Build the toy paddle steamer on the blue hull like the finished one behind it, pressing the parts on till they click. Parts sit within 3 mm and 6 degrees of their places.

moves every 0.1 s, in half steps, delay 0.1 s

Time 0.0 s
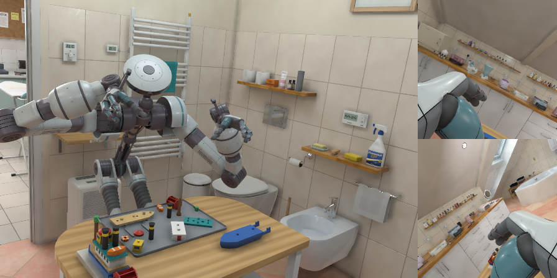C513 R434562583576545453451492413119t521486652i530630654m506630655e306590611 L530588643475545414409519536119t521513652i530370654m506370654e550668750

hold
R500496500 L500496500
R500490500e505500497 L500490500e491496491
R498480501e509498496 L500480500e486492488
R498472501e509490496 L498470501e485482489
R498464501e508480497 L498462501e485474489
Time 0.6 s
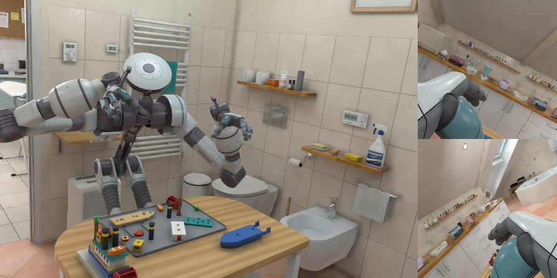C513 R434558583576545453451492413119t521486652i530630654m506630655e308589611 L530584643475545414409519536119t521513652i530370654m506370654e548666748

R501454502e509470499 L501454502e486466490
R501446502e510466497 L501450502e488460487
R500440500499500498500e512464496 L500442500e492454481
R500446500e510464497 L500444500499500498500e494454485
R500456500e506466501 L499454498e493462493
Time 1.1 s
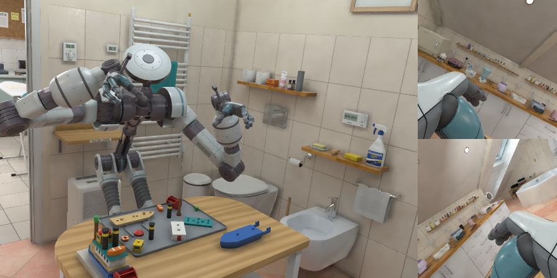C513 R434543584576544453451492413119t521486652i530630654m506630655e310580610 L530570643475545414409519536119t521513652i530370654m506370654e546654744

R500460500e504466502 L500460500e490466497
R498456501e504464502 L500456500e491462494
R498458501e502464503 L498458501e490462497
R500458500e502462503 L498458501e492462499
R500454500e504460502 L500454500e492458496
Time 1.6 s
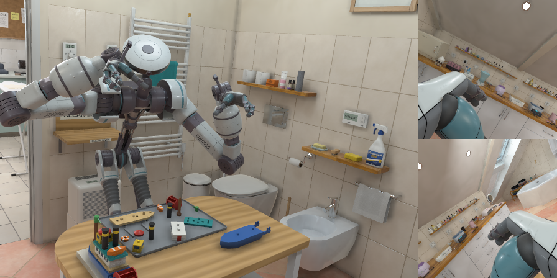C513 R434531584576544453451492413119t521486652i530630654m506630655e311570610 L530557643475545414409519536119t521513652i530370654m506370654e543644743

R500454500e502460503 L500454500e492458499
R498454501e501458504 L500456500e490458500
R500454503e501456504 L498454501e490458500
R500452503497500500500e501456504 L498452501e489456498
R498452501e499456506 L501450502e488456501
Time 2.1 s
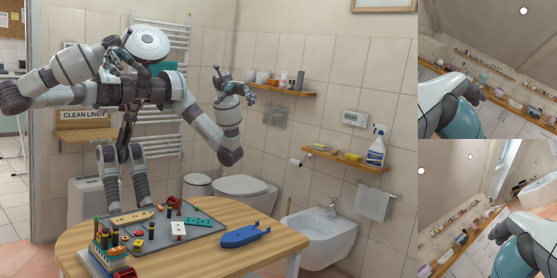C513 R433518584576544452451491413119t521486652i530630654m506630655e311559611 L530544643475545414409520536119t521513652i530370654m506370654e541632742

R498452501e497454507 L501454502e486458505
R500452500e499450508 L500452500e486456505
R500454500e497452510 L498454501499500498500e483458507
R498456501e495452511 L498454501e483458507
R498458501e497454512 L500458500e481460508
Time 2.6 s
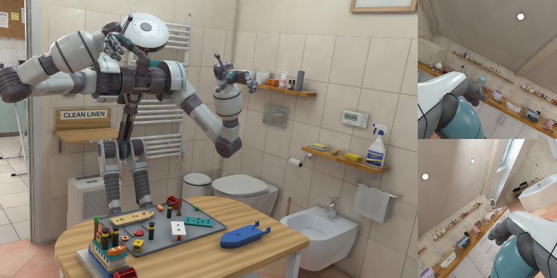C513 R433505584576544452451491413119t521486652i530630654m506630655e311547614 L530532644476545414409520536119t521513652i530370654m506370654e537620743

R498456501e497456512 L500458500e480458507
R500460500e496456515 L501460502e477460509
R502464499e494458516 L500464500e474462511
R502470499e494460519 L502470499e472464515
R502480499501500502500e492464520 L502480499501500502500e468470520
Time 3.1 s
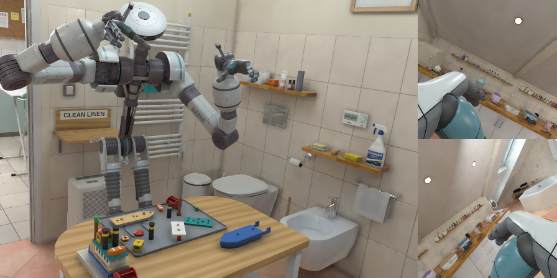C513 R433496584576544452451491413119t521486652i530630654m506630655e309535618 L530523643476545414409520536119t521513652i530370654m506370654e531610746

R502492496e496478515 L502492496e470482514
R504502495503500500500e500494507 L502504496501498502500e478496503
R505510494e504506499 L502512496e488506497
R502500496 L502500496501500502500
L500490500500500500500
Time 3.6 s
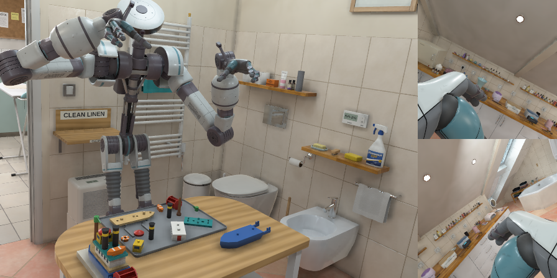C513 R434497583576545453451492413119t521486652i530630654m506630655e309533620 L530523642475545415409518536119t521513652i530370654m506370654e525609748

hold
hold
L500496503 B500500504
B500500514
B500500528
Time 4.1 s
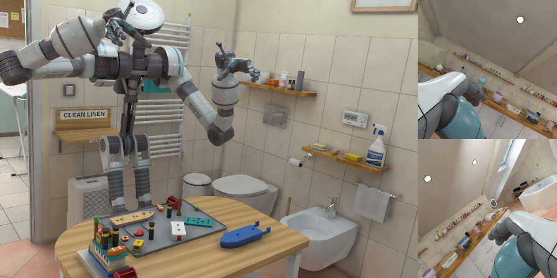C513 R436496584577545454453492412119t521486652i530630654m506630655e311533619 L532523645477546414408518535119t521513652i530370654m506370654e526608750

B500500541
B500500553
B500500563
B500500570
B500500574
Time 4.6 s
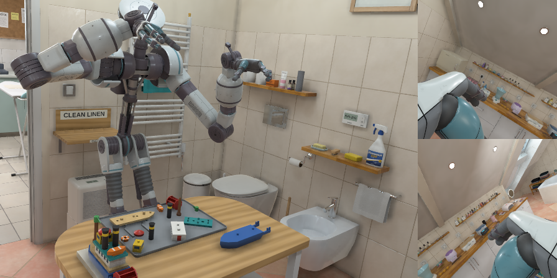C513 R477496597585545473474492404119t521486652i530630654m506630655e342533604 L556523678497545411403518513119t521513652i530370654m506370654e526608775

B500500576
B500500575
B500500572
B500500565
B500500556
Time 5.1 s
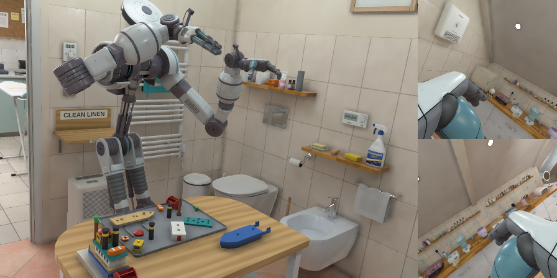C513 R518496623589545496500492400119t521486652i530630654m506630655e387533594 L572523722520545413403518487119t521513652i530370654m506370654e518608808

B500500544
B500500531
B500500518
hold
hold
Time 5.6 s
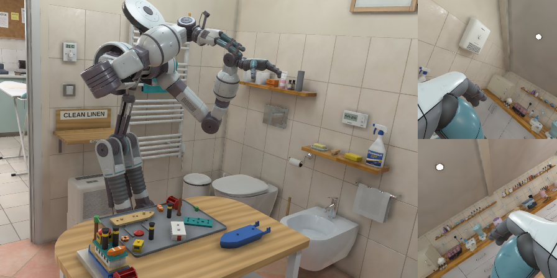C513 R529496633589545503508492401119t521486652i530630654m506630655e404533593 L575523736527545415404518479119t521513652i530370654m506370654e513608820

hold
hold
hold
hold
R500500500m500499500 L500500500
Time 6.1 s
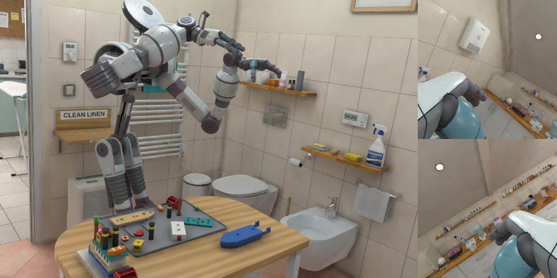C513 R528496633589545503508492401119t521486652i530630654m506630655e404533593 L575523736527545415404518479119t521513652i530370654m506370654e513608820

Ri498500500m500485501
Ri495500500m500447484
Ri493500499m502430455
Ri494500499m503445446
Rm502476459
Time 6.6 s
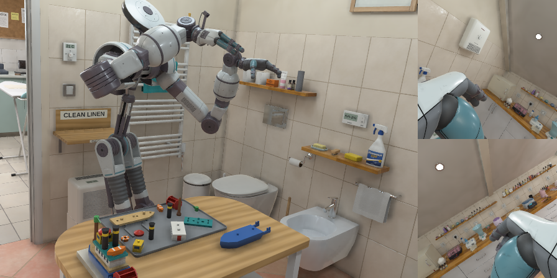C513 R528496633589545503508492401087t521486652i523629653m508557607e403533593 L575523736527545415404518479119t521513652i530370654m506370654e513608820

hold
Rm500498492
Rm500500495
hold
hold
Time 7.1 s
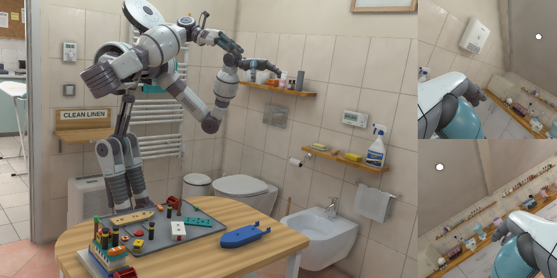C513 R528496633589545503508492401086t521486652i522629653m508554594e403533593 L575523736527545415404518479119t521513652i530370654m506370654e513608820

R501502502
R501506502501498502500
R502512503503496505500
R502516503503494505500
R501522504505492507500
R501524504506490508500
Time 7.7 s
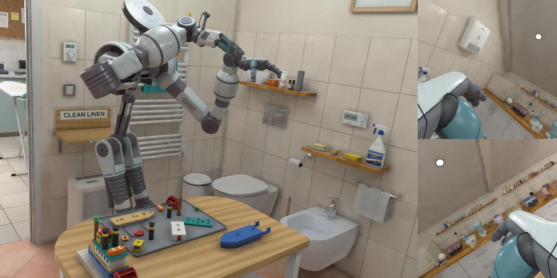C513 R529499633588547507511494401086t521486652i522629653m508554593e402534593 L575523736527545415404518479119t521513652i530370654m506370654e513608820

R501528509506488508500
R503532510507488510500
R501534512508486511500
R499536513508484511500
R496540515511482512500
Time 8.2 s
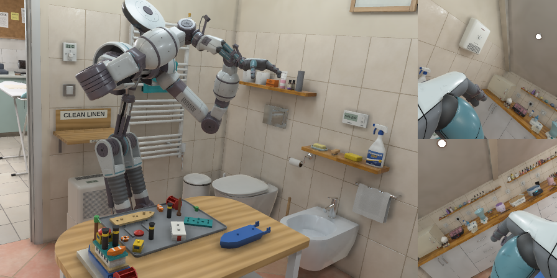C513 R529509637581555522524503403086t521486652i522629653m508554593e398536593 L575523736527545415404518479119t521513652i530370654m506370654e513608820

R496540518513482511500
R492540520515480511500
R492540523515478511500
R489540525517478510500
R485536528520478510500
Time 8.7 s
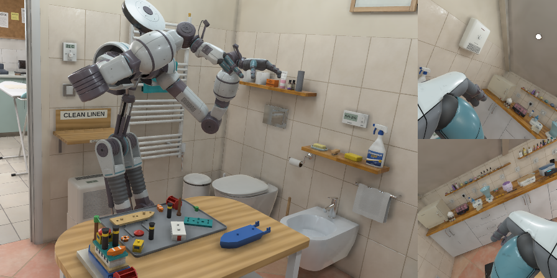C513 R527519643570558541539517409086t521486652i522629653m508554593e391538592 L575523736527545415404518479119t521513652i530370654m506370654e513608820

R483532527521478509500e468514500
R482528530525476507500
R479526530526476506500
R476518529528478505500
R476510529528478502500
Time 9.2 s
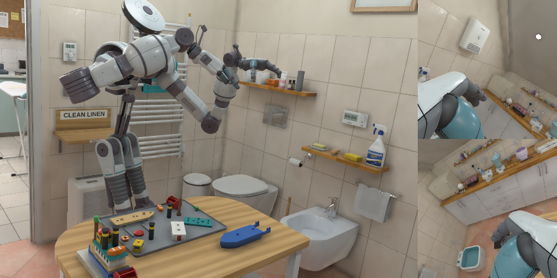C513 R521527652555551566555538425086t521486652i522629653m508554593e382541593 L575523736527545415404518479119t521513652i530370654m506370654e512608820

R475504527530480501500
R474496526534482500500
R475486520537484496500
R476478515538486495500
R479472508538488495500
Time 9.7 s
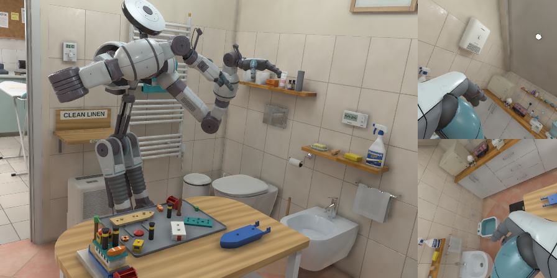C513 R514525660543527586566556449086t521486652i522629653m508554593e371540593 L575523736527545415404518479119t521513652i530370654m506370654e512608820

R481466501539492492500
R484460492540496491500
R487454482542500490500
R490450473541504488500
R495450462541508488500e456474507
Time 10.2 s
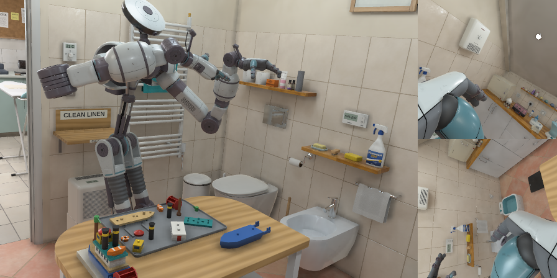C513 R510511657541487590573564476086t521486652i522629653m508554593e360537595 L575523736527545415404518479119t521513652i530370654m506370654e512608820

R500450451542512490500
R503452439540516491500
R506456429539520492500
R508460421539524492500
R509468413538528495500
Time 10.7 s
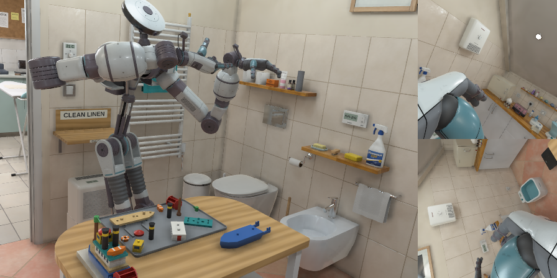C513 R511497640551454572575565488086t521486652i522629653m508554593e351530597 L575523736527545415404518479119t521513652i530370654m506370654e513608820

R510476404536532499500
R510484400534534503500
R509492395532536504500e481460508
R508504394532536507500e480454510
R507518392530538511500e484456509
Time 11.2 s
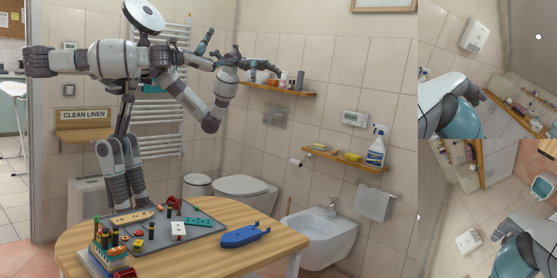C513 R514493614568439541571569486086t521486652i522629653m508554593e344520599 L575523736527545415404518479119t521513652i530370654m506370654e513609820

R503526394528540515500e489458508
R498536398527540517500e491456509
R495548403528538522500e494452509
R491554411525536524500e499454508
R486560419524534527500e501452509
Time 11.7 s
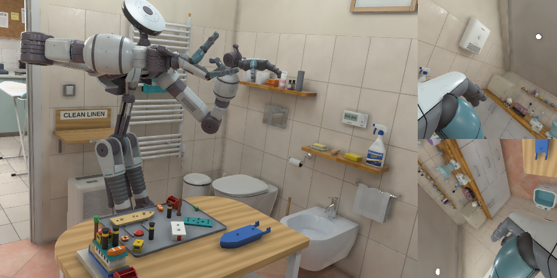C513 R514504583585447496552584483086t521486652i522629653m508554593e342508601 L575523736527545415404519479119t521513652i530370654m506370654e513608820

R482568427524534530500e506452508
R479574436523532533500e510452507
R474574447523528535500e513452508
R469582453522528538500e516456506
R461594452525528541500e518460504
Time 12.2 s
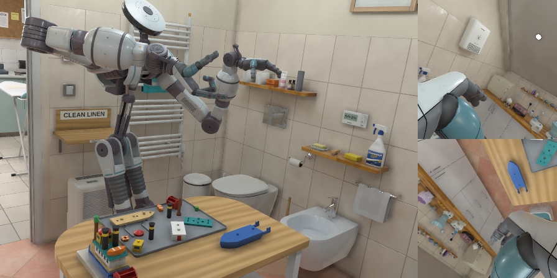C513 R508526565591478463520598492086t521486652i522629653m508554593e344497603 L575523736527545415404518479119t521513652i530370654m506370654e513608820

R451602444526530543500e521466502
R439612443526532547500e530474498
R430612447528530549500e532478497
R423608457529528548500e531486495
R421600468528526546500e533490494
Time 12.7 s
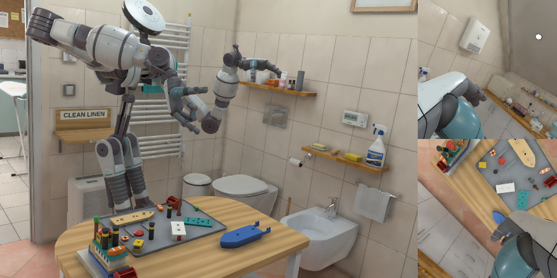C513 R493553551579521443483598513086t521486652i522629653m508554593e351491603 L575523736527545415404518479119t521513652i530370654m506370654e513608820

R420590481530524545500e533490494
R421580492529520544500e533490494
R424570503530518542500e531490495
R428562512531516540500e533494494
R431554517531514537500
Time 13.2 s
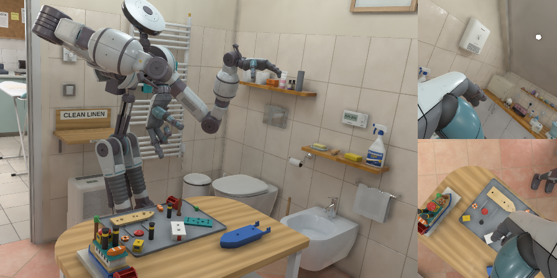C513 R470577549551564442453577543086t521486652i522629653m508554593e358489601 L575523736527545415404518479119t521513652i530370654m506370654e513609820

R439542521532510534500
R443534526532508531500
R447528528530508528500
R455520530529508526500
R462514529529506524500
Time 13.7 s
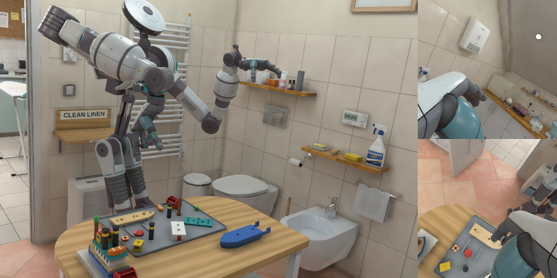C513 R452588558523590463439543566086t521486652i522629653m508554593e364490600 L575523736527545415404519479119t521513652i530370654m506370654e513608820

R465512527527504520500
R470508526524504517500e520496498
R473504527524504517500e520498498
R477498523523502515500e522500497
R481500521521502512500e515504497
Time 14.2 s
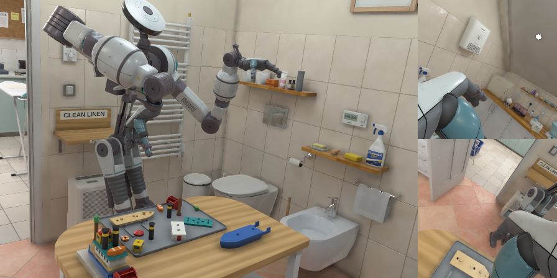C513 R444590566507599485436516575086t521486652i522629653m508554593e369490599 L575523736527545415404518479119t521513652i530370654m506370654e513609820

R486496518517502510500e513500498
R487498516516500508500
R489498515515500507500
R492500513512502506500
R494498509508502504500
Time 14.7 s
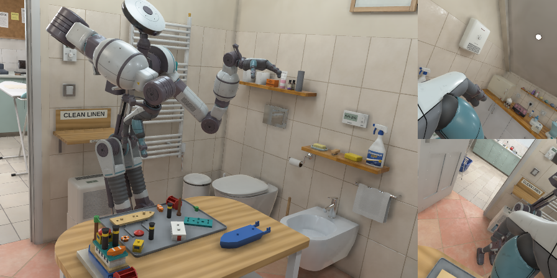C513 R440590571500600498436502577086t521486652i522629653m508554593e372491598 L575523736527545415404518479119t521513652i530370654m506370654e513608820

R496496505507500503500
R496498505
R498500501501500502500
R500500500
hold
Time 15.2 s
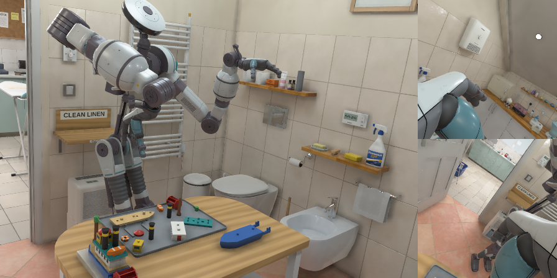C513 R440589572498600502436497577086t521486652i522629653m508554593e372491598 L575523736527545415404519479119t521513652i530370654m506370654e513608820

hold
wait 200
R500504500i500498501
R500526500t500503501i500489502
R500552500t500507501i500486502e515514494
R499578498t500510501i500485501e525524490
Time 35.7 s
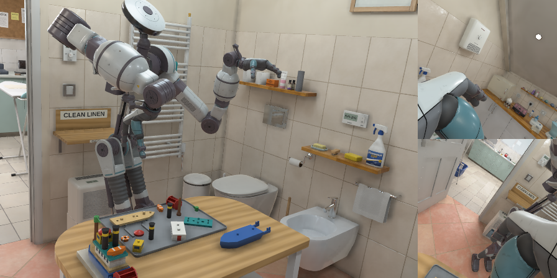C513 R440593572498600502436498577081t522488652i522622654m508554593e374493598 L575523736527545415404519479119t521513652i530370654m506370654e513608820

R499594498t500511501i500489500e530530486
R499606498t500510500i500495500e535536487 Le502500499
R500608500t500511500i500495500e539536489
R500608500t500507500i499500500e546540489
R498610501t500505501i500491500m500500498e547542491
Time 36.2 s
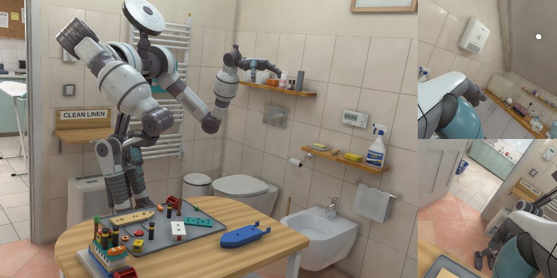C513 R439623572497600502436497577056t522506653i522608655m508554593e385502595 L575523736527546415404518479119t521513652i530370654m506370654e513609820

R500600500t499500500i500499500m500500499
R499590498t500503500i500499500
R499572498t500501499
R500556500t500503500
R498532501t500507500i500490500m500500499
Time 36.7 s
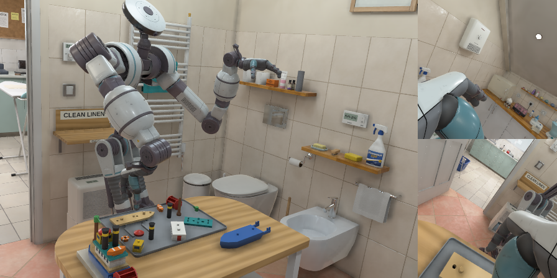C513 R439645572498600502436497577052t522508653i522606655m508554592e396513593 L575523736527546415404518479119t521513652i530370654m506370654e513608820

Rt500501500i500500499m500500501
R500498500500500500500i500502500
hold
hold
R498516501
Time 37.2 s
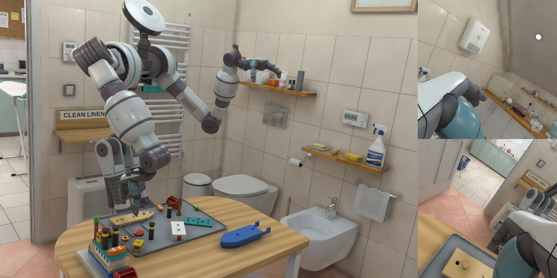C513 R439646572498600502436497577050t522510653i521606655m508554593e396513593 L575523736527545415404518479119t521513652i530370654m506370654e513609820

R498532501499500498500e516512501
R497542502
R500540500
R498536501
R501526502
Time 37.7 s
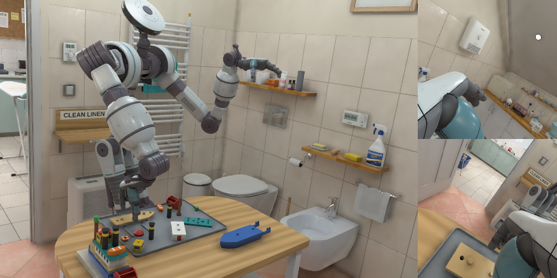C513 R439656572498600502436497577050t522510653i521606655m508554593e401519593 L575523736527546415404518479119t521513652i530370654m506370654e512608820

R500512500
hold
R500500500
hold
Rt500502500i500499500
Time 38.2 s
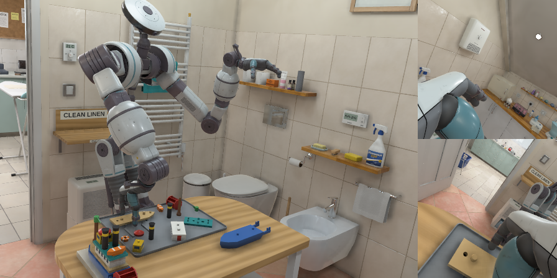C513 R439657572498600502436498577050t522510653i521606655m508554593e401520593 L575523736527545415404518479119t521513652i530370654m506370654e512608820

Rt500505500i500496500
hold
Rt500505500i500496500
Rt500504500i500495500
Rt500504500
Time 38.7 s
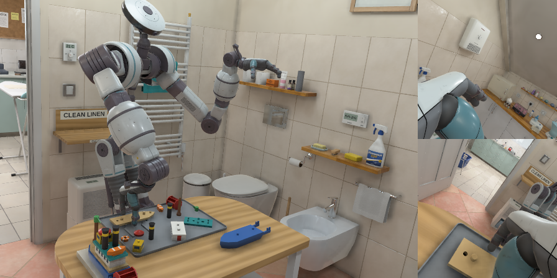C513 R439657572498600501436498577041t522516653i521600655m508554593e401520593 L575523736527545415404518479119t521513652i530370654m506370654e513608820

Rt500504500i500495500
Rt500504500i500495500
Rt500504500i500495500
Ri500495500
Ri500497500
Rt500508499i501491499m501500497
Rt501515498i502485498m501499496
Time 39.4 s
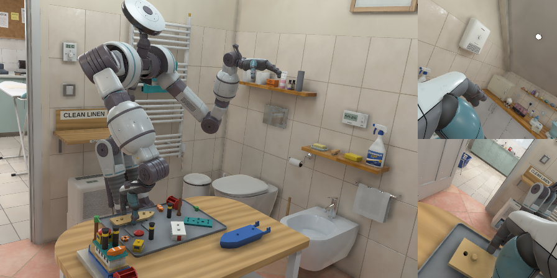C513 R439657572498600501436498577034t522520653i522595655m508554593e401520593 L575523736527545415404518479119t521513652i530370654m506370654e513608820

Rt501516497i502484497
Rt501518497i502482497m500500496
R500498500m500500496
R500494500m500500496
R500490500m500500496
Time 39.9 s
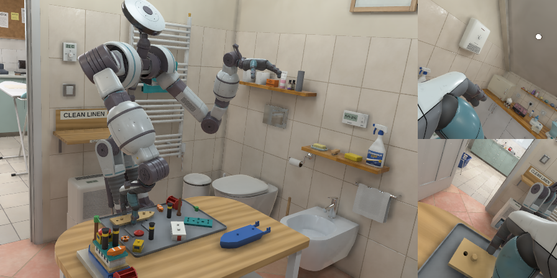C513 R439657572498600502436498577032t522521653i521594655m509554586e401519593 L575523736527545415404518479119t521513652i530370654m506370654e513608820

R500484500
R498468501500504500500m500500496
R498452501500508500500e473470500
R498446504500518500500m500501497
R497448510500530500500
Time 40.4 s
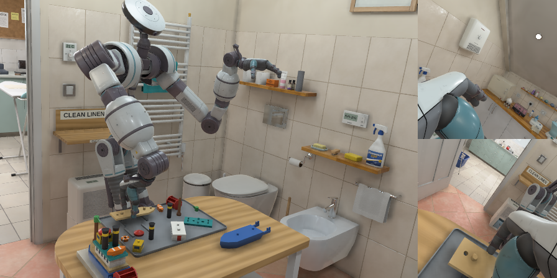C513 R439647573499600501441498581033t521521653i521594655m509554581e395514593 L575523736527545415404518479119t521513652i530370654m506370654e513608820

R493452515500536500500
R491452519500538500500m500501498
R487456526503540500500
R485460530503538500500
R485466530502534499500e400522508
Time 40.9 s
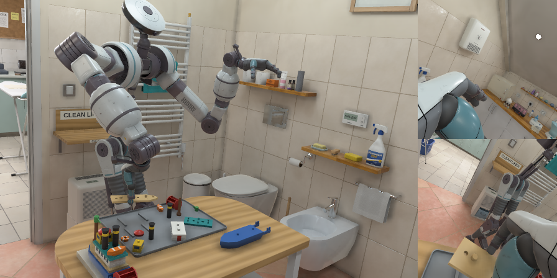C513 R436636578499600501470498595033t521521653i521594655m509556578e373512593 L575523736527545415404518479119t521513652i530370654m506370654e513608820

R486472532500532500500e383554512
R486478529500528500500e375594518
R490484527502524499500e388626526
R493486525502522499500e406638533
R493486525501522502500
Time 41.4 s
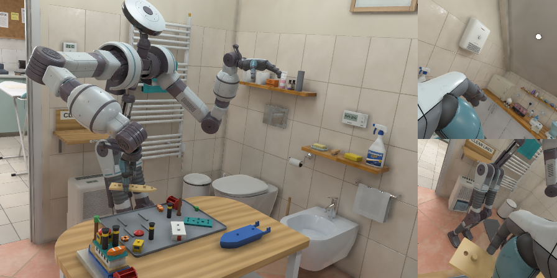C513 R433630586500600502496498600033t521521653i521594655m509556578e344537599 L575522736527545415404519479119t521513652i530370654m506370654e513608820

R495482528501526502500
R504474537500534500500
R516476533500538500500
R534482520500538500500
R548490505502538499500
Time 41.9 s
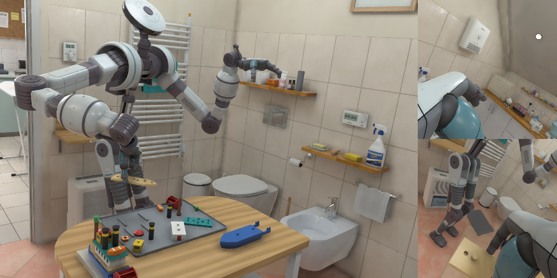C513 R436624594500600501528499596033t521521653i521594655m509556578e332555607 L574522736527545415404519479119t521513652i530370654m506370654e513608820

R554498493502538499500
R554500486500540497500
R553502484500540497500
R551502486499538498500
R552502483499538498500
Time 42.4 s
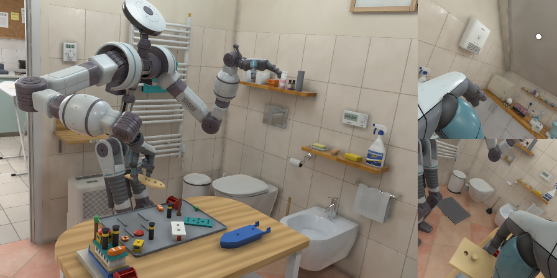C513 R450624591500600502560498580033t521521653i521594655m509556578e335554605 L575523736527545415404519479119t521513652i530370654m506370654e513608820

R553504482499540498500
R552504480499540498500e510488493
R552504483498538497500e513482491
R552504483499538496500e510474490
R550504481499540498500
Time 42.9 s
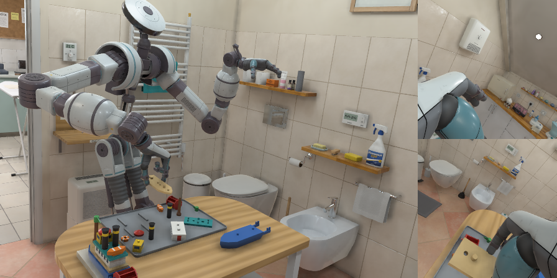C513 R463624587501600501583498556033t521521653i521594655m509556578e339548602 L575523736527545415404519479119t521513652i530370654m506370654e513608820

R549504482499538498500
R538502488498528497500
hold
R503502498499502498500
R499500498
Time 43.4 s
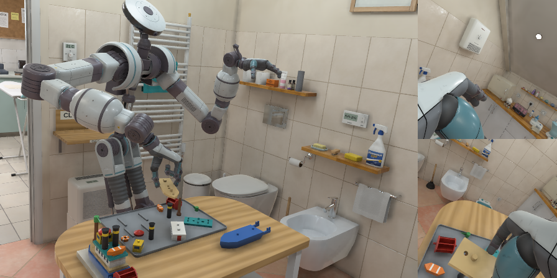C513 R472625584502600500593498535033t521521653i521594655m509556578e343542600 L575523736527545415404518479119t521513652i530370654m506370654e513609820

hold
hold
Re500516503
Re495530506
Re493532507
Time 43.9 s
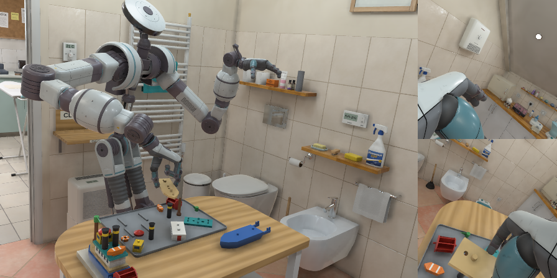C513 R472625584503600500593497536033t521521653i521594655m509556578e342545601 L575523736527545415404519479119t521513652i530370654m506370654e513608820

R502502499500502500500e499530506
R520500490500516500500e512504496
R539504482500532500500e517496493
R549504480500538500500e525518494
R554504483500538500500e523534498
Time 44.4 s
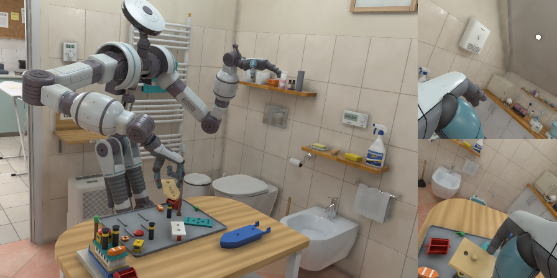C513 R478626581502600500598498518033t521521653i521594655m509556578e345550600 L575523736527545415404518479119t521513652i530370654m506370654e513608820

R553502484497540500500e527542500
R552504483497540500500e528550502
R552502483499540498500
R553504484499540498500
R554500483499540498500
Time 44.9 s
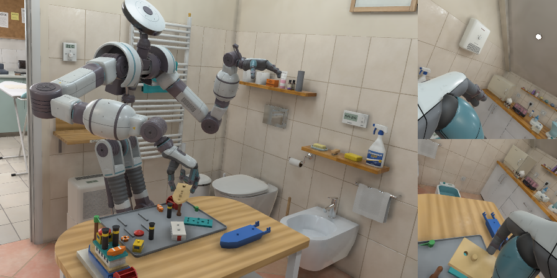C513 R492627577502600500598498482033t521521653i521594655m509556578e354564601 L575523736527545415404518479119t521513652i530370654m506370654e513609820

R554502483497540500500
R553504484497540500500
R552502483497540500500t502518497
R552502483497540500500
R552504483497540500500
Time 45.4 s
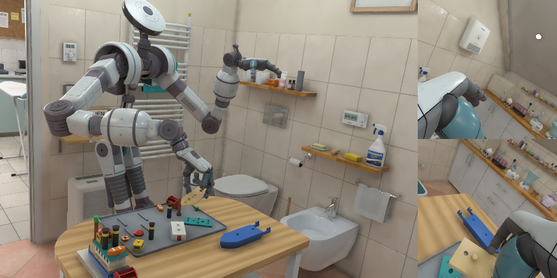C513 R506627572502600499585498448033t522521653i521594655m509556578e369580604 L575523736527545415404519479119t521513652i530370654m506370654e513608820

R552504483497540500500
R556502482497538500500
R567504480498530501500
R580506475498520501500
R594510470497510500500
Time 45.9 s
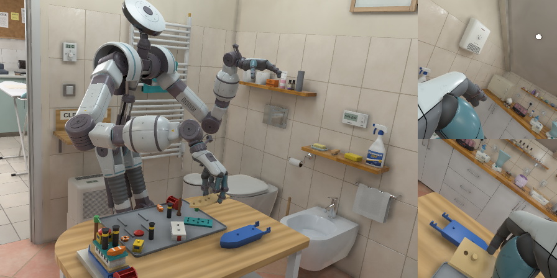C513 R522628567501600498567498426033t522521653i521594655m509556578e392591610 L575523736527545415404519479119t521513652i530370654m506370654e513608820

R602514467497504500500
R600526468
R590542471
R565558478
R538566485
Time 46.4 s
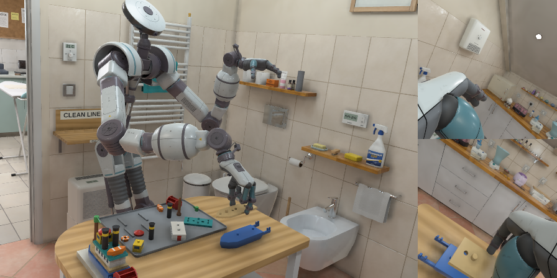C513 R545635560501600498566498425033t522521653i521594655m509556578e419593617 L575523736527546415404518479119t521513652i530370654m506370654e513608820

R514560492e518510514
R502546496e503508508
R499526498
hold
hold
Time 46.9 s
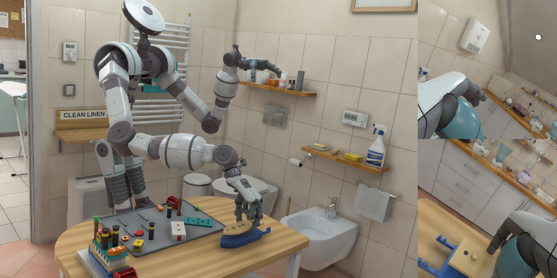C513 R548647559501600497566497425033t522521653i521594655m509556578e422595619 L575523736527545415404518479119t521513652i530370654m506370654e513609820

hold
hold
hold
hold
R497500500
hold
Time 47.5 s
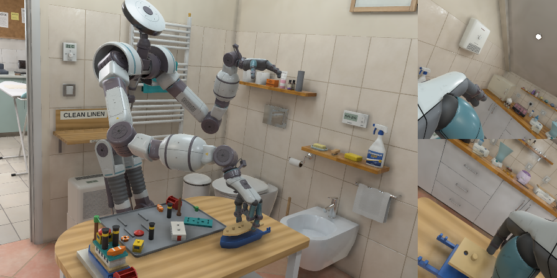C513 R548647559501600497566497425033t522521653i521594655m509556578e421595619 L575523736527545415404518479119t521513652i530370654m506370654e513608820

hold
hold
R501502502
R502506503501500502500
R501510504500500503500
R501510504498498504500
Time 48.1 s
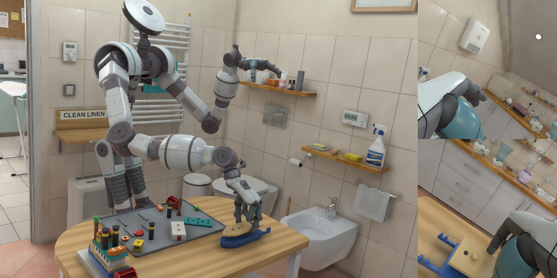C513 R548649559500600497566498425033t522521653i521594655m509556578e422595619 L575523736527545415404518479119t521513652i530370654m506370654e513608820

R500510503
R500508500
R500510500501500502500
R500512500
R500512500
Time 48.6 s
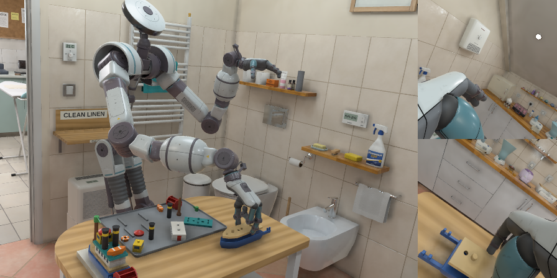C513 R548651559499600497566499425033t522521653i521594655m509556578e423596620 L575523736527545415404518479119t521513652i530370654m506370654e513608820

R498512501
R498510501
R500506500
R501506502
R501506502
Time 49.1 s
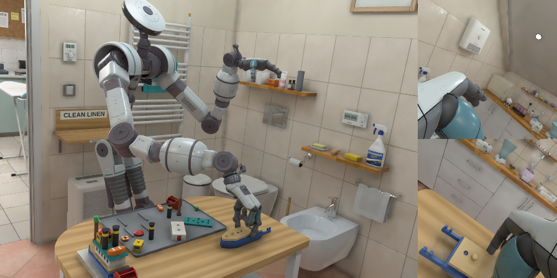C513 R548653559499600497566498425033t522521653i521594655m509556578e423596621 L575523736527545415404519479119t521513652i530370654m506370654e513608820

R500508500
R500512500
R500514500
R502502499
Rt500517498
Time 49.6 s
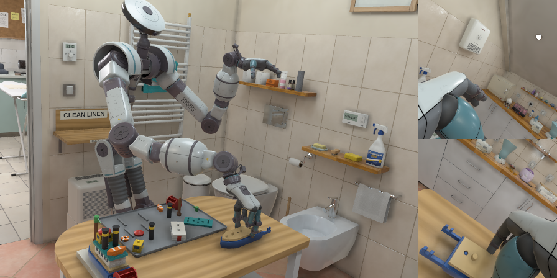C513 R548653559499600497566498425033t522521653i521594655m509556578e423596621 L575523736527545415404518479119t521513652i530370654m506370654e513609820

hold
R500502500
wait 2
R500502500t501515498i502485498
R500500500t500506499i501494499
Rt500499500i500501500
R500500500
Ri500501500
R500498500t500499500
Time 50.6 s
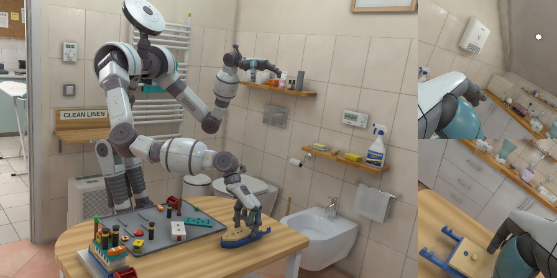C513 R548653559499600497566499425037t522519653i521596655m509556578e423596621 L575523736527545415404518479119t521513652i530370654m506370654e513608820

R500490500t500498500i500502500
R500478500t500494500i500506500m500499503
R500468500t500492500i500509500m500499507
R499466498t500494500i500507500m500501509
R499478498i500503500m500500508
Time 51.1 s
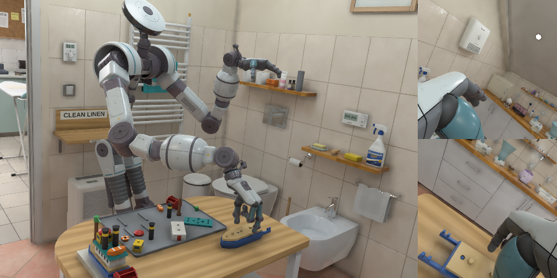C513 R548646559499600497566498425048t522511653i521604655m509555586e423595619 L575523736527545415404519479119t521513652i530370654m506370654e513608820

R500492500m500500507
Rm499499505
Rt500501500
Rm500500502 L500500500
hold
R499498498502500496500t500503500i500497500
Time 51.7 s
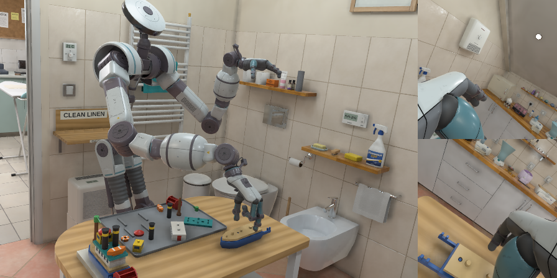C513 R548646559499600497566499425048t521512653i521604655m508554592e423595619 L575523736527545415404518479119t521513652i530370654m506370654e513608820

R499494498507502493500t500505500i500495500
R496494498512502486500
R495498496516504481500t500504500i500495500
R494504495521504478500t500504500i500495500
R495504496523504474500t500504500i500495500
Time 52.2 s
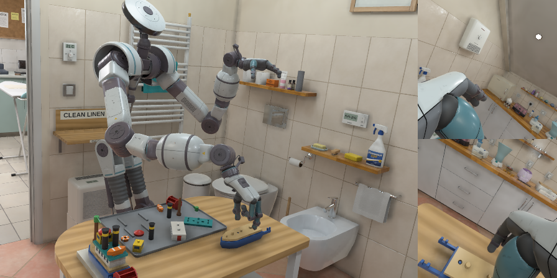C513 R548645559510599507564499424040t522517653i521598655m509554593e418597619 L575523736527545415404518479119t521513652i530370654m506370654e513609820

R495506496524504471500t500504500i500495500
R495506496524504471500t500504500i501495500
R495506496524506471500t500504500i501495500
R495506496524506471500t500504500i501495500
R495508496524504471500t500504500i500495500
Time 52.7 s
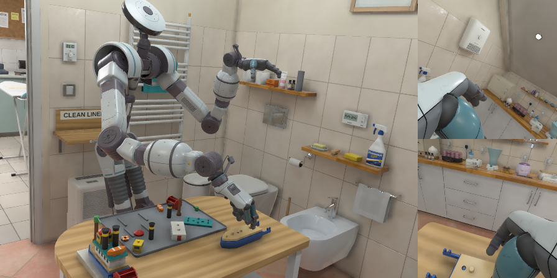C513 R548646559535590526561500421030t521523653i522591655m509554593e411602621 L575523736527545415404518479119t521513652i530370654m506370654e513608820

R495506496522504469500t500504500i500495500
R495508496521504470500t500505500i500495500
R495508496522506472500t500505500i501495500
R495508496520506473500t500505500i501495500
R496508498517504476500t500505500i501495500
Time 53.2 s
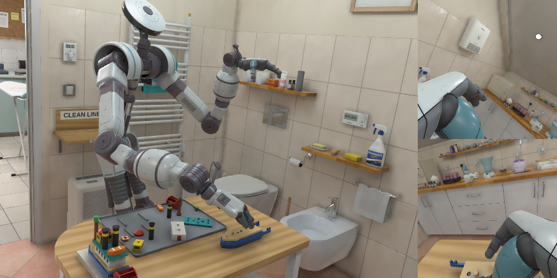C513 R547647559558570541557500418020t522529653i523583655m509554593e408608625 L575523736527545415404518479119t521513652i530370654m506370654e513608820

R497510500513502481500t500505500i500495500
R499510498510502486500t500505500i500495500
R500510500506502491500t499505500i500495500
Rt500505500i501495500
Rt500505500i501495500
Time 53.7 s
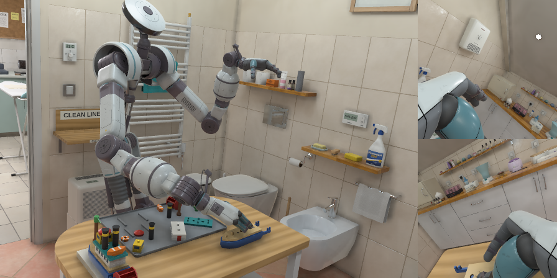C513 R547649559568558546556500417008t521537654i524575655m509554593e409612629 L575523736527545415404518479119t521513652i530370654m506370654e513608820

Rt500505500i501495500
Rt500505500i500495500
R500502500t500506500i500495500
Rt500506500i501495500
Rt500506500i501496500
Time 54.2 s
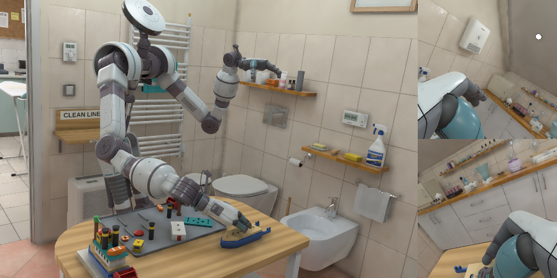C513 R547649559568558546556500417000t522545654i525568655m509554593e409612629 L575523736527545415404518479119t521513652i530370654m506370654e513608820

Rt500506500
R501504502t500502499i500498499
R502508503501498502500t500506498i500493498m500500498
R502508503t500507498i501492498m500499496
R503506500t500504499i501495499
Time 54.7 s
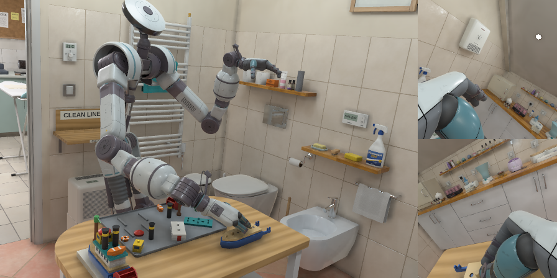C513 R548650559567558547556501417000t521549653i525565655m509554592e409612629 L575523736527545415404518479119t521513652i530370654m506370654e513608820

R503508500m500500496
R501508502i500497499m500500497
R500506500498500501500t500503499i500498499m500501499
R500508500
R500510500t499502499i500501500m500500502
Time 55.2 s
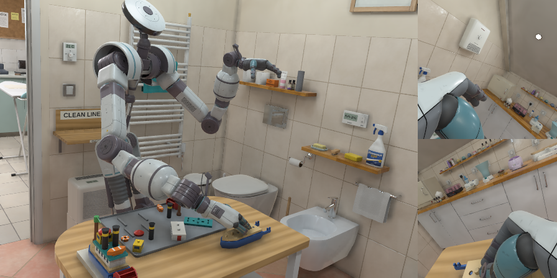C513 R548651559567558546556501417000t522548654i525563655m509554587e410612629 L575523736527545415404519479119t521513652i530370654m506370654e513608820

R500512500m500500503
R500512500m500500503
R501514502t498505498i501500500
R501516502t498506498i501499499m500500499
R501518502m500500498
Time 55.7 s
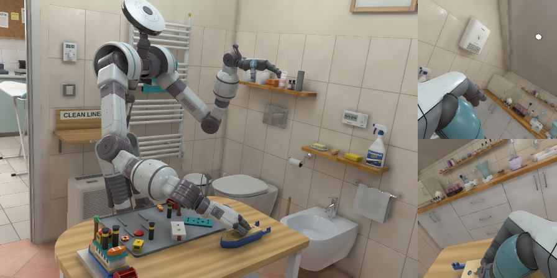C513 R548652559567558546556501417000t524547653i526563655m509554591e411612629 L575523736527545415404518479119t521513652i530370654m506370654e513609820

R502520503t497507498i500498499m500500496
R502522503m500500496
R502524503t496506497i500499499
R503504498500500500500m500500498 L505502497
Rm500500498
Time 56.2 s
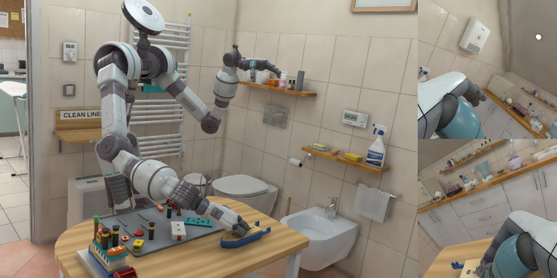C513 R547653559567558547556501417000t526548653i526563655m509554586e411612630 L574523736527545415404518479119t521513652i530370654m506370654e512609820

Rt497509497i501496498m500500497
Rt497510496i501498498m500500496 L499496498
Rm500500496
Rt497509496m500501497
Rt497507497i500501499m500501497
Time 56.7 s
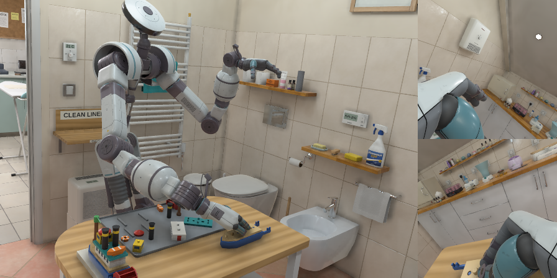C513 R548652559567557547556501417000t524546652i527561654m509555580e411612630 L575523736527545415404519479119t521513652i530370654m506370654e513609820

R499498498t497502499i499506501m500501499
R499490498m500500502
R500478500m500499504
R501468502t499502499m500499504
R498474501m500499503
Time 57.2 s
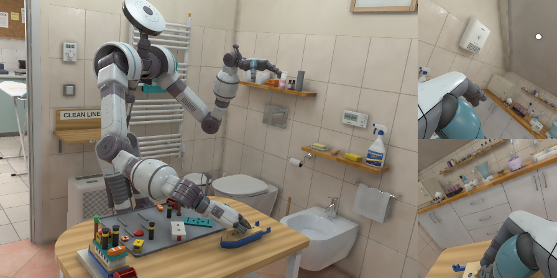C513 R548648558567558546556501417000t522546652i526563655m509555582e409611628 L575523736527545415404519479119t521513652i530370654m506370654e513609820

Rm500500502
Rm500500502
Rt500503499
Rt500504499i500504501
Rt499499500i499510502
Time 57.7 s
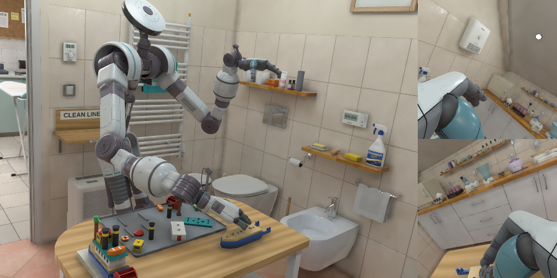C513 R548647558567558546556501417000t521546652i526563655m509554585e409611628 L575523736527545415404519479119t521513652i530370654m506370654e513609820

Rt500488502i498523504m500500502
Rt499462504i496549502m500500504
Rt500448501i496560497m500500506
Rt501451496i498545495m500500506
Rt501471495i499522495
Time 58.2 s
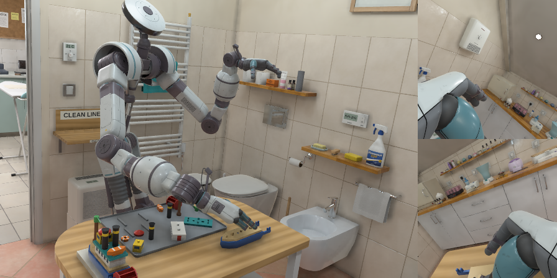C513 R548646559567558546556501417059t521505655i523614657m509554590e409611628 L575523736527545415404519479119t521513652i530370654m506370654e513609820

Ri500510497
hold
Rt500499500
hold
hold
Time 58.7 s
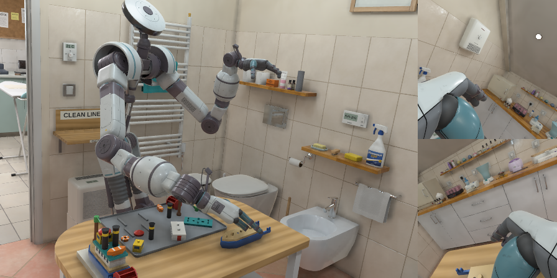C513 R548647559567558546556501417088t521485651i522631652m509554593e409611628 L575523736527545415404519479119t521513652i530370654m506370654e513609820

Ri500499500
R497500500t500508502i500498501
R480500497500500503500t500512502i499495502
R455498493496502505500t500514502i499492502
R427498488493502510500t500512500i499489501
R412496487490504517500t500511500i500491500
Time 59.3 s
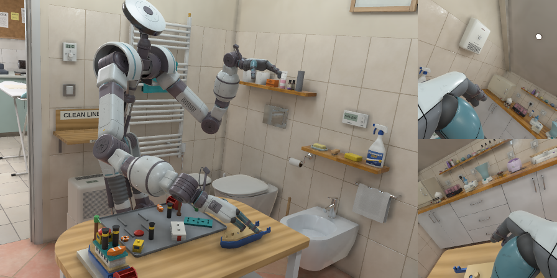C513 R539647557565562544555501417067t522500654i521620656m509554593e400611627 L575523736527545415404518479119t521513652i530370654m506370654e513609820

R402494484486504522500t500510500i500492499
R398494484485504523500t500509499i500492499
R397496483485504523500t500510494i500491500
R397496483486506525500t501511486i500490496
R397496483486506525500t502511483i501489491
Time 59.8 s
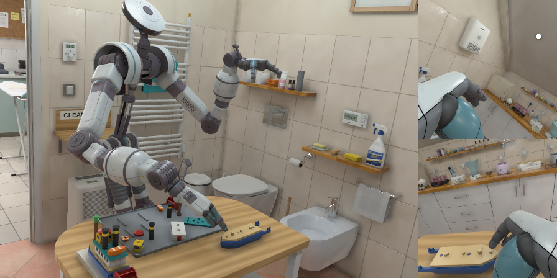C513 R511646552552579531550500414043t522517648i522605654m509554593e373606621 L575523736527545415404518479119t521513652i530370654m506370654e513609820

R397496483486504525500t502506486i502490485
R397496483486504525500t501506492i503491484
R398496482487504526500t500507497i502491490
R398496482487506526500i501496496
R398496482487506526500t500501500i500497500
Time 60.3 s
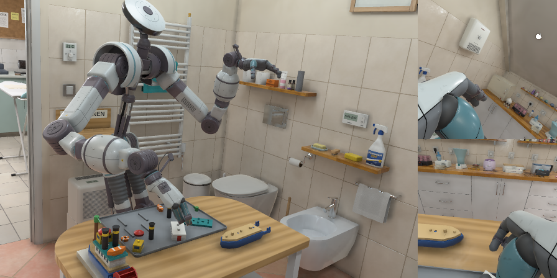C513 R483645546534593516546499411024t524528633i525590635m509554593e352596618 L575523736527545415404518479119t521513652i530370654m506370654e513609820

R397498483487504526500i500497500
R397498483487504526500
R397500483488506528500i500499499e442452497
R398502482490506527500t500503499i500497499m500500499e447454498
R408510482490506524500t500502500i500499500m499500500
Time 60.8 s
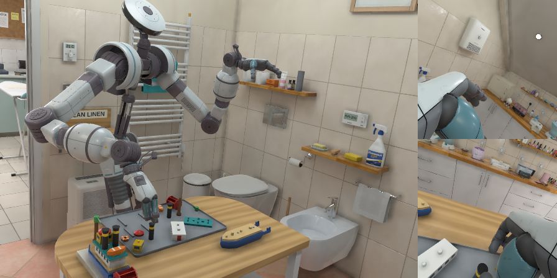C513 R458644542514599505542498409023t524527634i525587635m509554593e335584617 L575523736527545415404519479119t521513652i530370654m506370654e513609820

R420522484492504523500t500502500i500498500m500500499
R445534488493504517500i500501500m500500501
R470540492497502510500
R486532498
R497512500500500503500
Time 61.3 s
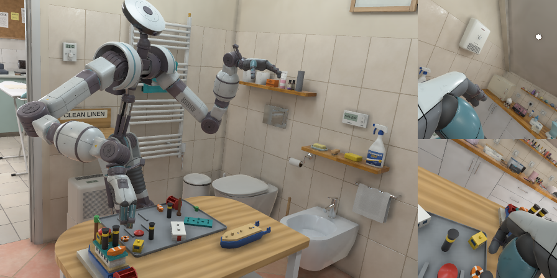C513 R442652538500600499540499408020t524530633i525586635m509554593e331583620 L575523736527545415404518479119t521513652i530370654m506370654e513609820

R501502502498500501500
hold
R500502500
R500512497
R499528496499500498500
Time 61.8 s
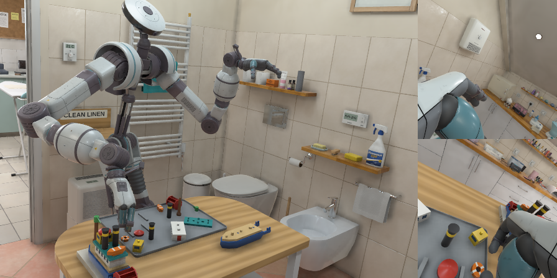C513 R442653538500600498540498408021t524530633i525586635m509554593e331584620 L575523736527545415404519479119t521513652i530370654m506370654e513609820

R499540496
R499542498
R502536499e506512505
R500528500
R499514498
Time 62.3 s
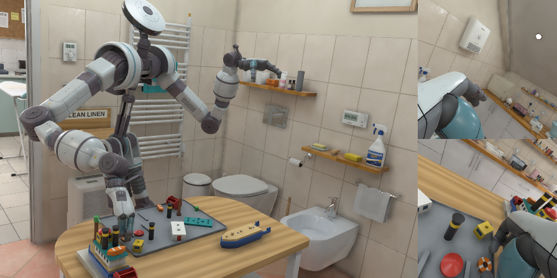C513 R442662538501600498540498408021t524530633i525586635m509554593e333588621 L575523736527545415404519479119t521513652i530370654m506370654e512608820

hold
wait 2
Rt500501500i500499500
Rt500505500i500495500
hold
Ri501495500
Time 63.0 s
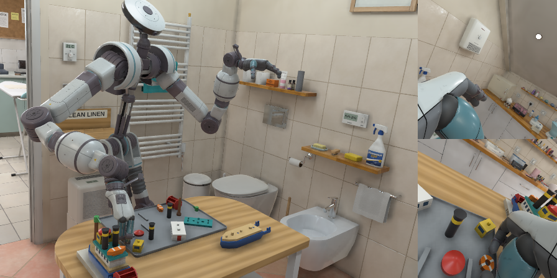C513 R442663538501600498540498408015t524533633i526583635m509554593e333588621 L575523736527545415404518479119t521513652i530370654m506370654e512609820

Rt500502500i501495500
hold
Rt500502500i500495501
Rt500503500i500495501
Rt500499499i500500499m500500499
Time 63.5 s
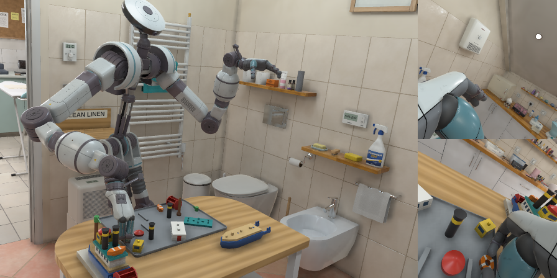C513 R442663538501600498540497408010t524535634i526577636m509554593e333588621 L575523736527545415404518479119t521513652i530370654m506370654e512609820

Rt500501499i500498498m500500497
Rm500499496
Rt500503499i500497499m500499496
R500498500m500500496
R500492500m500500496
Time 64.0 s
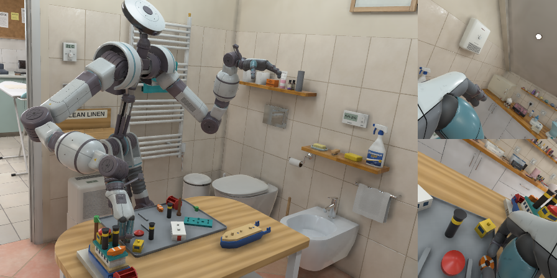C513 R442663538501600498540498408009t524536633i526577635m509554588e333588621 L575523736527545415404518479119t521513652i530370654m506370654e512609820

R502486499m500500496
R502476499500498500500m500500496
R500466500500494500500
R503442500500486500500
R508422501500478500500m500501498
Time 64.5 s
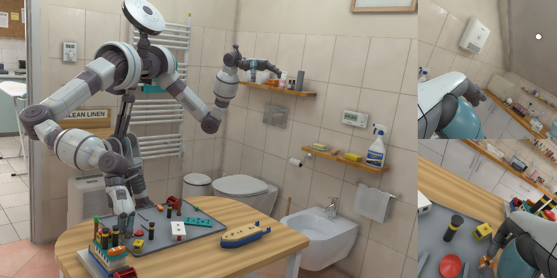C513 R442655538501600497544497410010t524536633i526577635m509554583e331583620 L575523736527545415404518479119t521513652i530370654m506370654e512609820

R532416504500474500500e496434466
R557428508500472500500
R583456510501470502500
R597484509503470500500e560444447
R591500507502474499500e562458456
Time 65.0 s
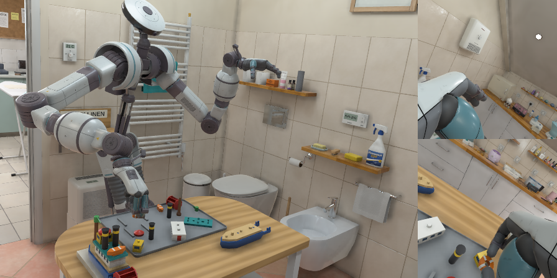C513 R456640540501600497564498423010t524536633i526577635m509555582e338567608 L575523736527545415404519479119t521513652i530370654m506370654e513609820

R575504505500478497500
R568504506499480498500e553540494
R575506508500478500500e564584511
R585506508502476499500e578602520
R595508509500474497500e590590519
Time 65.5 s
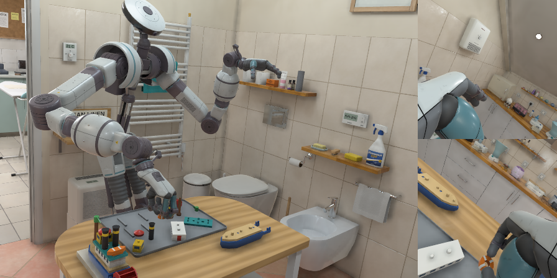C513 R479641542501600499580498440010t524536633i526577635m509555582e355580607 L575523736527545415404519479119t521513652i530370654m506370654e513609820

R600508510499474498500e596560510
R603508510498472501500e603536503
R603506510498470501500
R603508510499470498500
R603508510499472498500
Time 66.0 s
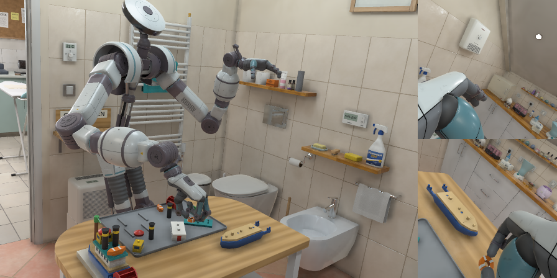C513 R504643544501600499592499461010t524536633i526577635m509555582e383590609 L575523736527545415404519479119t521513652i530370654m506370654e512609820

R603506510499472498500
R600508510500472500500
R589512511500474500500
R576514507499478498500
R555520505497486500500
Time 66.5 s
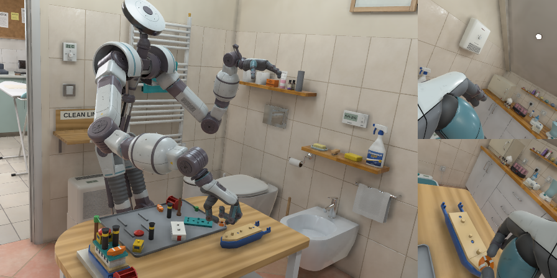C513 R530646547502600500599498486010t524536633i526577635m509555582e413589613 L575523736527546415404518479119t521513652i530370654m506370654e512609820

R534526503
R514524502500498500500
hold
hold
R500500500
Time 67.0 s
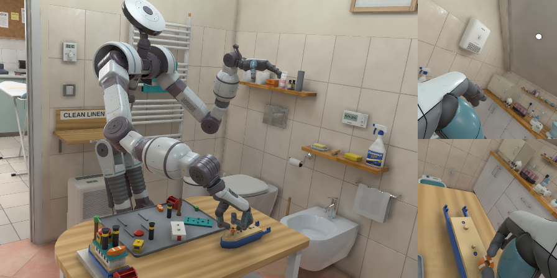C513 R536650548502600500600498490010t524536633i526577635m509555582e420589615 L575523736527545415404519479119t521513652i530370654m506370654e512609820

hold
R502502499500502500500
R500506497502504499500
R499508498503504500500
R500508500
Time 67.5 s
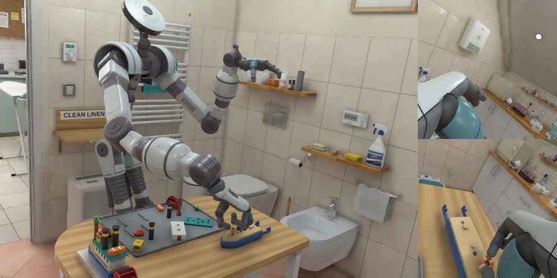C513 R536651547502600501599498488010t524536633i526577635m509555582e420589615 L575523736527545415404518479119t521513652i530370654m506370654e512609820

R501508502
R500510500
R499510498
R500508500
R500508500
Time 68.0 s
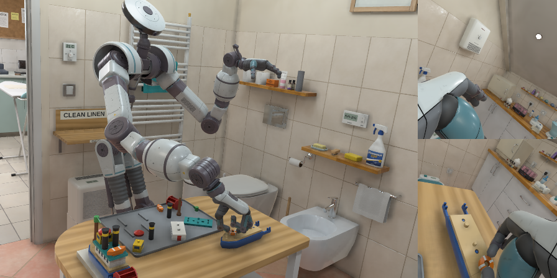C513 R536653547502600501599498488010t524536633i526577635m509555582e421590615 L575523736527545415404518479119t521513652i530370654m506370654e512609820

R500508500
hold
R500504500
hold
R500500500
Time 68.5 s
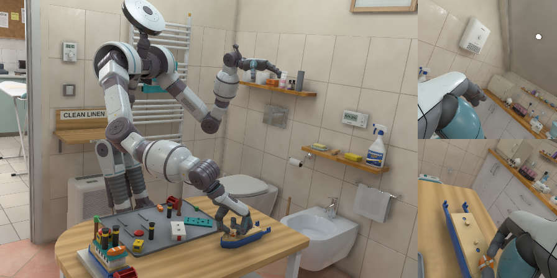C513 R536654547502600501599498488010t524536633i526577635m509555582e422590616 L575523736527545415404518479119t521513652i530370654m506370654e512609820

hold
hold
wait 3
Rt500502500
Rt500501500i500499500
Rt500499500i500501500
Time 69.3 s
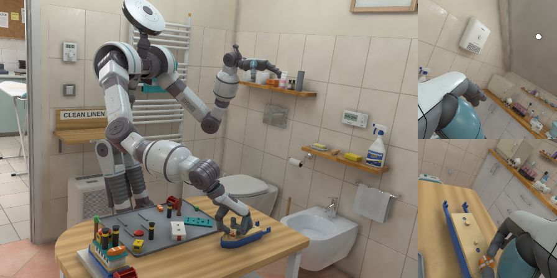C513 R536654547502600501599498488010t524536633i526577635m509555582e421590616 L575523736527545415404518479119t521513652i530370654m506370654e512609820

hold
Rt500499500i500502500
Rt500497500i499505500m500499504
Rt500494500i499508500m500500507
Rt500491502i498510500m500500508
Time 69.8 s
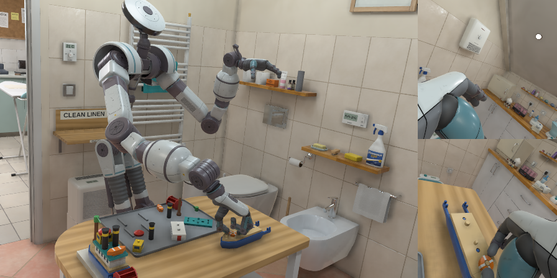C513 R536654547502600501599498488018t524531633i525584635m509554587e421590616 L575523736527545415404518479119t521513652i530370654m506370654e512609820

Rt500494501m500500507
Rt500497500
Ri500501500
Rm500500501
hold
Rm500500501
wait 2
R500496500
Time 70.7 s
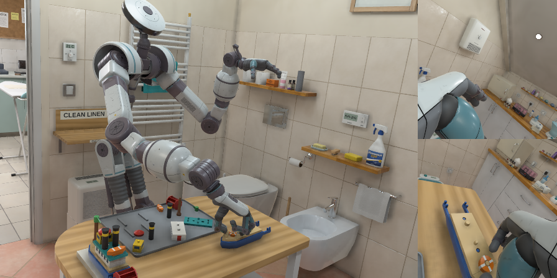C513 R536654547502600501599498488025t524526633i525589635m509554593e421590616 L575523736527545415404518479119t521513652i530370654m506370654e512609820

R497478500
R497456500
R499440498
R501436502
R500456500500500500500
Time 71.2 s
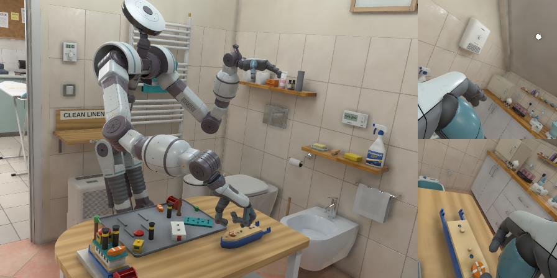C513 R536641547502600501599498488025t524526633i525589635m509554593e419587613 L575523736527545415404519479119t521513652i530370654m506370654e512609820

hold
R500500500
hold
hold
hold
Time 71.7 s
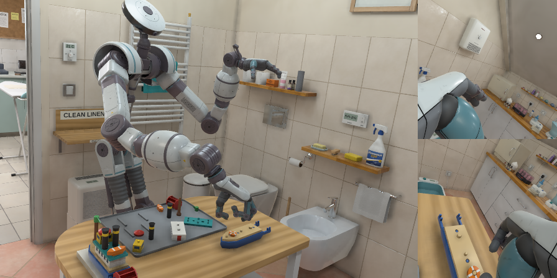C513 R536641547502600501599498488025t524526633i525589635m509554593e418587613 L575523736527545415404518479119t521513652i530370654m506370654e512609820

R501500502
hold
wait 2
Rt500500501i499501502
Rt501495508i498509510
Rt501481518i497523518
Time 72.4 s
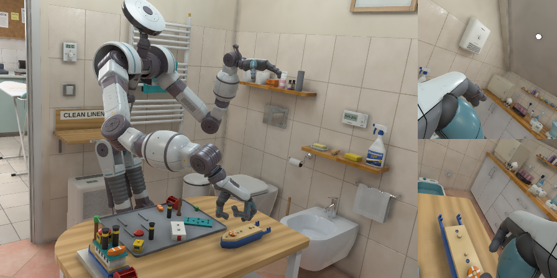C513 R536641547502600501599498488028t524525636i524592639m509554593e418587613 L575523736527545415404518479119t521513652i530370654m506370654e512609820

Rt500469518i498529516
Rt500469510i499529506
Rt497478501
hold
hold
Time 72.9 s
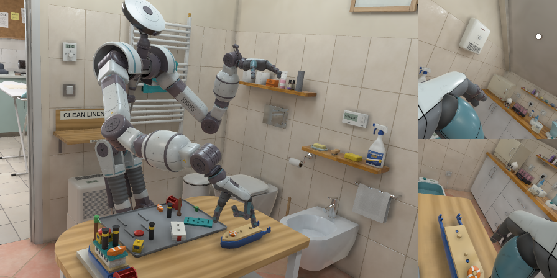C513 R536641547502600501599498488083t522488652i521629653m509554593e418587613 L575523736527545415404518479119t521513652i530370654m506370654e512609820

hold
R480502502502498499500t499507501i500497501
R455506505504496499500t500511501i500494502
R430510506510492500500t500513501i500491502
R416508506516486498500t500512500i500490501
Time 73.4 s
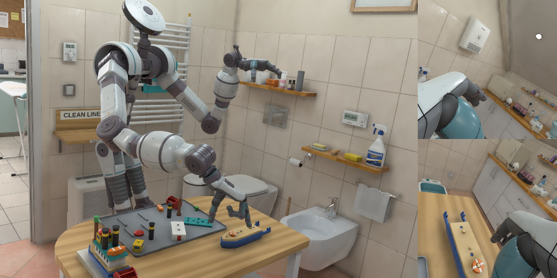C513 R526642549502600505600498492068t522499653i521621655m509554593e410589611 L575523736527545415404518479119t521513652i530370654m506370654e512609820

R406510506520484498500t500511500i500490500
R401514506522482499500t500511500i500490499
R403514508523480501500t500507500i500490500
R404512507524480503500t500506500i500490500
R411512507521484502500t500504500i500495500
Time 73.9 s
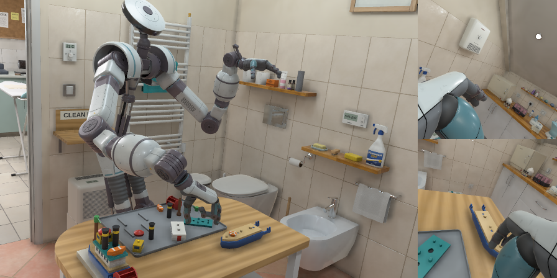C513 R500645551500597524600498509047t522512653i522605655m509554593e395590609 L575523736527545415404518479119t521513652i530370654m506370654e512609820

R421510507520486503500i500496500
R436510506512490503500t500501500
R451504503507494503500t500504500i500495500m500500497
R471504504t500501500i500498500m500501500
Rt500503500i500497500m500500499
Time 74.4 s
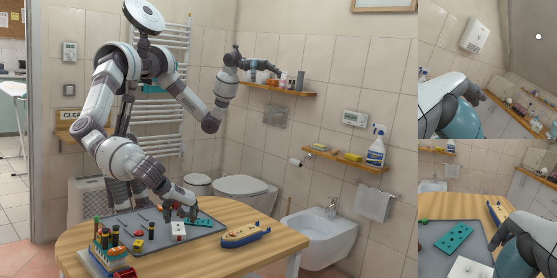C513 R487646553497595531599498514042t522516653i522600655m509554591e387590609 L575523736527545415404519479119t521513652i530370654m506370654e512609820

R500500500t500499500i500501500m500500502
hold
R500504500m500500501
R501516504
R501530509e498508504
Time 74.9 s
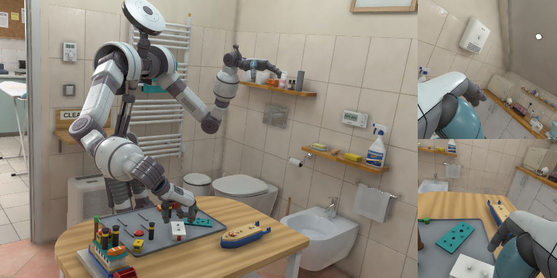C513 R487649553497595531599499515043t522515653i522601655m509554593e388590609 L575523736527545415404519479119t521513652i530370654m506370654e512609820

R501540512e497512507
R501540512e497514510
R500534510500500497500e500514510
R499526508
R498516504
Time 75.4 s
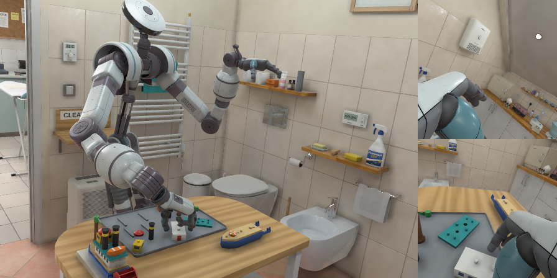C513 R487657556498595532599497514043t522515653i522601655m509554593e387593611 L575523736527545415404519479119t521513652i530370654m506370654e512609820

hold
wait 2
Rt500504500i500497500
Rt500505500i500495500
hold
Rt500504500i500495500
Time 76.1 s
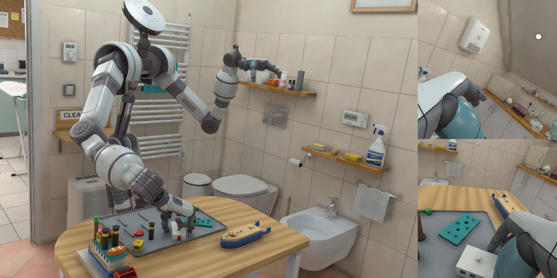C513 R487658556498595531599498514037t522519653i522597655m509554593e387594611 L575523736527545415404518479119t521513652i530370654m506370654e512609820

Rt499504500i500495500
Ri500495500
Rt500504500i501495500
Rt500504500i500495500
Rt500504500i500495500
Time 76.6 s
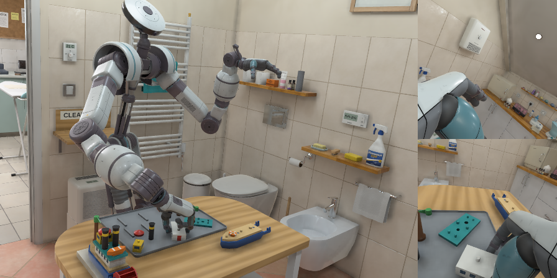C513 R487658556498595531599498514028t521524653i522590655m509554593e387594611 L575523736527545415404518479119t521513652i530370654m506370654e512609820

Rt501500500i500499500
Rt501506499i501493499m500500498
Rt501513497i502487497m500499496
Rt501517497i502484497
Rm500500496
R500496500t501517497i502483497m500500496
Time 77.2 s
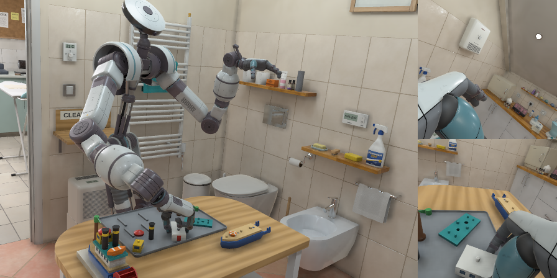C513 R487658556498595531599498514025t521525653i522588655m509554589e387594611 L575523736527545415404518479119t521513652i530370654m506370654e512609820

R500490500m500500496
R500480500500502500500m500500496
R500472500500504500500
R503456500500512500500m500500496
R511440502500522500500
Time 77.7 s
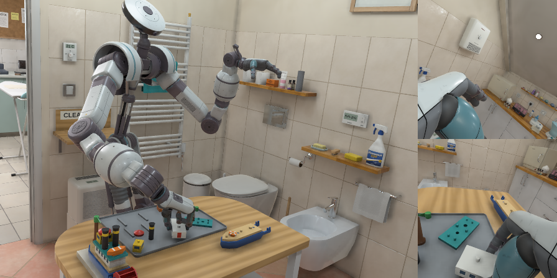C513 R487653556498595531599498512025t521525653i522588655m509554584e384592610 L575523736527545415404518479119t521513652i530370654m506370654e512609820

R527436503500530500500m500500497
R550446504500534500500m500501498
R568464506500536500500
R580482505499536498500m500502498
R584496504499536498500
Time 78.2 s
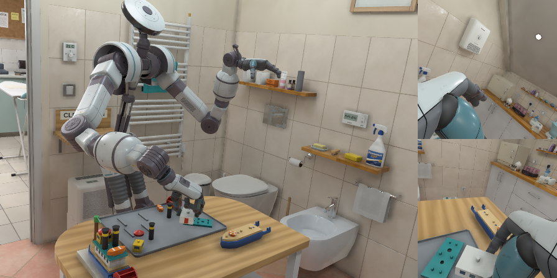C513 R499640557507595530599499483026t521525653i522588655m509555580e382592610 L575523736527545415404519479119t521513652i530370654m506370654e512609820

R585502506499536498500
R585502506499536498500
R583504507499536498500
R583502507499536498500
R585504506499536498500
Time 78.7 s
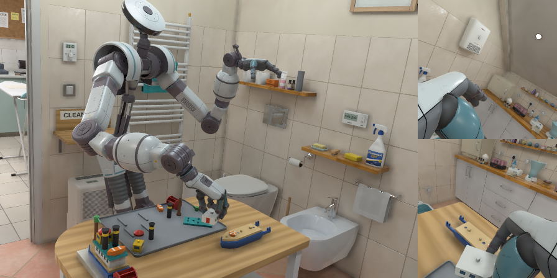C513 R524640558517595526586498449027t521526653i522588655m509556578e394596613 L575523736527545415404519479119t521513652i530370654m506370654e512609820

R583506507497536500500
R581506506497534500500
R573508507497532500500
R562512505497528500500
R547520504498520501500
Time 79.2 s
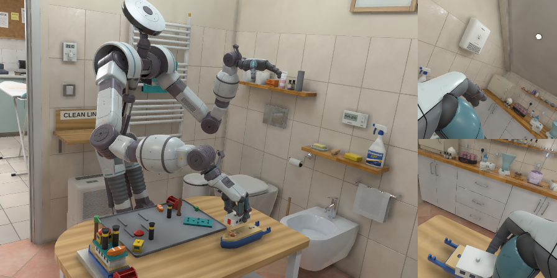C513 R543641559524595520569498428027t521526653i522588655m509556578e410599619 L575523736527545415404519479119t521513652i530370654m506370654e512609820

R531526502
R514526500
hold
hold
hold
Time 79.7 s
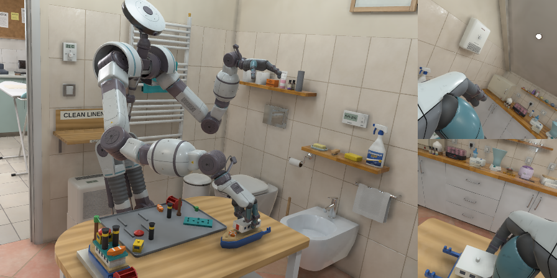C513 R549646559525595518565498424027t521526653i522588655m509556578e415600621 L575523736527545415404519479119t521513652i530370654m506370654e512609820

hold
R501502502
R498506501500502497500
R498508501e492500499
R497510500
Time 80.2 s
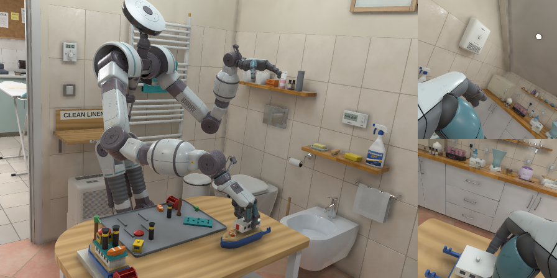C513 R548647560526595518564497423027t521526653i522588655m509556578e414601621 L575523736527545415404518479119t521513652i530370654m506370654e512609820

R499506498
R498512501
R501510502
R500506500
R500506500
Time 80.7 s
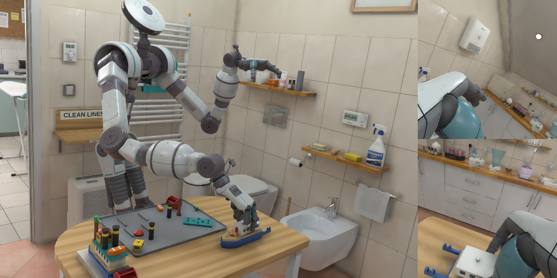C513 R548649560526595518564497423027t521526653i522588655m509556578e414601622 L575523736527545415404518479119t521513652i530370654m506370654e512609820

R500506500
R500508500
R500512500
R500514500
R500516500
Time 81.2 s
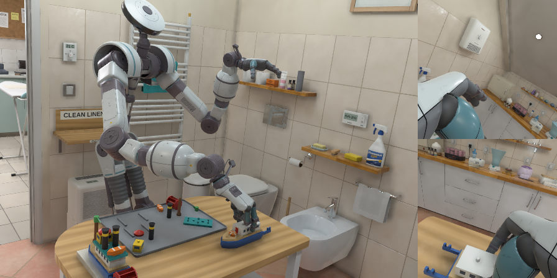C513 R548650560527595518564497423027t521525653i522588655m509556578e414601622 L575523736527545415404518479119t521513652i530370654m506370654e512609820

R502502499
hold
hold
R500502500
L500500500
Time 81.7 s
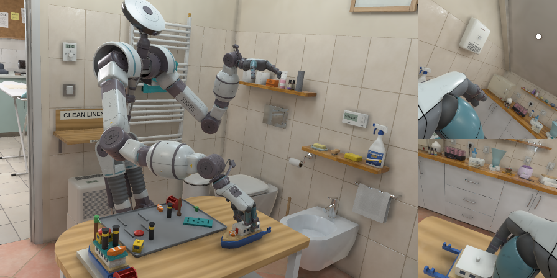C513 R548649560526595518564497423026t521526653i522588655m509556578e415601622 L575523736527545415404518479119t521513652i530370654m506370654e512609820

hold
Rt501514498i502486497
Rt500506499i501494499
Rt500499500i500501500
hold
Rt500499500
Rt500499500i500501500
Rt500498500i500502500
Rt500494500i499507500m500499503
Rt500491500i499509499m500498508
Ri499508499m500498509
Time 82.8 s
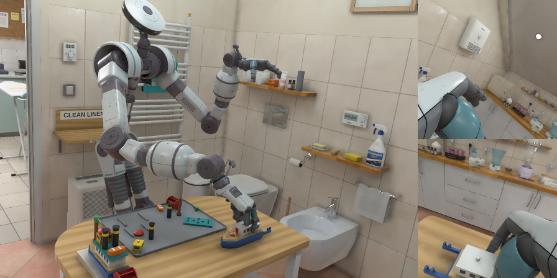C513 R548650560526595518564497423037t521519653i521596655m509555582e415601622 L575523736527545415404519479119t521513652i530370654m506370654e512609820

Rt500496500m500499509
Rt500499500i500502500m500500507
hold
hold
hold
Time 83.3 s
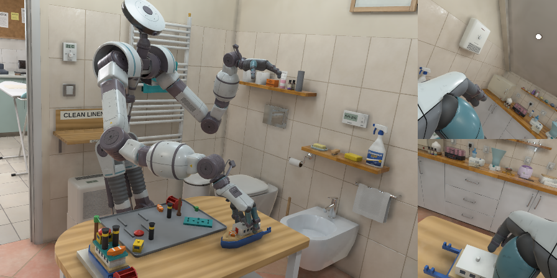C513 R548650560526595518564497423043t521515653i521601654m509554592e415601622 L575523736527545415404519479119t521513652i530370654m506370654e512609820

hold
R500498500m500500501
R498482501
R497458502500498500500
R482440513
R463438527501496502500
R438458544
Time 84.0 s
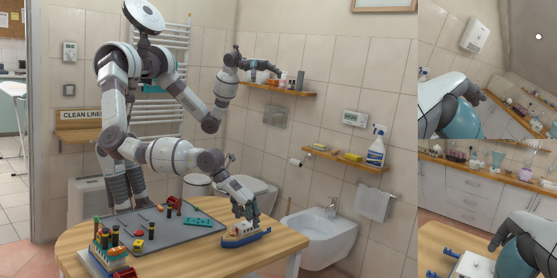C513 R545639562526595518565497424043t521515653i521601654m509554593e409600619 L575523736527545415404518479119t521513652i530370654m506370654e512609820

R421478554501496502500
R411500561501494502500
R411506561
R412510563503496500500
R412510563503494500500e393490498
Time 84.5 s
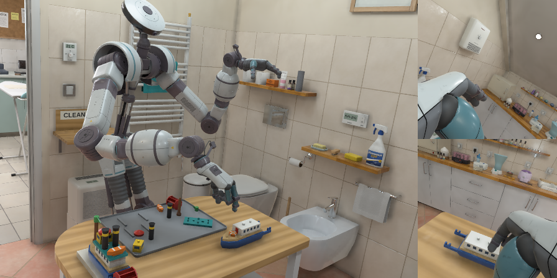C513 R522637577525595518567497426043t521515653i521601654m509554593e381603618 L575523736527545415404518479119t521513652i530370654m506370654e512609820

R411510561
R411510561501494502500
R409512562502494503500
R409510562
R412510563504496502500
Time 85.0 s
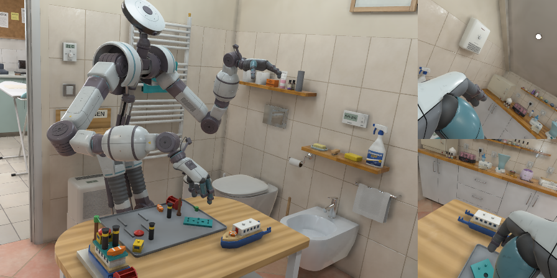C513 R499639593524595519570497429043t521515653i521601654m509554593e353598619 L575523736527545415404518479119t521513652i530370654m506370654e512609820

R414510562503494500500
R419508555501494502500
R426508551
R439506541
R451506535501498502500
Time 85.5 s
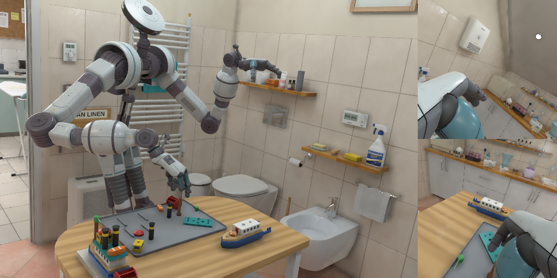C513 R478640608523595520572497431043t521515653i521601654m509554593e332594626 L575523736527545415404518479119t521513652i530370654m506370654e512609820

R471504521
R489504508
hold
hold
R504516502
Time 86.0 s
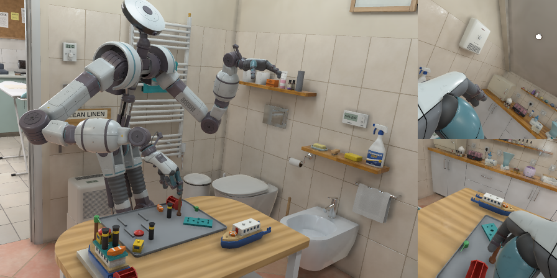C513 R475641610522595521573498431043t521515653i521601654m509554593e328593628 L575523736527545415404518479119t521513652i530370654m506370654e512609820

R507530503
R509540506
R511540505
R509534506
R506526505
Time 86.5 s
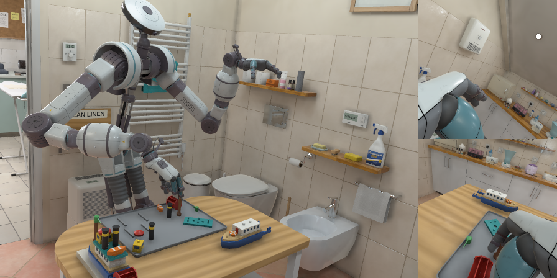C513 R477649612522595521573498432043t521515653i521601654m509554593e331598631 L575523736527545415404518479119t521513652i530370654m506370654e512609820

R502514503
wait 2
R500500500
Rt500502500i500498500
Rt500505500i500495500
Ri500495500
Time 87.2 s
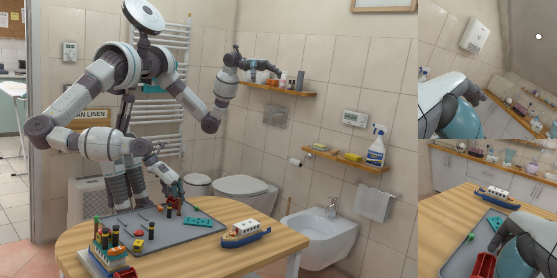C513 R477652612522595521573498432041t521515653i521600654m509554593e331599632 L575523736527545415404518479119t521513652i530370654m506370654e512609820

Rt500505500i500495500
Rt500504500i500495500
Rt500504500i500495500
Rt500503500i500495500
Rt500504500i500496500
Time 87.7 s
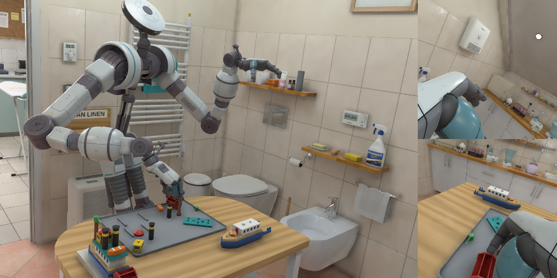C513 R477652612522595521573498432030t521522653i522591655m509554593e331599632 L575523736527545415404518479119t521513652i530370654m506370654e512609820

Rt500499500i500501500
Rt501504499i501496499m500500499
Rt501510498i501490498m500500496
Rt501514498i501486498
Ri501487498m500500496
R500494500t501513498i502487498m500500496
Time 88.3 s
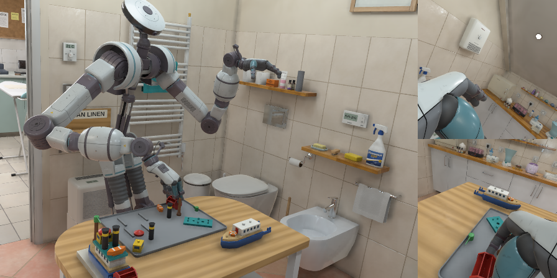C513 R477652612522595521573498432028t521524653i522590654m509554589e331599632 L575523736527545415404518479119t521513652i530370654m506370654e512609820

R502486499t501514498i502487498m500500496
R508476497m500500496
R517468493m500500496
R543466481502502499500
R572470471t501513498m500500496
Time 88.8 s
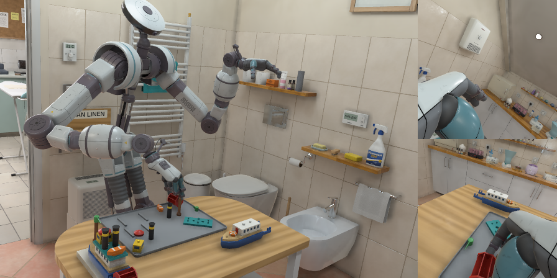C513 R480646611522595521573498431027t521525653i522590654m509554583e335599628 L575523736527545415404519479119t521513652i530370654m506370654e512609820

R591476462500504500500
R596480459
R597484460500504500500m500501498
R597484460
R597486460499504498500
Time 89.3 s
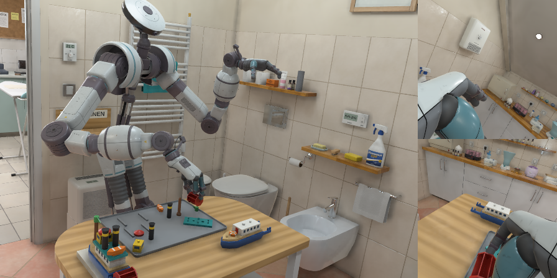C513 R504641601523595521571499429028t521525653i522590654m509555579e362604621 L575523736527546415404519479119t521513652i530370654m506370654e512609820

R599486459497504500500
R600488461497504500500
R600486461499504498500
R599486459499504498500
R599486459499504498500
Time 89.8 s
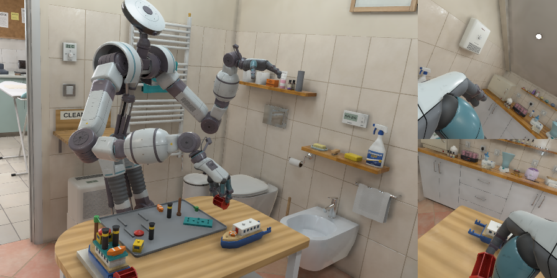C513 R533636589523595520568499427028t521525653i522590654m509555579e391606621 L575523736527546415404518479119t521513652i530370654m506370654e512609820

R597488460499504498500
R597488460497504500500
R597492460497504500500
R592498464499504498500e600472512
R574516469499504498500
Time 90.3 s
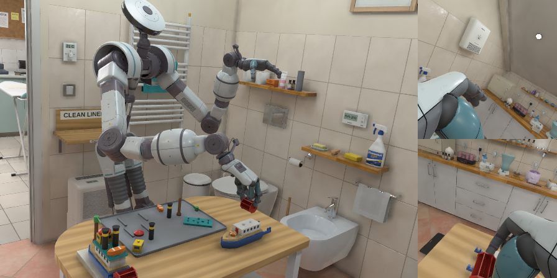C513 R559634579523595520566500425028t521525653i522590654m509555579e421601624 L575523736527545415404518479119t521513652i530370654m506370654e512609820

R554530476
R531542488
R514540495
R502526499497502500500
hold
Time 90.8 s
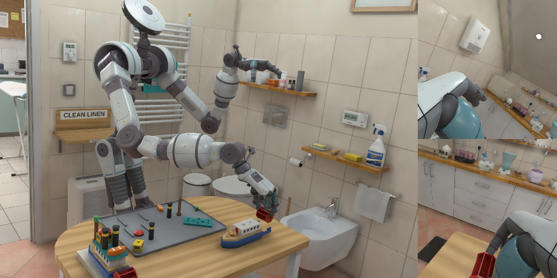C513 R567642575524595519565499424028t521525653i522590654m509555579e430599627 L575523736527545415404518479119t521513652i530370654m506370654e512609820

hold
hold
hold
R500502500
hold
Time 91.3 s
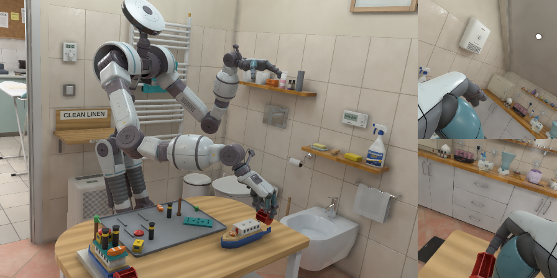C513 R567642575524595519565498424028t521525653i522590654m509555579e430600627 L575523736527545415404518479119t521513652i530370654m506370654e512609820

R500502500
hold
hold
hold
R502502499504500502500
R503502498510502507500
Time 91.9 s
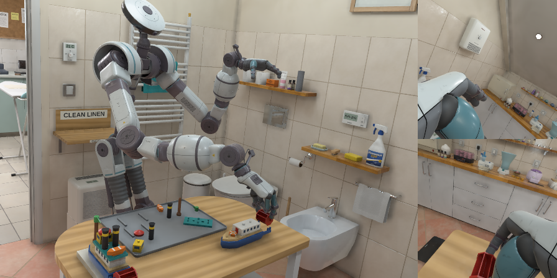C513 R567642575523595521565501424028t521525653i522590654m509555579e430599627 L575523736527545415404519479119t521513652i530370654m506370654e512609820

R505502497515502511500
R505506494516502513500
R504508495514500510500
R502506499
R499508498501500502500
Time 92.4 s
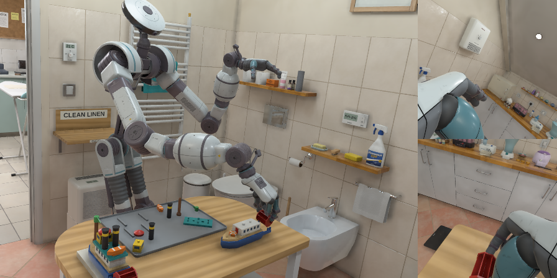C513 R568644575516594531564514424028t521525653i522590654m509555579e438594627 L575523736527545415404518479119t521513652i530370654m506370654e512609820

R499506498
R503502498
R507500495
hold
R502500496
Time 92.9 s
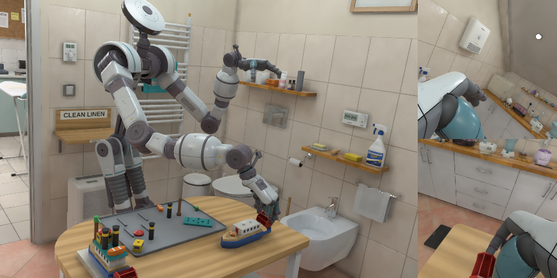C513 R568645574516594531564514424028t521525653i522590654m509555579e440593628 L575523736527545415404518479119t521513652i530370654m506370654e512609820

R497502500495500496500
R495502503489500491500
R491506509485500486500
R491504511485500486500
R493506507487500489500
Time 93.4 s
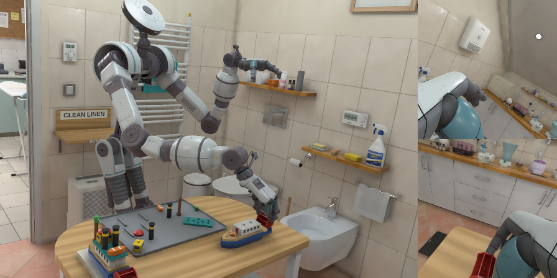C513 R567645575524595520564500424028t521525653i522590654m509555579e432600628 L575523736527545415404518479119t521513652i530370654m506370654e512609820

R498508504
R501512502
R500512500
R500512500
R500510500
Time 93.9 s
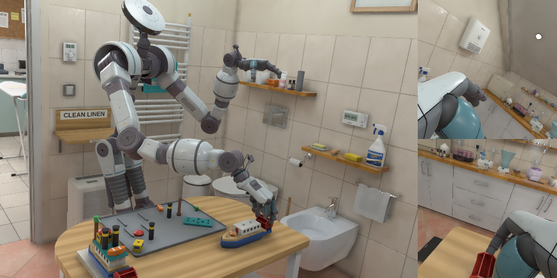C513 R567648575525595519565498424028t521525653i522590654m509555579e430602629 L575523736527545415404518479119t521513652i530370654m506370654e512609820

R498508501
R498510501
R500510500
R500510500
R500508500
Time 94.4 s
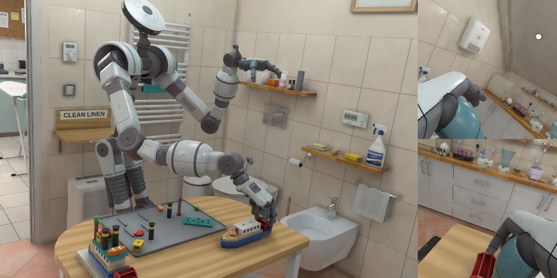C513 R567651575525595519565498424028t521525653i522590654m509555579e430602629 L575523736527545415404518479119t521513652i530370654m506370654e512609820

R500508500
R500506500
R500504500
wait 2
R500502500t501510498i501490498
Rt500503500i500497500
Rt500499500i500501500
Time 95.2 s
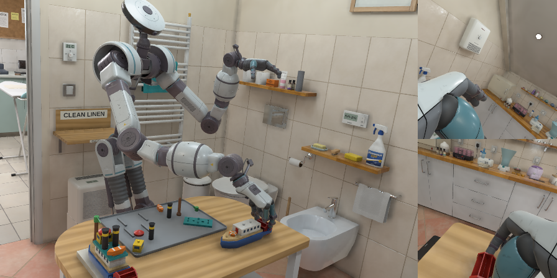C513 R567652575525595519565498424030t521523653i522592655m509555579e430602630 L575523736527545415404518479119t521513652i530370654m506370654e512609820

hold
Rt500499500i500501500
Rt500499500
Rt500497500i500503500
Rt500493500i500507500m500499504
Rt500491500i500508500m500499508
Rm500498509
Rt500498500m500500508
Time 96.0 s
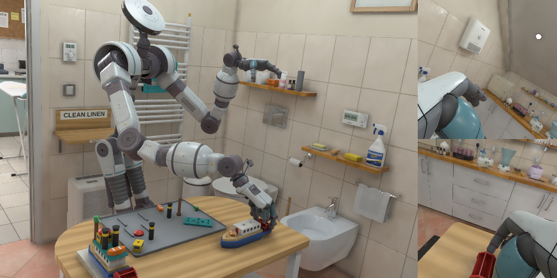C513 R567652575525595519565498424041t521516653i522599655m509554584e430603630 L575523736527545415404518479119t521513652i530370654m506370654e512609820

Rt500501500m500501506
Rm500501504
hold
Ri499500500m500500501
R500498500
R500494500m500500501
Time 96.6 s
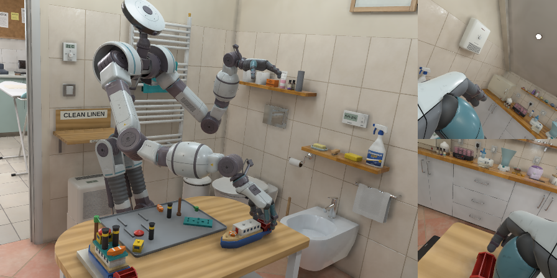C513 R567652575525595519565498424042t521515653i521600655m509554592e430603630 L575523736527545415404518479119t521513652i530370654m506370654e512609820

R496478498
R491458494
R490440493e487482478
R494436495
R497458500
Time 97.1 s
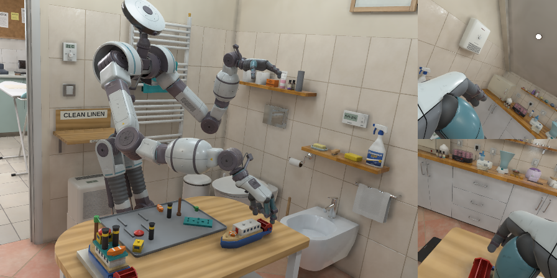C513 R566642574526595519564498424042t521515653i521600655m509554593e428600626 L575523736527545415404519479119t521513652i530370654m506370654e512608820

hold
hold
hold
R502498499
hold
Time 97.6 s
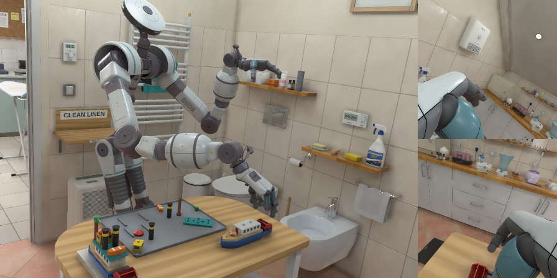C513 R566639574525595519564498424042t521515653i521600655m509554593e428599626 L575523736527545415404518479119t521513652i530370654m506370654e512609820

R500498500
R500498500
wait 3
Rt500497501i500504501
Rt500488502i500514501
Rt500478500i501519500
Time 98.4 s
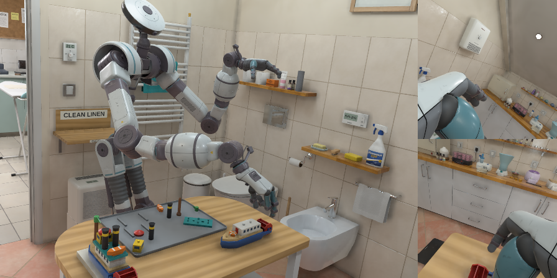C513 R566638574525595519565498424045t521514654i521603655m509554593e428599626 L575523736527545415404518479119t521513652i530370654m506370654e512609820

Rt500477498i501523497
Rt500482497i501516497
Ri500509498
Rt500496499
hold
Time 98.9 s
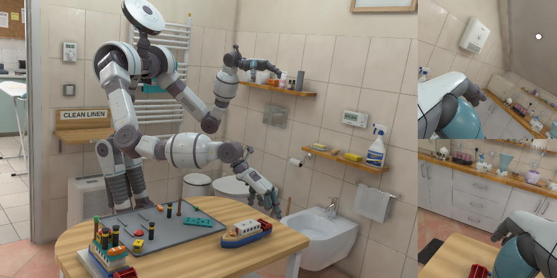C513 R566638574525595519565498424086t521486652i522630653m509554593e428599626 L575523736527545415404518479119t521513652i530370654m506370654e512609820

R497500500t500507502i500498501
R484502502500496500500t500510502i500495502
R469506505500492500500t500512501i500492502
R466508504498482501500t500512500i500490501
R471506504498470504500t500510500i500491500
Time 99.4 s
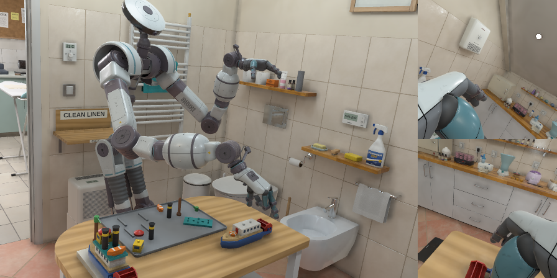C513 R561639575524595520568498426070t522498654i522621655m509554593e422600624 L575523736527545415404518479119t521513652i530370654m506370654e512609820

R474504501498464504500t500510500i500493499
R473506504498462504500t500509499i500493499
R473508504497462502500t500509496i499491500
R473504504497462502500t501510489i499490496
R472504503497462502500t502511483i500489491
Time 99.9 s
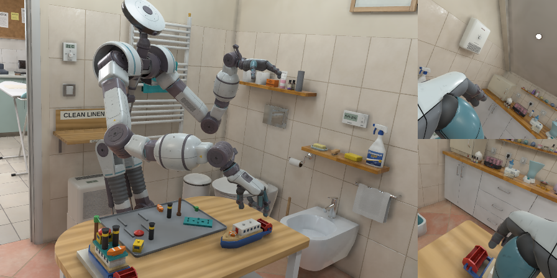C513 R553641576513596523590498456044t522515649i521605654m509554593e418597620 L575523736527545415404518479119t521513652i530370654m506370654e512609820

R472504503497462502500t502508484i502490485
R473506504497462502500i503491484
R473506504496464501500t501504496i500499500
R473506504496464501500t501506498i499501508m500500498
R473506504496462501500t500501499i501498496m499500500
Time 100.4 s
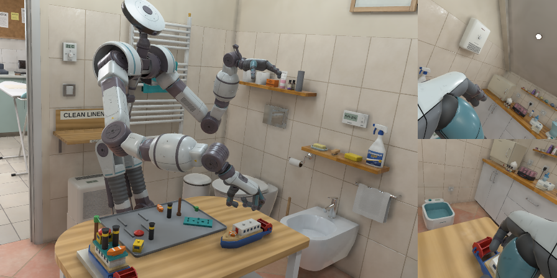C513 R545643577505598521599498488029t524526633i523596645m509554593e417594617 L575523736527545415404518479119t521513652i530370654m506370654e512609820

R473504504497462500500t500499502i501497496
R472504505497462500500t500501502i501495496m500500498
R471506504496462501500t500506499i500494499m501500496
R473506504496464501500t500507498i501493498
R473506504496464501500m500500496
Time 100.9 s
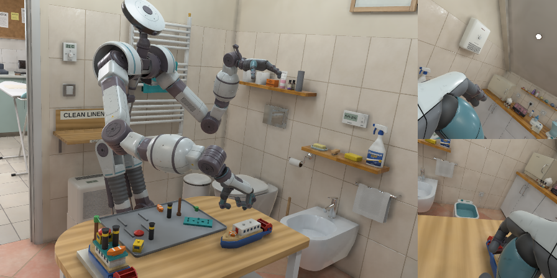C513 R538644578499598518598497520022t524529634i524588639m509554589e418592616 L575523736527545415404518479119t521513652i530370654m506370654e512609820

R472506505496462501500t500495500i500506497m500500504
R472506505497462500500t500498500i500501497
R472506505497462500500t500495501i500504498
R472506505496464498500t500497500i500502499
R472504505496464498500
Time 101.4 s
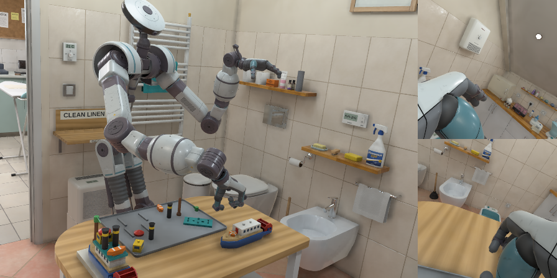C513 R531645579495599513585497553023t524528633i525589635m509554593e421589615 L575523736527545415404518479119t521513652i530370654m506370654e512609820

R472506505496462498500t500498500
R472506505496462498500
R472506505496464498500
R472506505499464498500
R472504505499462498500
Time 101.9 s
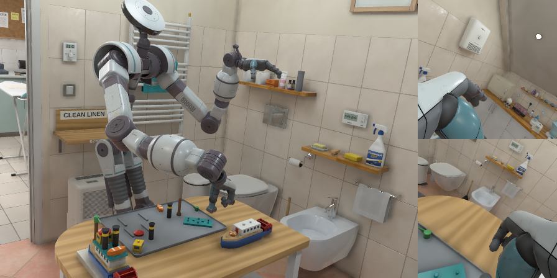C513 R523647580495600507562497578027t524526633i525591635m509554593e422587615 L575523736527545415404518479119t521513652i530370654m506370654e512609820

R472506505498462497500
R471506504498464497500
R469506505498464497500
R472506505498462497500
R472506505499462496500
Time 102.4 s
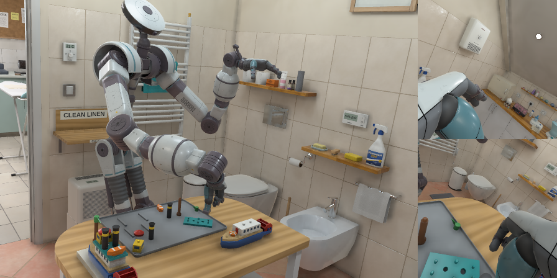C513 R515648582498600504532497595027t524526633i525591635m509554593e422586614 L575523736527545415404518479119t521513652i530370654m506370654e512609820

R473506504500466497500
R473506504499472498500e494492492
R471506504499480498500e479498491
R466504504500490500500
R476506505
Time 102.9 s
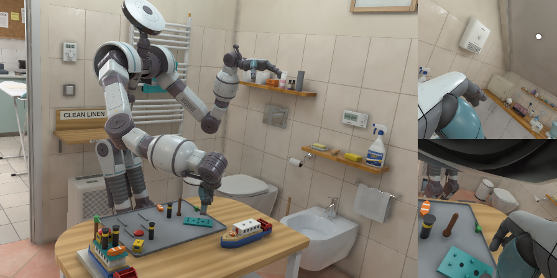C513 R507650583500600502506498600027t524526633i525591635m509554593e418586613 L575523736527545415404518479119t521513652i530370654m506370654e512609820

hold
R500500500500500500500
hold
R500500500
R499502498
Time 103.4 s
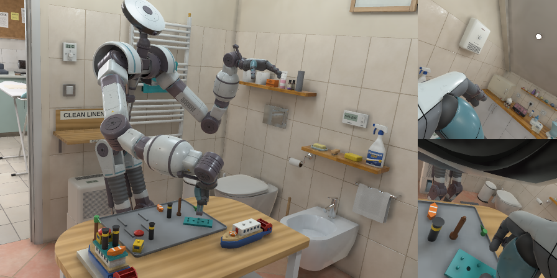C513 R506650583500600502506498600027t524525633i525591635m509554593e417587612 L575523736527545415404518479119t521513652i530370654m506370654e512609820

R500514497
R502530499
R503540500
R503542500500498500500
R503536500
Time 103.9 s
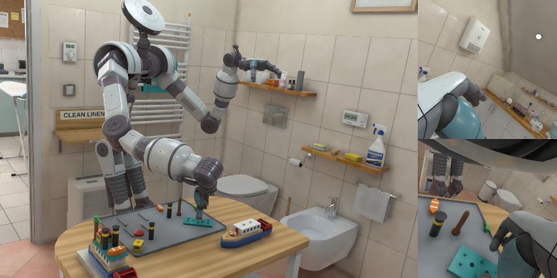C513 R506657583500600503506497600027t524525633i525591635m509554593e420588614 L575523736527545415404518479119t521513652i530370654m506370654e512609820

R500526500
R500514500
hold
R500500500
hold
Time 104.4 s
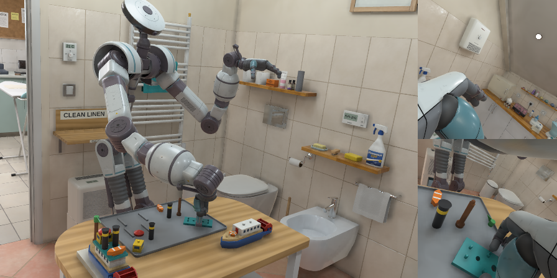C513 R506662583500600503505497600027t524525633i525591635m509554593e421589615 L575523736527545415404519479119t521513652i530370654m506370654e512609820

Rt500502500i500499500
Rt500505500i501495500
Ri500495500
Rt500504500i500495500
Ri500495500
Rt500502500i501495500
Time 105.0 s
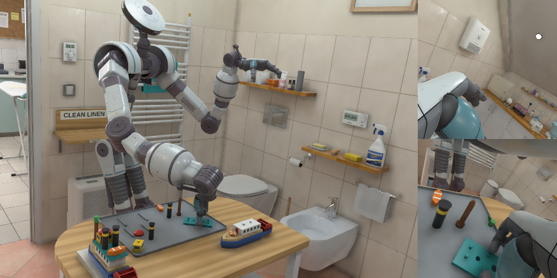C513 R506662583500600503505497600019t524531633i525585635m509554593e421589615 L575523736527545415404518479119t521513652i530370654m506370654e512609820

Rt500502500i501495500
Rt500499499i500499499
Rt500502499i500498499m500500497
Ri500498498m500499496
Rt500505499i500496499
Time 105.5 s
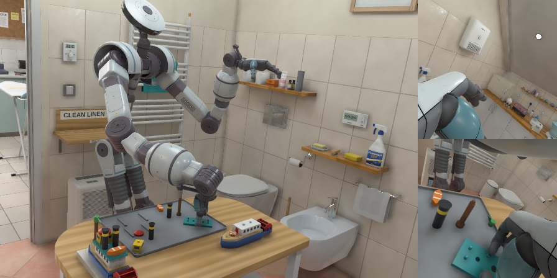C513 R506661583500600503505497600018t524531633i525584635m509554590e421589615 L575523736527545415404518479119t521513652i530370654m506370654e512609820

R500498500i501495499m500500496
R500496500m500500496
R500490500m500500496
R500486500m500500496
R502482499500504500500
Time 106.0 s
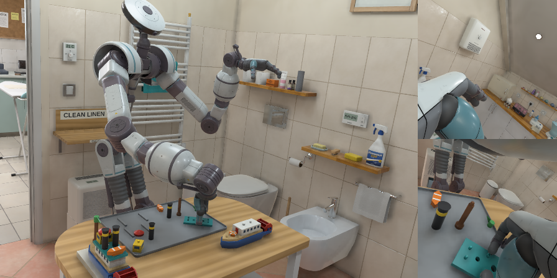C513 R506659583500600503505497600018t524531634i526584636m509554584e420589615 L575523736527545415404519479119t521513652i530370654m506370654e512609820

R505480497500510500500m500500496
R510478493500520500500
R513478491500530500500m500501497
R516480491500536500500
R517480490502538499500
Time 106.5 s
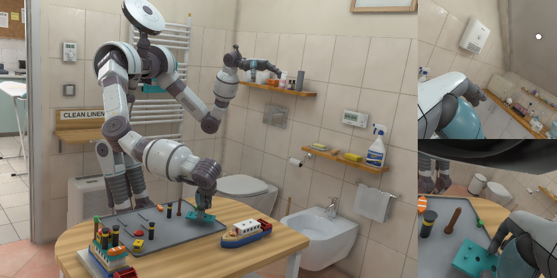C513 R509654581500600502529498596018t524531634i526584636m509555580e416589614 L575523736527545415404518479119t521513652i530370654m506370654e512609820

R521482488502538499500m500501499
R523484488500538500500
R523486488500538500500
R522484487499538498500e474504494
R522486487499538498500e471504494
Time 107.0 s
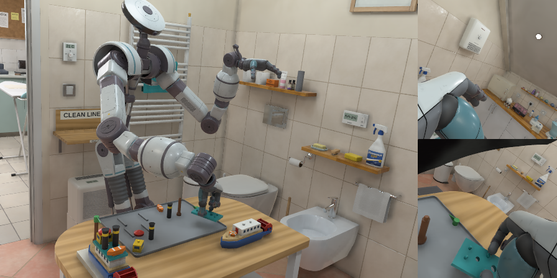C513 R516649577500600502561498580018t524531634i526584636m509556579e412590613 L575523736527545415404518479119t521513652i530370654m506370654e512609820

R522486487499538498500e476506497
R523488488500538497500e478508501
R525486487500538497500
R522490487500538500500
R524488485499538498500
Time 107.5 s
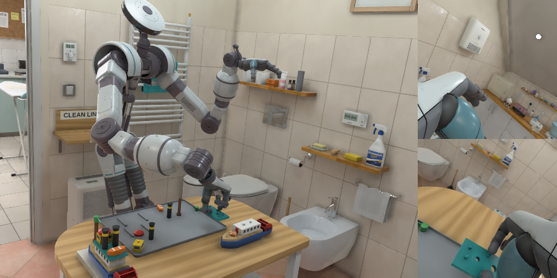C513 R521646574501600503583498556018t524531634i526584636m509556579e407591613 L575523736527545415404518479119t521513652i530370654m506370654e512609820

R524488485499538498500
R523490488499538498500
R523488488499538498500
R522486487499538498500
R522486487500538500500
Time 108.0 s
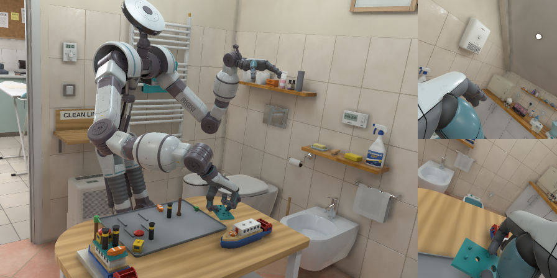C513 R528643571502600501597498524018t524531634i526584636m509556579e404593613 L575523736527545415404518479119t521513652i530370654m506370654e512609820

R523488488500538500500
R525490487497538500500
R525490487497538500500
R525488487499538498500
R523488488500538500500
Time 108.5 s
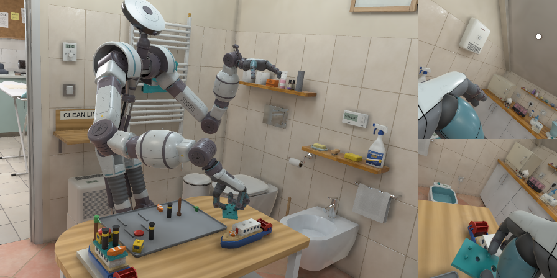C513 R534640567502600501599498489018t524531634i526584636m509556579e405594613 L575523736527545415404518479119t521513652i530370654m506370654e512609820

R523488488498538501500
R525490487498538501500
R526490489497538500500
R525490487497538500500
R527494486500538500500
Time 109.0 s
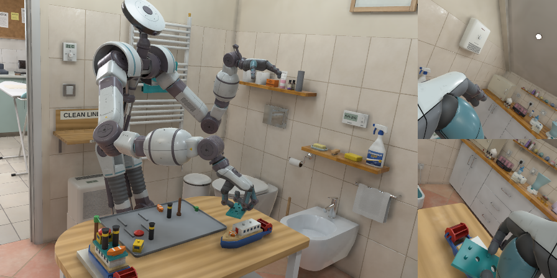C513 R542637563502600500587498452018t524531634i526584636m509556579e411595616 L575523736527545415404518479119t521513652i530370654m506370654e512609820

R527496486500538500500
R525502487498538501500
R523506488498536501500
R520512490498532501500
R514516492498526501500
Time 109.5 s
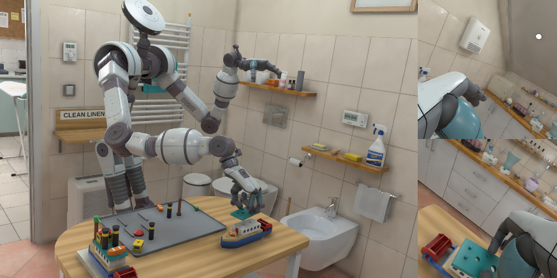C513 R548638560502600499568498426018t524531634i526584636m509556579e421596620 L575523736527545415404519479119t521513652i530370654m506370654e512609820

R508526497498516501500
R503530498
R500522500498502501500
hold
Rt501503499
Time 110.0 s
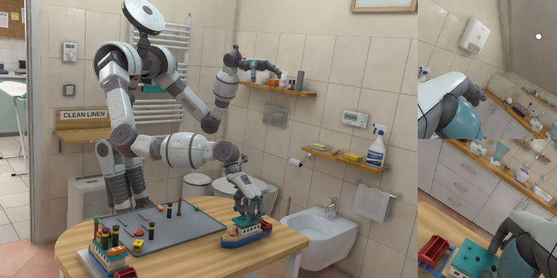C513 R548643559501600499564498423018t524531634i526584636m509556579e424598623 L575523736527545415404519479119t521513652i530370654m506370654e512609820

hold
hold
hold
R502502499
R500506497499498498500
R500508497
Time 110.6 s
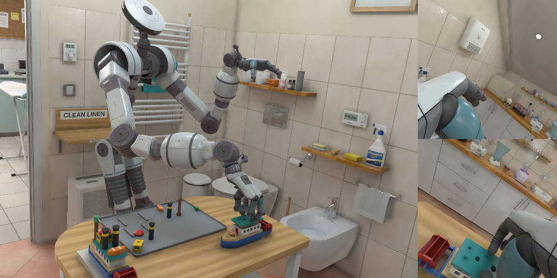C513 R549643559501600498564498423019t525531634i526583636m509556579e424598623 L575523736527545415404518479119t521513652i530370654m506370654e512609820

R499510498
R500510500
R500510500
R500510500
R501508502
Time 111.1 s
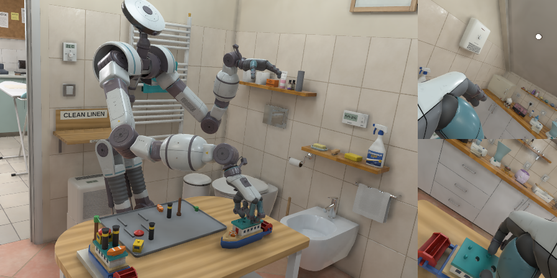C513 R548646559502600498564497423019t525531634i526583636m509556579e424599623 L575523736527545415404518479119t521513652i530370654m506370654e512609820

R501506502
R500508500
R500510500
R500512500
R500514500
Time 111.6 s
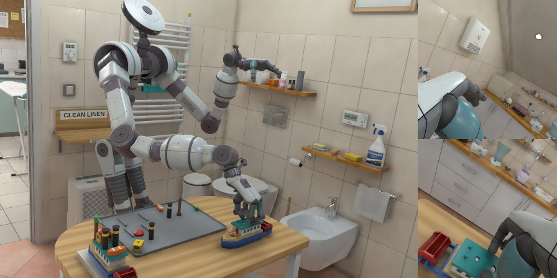C513 R548647559502600498564497423019t525531634i526584635m509556579e424599623 L575523736527545415404518479119t521513652i530370654m506370654e512609820

R502502499
hold
L502500499
R500502500
hold
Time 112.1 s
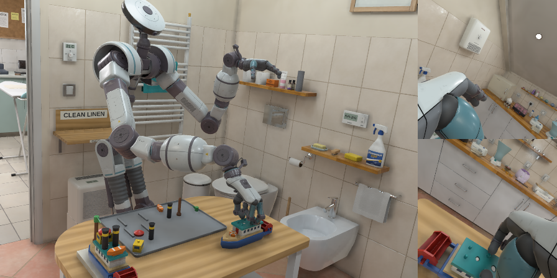C513 R549647559502600498564497423019t525531634i526584635m509556579e424599623 L575523736527545415404518479119t521513652i530370654m506370654e512609820

hold
R500500500
Rt500501499i500498499
R500498500t500499500i500501500
hold
Ri500501500
R500496500t500498500i500503500m500499503
R498478501t499495500i499506500m500499507
R498458501t499492503i498509502m500498509
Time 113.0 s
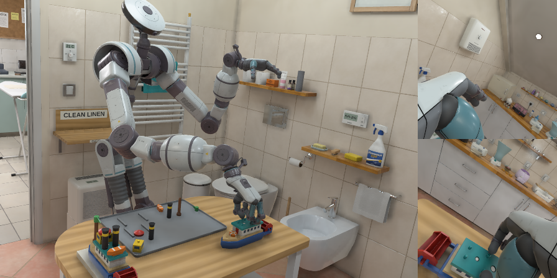C513 R548645559502600498564497423023t525528634i525587636m509555582e424598623 L575523736527545415404518479119t521513652i530370654m506370654e512609820

R500440500t499493504i498508503m500499509
R500438500i499505503m500500507
R499458498
hold
hold
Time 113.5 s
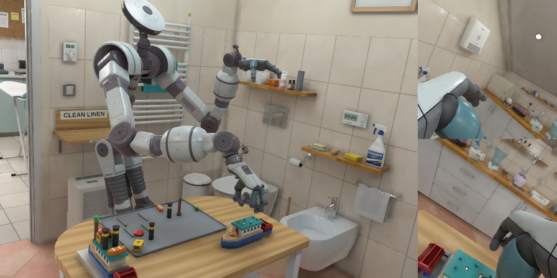C513 R548633559502600498564497423033t524521637i524595639m509554592e424595621 L575523736527545415404519479119t521513652i530370654m506370654e512609820

hold
hold
Rt500498503i499504505
Rt501488512i498515513
Rt500476515i498526514
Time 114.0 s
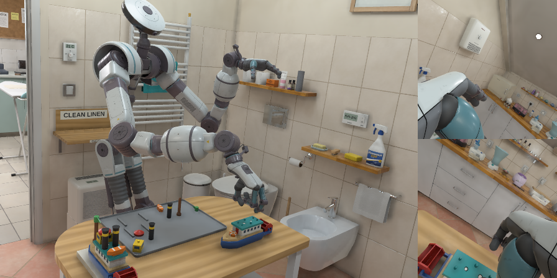C513 R548633559502600498564497423040t524518642i522601645m509554592e424595621 L575523736527545415404519479119t521513652i530370654m506370654e512609820

Rt496470510i499524508
Rt498477503i500513502
Rt499489499i500507499
Rt500496499i500505499
hold
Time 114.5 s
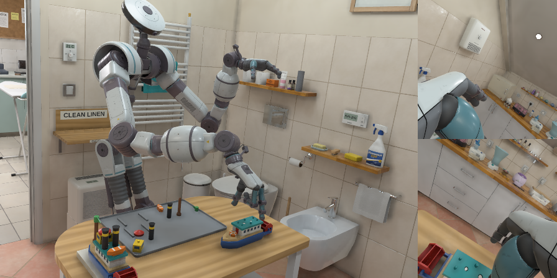C513 R548633559502600498564497423084t522487652i521628653m509554592e424595621 L575523736527545415404518479119t521513652i530370654m506370654e512609820

hold
hold
hold
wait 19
R481500511502504499500t500508501i500490502
R465502523503508498500t500512501i500487502
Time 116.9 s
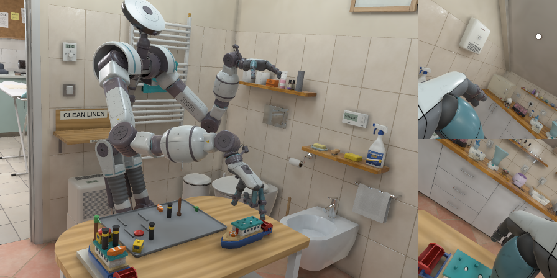C513 R547633560502600498563497423083t522488652i521627653m509554592e422596621 L575523736527545415404518479119t521513652i530370654m506370654e512609820

R451504528505518494500t500513501i500486501
R448504530509526489500t500511500i500489500
R443506531511530487500t500511500i500490500
R444506532510532486500t500511500i500489500e440534513
R443506533510534486500t500511500i500489500e440534516
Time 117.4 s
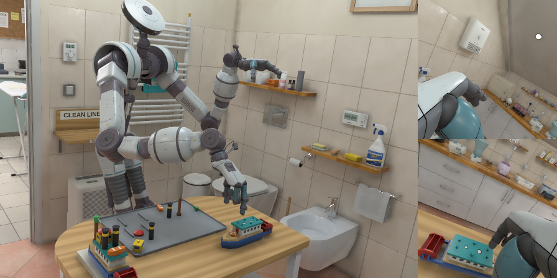C513 R534634568513599503544497410053t522507653i521607655m509554592e406605623 L575523736527545415404518479119t521513652i530370654m506370654e512609820

R443506533510534486500t500511500i500489500
R442508536507534485500t499511500i500489500
R442506536507534485500t500510500i501489500
R442506536506534484500t500509500i501490500
R442506536504534485500t500509500i500495500
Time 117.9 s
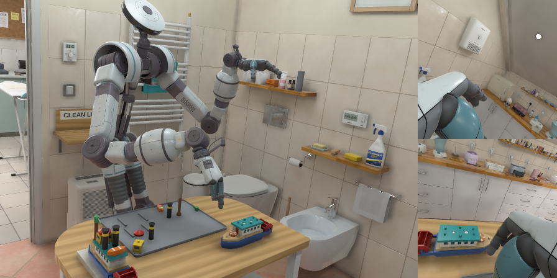C513 R517635578531595502510499401027t521524653i522588655m509554592e391616631 L575523736527545415404518479119t521513652i530370654m506370654e512609820

R442508536502534486500t500498500i500499500e453538541
R442506536501534484500t500502500i500495500m500500499e455536544
R443508538501534484500t500499500i500499500m500500501e458538552
R443508538498534484500t500505500i500499500e463540556
R443508538498534484500t500501500i500499500e466540559
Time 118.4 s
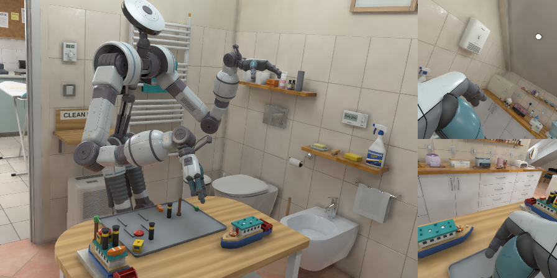C513 R504636586543590492482500402024t521526653i522586655m509554593e379626644 L575523736527545415404519479119t521513652i530370654m506370654e512609820

R445510539498534484500t500504499i500495499m500500498e468538562
R446506538496534483500t500502500i500500501m499500500e472534564
R445508539495534486500t500503500i500499500e473532566
R445510539494534487500t500501500i500503500e476532569
R446508538492536486500e478530569
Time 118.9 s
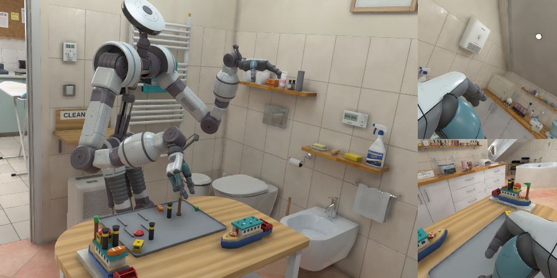C513 R489637596551582474454501411019t522530653i523585655m508554593e370635661 L575523736527545415404519479119t521513652i530370654m506370654e512609820

R446510538492536486500e479528571
R447510540491534487500e481526570
R447510540489534488500e483522569
R447510540488534487500e486520569
R449510539488536487500e490518569
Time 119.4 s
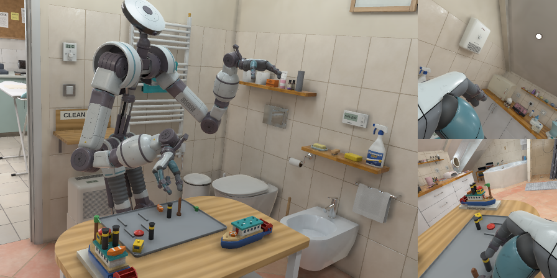C513 R473639606549570449427502432020t522530653i523586655m508554593e364642679 L575523736527545415404518479119t521513652i530370654m506370654e512609820

R450516540487536489500e492516567
R453522538486534490500e495512565
R458530535487534492500e496510564
R467540526487532492500e506510557
R478544518488528494500e513508545
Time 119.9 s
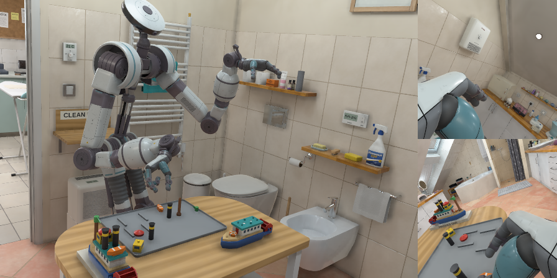C513 R461645613537559428410503457020t522530653i523586655m508554593e362645696 L575523736527545415404519479119t521513652i530370654m506370654e512608820

R489552513493520497500e509508533
R497544507496510498500
R500528503497504500500
hold
hold
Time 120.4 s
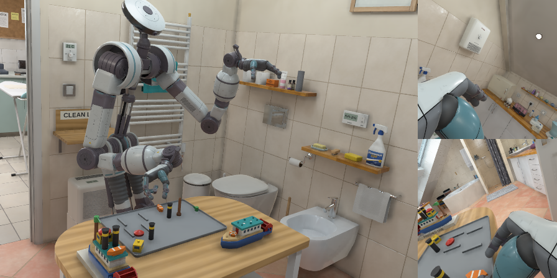C513 R460652615532556423407502463020t522530653i523586655m508554593e363646701 L575523736527545415404519479119t521513652i530370654m506370654e512609820

R500502500
hold
hold
hold
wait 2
R506510488
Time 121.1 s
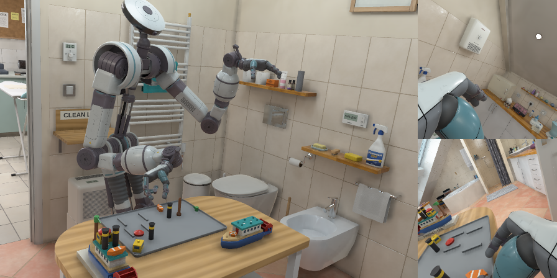C513 R460653615532556423407502463020t522530653i523586655m508554593e363646701 L575523736527545415404518479119t521513652i530370654m506370654e512609820

R511522475
R514526468
R514526468500498500500
R510520473
R508514480
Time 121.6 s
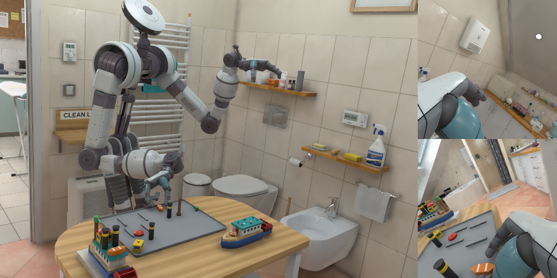C513 R463659607532556424407502462020t522530653i523586655m508554593e367646698 L575523736527545415404518479119t521513652i530370654m506370654e512609820

R505508489e503498488
R502502496 L500500500
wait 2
Ri500499500
Rt500504500i500496500
hold
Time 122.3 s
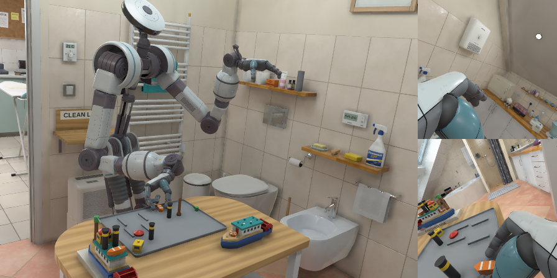C513 R464660606533556424407502462019t522530653i523585655m508554593e367646696 L575523736527545415404518479119t521513652i530370654m506370654e512609820

Ri500496500
Rt499503500i500496500
Ri500496500
Rt500503500i501496500
Rt500503500i500496500
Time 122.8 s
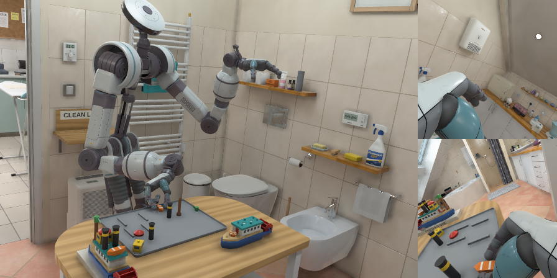C513 R464660606533556424407502462012t521535653i523580655m508554593e367646696 L575523736527545415404518479119t521513652i530370654m506370654e512609820

Ri500496500
Rt500503500i500496500
Rt500503500i500496500
Rt500503500i500496500
Rt500501500i500498499
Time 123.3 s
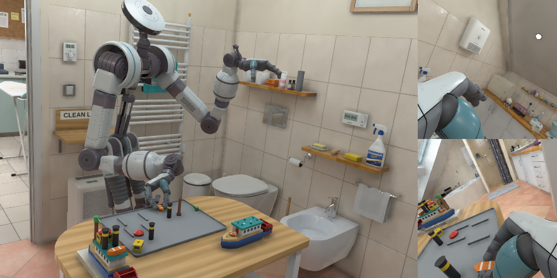C513 R464660606533556424407502462006t521539653i524575655m508554593e367646696 L575523736527545415404518479119t521513652i530370654m506370654e512609820

Rt500507498i501492497m501500497
Rt501513496i502487495m501499496
Rt502515495i503486495
Rt502515496i502486496m500500496
R500498500m500500496
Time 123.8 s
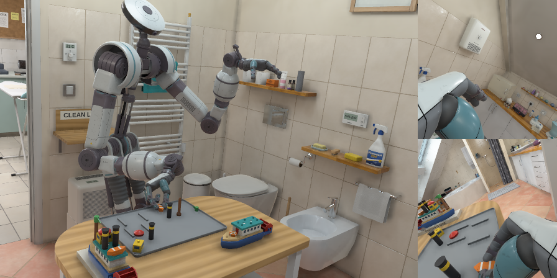C513 R464660606533556424407502462003t521540652i525573654m509553589e367646696 L575523736527545415404518479119t521513652i530370654m506370654e512609820

R500496500i502486495m500500496
R500490500m500500496
R500484500
R500474500m500500496
R502462499500498500500
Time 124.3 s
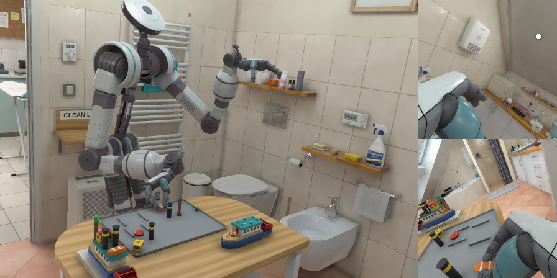C513 R464656606533556424408502462003t521540653i524573654m509554583e367646696 L575523736527545415404518479119t521513652i530370654m506370654e512609820

R506436498500496500500m500501497e506498481
R513412494500496500500e517498468
R536412484500494500500e544498461
R563428475500494500500m500501498e569498456
R588454465498494501500e585496454
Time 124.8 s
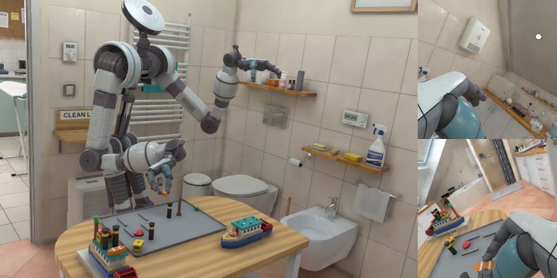C513 R471636603536556426409503458004t521540653i524573654m509555579e376645688 L575523736527545415404519479119t521513652i530370654m506370654e512609820

R599478459498494501500e590492458
R602492457500494500500e589490463
R602494457502492499500e586486466
R603494458500492500500e586482468
R603494458500492500500e584478470
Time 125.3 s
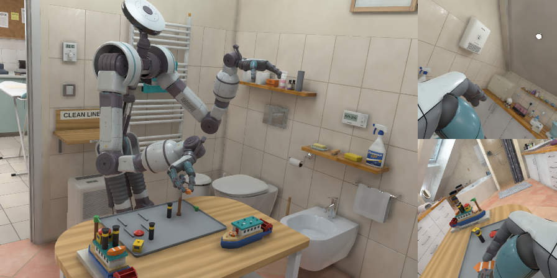C513 R496633593539556427411502454004t521540653i524573654m509556578e401642678 L575523736527545415404518479119t521513652i530370654m506370654e512609820

R603496458499492498500e582474471
R603498458500492497500e581472472
R603496458502492499500e583468472
R603496458500492500500e582462474
R603494458500492500500t503515496i502487496e582458474
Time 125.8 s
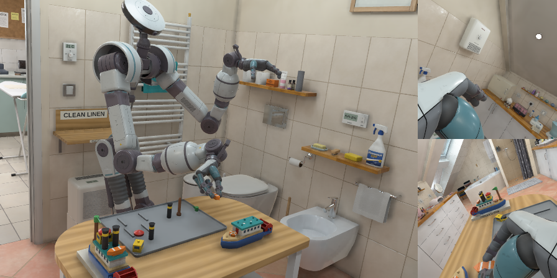C513 R526632580544556430415502448004t521540653i524573654m509556578e424633670 L575523736527545415404518479119t521513652i530370654m506370654e512609820

R603494458500492497500e580454475
R601502460502492499500
R597506460500492500500
R580520468500492500500
R560536477
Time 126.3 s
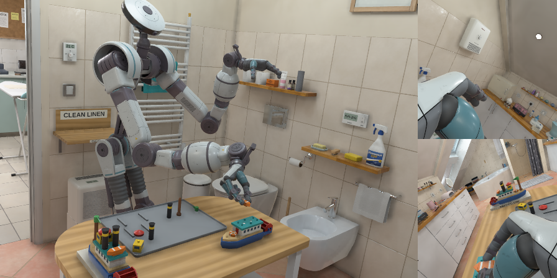C513 R552632570548556433418501443004t522541653i524574655m509555578e445620665 L575523736527545415404519479119t521513652i530370654m506370654e512609820

R533542488500496497500
R514540495
R500528500
hold
hold
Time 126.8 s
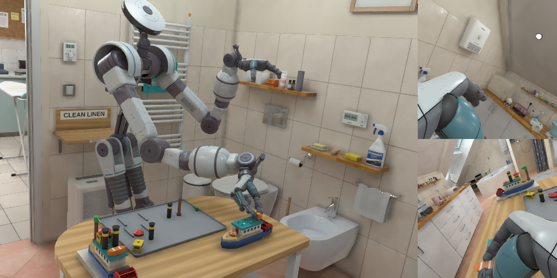C513 R556640568549556433419502442004t522541653i524574655m509555578e448618665 L575523736527545415404518479119t521513652i530370654m506370654e512609820

hold
hold
hold
R499502498
R497504500498502501500
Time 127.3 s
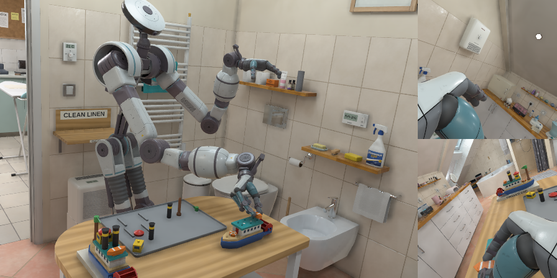C513 R556640568550556434419503442004t522541653i524574655m509555578e448618665 L575523736527545415404518479119t521513652i530370654m506370654e512609820

R497508500
R498508501
R500508500
R501510502
R500510500
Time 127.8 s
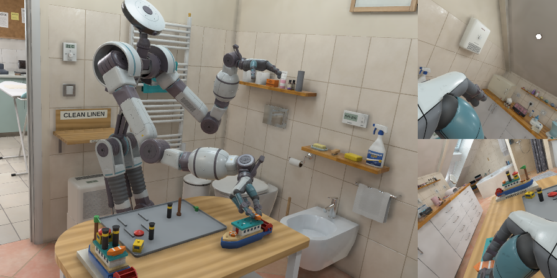C513 R556643568549556433418502442004t522541653i524574655m509555578e448618665 L575523736527545415404518479119t521513652i530370654m506370654e512609820

R500508500
R500506500
R500508500
R500510500
R500512500
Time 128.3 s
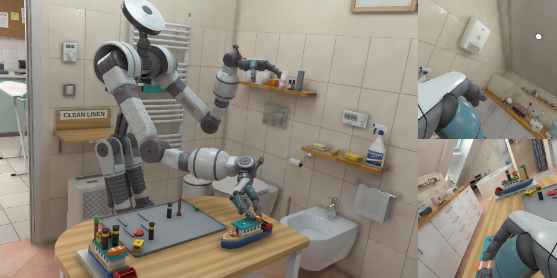C513 R556643568549555433418502442004t523541653i524574655m509555578e448618665 L575523736527545415404519479119t521513652i530370654m506370654e512609820

R500514500
R502502499500500500500
hold
hold
hold
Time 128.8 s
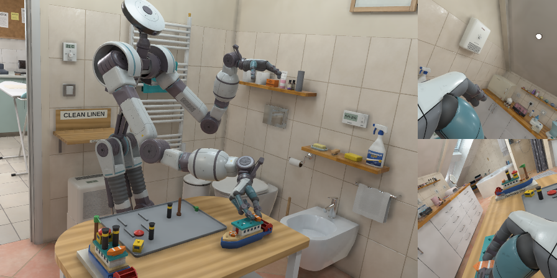C513 R556643568549555432418502442004t523541653i525573655m509555578e448618666 L575523736527545415404518479119t521513652i530370654m506370654e512609820

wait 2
Rt501513496
R499500498t500506498i500493498
R499498498t501500500i500501500
Rt500499500
hold
Ri500501500
R500496500t501499500i500502500
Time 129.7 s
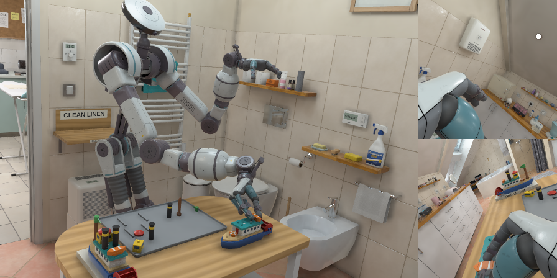C513 R556643568549555433418502442007t523539653i524575655m509555578e448618666 L575523736527545415404518479119t521513652i530370654m506370654e512609820

R494482502500498500500t500495500i499506500m500500502
R481468504500494500500t500490500i499509500m500499507
R448468510502488499500t499492500i499508500m500500508
R418478516502482499500t499496500i499505500m500500507
R399488520500476500500m499500507e363564494
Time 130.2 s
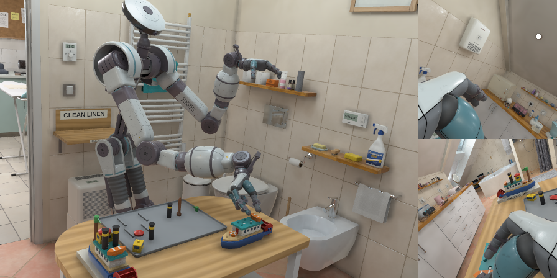C513 R546637570554556437423503436020t522530653i523585655m509555586e435626666 L575524736527545415404518479119t521513652i530370654m506370654e512609820

R395494521500474500500i499501500m499499506e353554490
R393500522500474500500m500499504e349544492
R393502522499474498500m500500502e349534495
R393502522499474498500m500500502e348522493
R393500522500474500500e347508491
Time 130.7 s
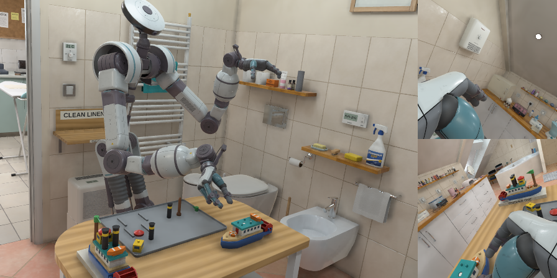C513 R519636577568555452440503420020t522530653i522586655m508554592e395637663 L575523736527545415404518479119t521513652i530370654m506370654e512609820

R393500522500474500500e345496490
R395500521500474500500e344486488
R395502521500476500500e343474489
R395500521502476499500e344460491
R395498521502474499500e343448494
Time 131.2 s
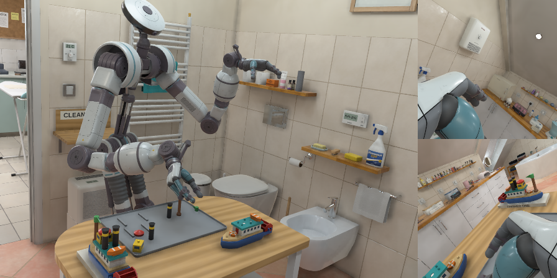C513 R494636582576556466458503409020t522530653i522586655m508554593e354632661 L575523736527545415404518479119t521513652i530370654m506370654e512609820

R396504523500474500500e344438495
R397508522500474500500e352428500
R405514519502474499500e365424508
R427536515502478499500e395436511
R454560511500482500500e434458510
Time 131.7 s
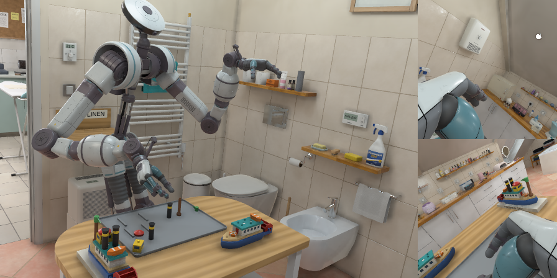C513 R467638589582555486480504402020t522530653i522586655m508554593e318615661 L575523736527545415404519479119t521513652i530370654m506370654e512609820

R481564504500486500500
R500552500
R504530499
R502512499500500500500
hold
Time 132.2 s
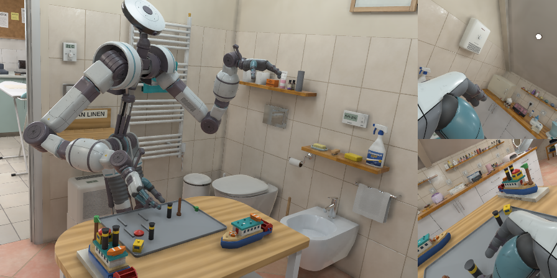C513 R464650590583555492488504401020t522530653i522586655m508554593e316614664 L575523736527545415404518479119t521513652i530370654m506370654e512609820

hold
hold
hold
R513510498
R525520497
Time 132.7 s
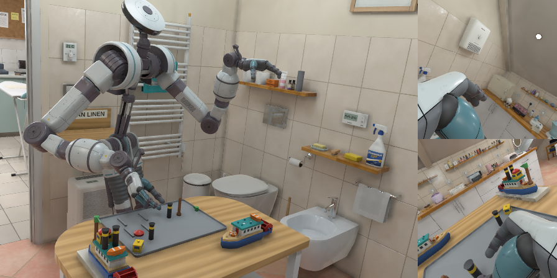C513 R466651590583555492488504401020t522530653i522586655m508554593e317615664 L575523736527545415404519479119t521513652i530370654m506370654e512609820

R534526496497500500500
R535526497e536526502
R530522498
R523516498 L500500500
R512510499
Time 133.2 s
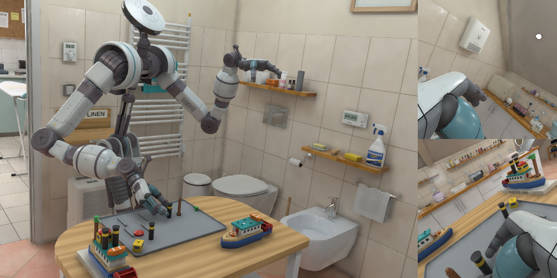C513 R473657589583555492488503401020t522530653i522586655m508554593e325621664 L575523736527545415404518479119t521513652i530370654m506370654e512609820

hold
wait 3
Rt499503500i500496500
Rt500504500i501495500
Rt500504500i501494500
Rt500504500i501495500
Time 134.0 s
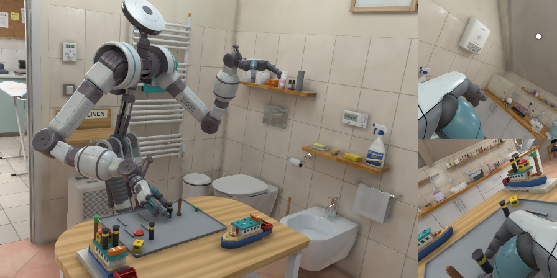C513 R473657589583555492488503401014t522533653i523582655m508554593e326621664 L575523736527545415404518479119t521513652i530370654m506370654e512609820

Rt500503500i501495500
Rt499503500i500495500
Rt500504500i500495500
Rt500504500i500495500
Rt500504500i501495500
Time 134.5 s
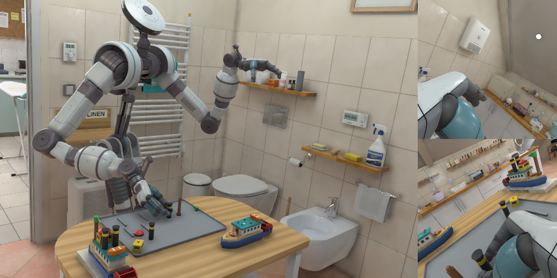C513 R473657589583555492488503401006t521538653i524575655m508554593e326621664 L575523736527545415404518479119t521513652i530370654m506370654e512609820

Rt500501499i500497499
Rt500508498i501492497m500500497
Rt501514496i502486495m500499496
R500496500t502516496i503485495
R500490500t502516495m500500496
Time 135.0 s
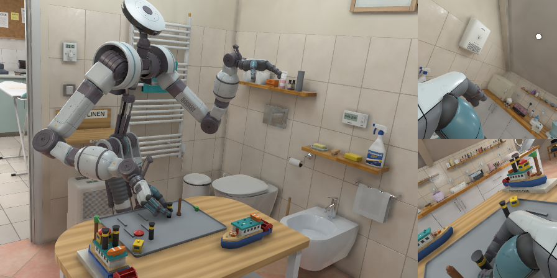C513 R473657589583555492488503401003t521540653i525572655m508553589e326621664 L575523736527545415404518479119t521513652i530370654m506370654e512609820

R500480500i502485495m500500496
R502468499500498500500i502485495m500500496
R509448496500494500500m500500496e488464452
R523426488500488500500
R547424476500486500500m500500496
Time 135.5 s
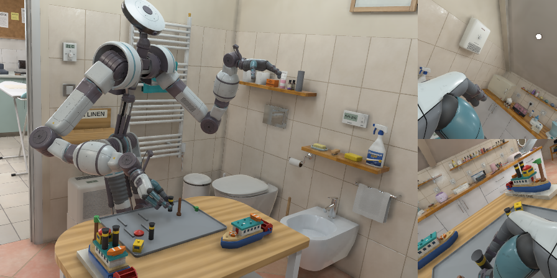C513 R477643588584555496494502400003t521540653i525572655m508554584e324614655 L575523736527545415404519479119t521513652i530370654m506370654e512609820

R572444466501484502500e542452397
R590466458501484502500m500501497e563456396
R600480454500484500500e576464407
R602488454500484500500e584468418
R601494455500482500500t503515496m500501498e587468426
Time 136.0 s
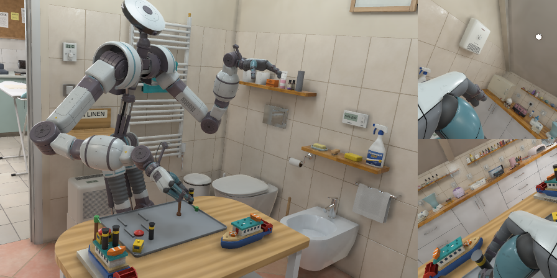C513 R502636577583555509509503400003t521540653i525572655m508555580e341604630 L575524736527546415404518479119t521513652i530370654m506370654e512609820

R601488455500482500500e591466431
R600490454500484500500
R601492452500484500500e600490461
R601490452500484500500e607508481
R601492455500486500500e611512490
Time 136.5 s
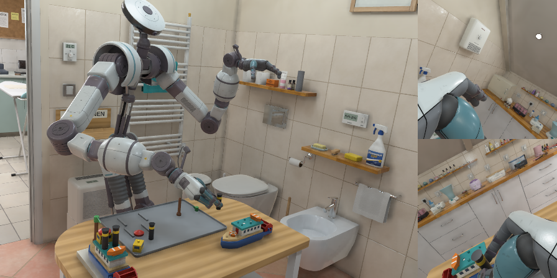C513 R528634565581555522524503403004t522540653i525572655m508555579e367599617 L575523736527546415404519479119t521513652i530370654m506370654e512609820

R599494459500486500500e609496484
R591496462500486500500e605490489
R579502466500488500500e596488493
R563510475499492498500e578488496
R541524485e554496501
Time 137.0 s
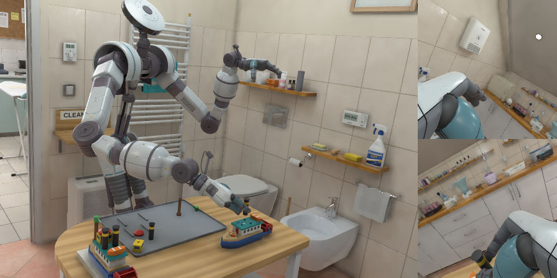C513 R549635556578555530534503406004t522540653i525572655m508555579e392596614 L575524736527546415404518479119t521513652i530370654m506370654e512609820

R524524493e532504504
R510512497500500500500e515506504
hold
hold
hold
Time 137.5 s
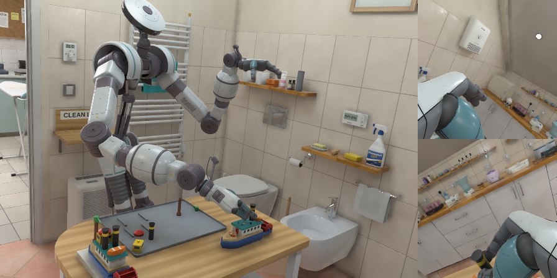C513 R550636556578555530534503406004t522540653i525572655m508555579e396596614 L575523736527545415404519479119t521513652i530370654m506370654e512609820

R500504500500500503500
R500506500501500504500
R500506500
R499508498501500502500
R499508498
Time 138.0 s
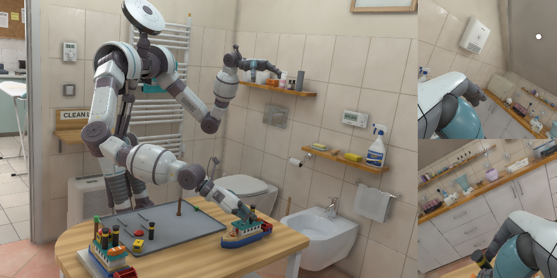C513 R550638556577556531534505406004t522540653i525572655m508555579e397596614 L575523736527545415404518479119t521513652i530370654m506370654e512609820

R500508500
R500508500
R500508500
R500506500
R500506500
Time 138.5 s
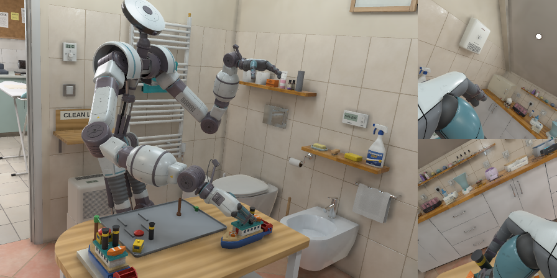C513 R550640556577556531534505406004t522540653i525572655m508555579e397597614 L575523736527545415404518479119t521513652i530370654m506370654e512609820

R500508500
R500510500
R500512500
R500514500
R500516500
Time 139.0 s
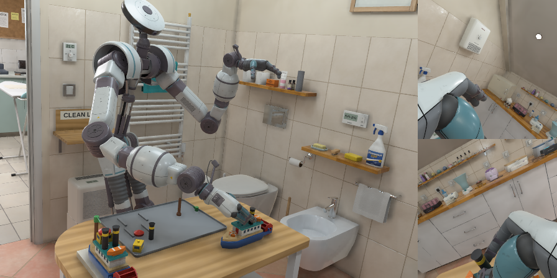C513 R550641555577556531534504406004t523540653i525572655m508555579e398597615 L575523736527545415404518479119t521513652i530370654m506370654e512609820

R500502500
hold
hold
hold
L500500500
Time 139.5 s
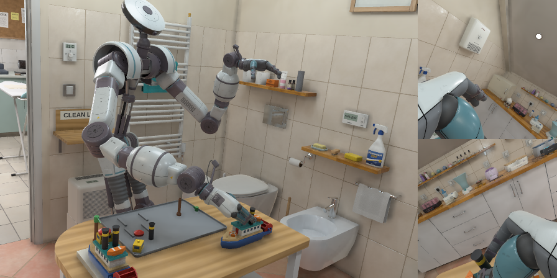C513 R550640555577556531534505406004t523540653i525572655m508555578e397597615 L575523736527545415404518479119t521513652i530370654m506370654e512609820

hold
R500502500t501512497i501489496
R500500500t500504499i500496499
Rt500499500i500501500
R500500500
Rt500499500i500501500
hold
R500496500t501497500i500503500
R493482500t500493500i499509500m500499503
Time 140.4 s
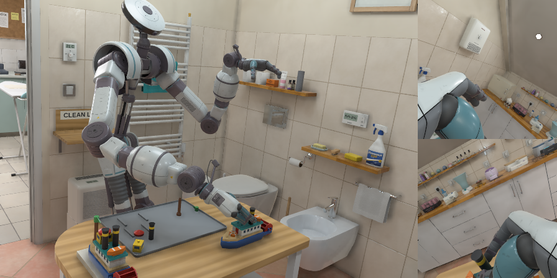C513 R550640556577556531534505406009t522536653i524576655m508555579e397597614 L575523736527545415404518479119t521513652i530370654m506370654e512609820

R480468500500504500500t500490500i498512499m500500505
R450470496500508500500t499494500i498509500m500497507
R422484494500510500500t499498500m500499509
R404496492500512500500m500500508
R398504492500514497500m500502505
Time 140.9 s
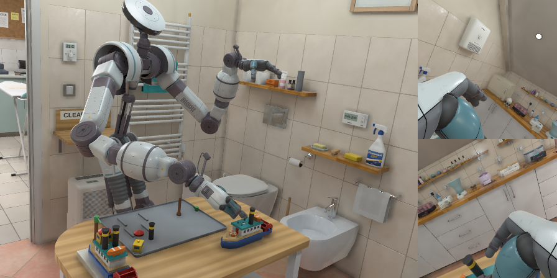C513 R535634554579557524527504404021t522529653i522587655m509553589e381598614 L575523736527545415404518479119t521513652i530370654m506370654e512609820

R397510493500514497500m500500503
R397510493500514497500m500500502
R399508493500514500500m500500502e410506525
R398510494500514500500
R398510492500514497500
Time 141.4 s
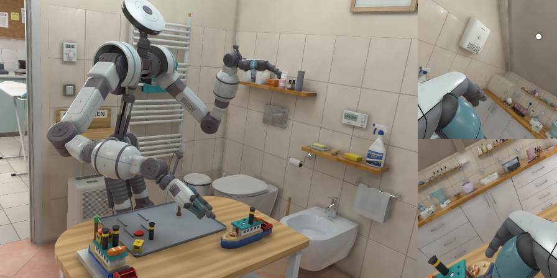C513 R508636551582555513513504401021t521530653i522587655m509554593e357601621 L575523736527545415404519479119t521513652i530370654m506370654e512609820

R395514491500514497500
R398510492500514500500
R398510492500514500500
R397512493500514497500e428508547
R397512493499514498500e430506550
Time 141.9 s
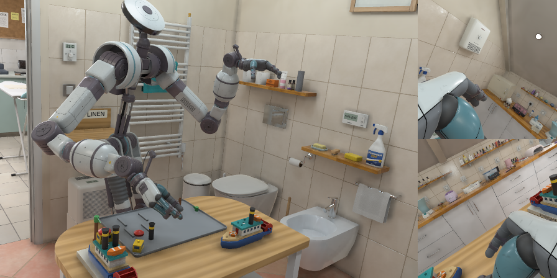C513 R477639548584554501499503400021t521530653i522587655m509554593e336605633 L575524736527545415404518479119t521513652i530370654m506370654e512609820

R398512492500514500500e437508552
R403512491500514500500
R411522492502512499500
R427526493499510498500
R454536494499508498500
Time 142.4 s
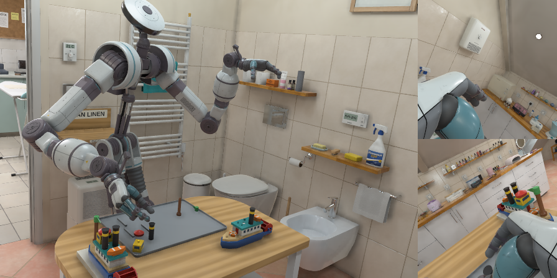C513 R456642546584554492489503401021t521530653i522587655m509554593e322607646 L575523736527545415404519479119t521513652i530370654m506370654e512609820

R478542496
R496528498
hold
hold
hold
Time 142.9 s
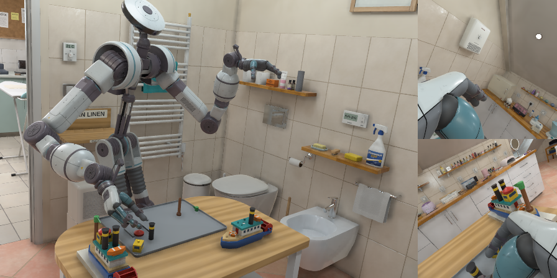C513 R453648545584553491487503401021t521530653i522587655m509554593e323610650 L575523736527545415404518479119t521513652i530370654m506370654e512609820

hold
hold
R510512497
R525522497500502500500
R534526496e536524499
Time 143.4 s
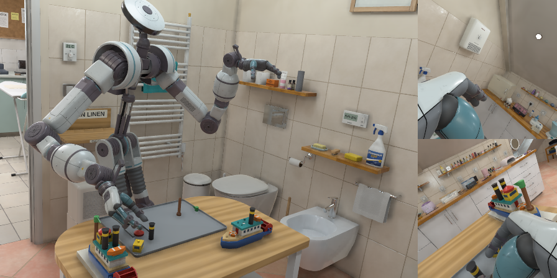C513 R455650545584553490487503401021t521530653i522587655m509554593e326613650 L575523736527545415404519479119t521513652i530370654m506370654e512609820

R535526494
R529522496
R522516499
R512506499
hold
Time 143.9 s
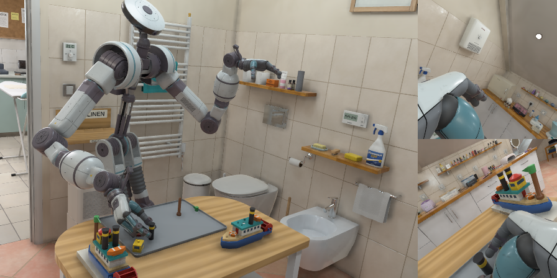C513 R462655544584553490486503401021t521530653i522587655m509554593e333617650 L575524736527545415404518479119t521513652i530370654m506370654e512609820

R500500500
hold
Rt500502500i500497500
Rt500505500i501494500
Ri501494500
Rt500504500i501494500
Rt500504500i500494500
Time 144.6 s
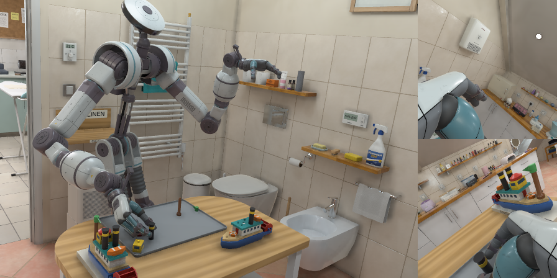C513 R462655544584553490486503401014t522534653i523581655m509554593e333617650 L575523736527545415404518479119t521513652i530370654m506370654e512609820

Rt500504500i500494500
Rt500504500i501494500
Rt500504500i501494500
Rt500504500i501494500
Rt500503499i500495498
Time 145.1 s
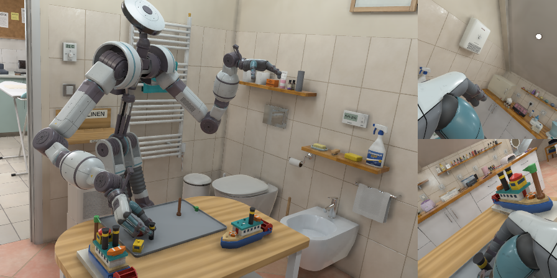C513 R462655544584553490486503401006t522538653i524574656m509554593e333617650 L575523736527545415404518479119t521513652i530370654m506370654e512609820

Rt500509497i501490496m500500497
Rt501516495i502485494m500499496
Rt502517495
R500494500t502517495i503485495m500500496
R500486500m500500496
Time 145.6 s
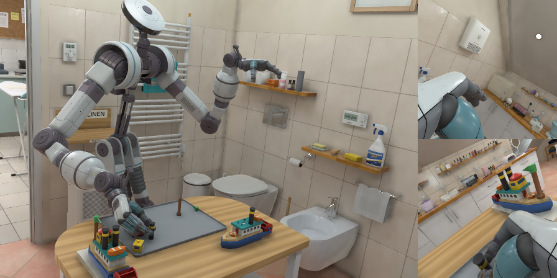C513 R462655544584553490486503401003t521539653i524572655m509553589e333617650 L575524736527545415404518479119t521513652i530370654m506370654e512609820

R506476501m500500496
R517468503500502500500m500500496
R544462510500506500500
R572462518500508500500m500500496e563540509
R589468522500510500500e585548513
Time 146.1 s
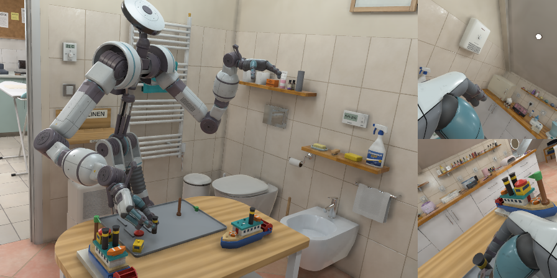C513 R471646546584553487483503402003t521540653i525572655m509554583e340621650 L575523736527545415404519479119t521513652i530370654m506370654e512609820

R598474524500512500500m500501497e600550517
R601478524500510500500e610548520
R601480524500510500500e612542519
R601480524500512500500m500501498e612536519
R601478524500512500500
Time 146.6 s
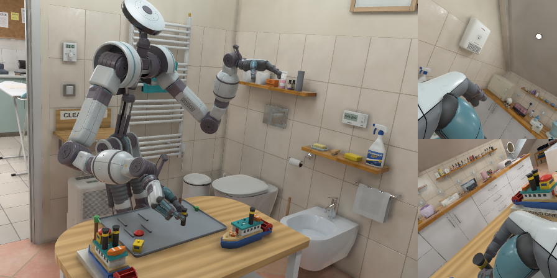C513 R495641551582553480474503403004t521540653i525572655m509555580e367632655 L575524736527545415404518479119t521513652i530370654m506370654e512609820

R601478524500510500500
R601478524498510501500
R599478525498512501500e614508522
R599480525500512500500e610500520
R598480524500510500500e607494519
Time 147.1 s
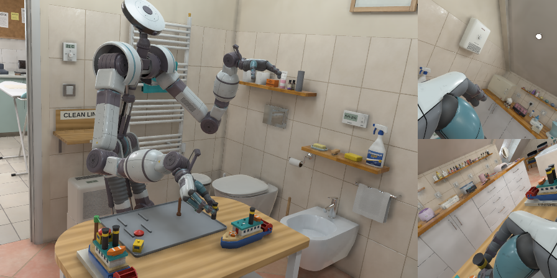C513 R521635558579554472465503406004t521540653i525572655m509556578e398635661 L575523736527545415404519479119t521513652i530370654m506370654e512609820

R592482523500510500500t503516495e603490520
R580490519500510500500
R568498516500508500500
R547512511
R526518506
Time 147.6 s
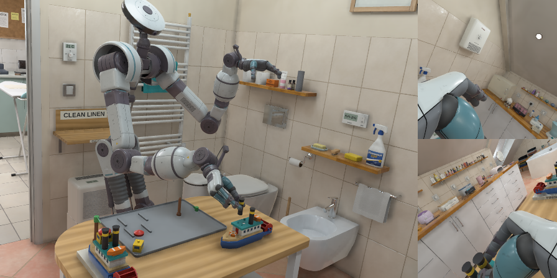C513 R544633563577554466457503410004t522540653i525572655m509556578e419633665 L575524736527545415404518479119t521513652i530370654m506370654e512609820

R510516503
hold
hold
hold
R500502500
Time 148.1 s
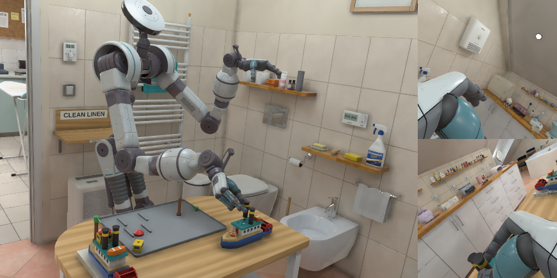C513 R545635563577554465457503410004t522540653i525572655m509556578e420633666 L575524736527545415404518479119t521513652i530370654m506370654e512609820

R498502501502500499500
R497504502504500499500
R497506502504498499500
R500508500
R500510500500500500500
R500510500t504516496
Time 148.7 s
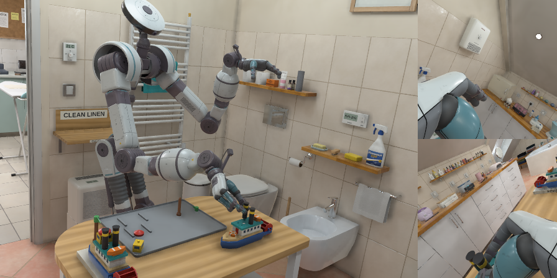C513 R545637564577554467458505409004t522540653i525572655m509556578e420633667 L575523736527545415404518479119t521513652i530370654m506370654e512609820

R500508500
R500506500
R500506500
R500508500
R500508500
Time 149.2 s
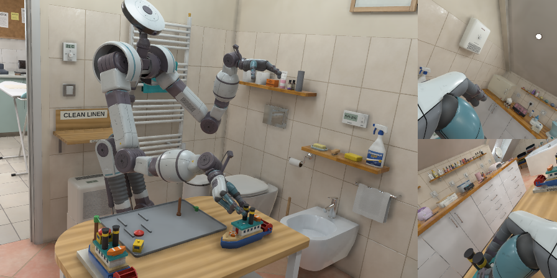C513 R545639564577554467458505409004t524540653i525572655m509556578e420633667 L575523736527545415404519479119t521513652i530370654m506370654e512609820

R500510500e495500496
R500512500
R500514500
R501516502
R502502499
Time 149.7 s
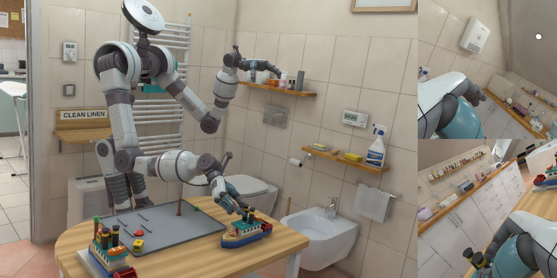C513 R545639564578554467458505409004t525540653i525572655m509556578e419633667 L575523736527545415404518479119t521513652i530370654m506370654e511609820

Rt500516495
hold
hold
hold
hold
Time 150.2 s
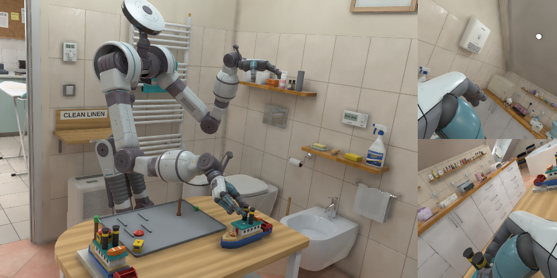C513 R545639564577554467458505409004t524540653i525572655m509556578e419633667 L575523736527545415404518479119t521513652i530370654m506370654e512609820

R500500500t500509497i500491497
R500498500t500501500i500499500
Rt501500500i500501500
Rt501500500
Rt501500500i501501500
R498498501t500499500i500501500
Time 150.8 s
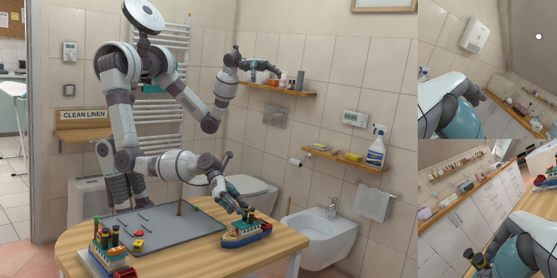C513 R545639564577554467458505409007t523538654i525574655m509556578e419633667 L575523736527545415404519479119t521513652i530370654m506370654e512609820

R483488507t501496500i500504500
R463478514501498502500t499491499i498510499m500499506
R445464509501494504500t499490500i498512500m500499507
R436456496501492504500t498489500i497513500m500501509e440504474
R421476478502492506500i498509500m500500508e423500464
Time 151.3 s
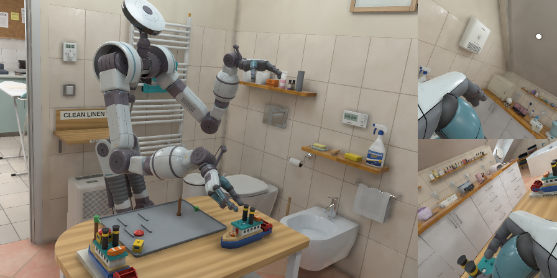C513 R532630565577556470461504408026t522526653i523588655m509555586e410635665 L575523736527545415404519479119t521513652i530370654m506370654e512609820

R409504462500490507500t499497500m500500507e409500462
R404520455500490507500m500499505e402498462
R404520455502490506500
R403518456502490506500
R403520456500490507500
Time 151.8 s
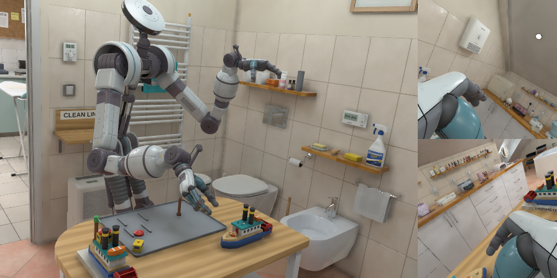C513 R509635555576561477468503405029t522524653i522592655m509554593e385634656 L575523736527545415404519479119t521513652i530370654m506370654e512609820

R403522456500490507500e401476468
R403522456500490507500e400470466
R403522456500490507500e402466469
R404524458500492507500e407462473
R404520455500492507500
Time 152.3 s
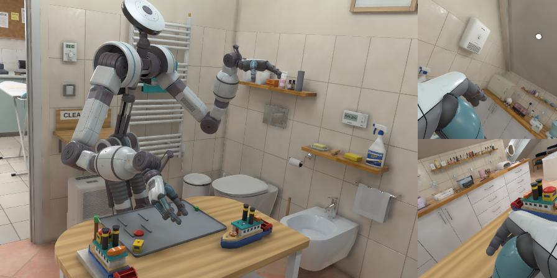C513 R483641543573566483476501403029t522524653i522592655m509554593e359626648 L575523736527545415404518479119t521513652i530370654m506370654e512609820

R404522455500490507500
R404522458500490507500
R405520457500492507500
R413518461499492506500e427446476
R422518467499492506500
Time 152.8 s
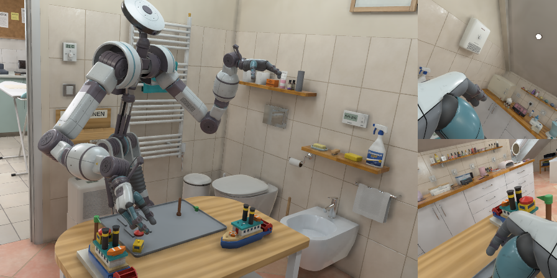C513 R456647531570570489485499401029t522524653i522592655m509554593e338613641 L575524736527545415404518479119t521513652i530370654m506370654e511609820

R436514472
R452510478500498503500
R474508487
hold
R500502500
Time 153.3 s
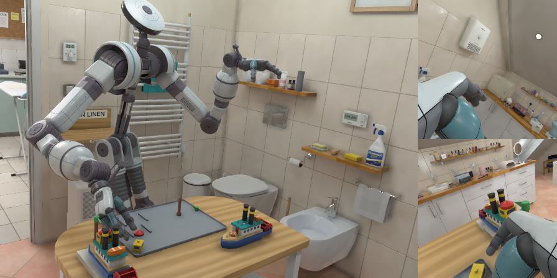C513 R447649527569572490487499401029t522524653i522592655m509554593e330607639 L575524736527545415404518479119t521513652i530370654m506370654e512609820

R500500500
R500502500
R509512499502498499500
R519526496
R526530491499498498500
R527532493
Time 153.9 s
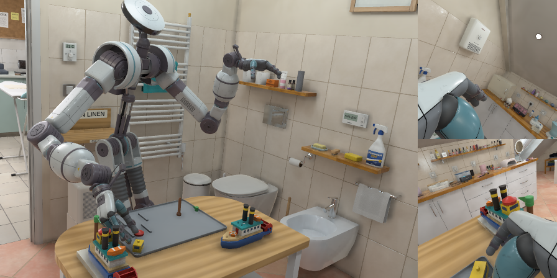C513 R451654526570571491488499401029t522524653i522592655m509554593e334608638 L575524736527545415404518479119t521513652i530370654m506370654e512609820

R524526495500498500500
R519520499
R509508499
R503504500
hold
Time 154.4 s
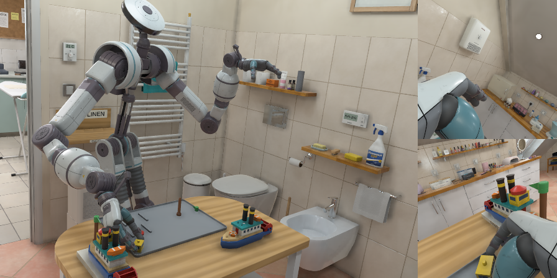C513 R455657526570571492489500401029t522524653i522592655m509554593e338610637 L575523736527545415404518479119t521513652i530370654m506370654e512609820

hold
Rt500504500i500496500
Rt500506500i501495500
Ri501495500
Rt500505500i501495500
Rt500504500i500495500
Rt500499500i500499500
Rt500505499i500494499m500500499
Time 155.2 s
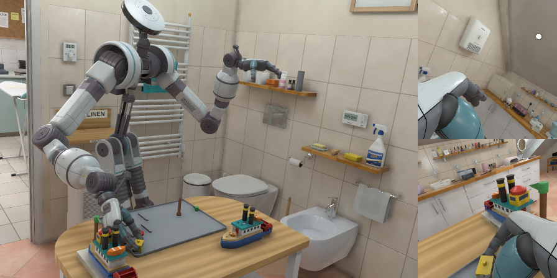C513 R455657526570571492489500401020t522529654i523586655m509554593e338610638 L575523736527545415404518479119t521513652i530370654m506370654e512609820

Rt500512497i501488497m500500496
Rt501517496i502484496
Rm500500496
R500496500t501517496i502484496m500500496
R500492500m500500496
R504482502m500500496
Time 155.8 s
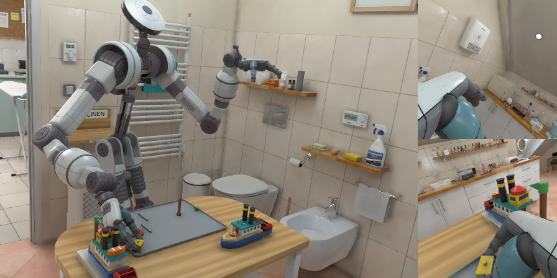C513 R455656526570571492489499401018t521532653i523584655m509554586e338610637 L575523736527545415404518479119t521513652i530370654m506370654e512609820

R511472502500496500500
R532462507500490500500t502517496m500500496e496470471
R560460516500482500500e507460455
R585464523500476500500m500500496e522458448
R597472526500474500500e534458444
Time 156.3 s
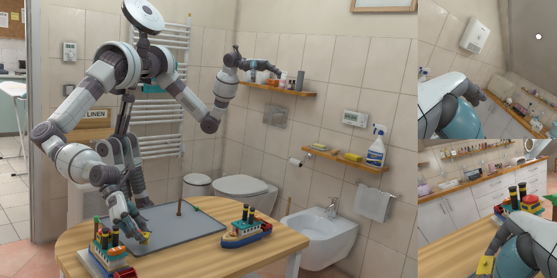C513 R464648529570571498498499400018t521532653i523584655m509554581e340603629 L575523736527545415404519479119t521513652i530370654m506370654e512609820

R601478528500474500500m500501498e541458444
R603478530500472500500e549458445
R601478528500472500500e556460448
R601478528500472500500e562466453
R601480528500472500500
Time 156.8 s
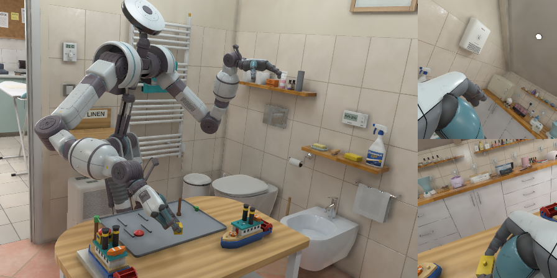C513 R494642538568571517525499403018t521532653i523584655m509555579e354593616 L575524736527546415404518479119t521513652i530370654m506370654e512609820

R604476529502474499500
R606476528502474499500
R604478529500472500500
R604478529500472500500
R601478528500474500500
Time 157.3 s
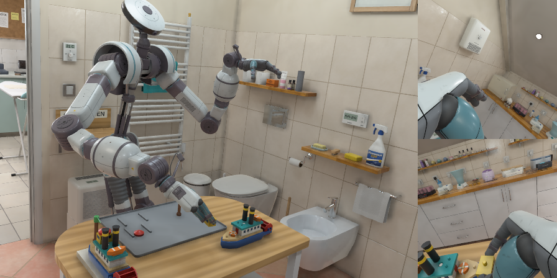C513 R521636546562571534548500412018t521532653i523584655m509555579e377592611 L575523736527545415404519479119t521513652i530370654m506370654e512609820

R593484527500478500500
R582492522500480500500
R562504517500486500500
R539516509
R518518504499498498500
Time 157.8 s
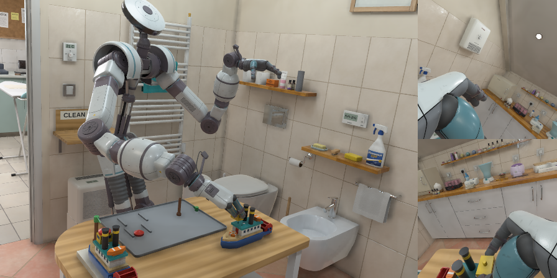C513 R539635552555571543561500421018t521532653i523584655m509555579e398594613 L575524736527545415404518479119t521513652i530370654m506370654e512609820

R506510501
R500502500
hold
hold
R500502500500502500500
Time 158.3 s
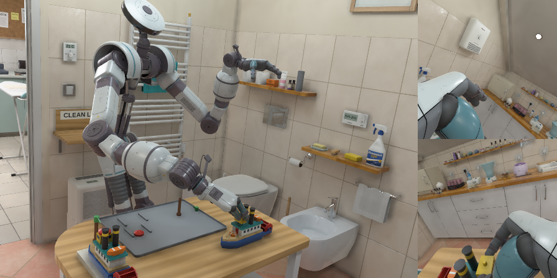C513 R541637552556571543562500421018t521532653i523584655m509555579e399595613 L575523736527545415404519479119t521513652i530370654m506370654e512609820

R498502501
R498506501500502500500
R498508501
R498510501
R500510500
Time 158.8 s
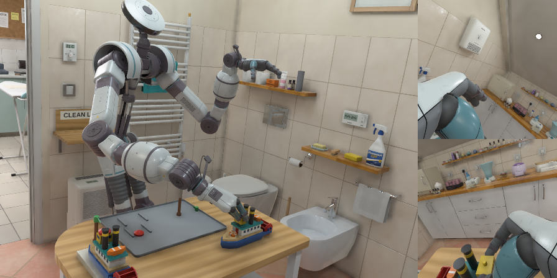C513 R540638552556571542561499420018t521532653i523584655m509555579e399595614 L575523736527545415404518479119t521513652i530370654m506370654e512609820

R500508500
R500508500
R500506500
R500506500
R500510500
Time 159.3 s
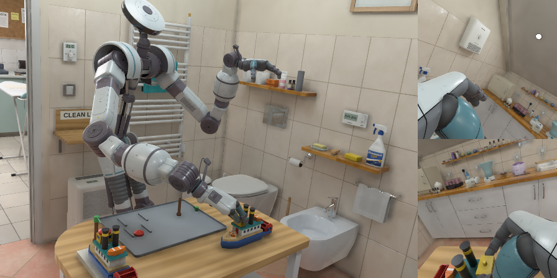C513 R540640552556571542561499420018t521532653i523584655m509555579e399596614 L575523736527545415404519479119t521513652i530370654m506370654e512609820

R500512500
R500514500
R500516500
R502502499
R500502500
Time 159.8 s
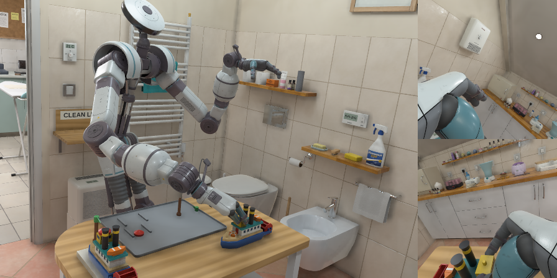C513 R540641552557571542561499420018t523532653i523584655m509555579e400596615 L575524736527545415404518479119t521513652i530370654m506370654e511609820

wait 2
L500500500
hold
R500502500t501512497i502488497
Rt500504499i500496499
R500500500t500499500i500501500
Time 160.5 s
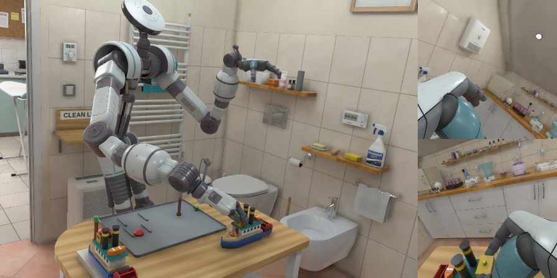C513 R540640552556571542561499420019t522531653i523585655m509555579e399596614 L575524736527545415404518479119t521513652i530370654m506370654e512609820

R500498500
Rt500499500
Ri500501500
R497498500t500497500i499503500
R487486492502500499500t500493500i499507500m500499504
R476472483t500493500i499507500m500499508
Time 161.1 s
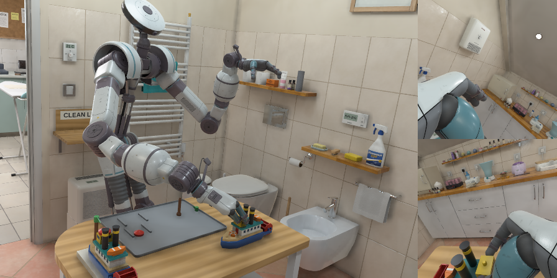C513 R539639552557571543561500420025t522527653i522589655m509555579e398596614 L575524736527545415404518479119t521513652i530370654m506370654e512609820

R464454487503502498500i500504500m500498509
R454448498505504497500i500501500m500500508
R437468522505504497500m500500506
R423494547507504495500m500501504
R414510559507504495500m500501503
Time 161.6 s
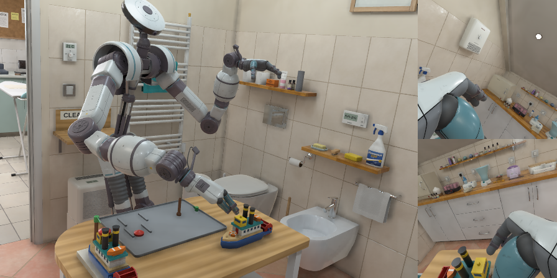C513 R523631556561567543557501418032t522522653i522594655m509554592e379593611 L575524736527545415404518479119t521513652i530370654m506370654e512609820

R415512560507504495500e381484506
R419512558508502494500e390474505
R422514556509502496500e398460502
R423516555508502497500e406458503
R428512554507502495500e413472515
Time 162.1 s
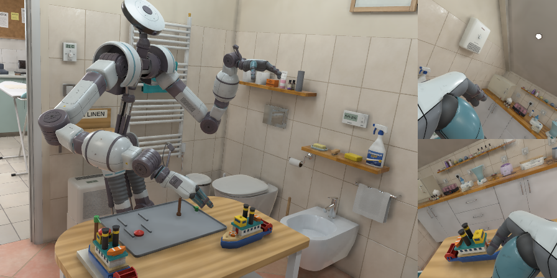C513 R504633570564563544554503416032t522522653i522594655m509555593e350585612 L575523736527545415404519479119t521513652i530370654m506370654e512609820

R425516556507502495500e418518544
R420514557507504495500e416542565
R416520558507504495500e414532566
R419522555507504495500e418516561
R427536549507502495500
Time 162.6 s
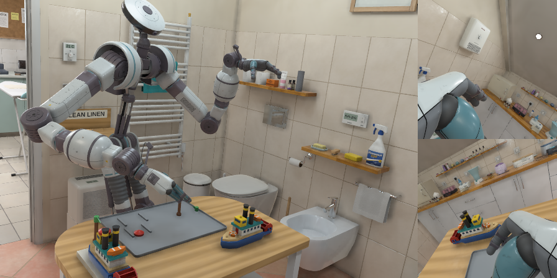C513 R481638586569558544551505414032t522522653i522594655m509555593e328590626 L575523736527545415404519479119t521513652i530370654m506370654e512609820

R445550539505502497500
R466556524505502497500
R485556510
R497540502
R500520500
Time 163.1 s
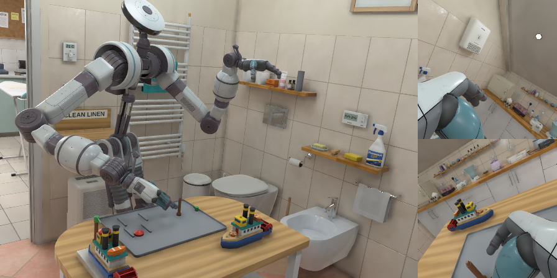C513 R475650590571555545550506414032t522522653i522594655m509555593e321594634 L575524736527545415404518479119t521513652i530370654m506370654e512609820

hold
hold
R498500501
hold
R503502500t499501500i500498500
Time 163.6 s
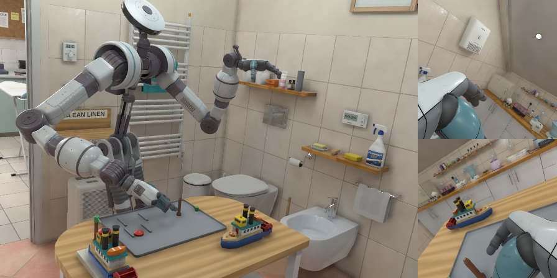C513 R475650590570555545550506414032t522522653i522593655m509555593e321594634 L575524736527545415404518479119t521513652i530370654m506370654e512609820

R512510506t499505500i500494500
R521520512t500508500
R526524516t500509500i501495500
R528524515t500503500i501495500
R524520513t500503500i501495500
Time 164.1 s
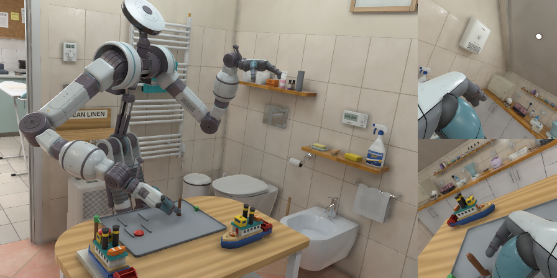C513 R480655593570555545550506414020t521531653i523587655m509555593e326599635 L575524736527545415404518479119t521513652i530370654m506370654e512609820

R518516512t500499500i500498500
R512506506t500506499i500494499m500500498
Rt500501500i500499500m499500500
Rt500503499i500496499
Rt500507498i501492498m500500497
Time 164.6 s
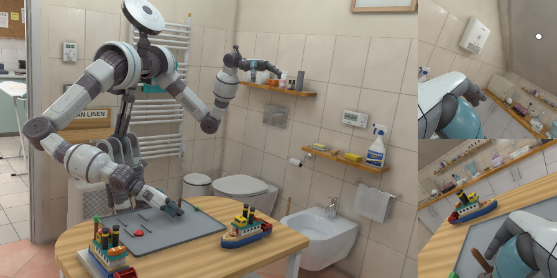C513 R483657595570555545550506414015t522533653i523582654m508555592e328602636 L575524736527545415404518479119t521513652i530370654m506370654e512609820

Rt500500501i500500501m500500501
Rt500501501i500499501
Rt500500501i500500501
Rt500504500i501495500
Rt500504500
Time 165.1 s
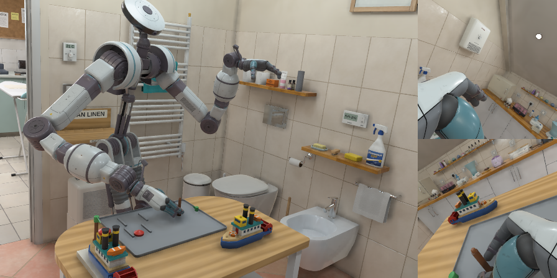C513 R483657595570555545550506414008t522537653i524576655m508555593e328602636 L575524736527545415404518479119t521513652i530370654m506370654e512609820

Rt500504500i500496500
Rt500503500i500495500
Rt500504500
Ri501495500
Rt499501500
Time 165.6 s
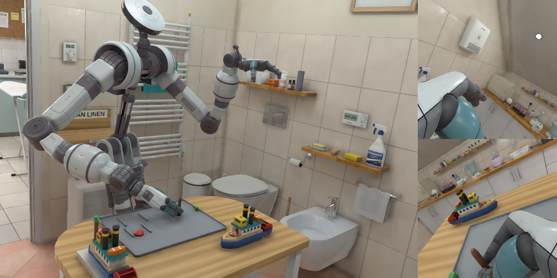C513 R483657595570555545550506414001t522541653i524571655m508555593e328602636 L575524736527545415404518479119t521513652i530370654m506370654e512609820

Rt500504499i501494498m500500499
Rt501511497i502489496m500499496
Rt502516495i503485494
R500496500i502486495m500500496
R500488500t502516495i502485495m500500496
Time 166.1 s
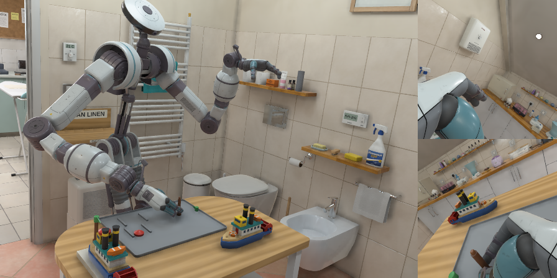C513 R483656595570555545550506414000t521543653i525569655m508554589e328602636 L575524736527545415404518479119t521513652i530370654m506370654e512609820

R505476494500502500500m501500496
R513466484500504500500i502484494m501500496
R532462462500510500500m500500496
R553466440500516500500
R565474426500522500500m500500496
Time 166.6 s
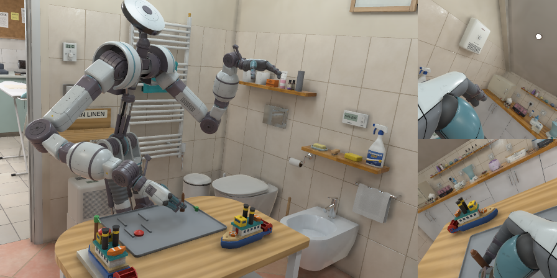C513 R491648585574555539542506410000t521543653i524569655m509554583e334607637 L575524736527545415404519479119t521513652i530370654m506370654e512609820

R572480422498522501500
R572484419498524501500
R572484419498524501500t503516495m500501498
R571486420500524500500
R574484421499524498500
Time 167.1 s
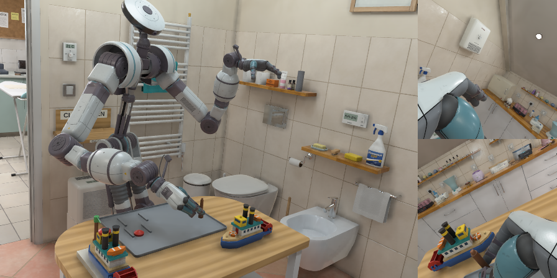C513 R509644565580555525525507404000t521543653i524569655m509555579e361620638 L575524736527545415404519479119t521513652i530370654m506370654e512609820

R572486422497524500500
R570488426498522501500
R561494434498520501500
R551502444498518501500
R534516461498512501500
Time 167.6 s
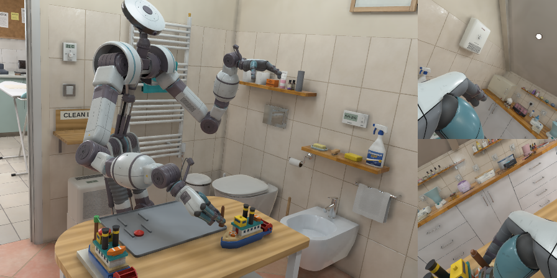C513 R527642545583555510507507400000t521543653i524569655m509555579e388623639 L575524736527545415404518479119t521513652i530370654m506370654e512609820

R520520476
R507518490e513498498
Re502498499
R500500500
Rt504516495i502485494
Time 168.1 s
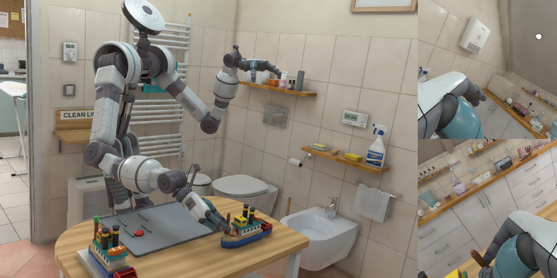C513 R528644543583555508506506400000t521543653i524569655m509555579e393622638 L575523736527545415404519479119t521513652i530370654m506370654e511609820

hold
R503506500504502499500
R504508499508502497500
R503510500
R500510500
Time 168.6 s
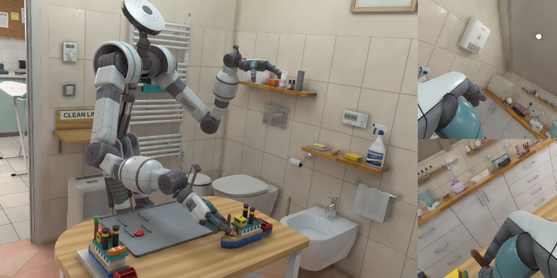C513 R529646543584554509505509401000t521543653i524569655m509555579e394622639 L575524736527545415404518479119t521513652i530370654m506370654e511609820

R500510500
R500508500
R500510500
R499512498
R499514498
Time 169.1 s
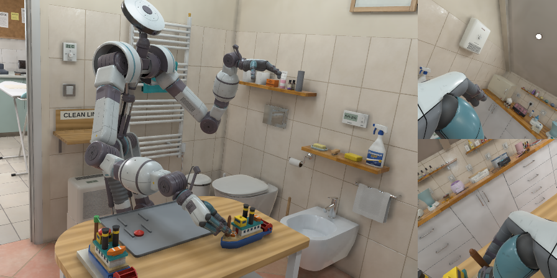C513 R529647543584553509505509401000t522543653i524569655m509555579e394622639 L575524736527545415404518479119t521513652i530370654m506370654e511609820

R502502499500500500500
R502490499
R502492499500500500500
hold
hold
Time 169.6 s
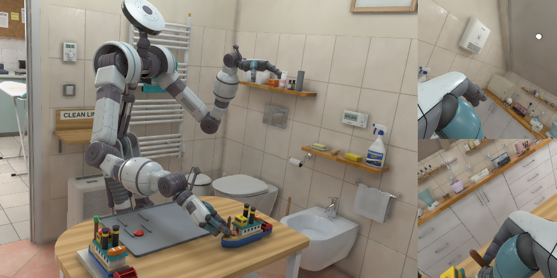C513 R529647543584554509505509401000t521543653i524569655m509555579e394622639 L575524736527545415404519479119t521513652i530370654m506370654e511609820

hold
R498500501t504513496i502488496
Rt502505499i501495499
Rt500499500i500501500
R500498500
Rt500499500
Ri500500499
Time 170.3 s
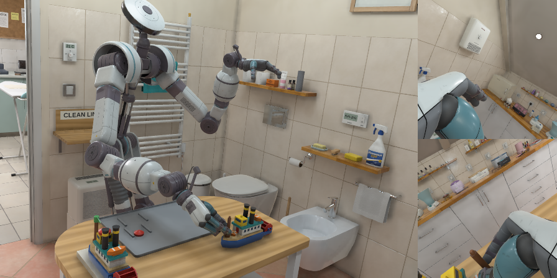C513 R529647543584553509505509401002t521541653i524571655m509555579e394622639 L575524736527545415404519479119t521513652i530370654m506370654e511609820

Rt500498500i499502500
Rt501493500i499509500m500500502
Rt501492500i499511500m500497505
Rt500495500i499508500m500499508
Rt500499500i500503500m500500505
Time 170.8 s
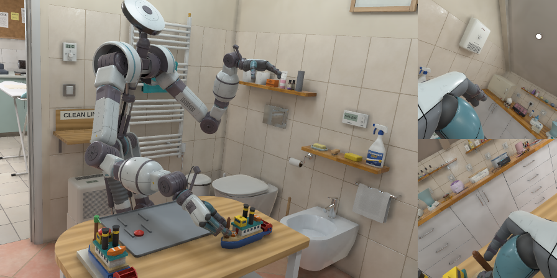C513 R529647543584553509505509401013t522534653i523581655m509553584e394622639 L575524736527545415404518479119t521513652i530370654m506370654e511609820

Rm500500503
Rt500501500i500499500m500500503
hold
Rm500500503
Rm500500503
R497498500
R486486498m500501503
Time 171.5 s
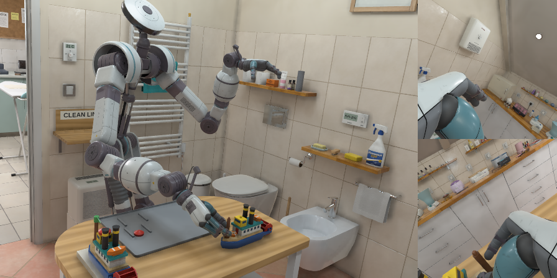C513 R529647543584554509505509401012t522535653i523581655m509553591e394622639 L575524736527545415404518479119t521513652i530370654m506370654e511609820

R473472497
R472454498
R480446500
R493458500
hold
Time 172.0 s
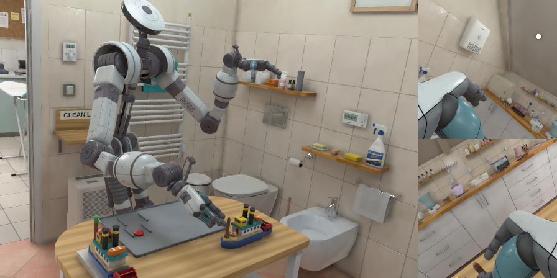C513 R524636543584554509505509401013t522535653i523581655m509554593e389621637 L575523736527545415404519479119t521513652i530370654m506370654e511609820

hold
R502500499
hold
hold
hold
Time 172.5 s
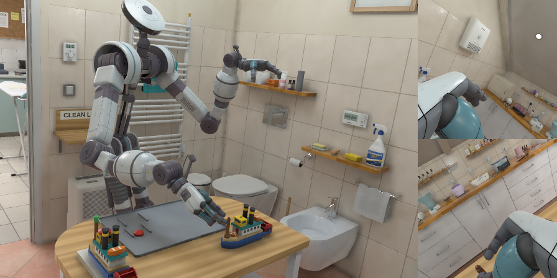C513 R524636543584554509505509401013t522535653i523581655m509554593e389621637 L575524736527545415404519479119t521513652i530370654m506370654e511609820

R500498500
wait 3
Rt500499501i500502501
Rt500490502i499513502
Rt499474503i498526502
Rt500464501i498539499
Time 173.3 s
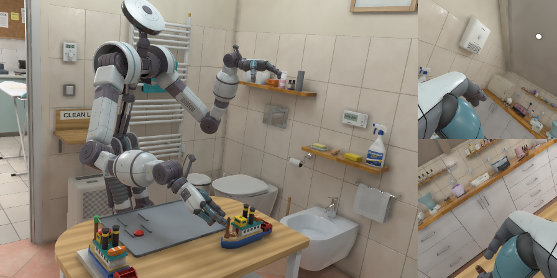C513 R524636543584554509505509401030t521525655i522594657m509554593e388621637 L575524736527545415404518479119t521513652i530370654m506370654e511609820

Rt501465498i500536496
Rt501475495
hold
Ri500503499
hold
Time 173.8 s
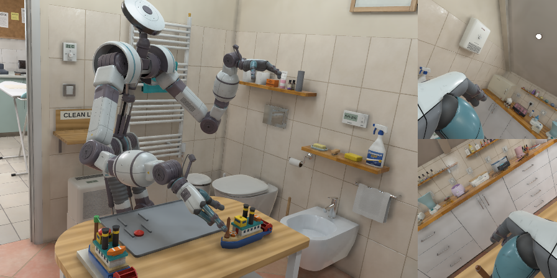C513 R524636543584553509505509401083t522488652i522628653m509554593e389621637 L575524736527545415404518479119t521513652i530370654m506370654e511609820

hold
Rt500499500
hold
hold
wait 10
R480504502500498503500t500507502i500498501
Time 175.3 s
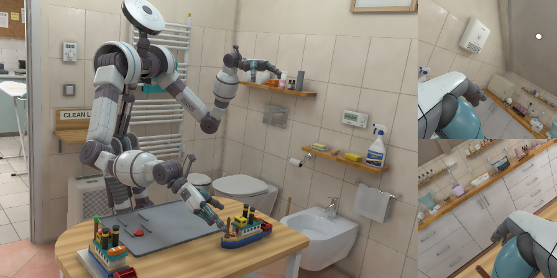C513 R524636543584553509505509401085t522486652i522629653m509554593e389621637 L575524736527545415404518479119t521513652i530370654m506370654e511609820

R456510504499496508500t500511502i500495502
R440512506497492517500t499513501i499492501
R436510506496486525500t499512500i499490501
R433512506493482532500t500510500i500491500
R430514506492482533500t500510500i500495498e429448455
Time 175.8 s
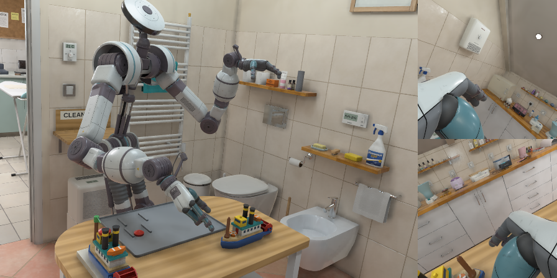C513 R509640544572568514512507401061t521503653i521614657m509554593e374616631 L575523736527545415404519479119t521513652i530370654m506370654e511609820

R430516506492482533500t500510499
R429514507492480533500t501510493i500497498
R427516508490480534500t502511486i500494500
R430512508489482533500t502510483i500491497
R431514510488482531500t501505489i501490491
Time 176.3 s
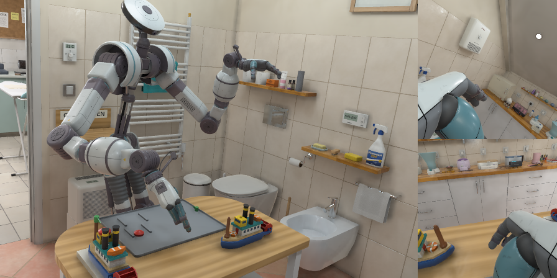C513 R488644546547587516527503404039t523520641i522605654m509554593e357603623 L575524736527545415404518479119t521513652i530370654m506370654e511609821

R431516510488482531500t501505493i502490486
R430516508486482532500i503491484
R430516508485482530500t500504497i500498498
R431516510485482530500t500505498i499499505m500500498
R432516512485482530500t500500499i500499497m499500500e454446484
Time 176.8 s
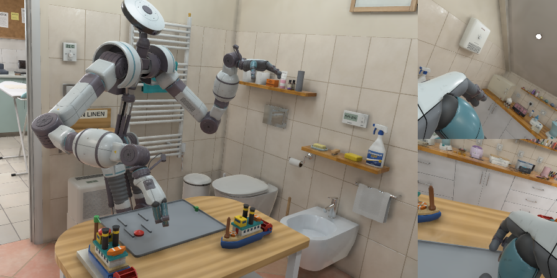C513 R468649548518598508542500409028t524527633i523595643m509554592e343591619 L575524736527545415404518479119t521513652i530370654m506370654e511609821

R438514510484484526500t500497503i501499498
R443514509486486522500t500500503i501496497m500500498
R449512507492490516500t500499500i500501498m500500501
R455510505494494509500t500499499i500499497
R472508503t500501499i500499500m500500501
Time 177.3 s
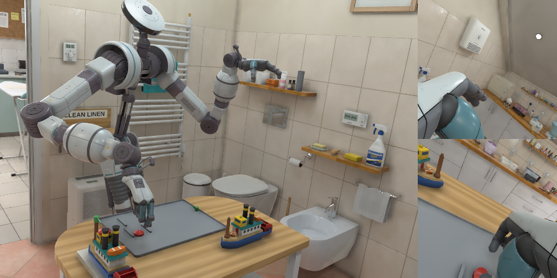C513 R453652550501600498552498414027t524526634i524592637m508554592e333582618 L575524736527545415404518479119t521513652i530370654m506370654e511609820

Rt501506498i501494499m500499496
Rt501509497i501492498
Rt500499499i500503498m500500501
Ri500503498
Ri500504499
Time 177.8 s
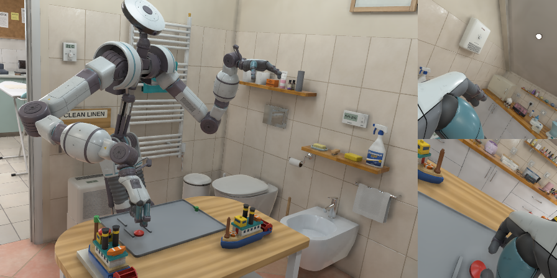C513 R452653550501600498552498415024t524528633i525590635m508554592e332582618 L575524736527545415404518479119t521513652i530370654m506370654e511609820

R500508500t500497501
R499524498i500501500
R500538497502498499500
R500544497
R500540497
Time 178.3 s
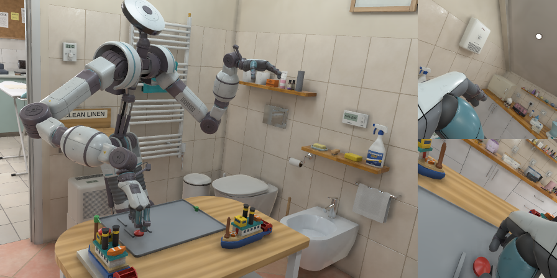C513 R452661550501600499553499415027t524526633i525591635m508554592e333585620 L575524736527545415404518479119t521513652i530370654m506370654e511609820

R500532497
R502520499e506506501
R501510502
hold
hold
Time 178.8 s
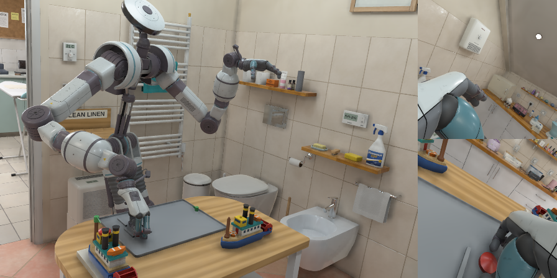C513 R452664549501600498553498415027t524526633i525591635m508554592e334587620 L575524736527545415404518479119t521513652i530370654m506370654e511609820

hold
Rt500503500i500497500
Rt500505500i500495500
hold
Ri500496500
Rt500502500i500496501
Ri500496501
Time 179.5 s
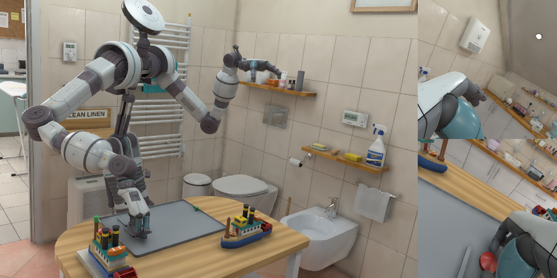C513 R452664550501600498553498415019t524530633i525585635m508554592e334587620 L575524736527545415404518479119t521513652i530370654m506370654e511609820

Ri500499501
Rt500500499i500499500m500500499
Rt500501499i500499499m500500496
hold
R498502501t500503500i500497500m500500496
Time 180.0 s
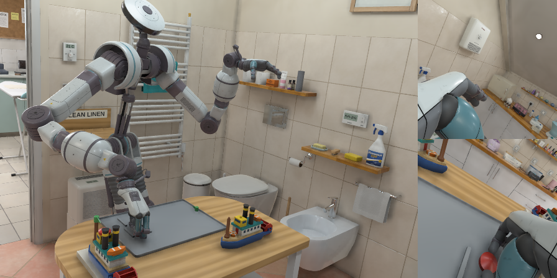C513 R452664549501600498553498415018t524531632i526584634m508554589e334587620 L575524736527545415404518479119t521513652i530370654m506370654e511609820

R498500501m500500496
R500496500m500500496
R500490500i500497499m500500496
R500480500t500503499i500496499m500500497
R503470500
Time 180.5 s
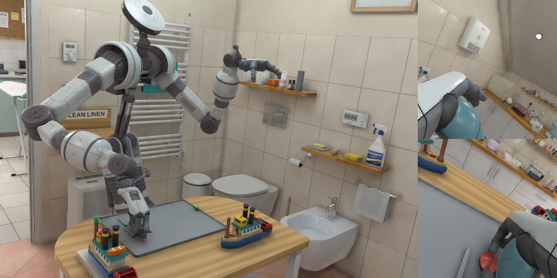C513 R452662550501600498553498415017t524532633i526583635m508554584e334586620 L575524736527545415404518479119t521513652i530370654m506370654e512609820

R517458500500498500500
R540444501
R566440502500496500500
R586450503501496502500
R596462500501496502500
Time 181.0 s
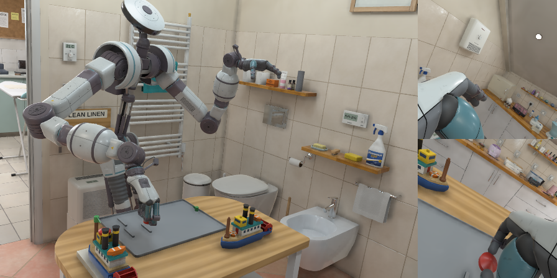C513 R467648550501600499555499416017t524532633i526583635m508554583e342583614 L575524736527545415404519479119t521513652i530370654m506370654e511609820

R600468502500496500500
R600474502499496498500
R600472502499496498500
R601470504500496500500
R603470503500496500500
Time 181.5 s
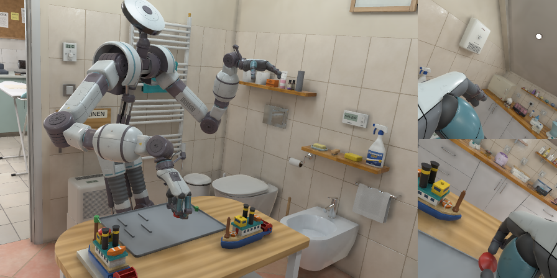C513 R491641551501600499558499418017t524532633i526583635m508554583e366590611 L575524736527545415404519479119t521513652i530370654m506370654e512609820

R603472503499496498500
R603472503497496500500
R603470503497496500500
R603470503499496498500
R601474504499496498500
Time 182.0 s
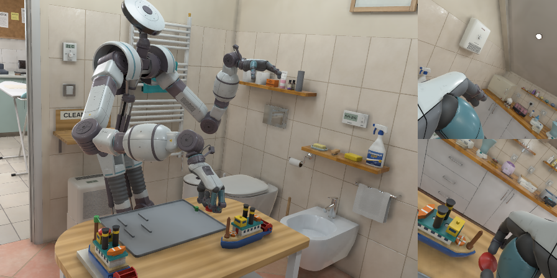C513 R522633552501600499561499421017t524532633i526583635m508554583e395594612 L575524736527545415404519479119t521513652i530370654m506370654e512609820

R598478504499496498500
R590490502499496498500
R573510502
R550528501
R524536500
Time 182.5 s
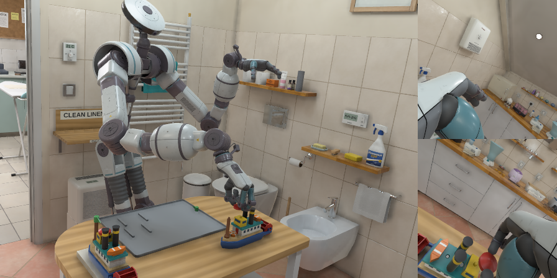C513 R541634552501600499563499422017t524532633i526583635m508554583e417593617 L575524736527545415404518479119t521513652i530370654m506370654e511609820

R506532498e502504503
R497518500e494500499
hold
R497500500500498500500
hold
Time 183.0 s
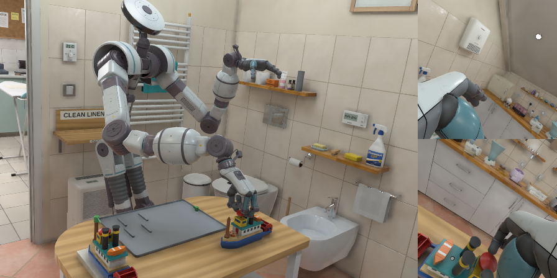C513 R541637552501600499563498423017t524532633i526583635m508554583e418593617 L575524736527545415404519479119t521513652i530370654m506370654e511609820

hold
hold
R500504500
R501506502
R501506502499500498500
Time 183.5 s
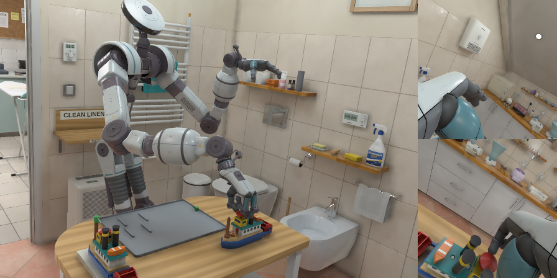C513 R541638552501600499563498423017t524532633i526583635m508554583e418593617 L575524736527545415404518479119t521513652i530370654m506370654e511609820

R500506500
R500508500
R502508499
R502510499
R500510500
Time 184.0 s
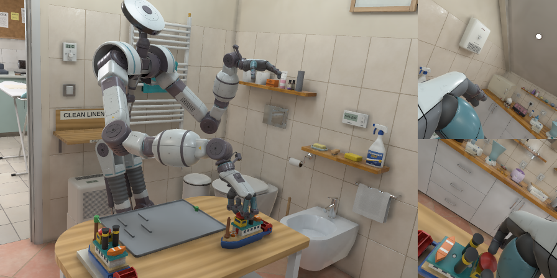C513 R541640552502600498563497423017t524532633i526583635m508554583e417594618 L575524736527545415404519479119t521513652i530370654m506370654e511609820

R500508500
R500506500
R500510500
R500512500
R500512500
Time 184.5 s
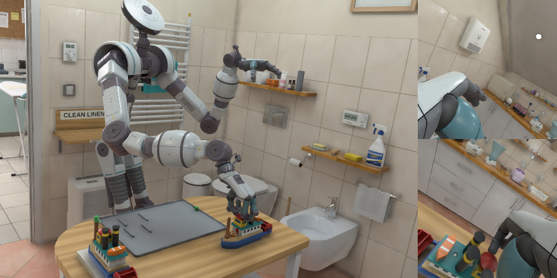C513 R541641552502600498563497423016t524532633i526583635m508554583e417594618 L575524736527545415404518479119t521513652i530370654m506370654e511609821

R500514500
R502502499
hold
hold
hold
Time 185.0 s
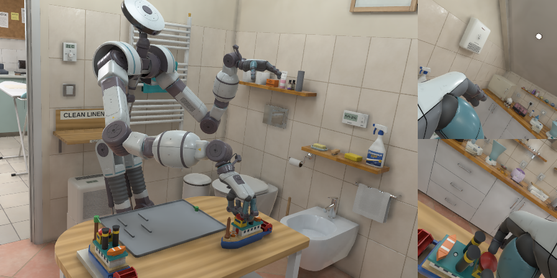C513 R541641552502600498563497423016t524532633i526583635m508554583e418594618 L575524736527545415404518479119t521513652i530370654m506370654e511609820

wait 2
R500502500t500501500i500497499
R500500500i500499500
Rt500499500i500501500
R500500500
Rt500498500i500501500
R500496500i500501500
R500478500498498501500t500496500i499504500
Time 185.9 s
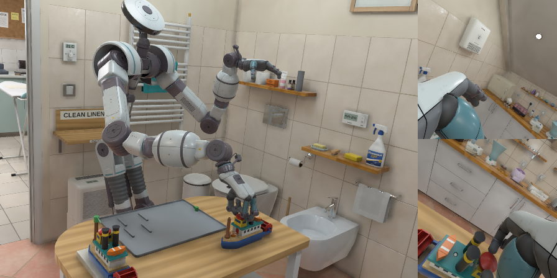C513 R541640552502600498564497423020t524530633i525585635m508554583e417594618 L575524736527545415404518479119t521513652i530370654m506370654e511609820

R498458504498494501500t500493500i499508499m500500503
R485444523500488500500t500494501i499507501m500500506
R466446546501482502500m500500507
R451468569501476502500m500500506
R443494582503474500500m500500504
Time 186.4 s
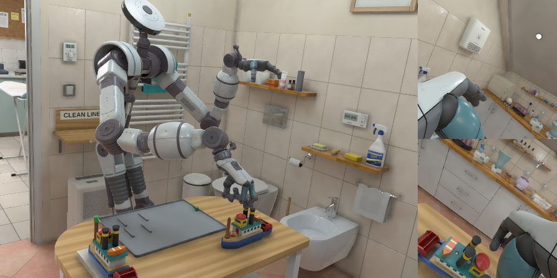C513 R534628563502600497574497433030t524524634i524593636m508554591e407593614 L575524736527545415404518479119t521513652i530370654m506370654e511609820

R438514589503474500500
R438518589503474500500
R439520590503474500500m500500501e408496492
R438520589503474500500
R438520589503474500500
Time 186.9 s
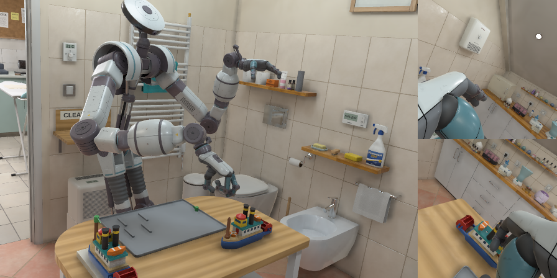C513 R519632584502600497587496450030t524524634i524593636m508554593e382594612 L575523736527545415404519479119t521513652i530370654m506370654e511609821

R438522589503474500500 L500502500
R439524587503474500500
R442532583504474502500
R453546568504476502500
R464558550503480500500
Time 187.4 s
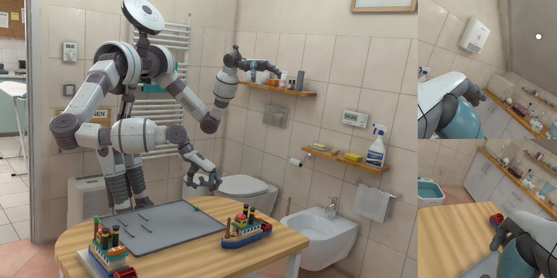C513 R503641607503600498596497473030t524524634i524593636m508554593e363590612 L575524736527545415404519479119t521513652i530370654m506370654e511609821

R481560528503488500500
R492552513503494500500
R498532504501496502500
hold
hold
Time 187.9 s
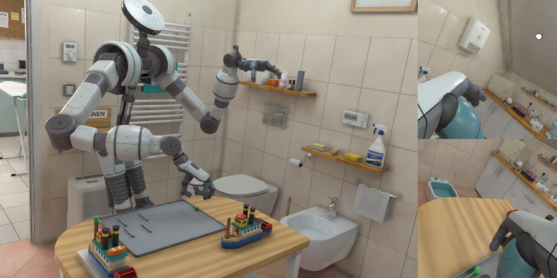C513 R502650609502600499598498478030t524524634i524593636m508554593e360592614 L575524736527545415404518479119t521513652i530370654m506370654e511609821

hold
R502516499500500497500t500501499i500499499
R503532498t500505499i501495499
R503542498t500508499i501492499
R503540498500502497500t500510500i501490500
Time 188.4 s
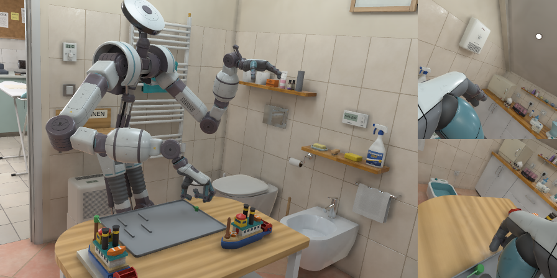C513 R502656609503600500598497478021t524529633i525587635m508554593e361595615 L575524736527545415404518479119t521513652i530370654m506370654e511609821

R502536499t500508500i501495500
R500528500t500501500i501495500
R500516500
Rt500499500i500498500
Rt500502500
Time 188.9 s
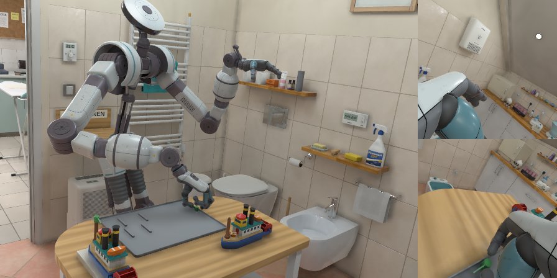C513 R502661609504600500597496477014t524533633i526581635m508554593e361598617 L575524736527545415404519479119t521513652i530370654m506370654e511609821

Rt500499500i500499500
Rt500501500
Rt500504500i501495500
hold
Rt500504500i500495500
Rt500503500i500495500
Ri500495500
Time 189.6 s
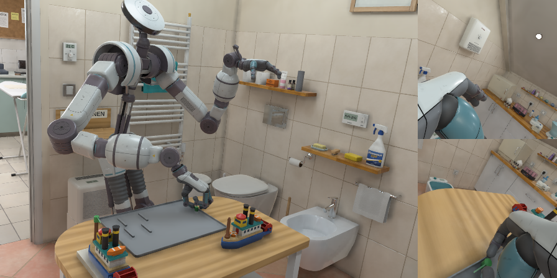C513 R502661609504600500597496477007t524538633i527575635m508554593e361598617 L575524736527545415404518479119t521513652i530370654m506370654e511609821

Rt500502500i501495500
Rt500504500i501495500
Rt500500499i500499500
Rt500502498i500498498m500500499
Rt500503498i500498498m500499496
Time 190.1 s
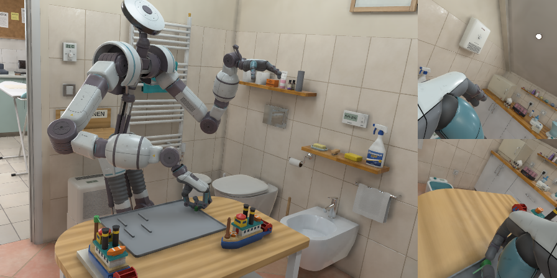C513 R502661609504600500597496477003t524539634i527571636m508554593e361598617 L575524736527545415404518479119t521513652i530370654m506370654e511609821

R500498500t501504499i501496498
R500494500m500500496
R500490500m500500496
R500486500i500497499m500500496
R502480496500504500500m500500496
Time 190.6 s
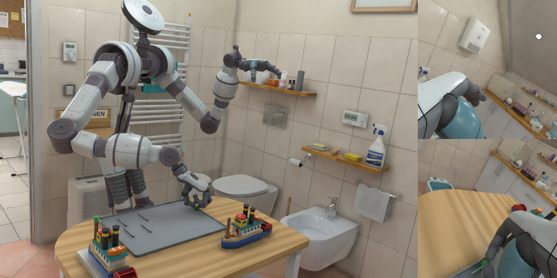C513 R502659609504600500597496477001t525540633i527569635m509554586e360597617 L575524736527545415404518479119t521513652i530370654m506370654e511609821

R505474489500510500500t500504499
R510468476500520500500m500501497
R516464464498530501500
R521466453498536501500
R523470447500538500500
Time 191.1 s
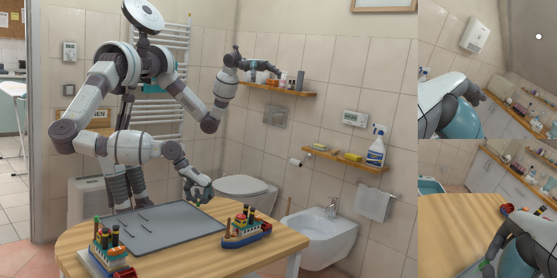C513 R505652603504600499592496461001t524541634i527569636m509554582e365600618 L575524736527545415404519479119t521513652i530370654m506370654e511609821

R524474444500540500500
R524476444498540501500
R524476444498538501500
R524476444498538501500
R525476443497540500500
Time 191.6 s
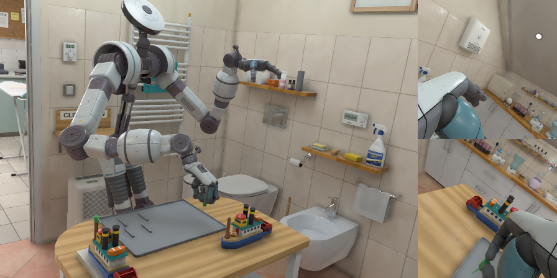C513 R511644587503600498570497429001t524541634i527569636m509555582e377605621 L575524736527545415404519479119t521513652i530370654m506370654e511609821

R527478444497540500500
R525478445497540502500
R524476444497540502500
R525476443497540500500
R525476443497538500500e572492501
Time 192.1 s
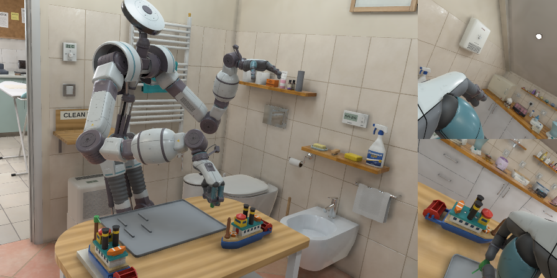C513 R517639573502600497543496410001t524541634i527569636m509555582e395607623 L575524736527545415404519479119t521513652i530370654m506370654e511609821

R525476443498538501500e574486501
R525476443498540501500e578482503
R525476443498540501500
R524478444497540502500
R524480444497538502500
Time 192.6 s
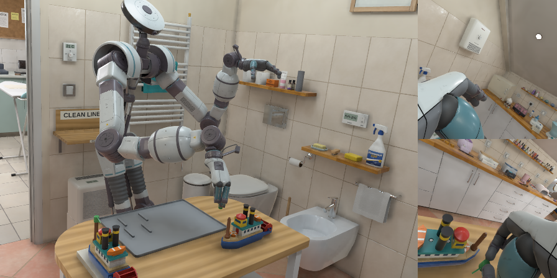C513 R524632557500600496505496400001t524541634i527569636m509555582e416602624 L575524736527545415404518479119t521513652i530370654m506370654e511609821

R525480445497536500500
R523486449497534500500
R519492457498528501500
R514506468498516501500
R510516476
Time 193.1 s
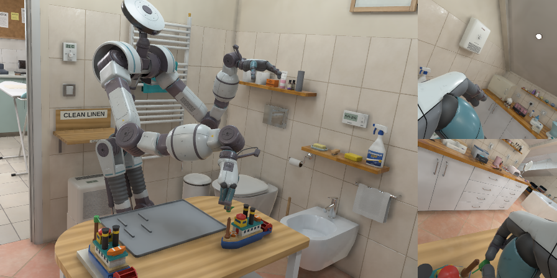C513 R529629545499600496479496402001t524541634i527569636m509555582e434594625 L575524736527545415404518479119t521513652i530370654m506370654e511609821

R503516488498502501500
hold
hold
R500500500
hold
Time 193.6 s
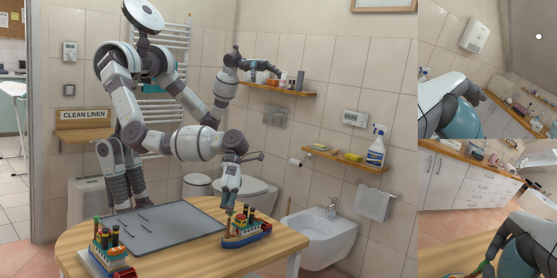C513 R530632543498600495477495403001t524541634i527569636m509555582e435593626 L575524736527545415404518479119t521513652i530370654m506370654e511609821

R499504498498496501500
R496508498498494501500
R496508498
hold
R501504502
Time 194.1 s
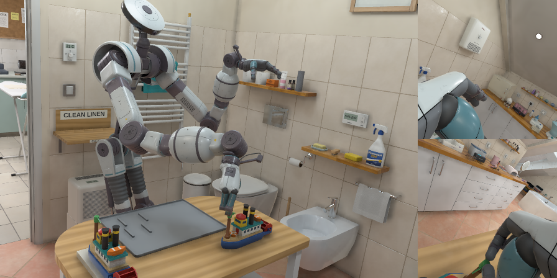C513 R529633542498600494480494402001t524541634i527569636m509555582e434594625 L575524736527545415404519479119t521513652i530370654m506370654e511609821

R501508502
R500510500
R500506500
R500506500
R500508500
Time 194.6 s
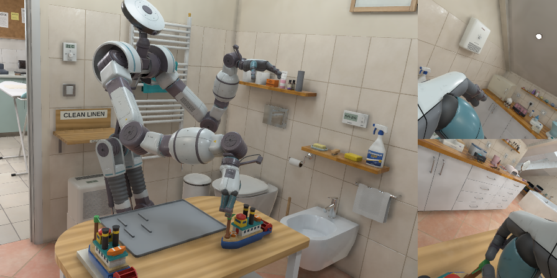C513 R529634543498600495480494402001t524541634i527569636m509555582e434595626 L575524736527545415404518479119t521513652i530370654m506370654e511609821

R500508500
R499510498
R499512498
R499516498
R502502499
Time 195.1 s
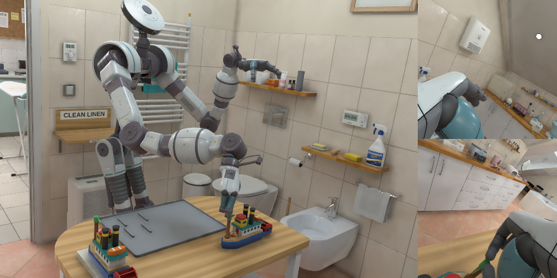C513 R529635543498600494480494402001t524541633i527570635m509555582e434595626 L575524736527545415404518479119t521513652i530370654m506370654e511609821

R500502500
hold
R499502498
L500500500
hold
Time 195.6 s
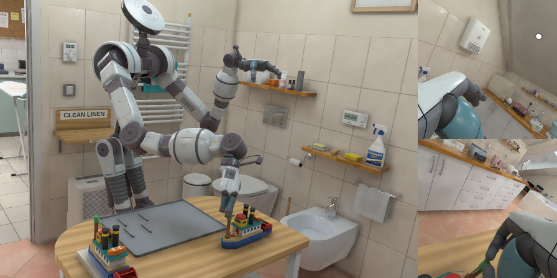C513 R529635543498600495480494402001t524541633i527570635m509555582e434595626 L575524736527545415404518479119t521513652i530370654m506370654e511609821

Ri500498499
Rt500501500i500499500
Rt500499500i500501500
hold
Rt500499500
Rt500498500i500502500
Rt500497500i499503500
Rt500493501i499507500m500500502
Rt500491502i498511500m500500506
Rt500492501i499511500m500500507
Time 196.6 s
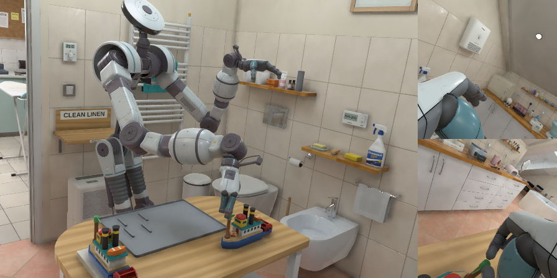C513 R529635543498600495480494402010t524535634i526575635m509554583e434595626 L575524736527545415404518479119t521513652i530370654m506370654e511609821

Rt500497499m500500507
Rt500500499m500500505
Rt500502499
Rm500500502
hold
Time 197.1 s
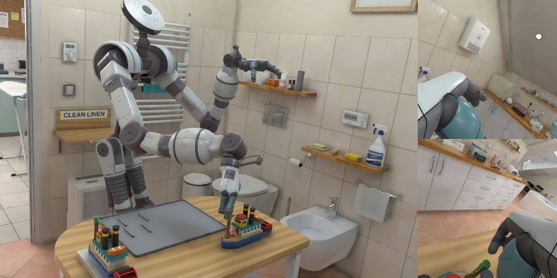C513 R529635543498600495480494402018t524532633i526585635m509554593e434595626 L575524736527545415404519479119t521513652i530370654m506370654e511609821

hold
R500498500
R497484502499500498500
R495468506498502494500
R487460512498506484500
R480462520497508475500
R471464525494510467500
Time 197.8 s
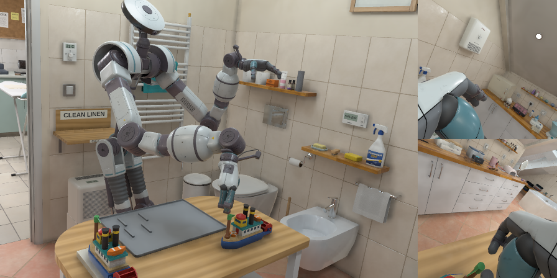C513 R527627545509599492476495403018t524532633i526585635m509554593e427599626 L575524736527545415404518479119t521513652i530370654m506370654e511609821

R468464530493512466500
R464466533492512464500
R467470536492510464500
R465474537490510465500e430546523
R465474537490512465500e435542526
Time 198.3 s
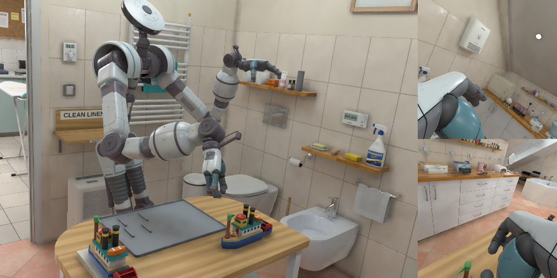C513 R521619552536592483466496406018t524532633i526585635m509554593e408612630 L575524736527545415404518479119t521513652i530370654m506370654e511609821

R467476536488512467500e440544533
R468476538488512467500e445544539
R468478538487512465500e447544543
R468474538486512466500
R471482535486510470500
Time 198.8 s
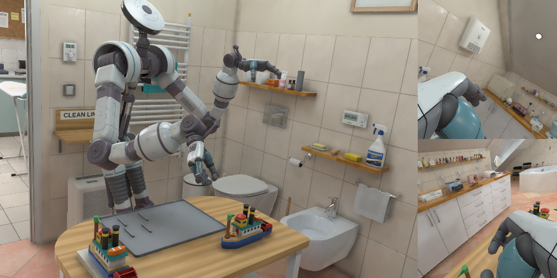C513 R513611562560573468455498411018t524532633i526585635m509554593e393623640 L575524736527545415404519479119t521513652i530370654m506370654e511609821

R475482530487510472500
R475482527490506480500
R478482528495504489500e476512517
R486486518
hold
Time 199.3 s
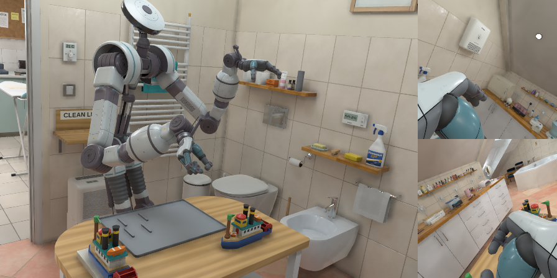C513 R506605569570558459450500414018t524532633i526585635m509554593e386628647 L575524736527545415404519479119t521513652i530370654m506370654e511609821

R500502500
hold
hold
hold
hold
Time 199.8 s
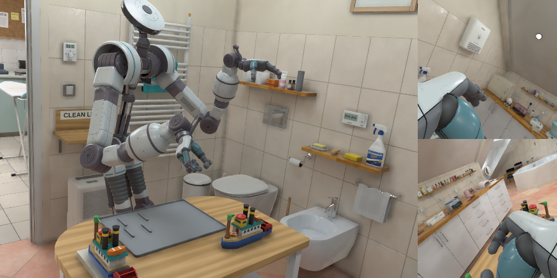C513 R506605569570558459449500414018t524532633i526585635m509554593e386628647 L575524736527545415404518479119t521513652i530370654m506370654e511609821

hold
hold
hold
hold
hold
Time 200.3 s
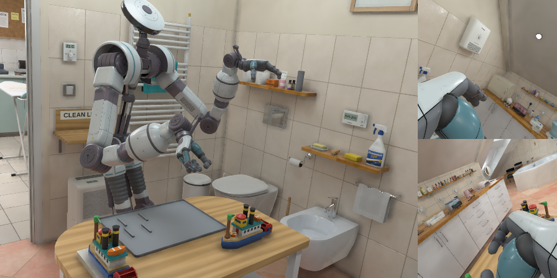C513 R506605569570559459450500414018t524532633i526585635m509554593e386628647 L575524736527545415404518479119t521513652i530370654m506370654e511609821

done
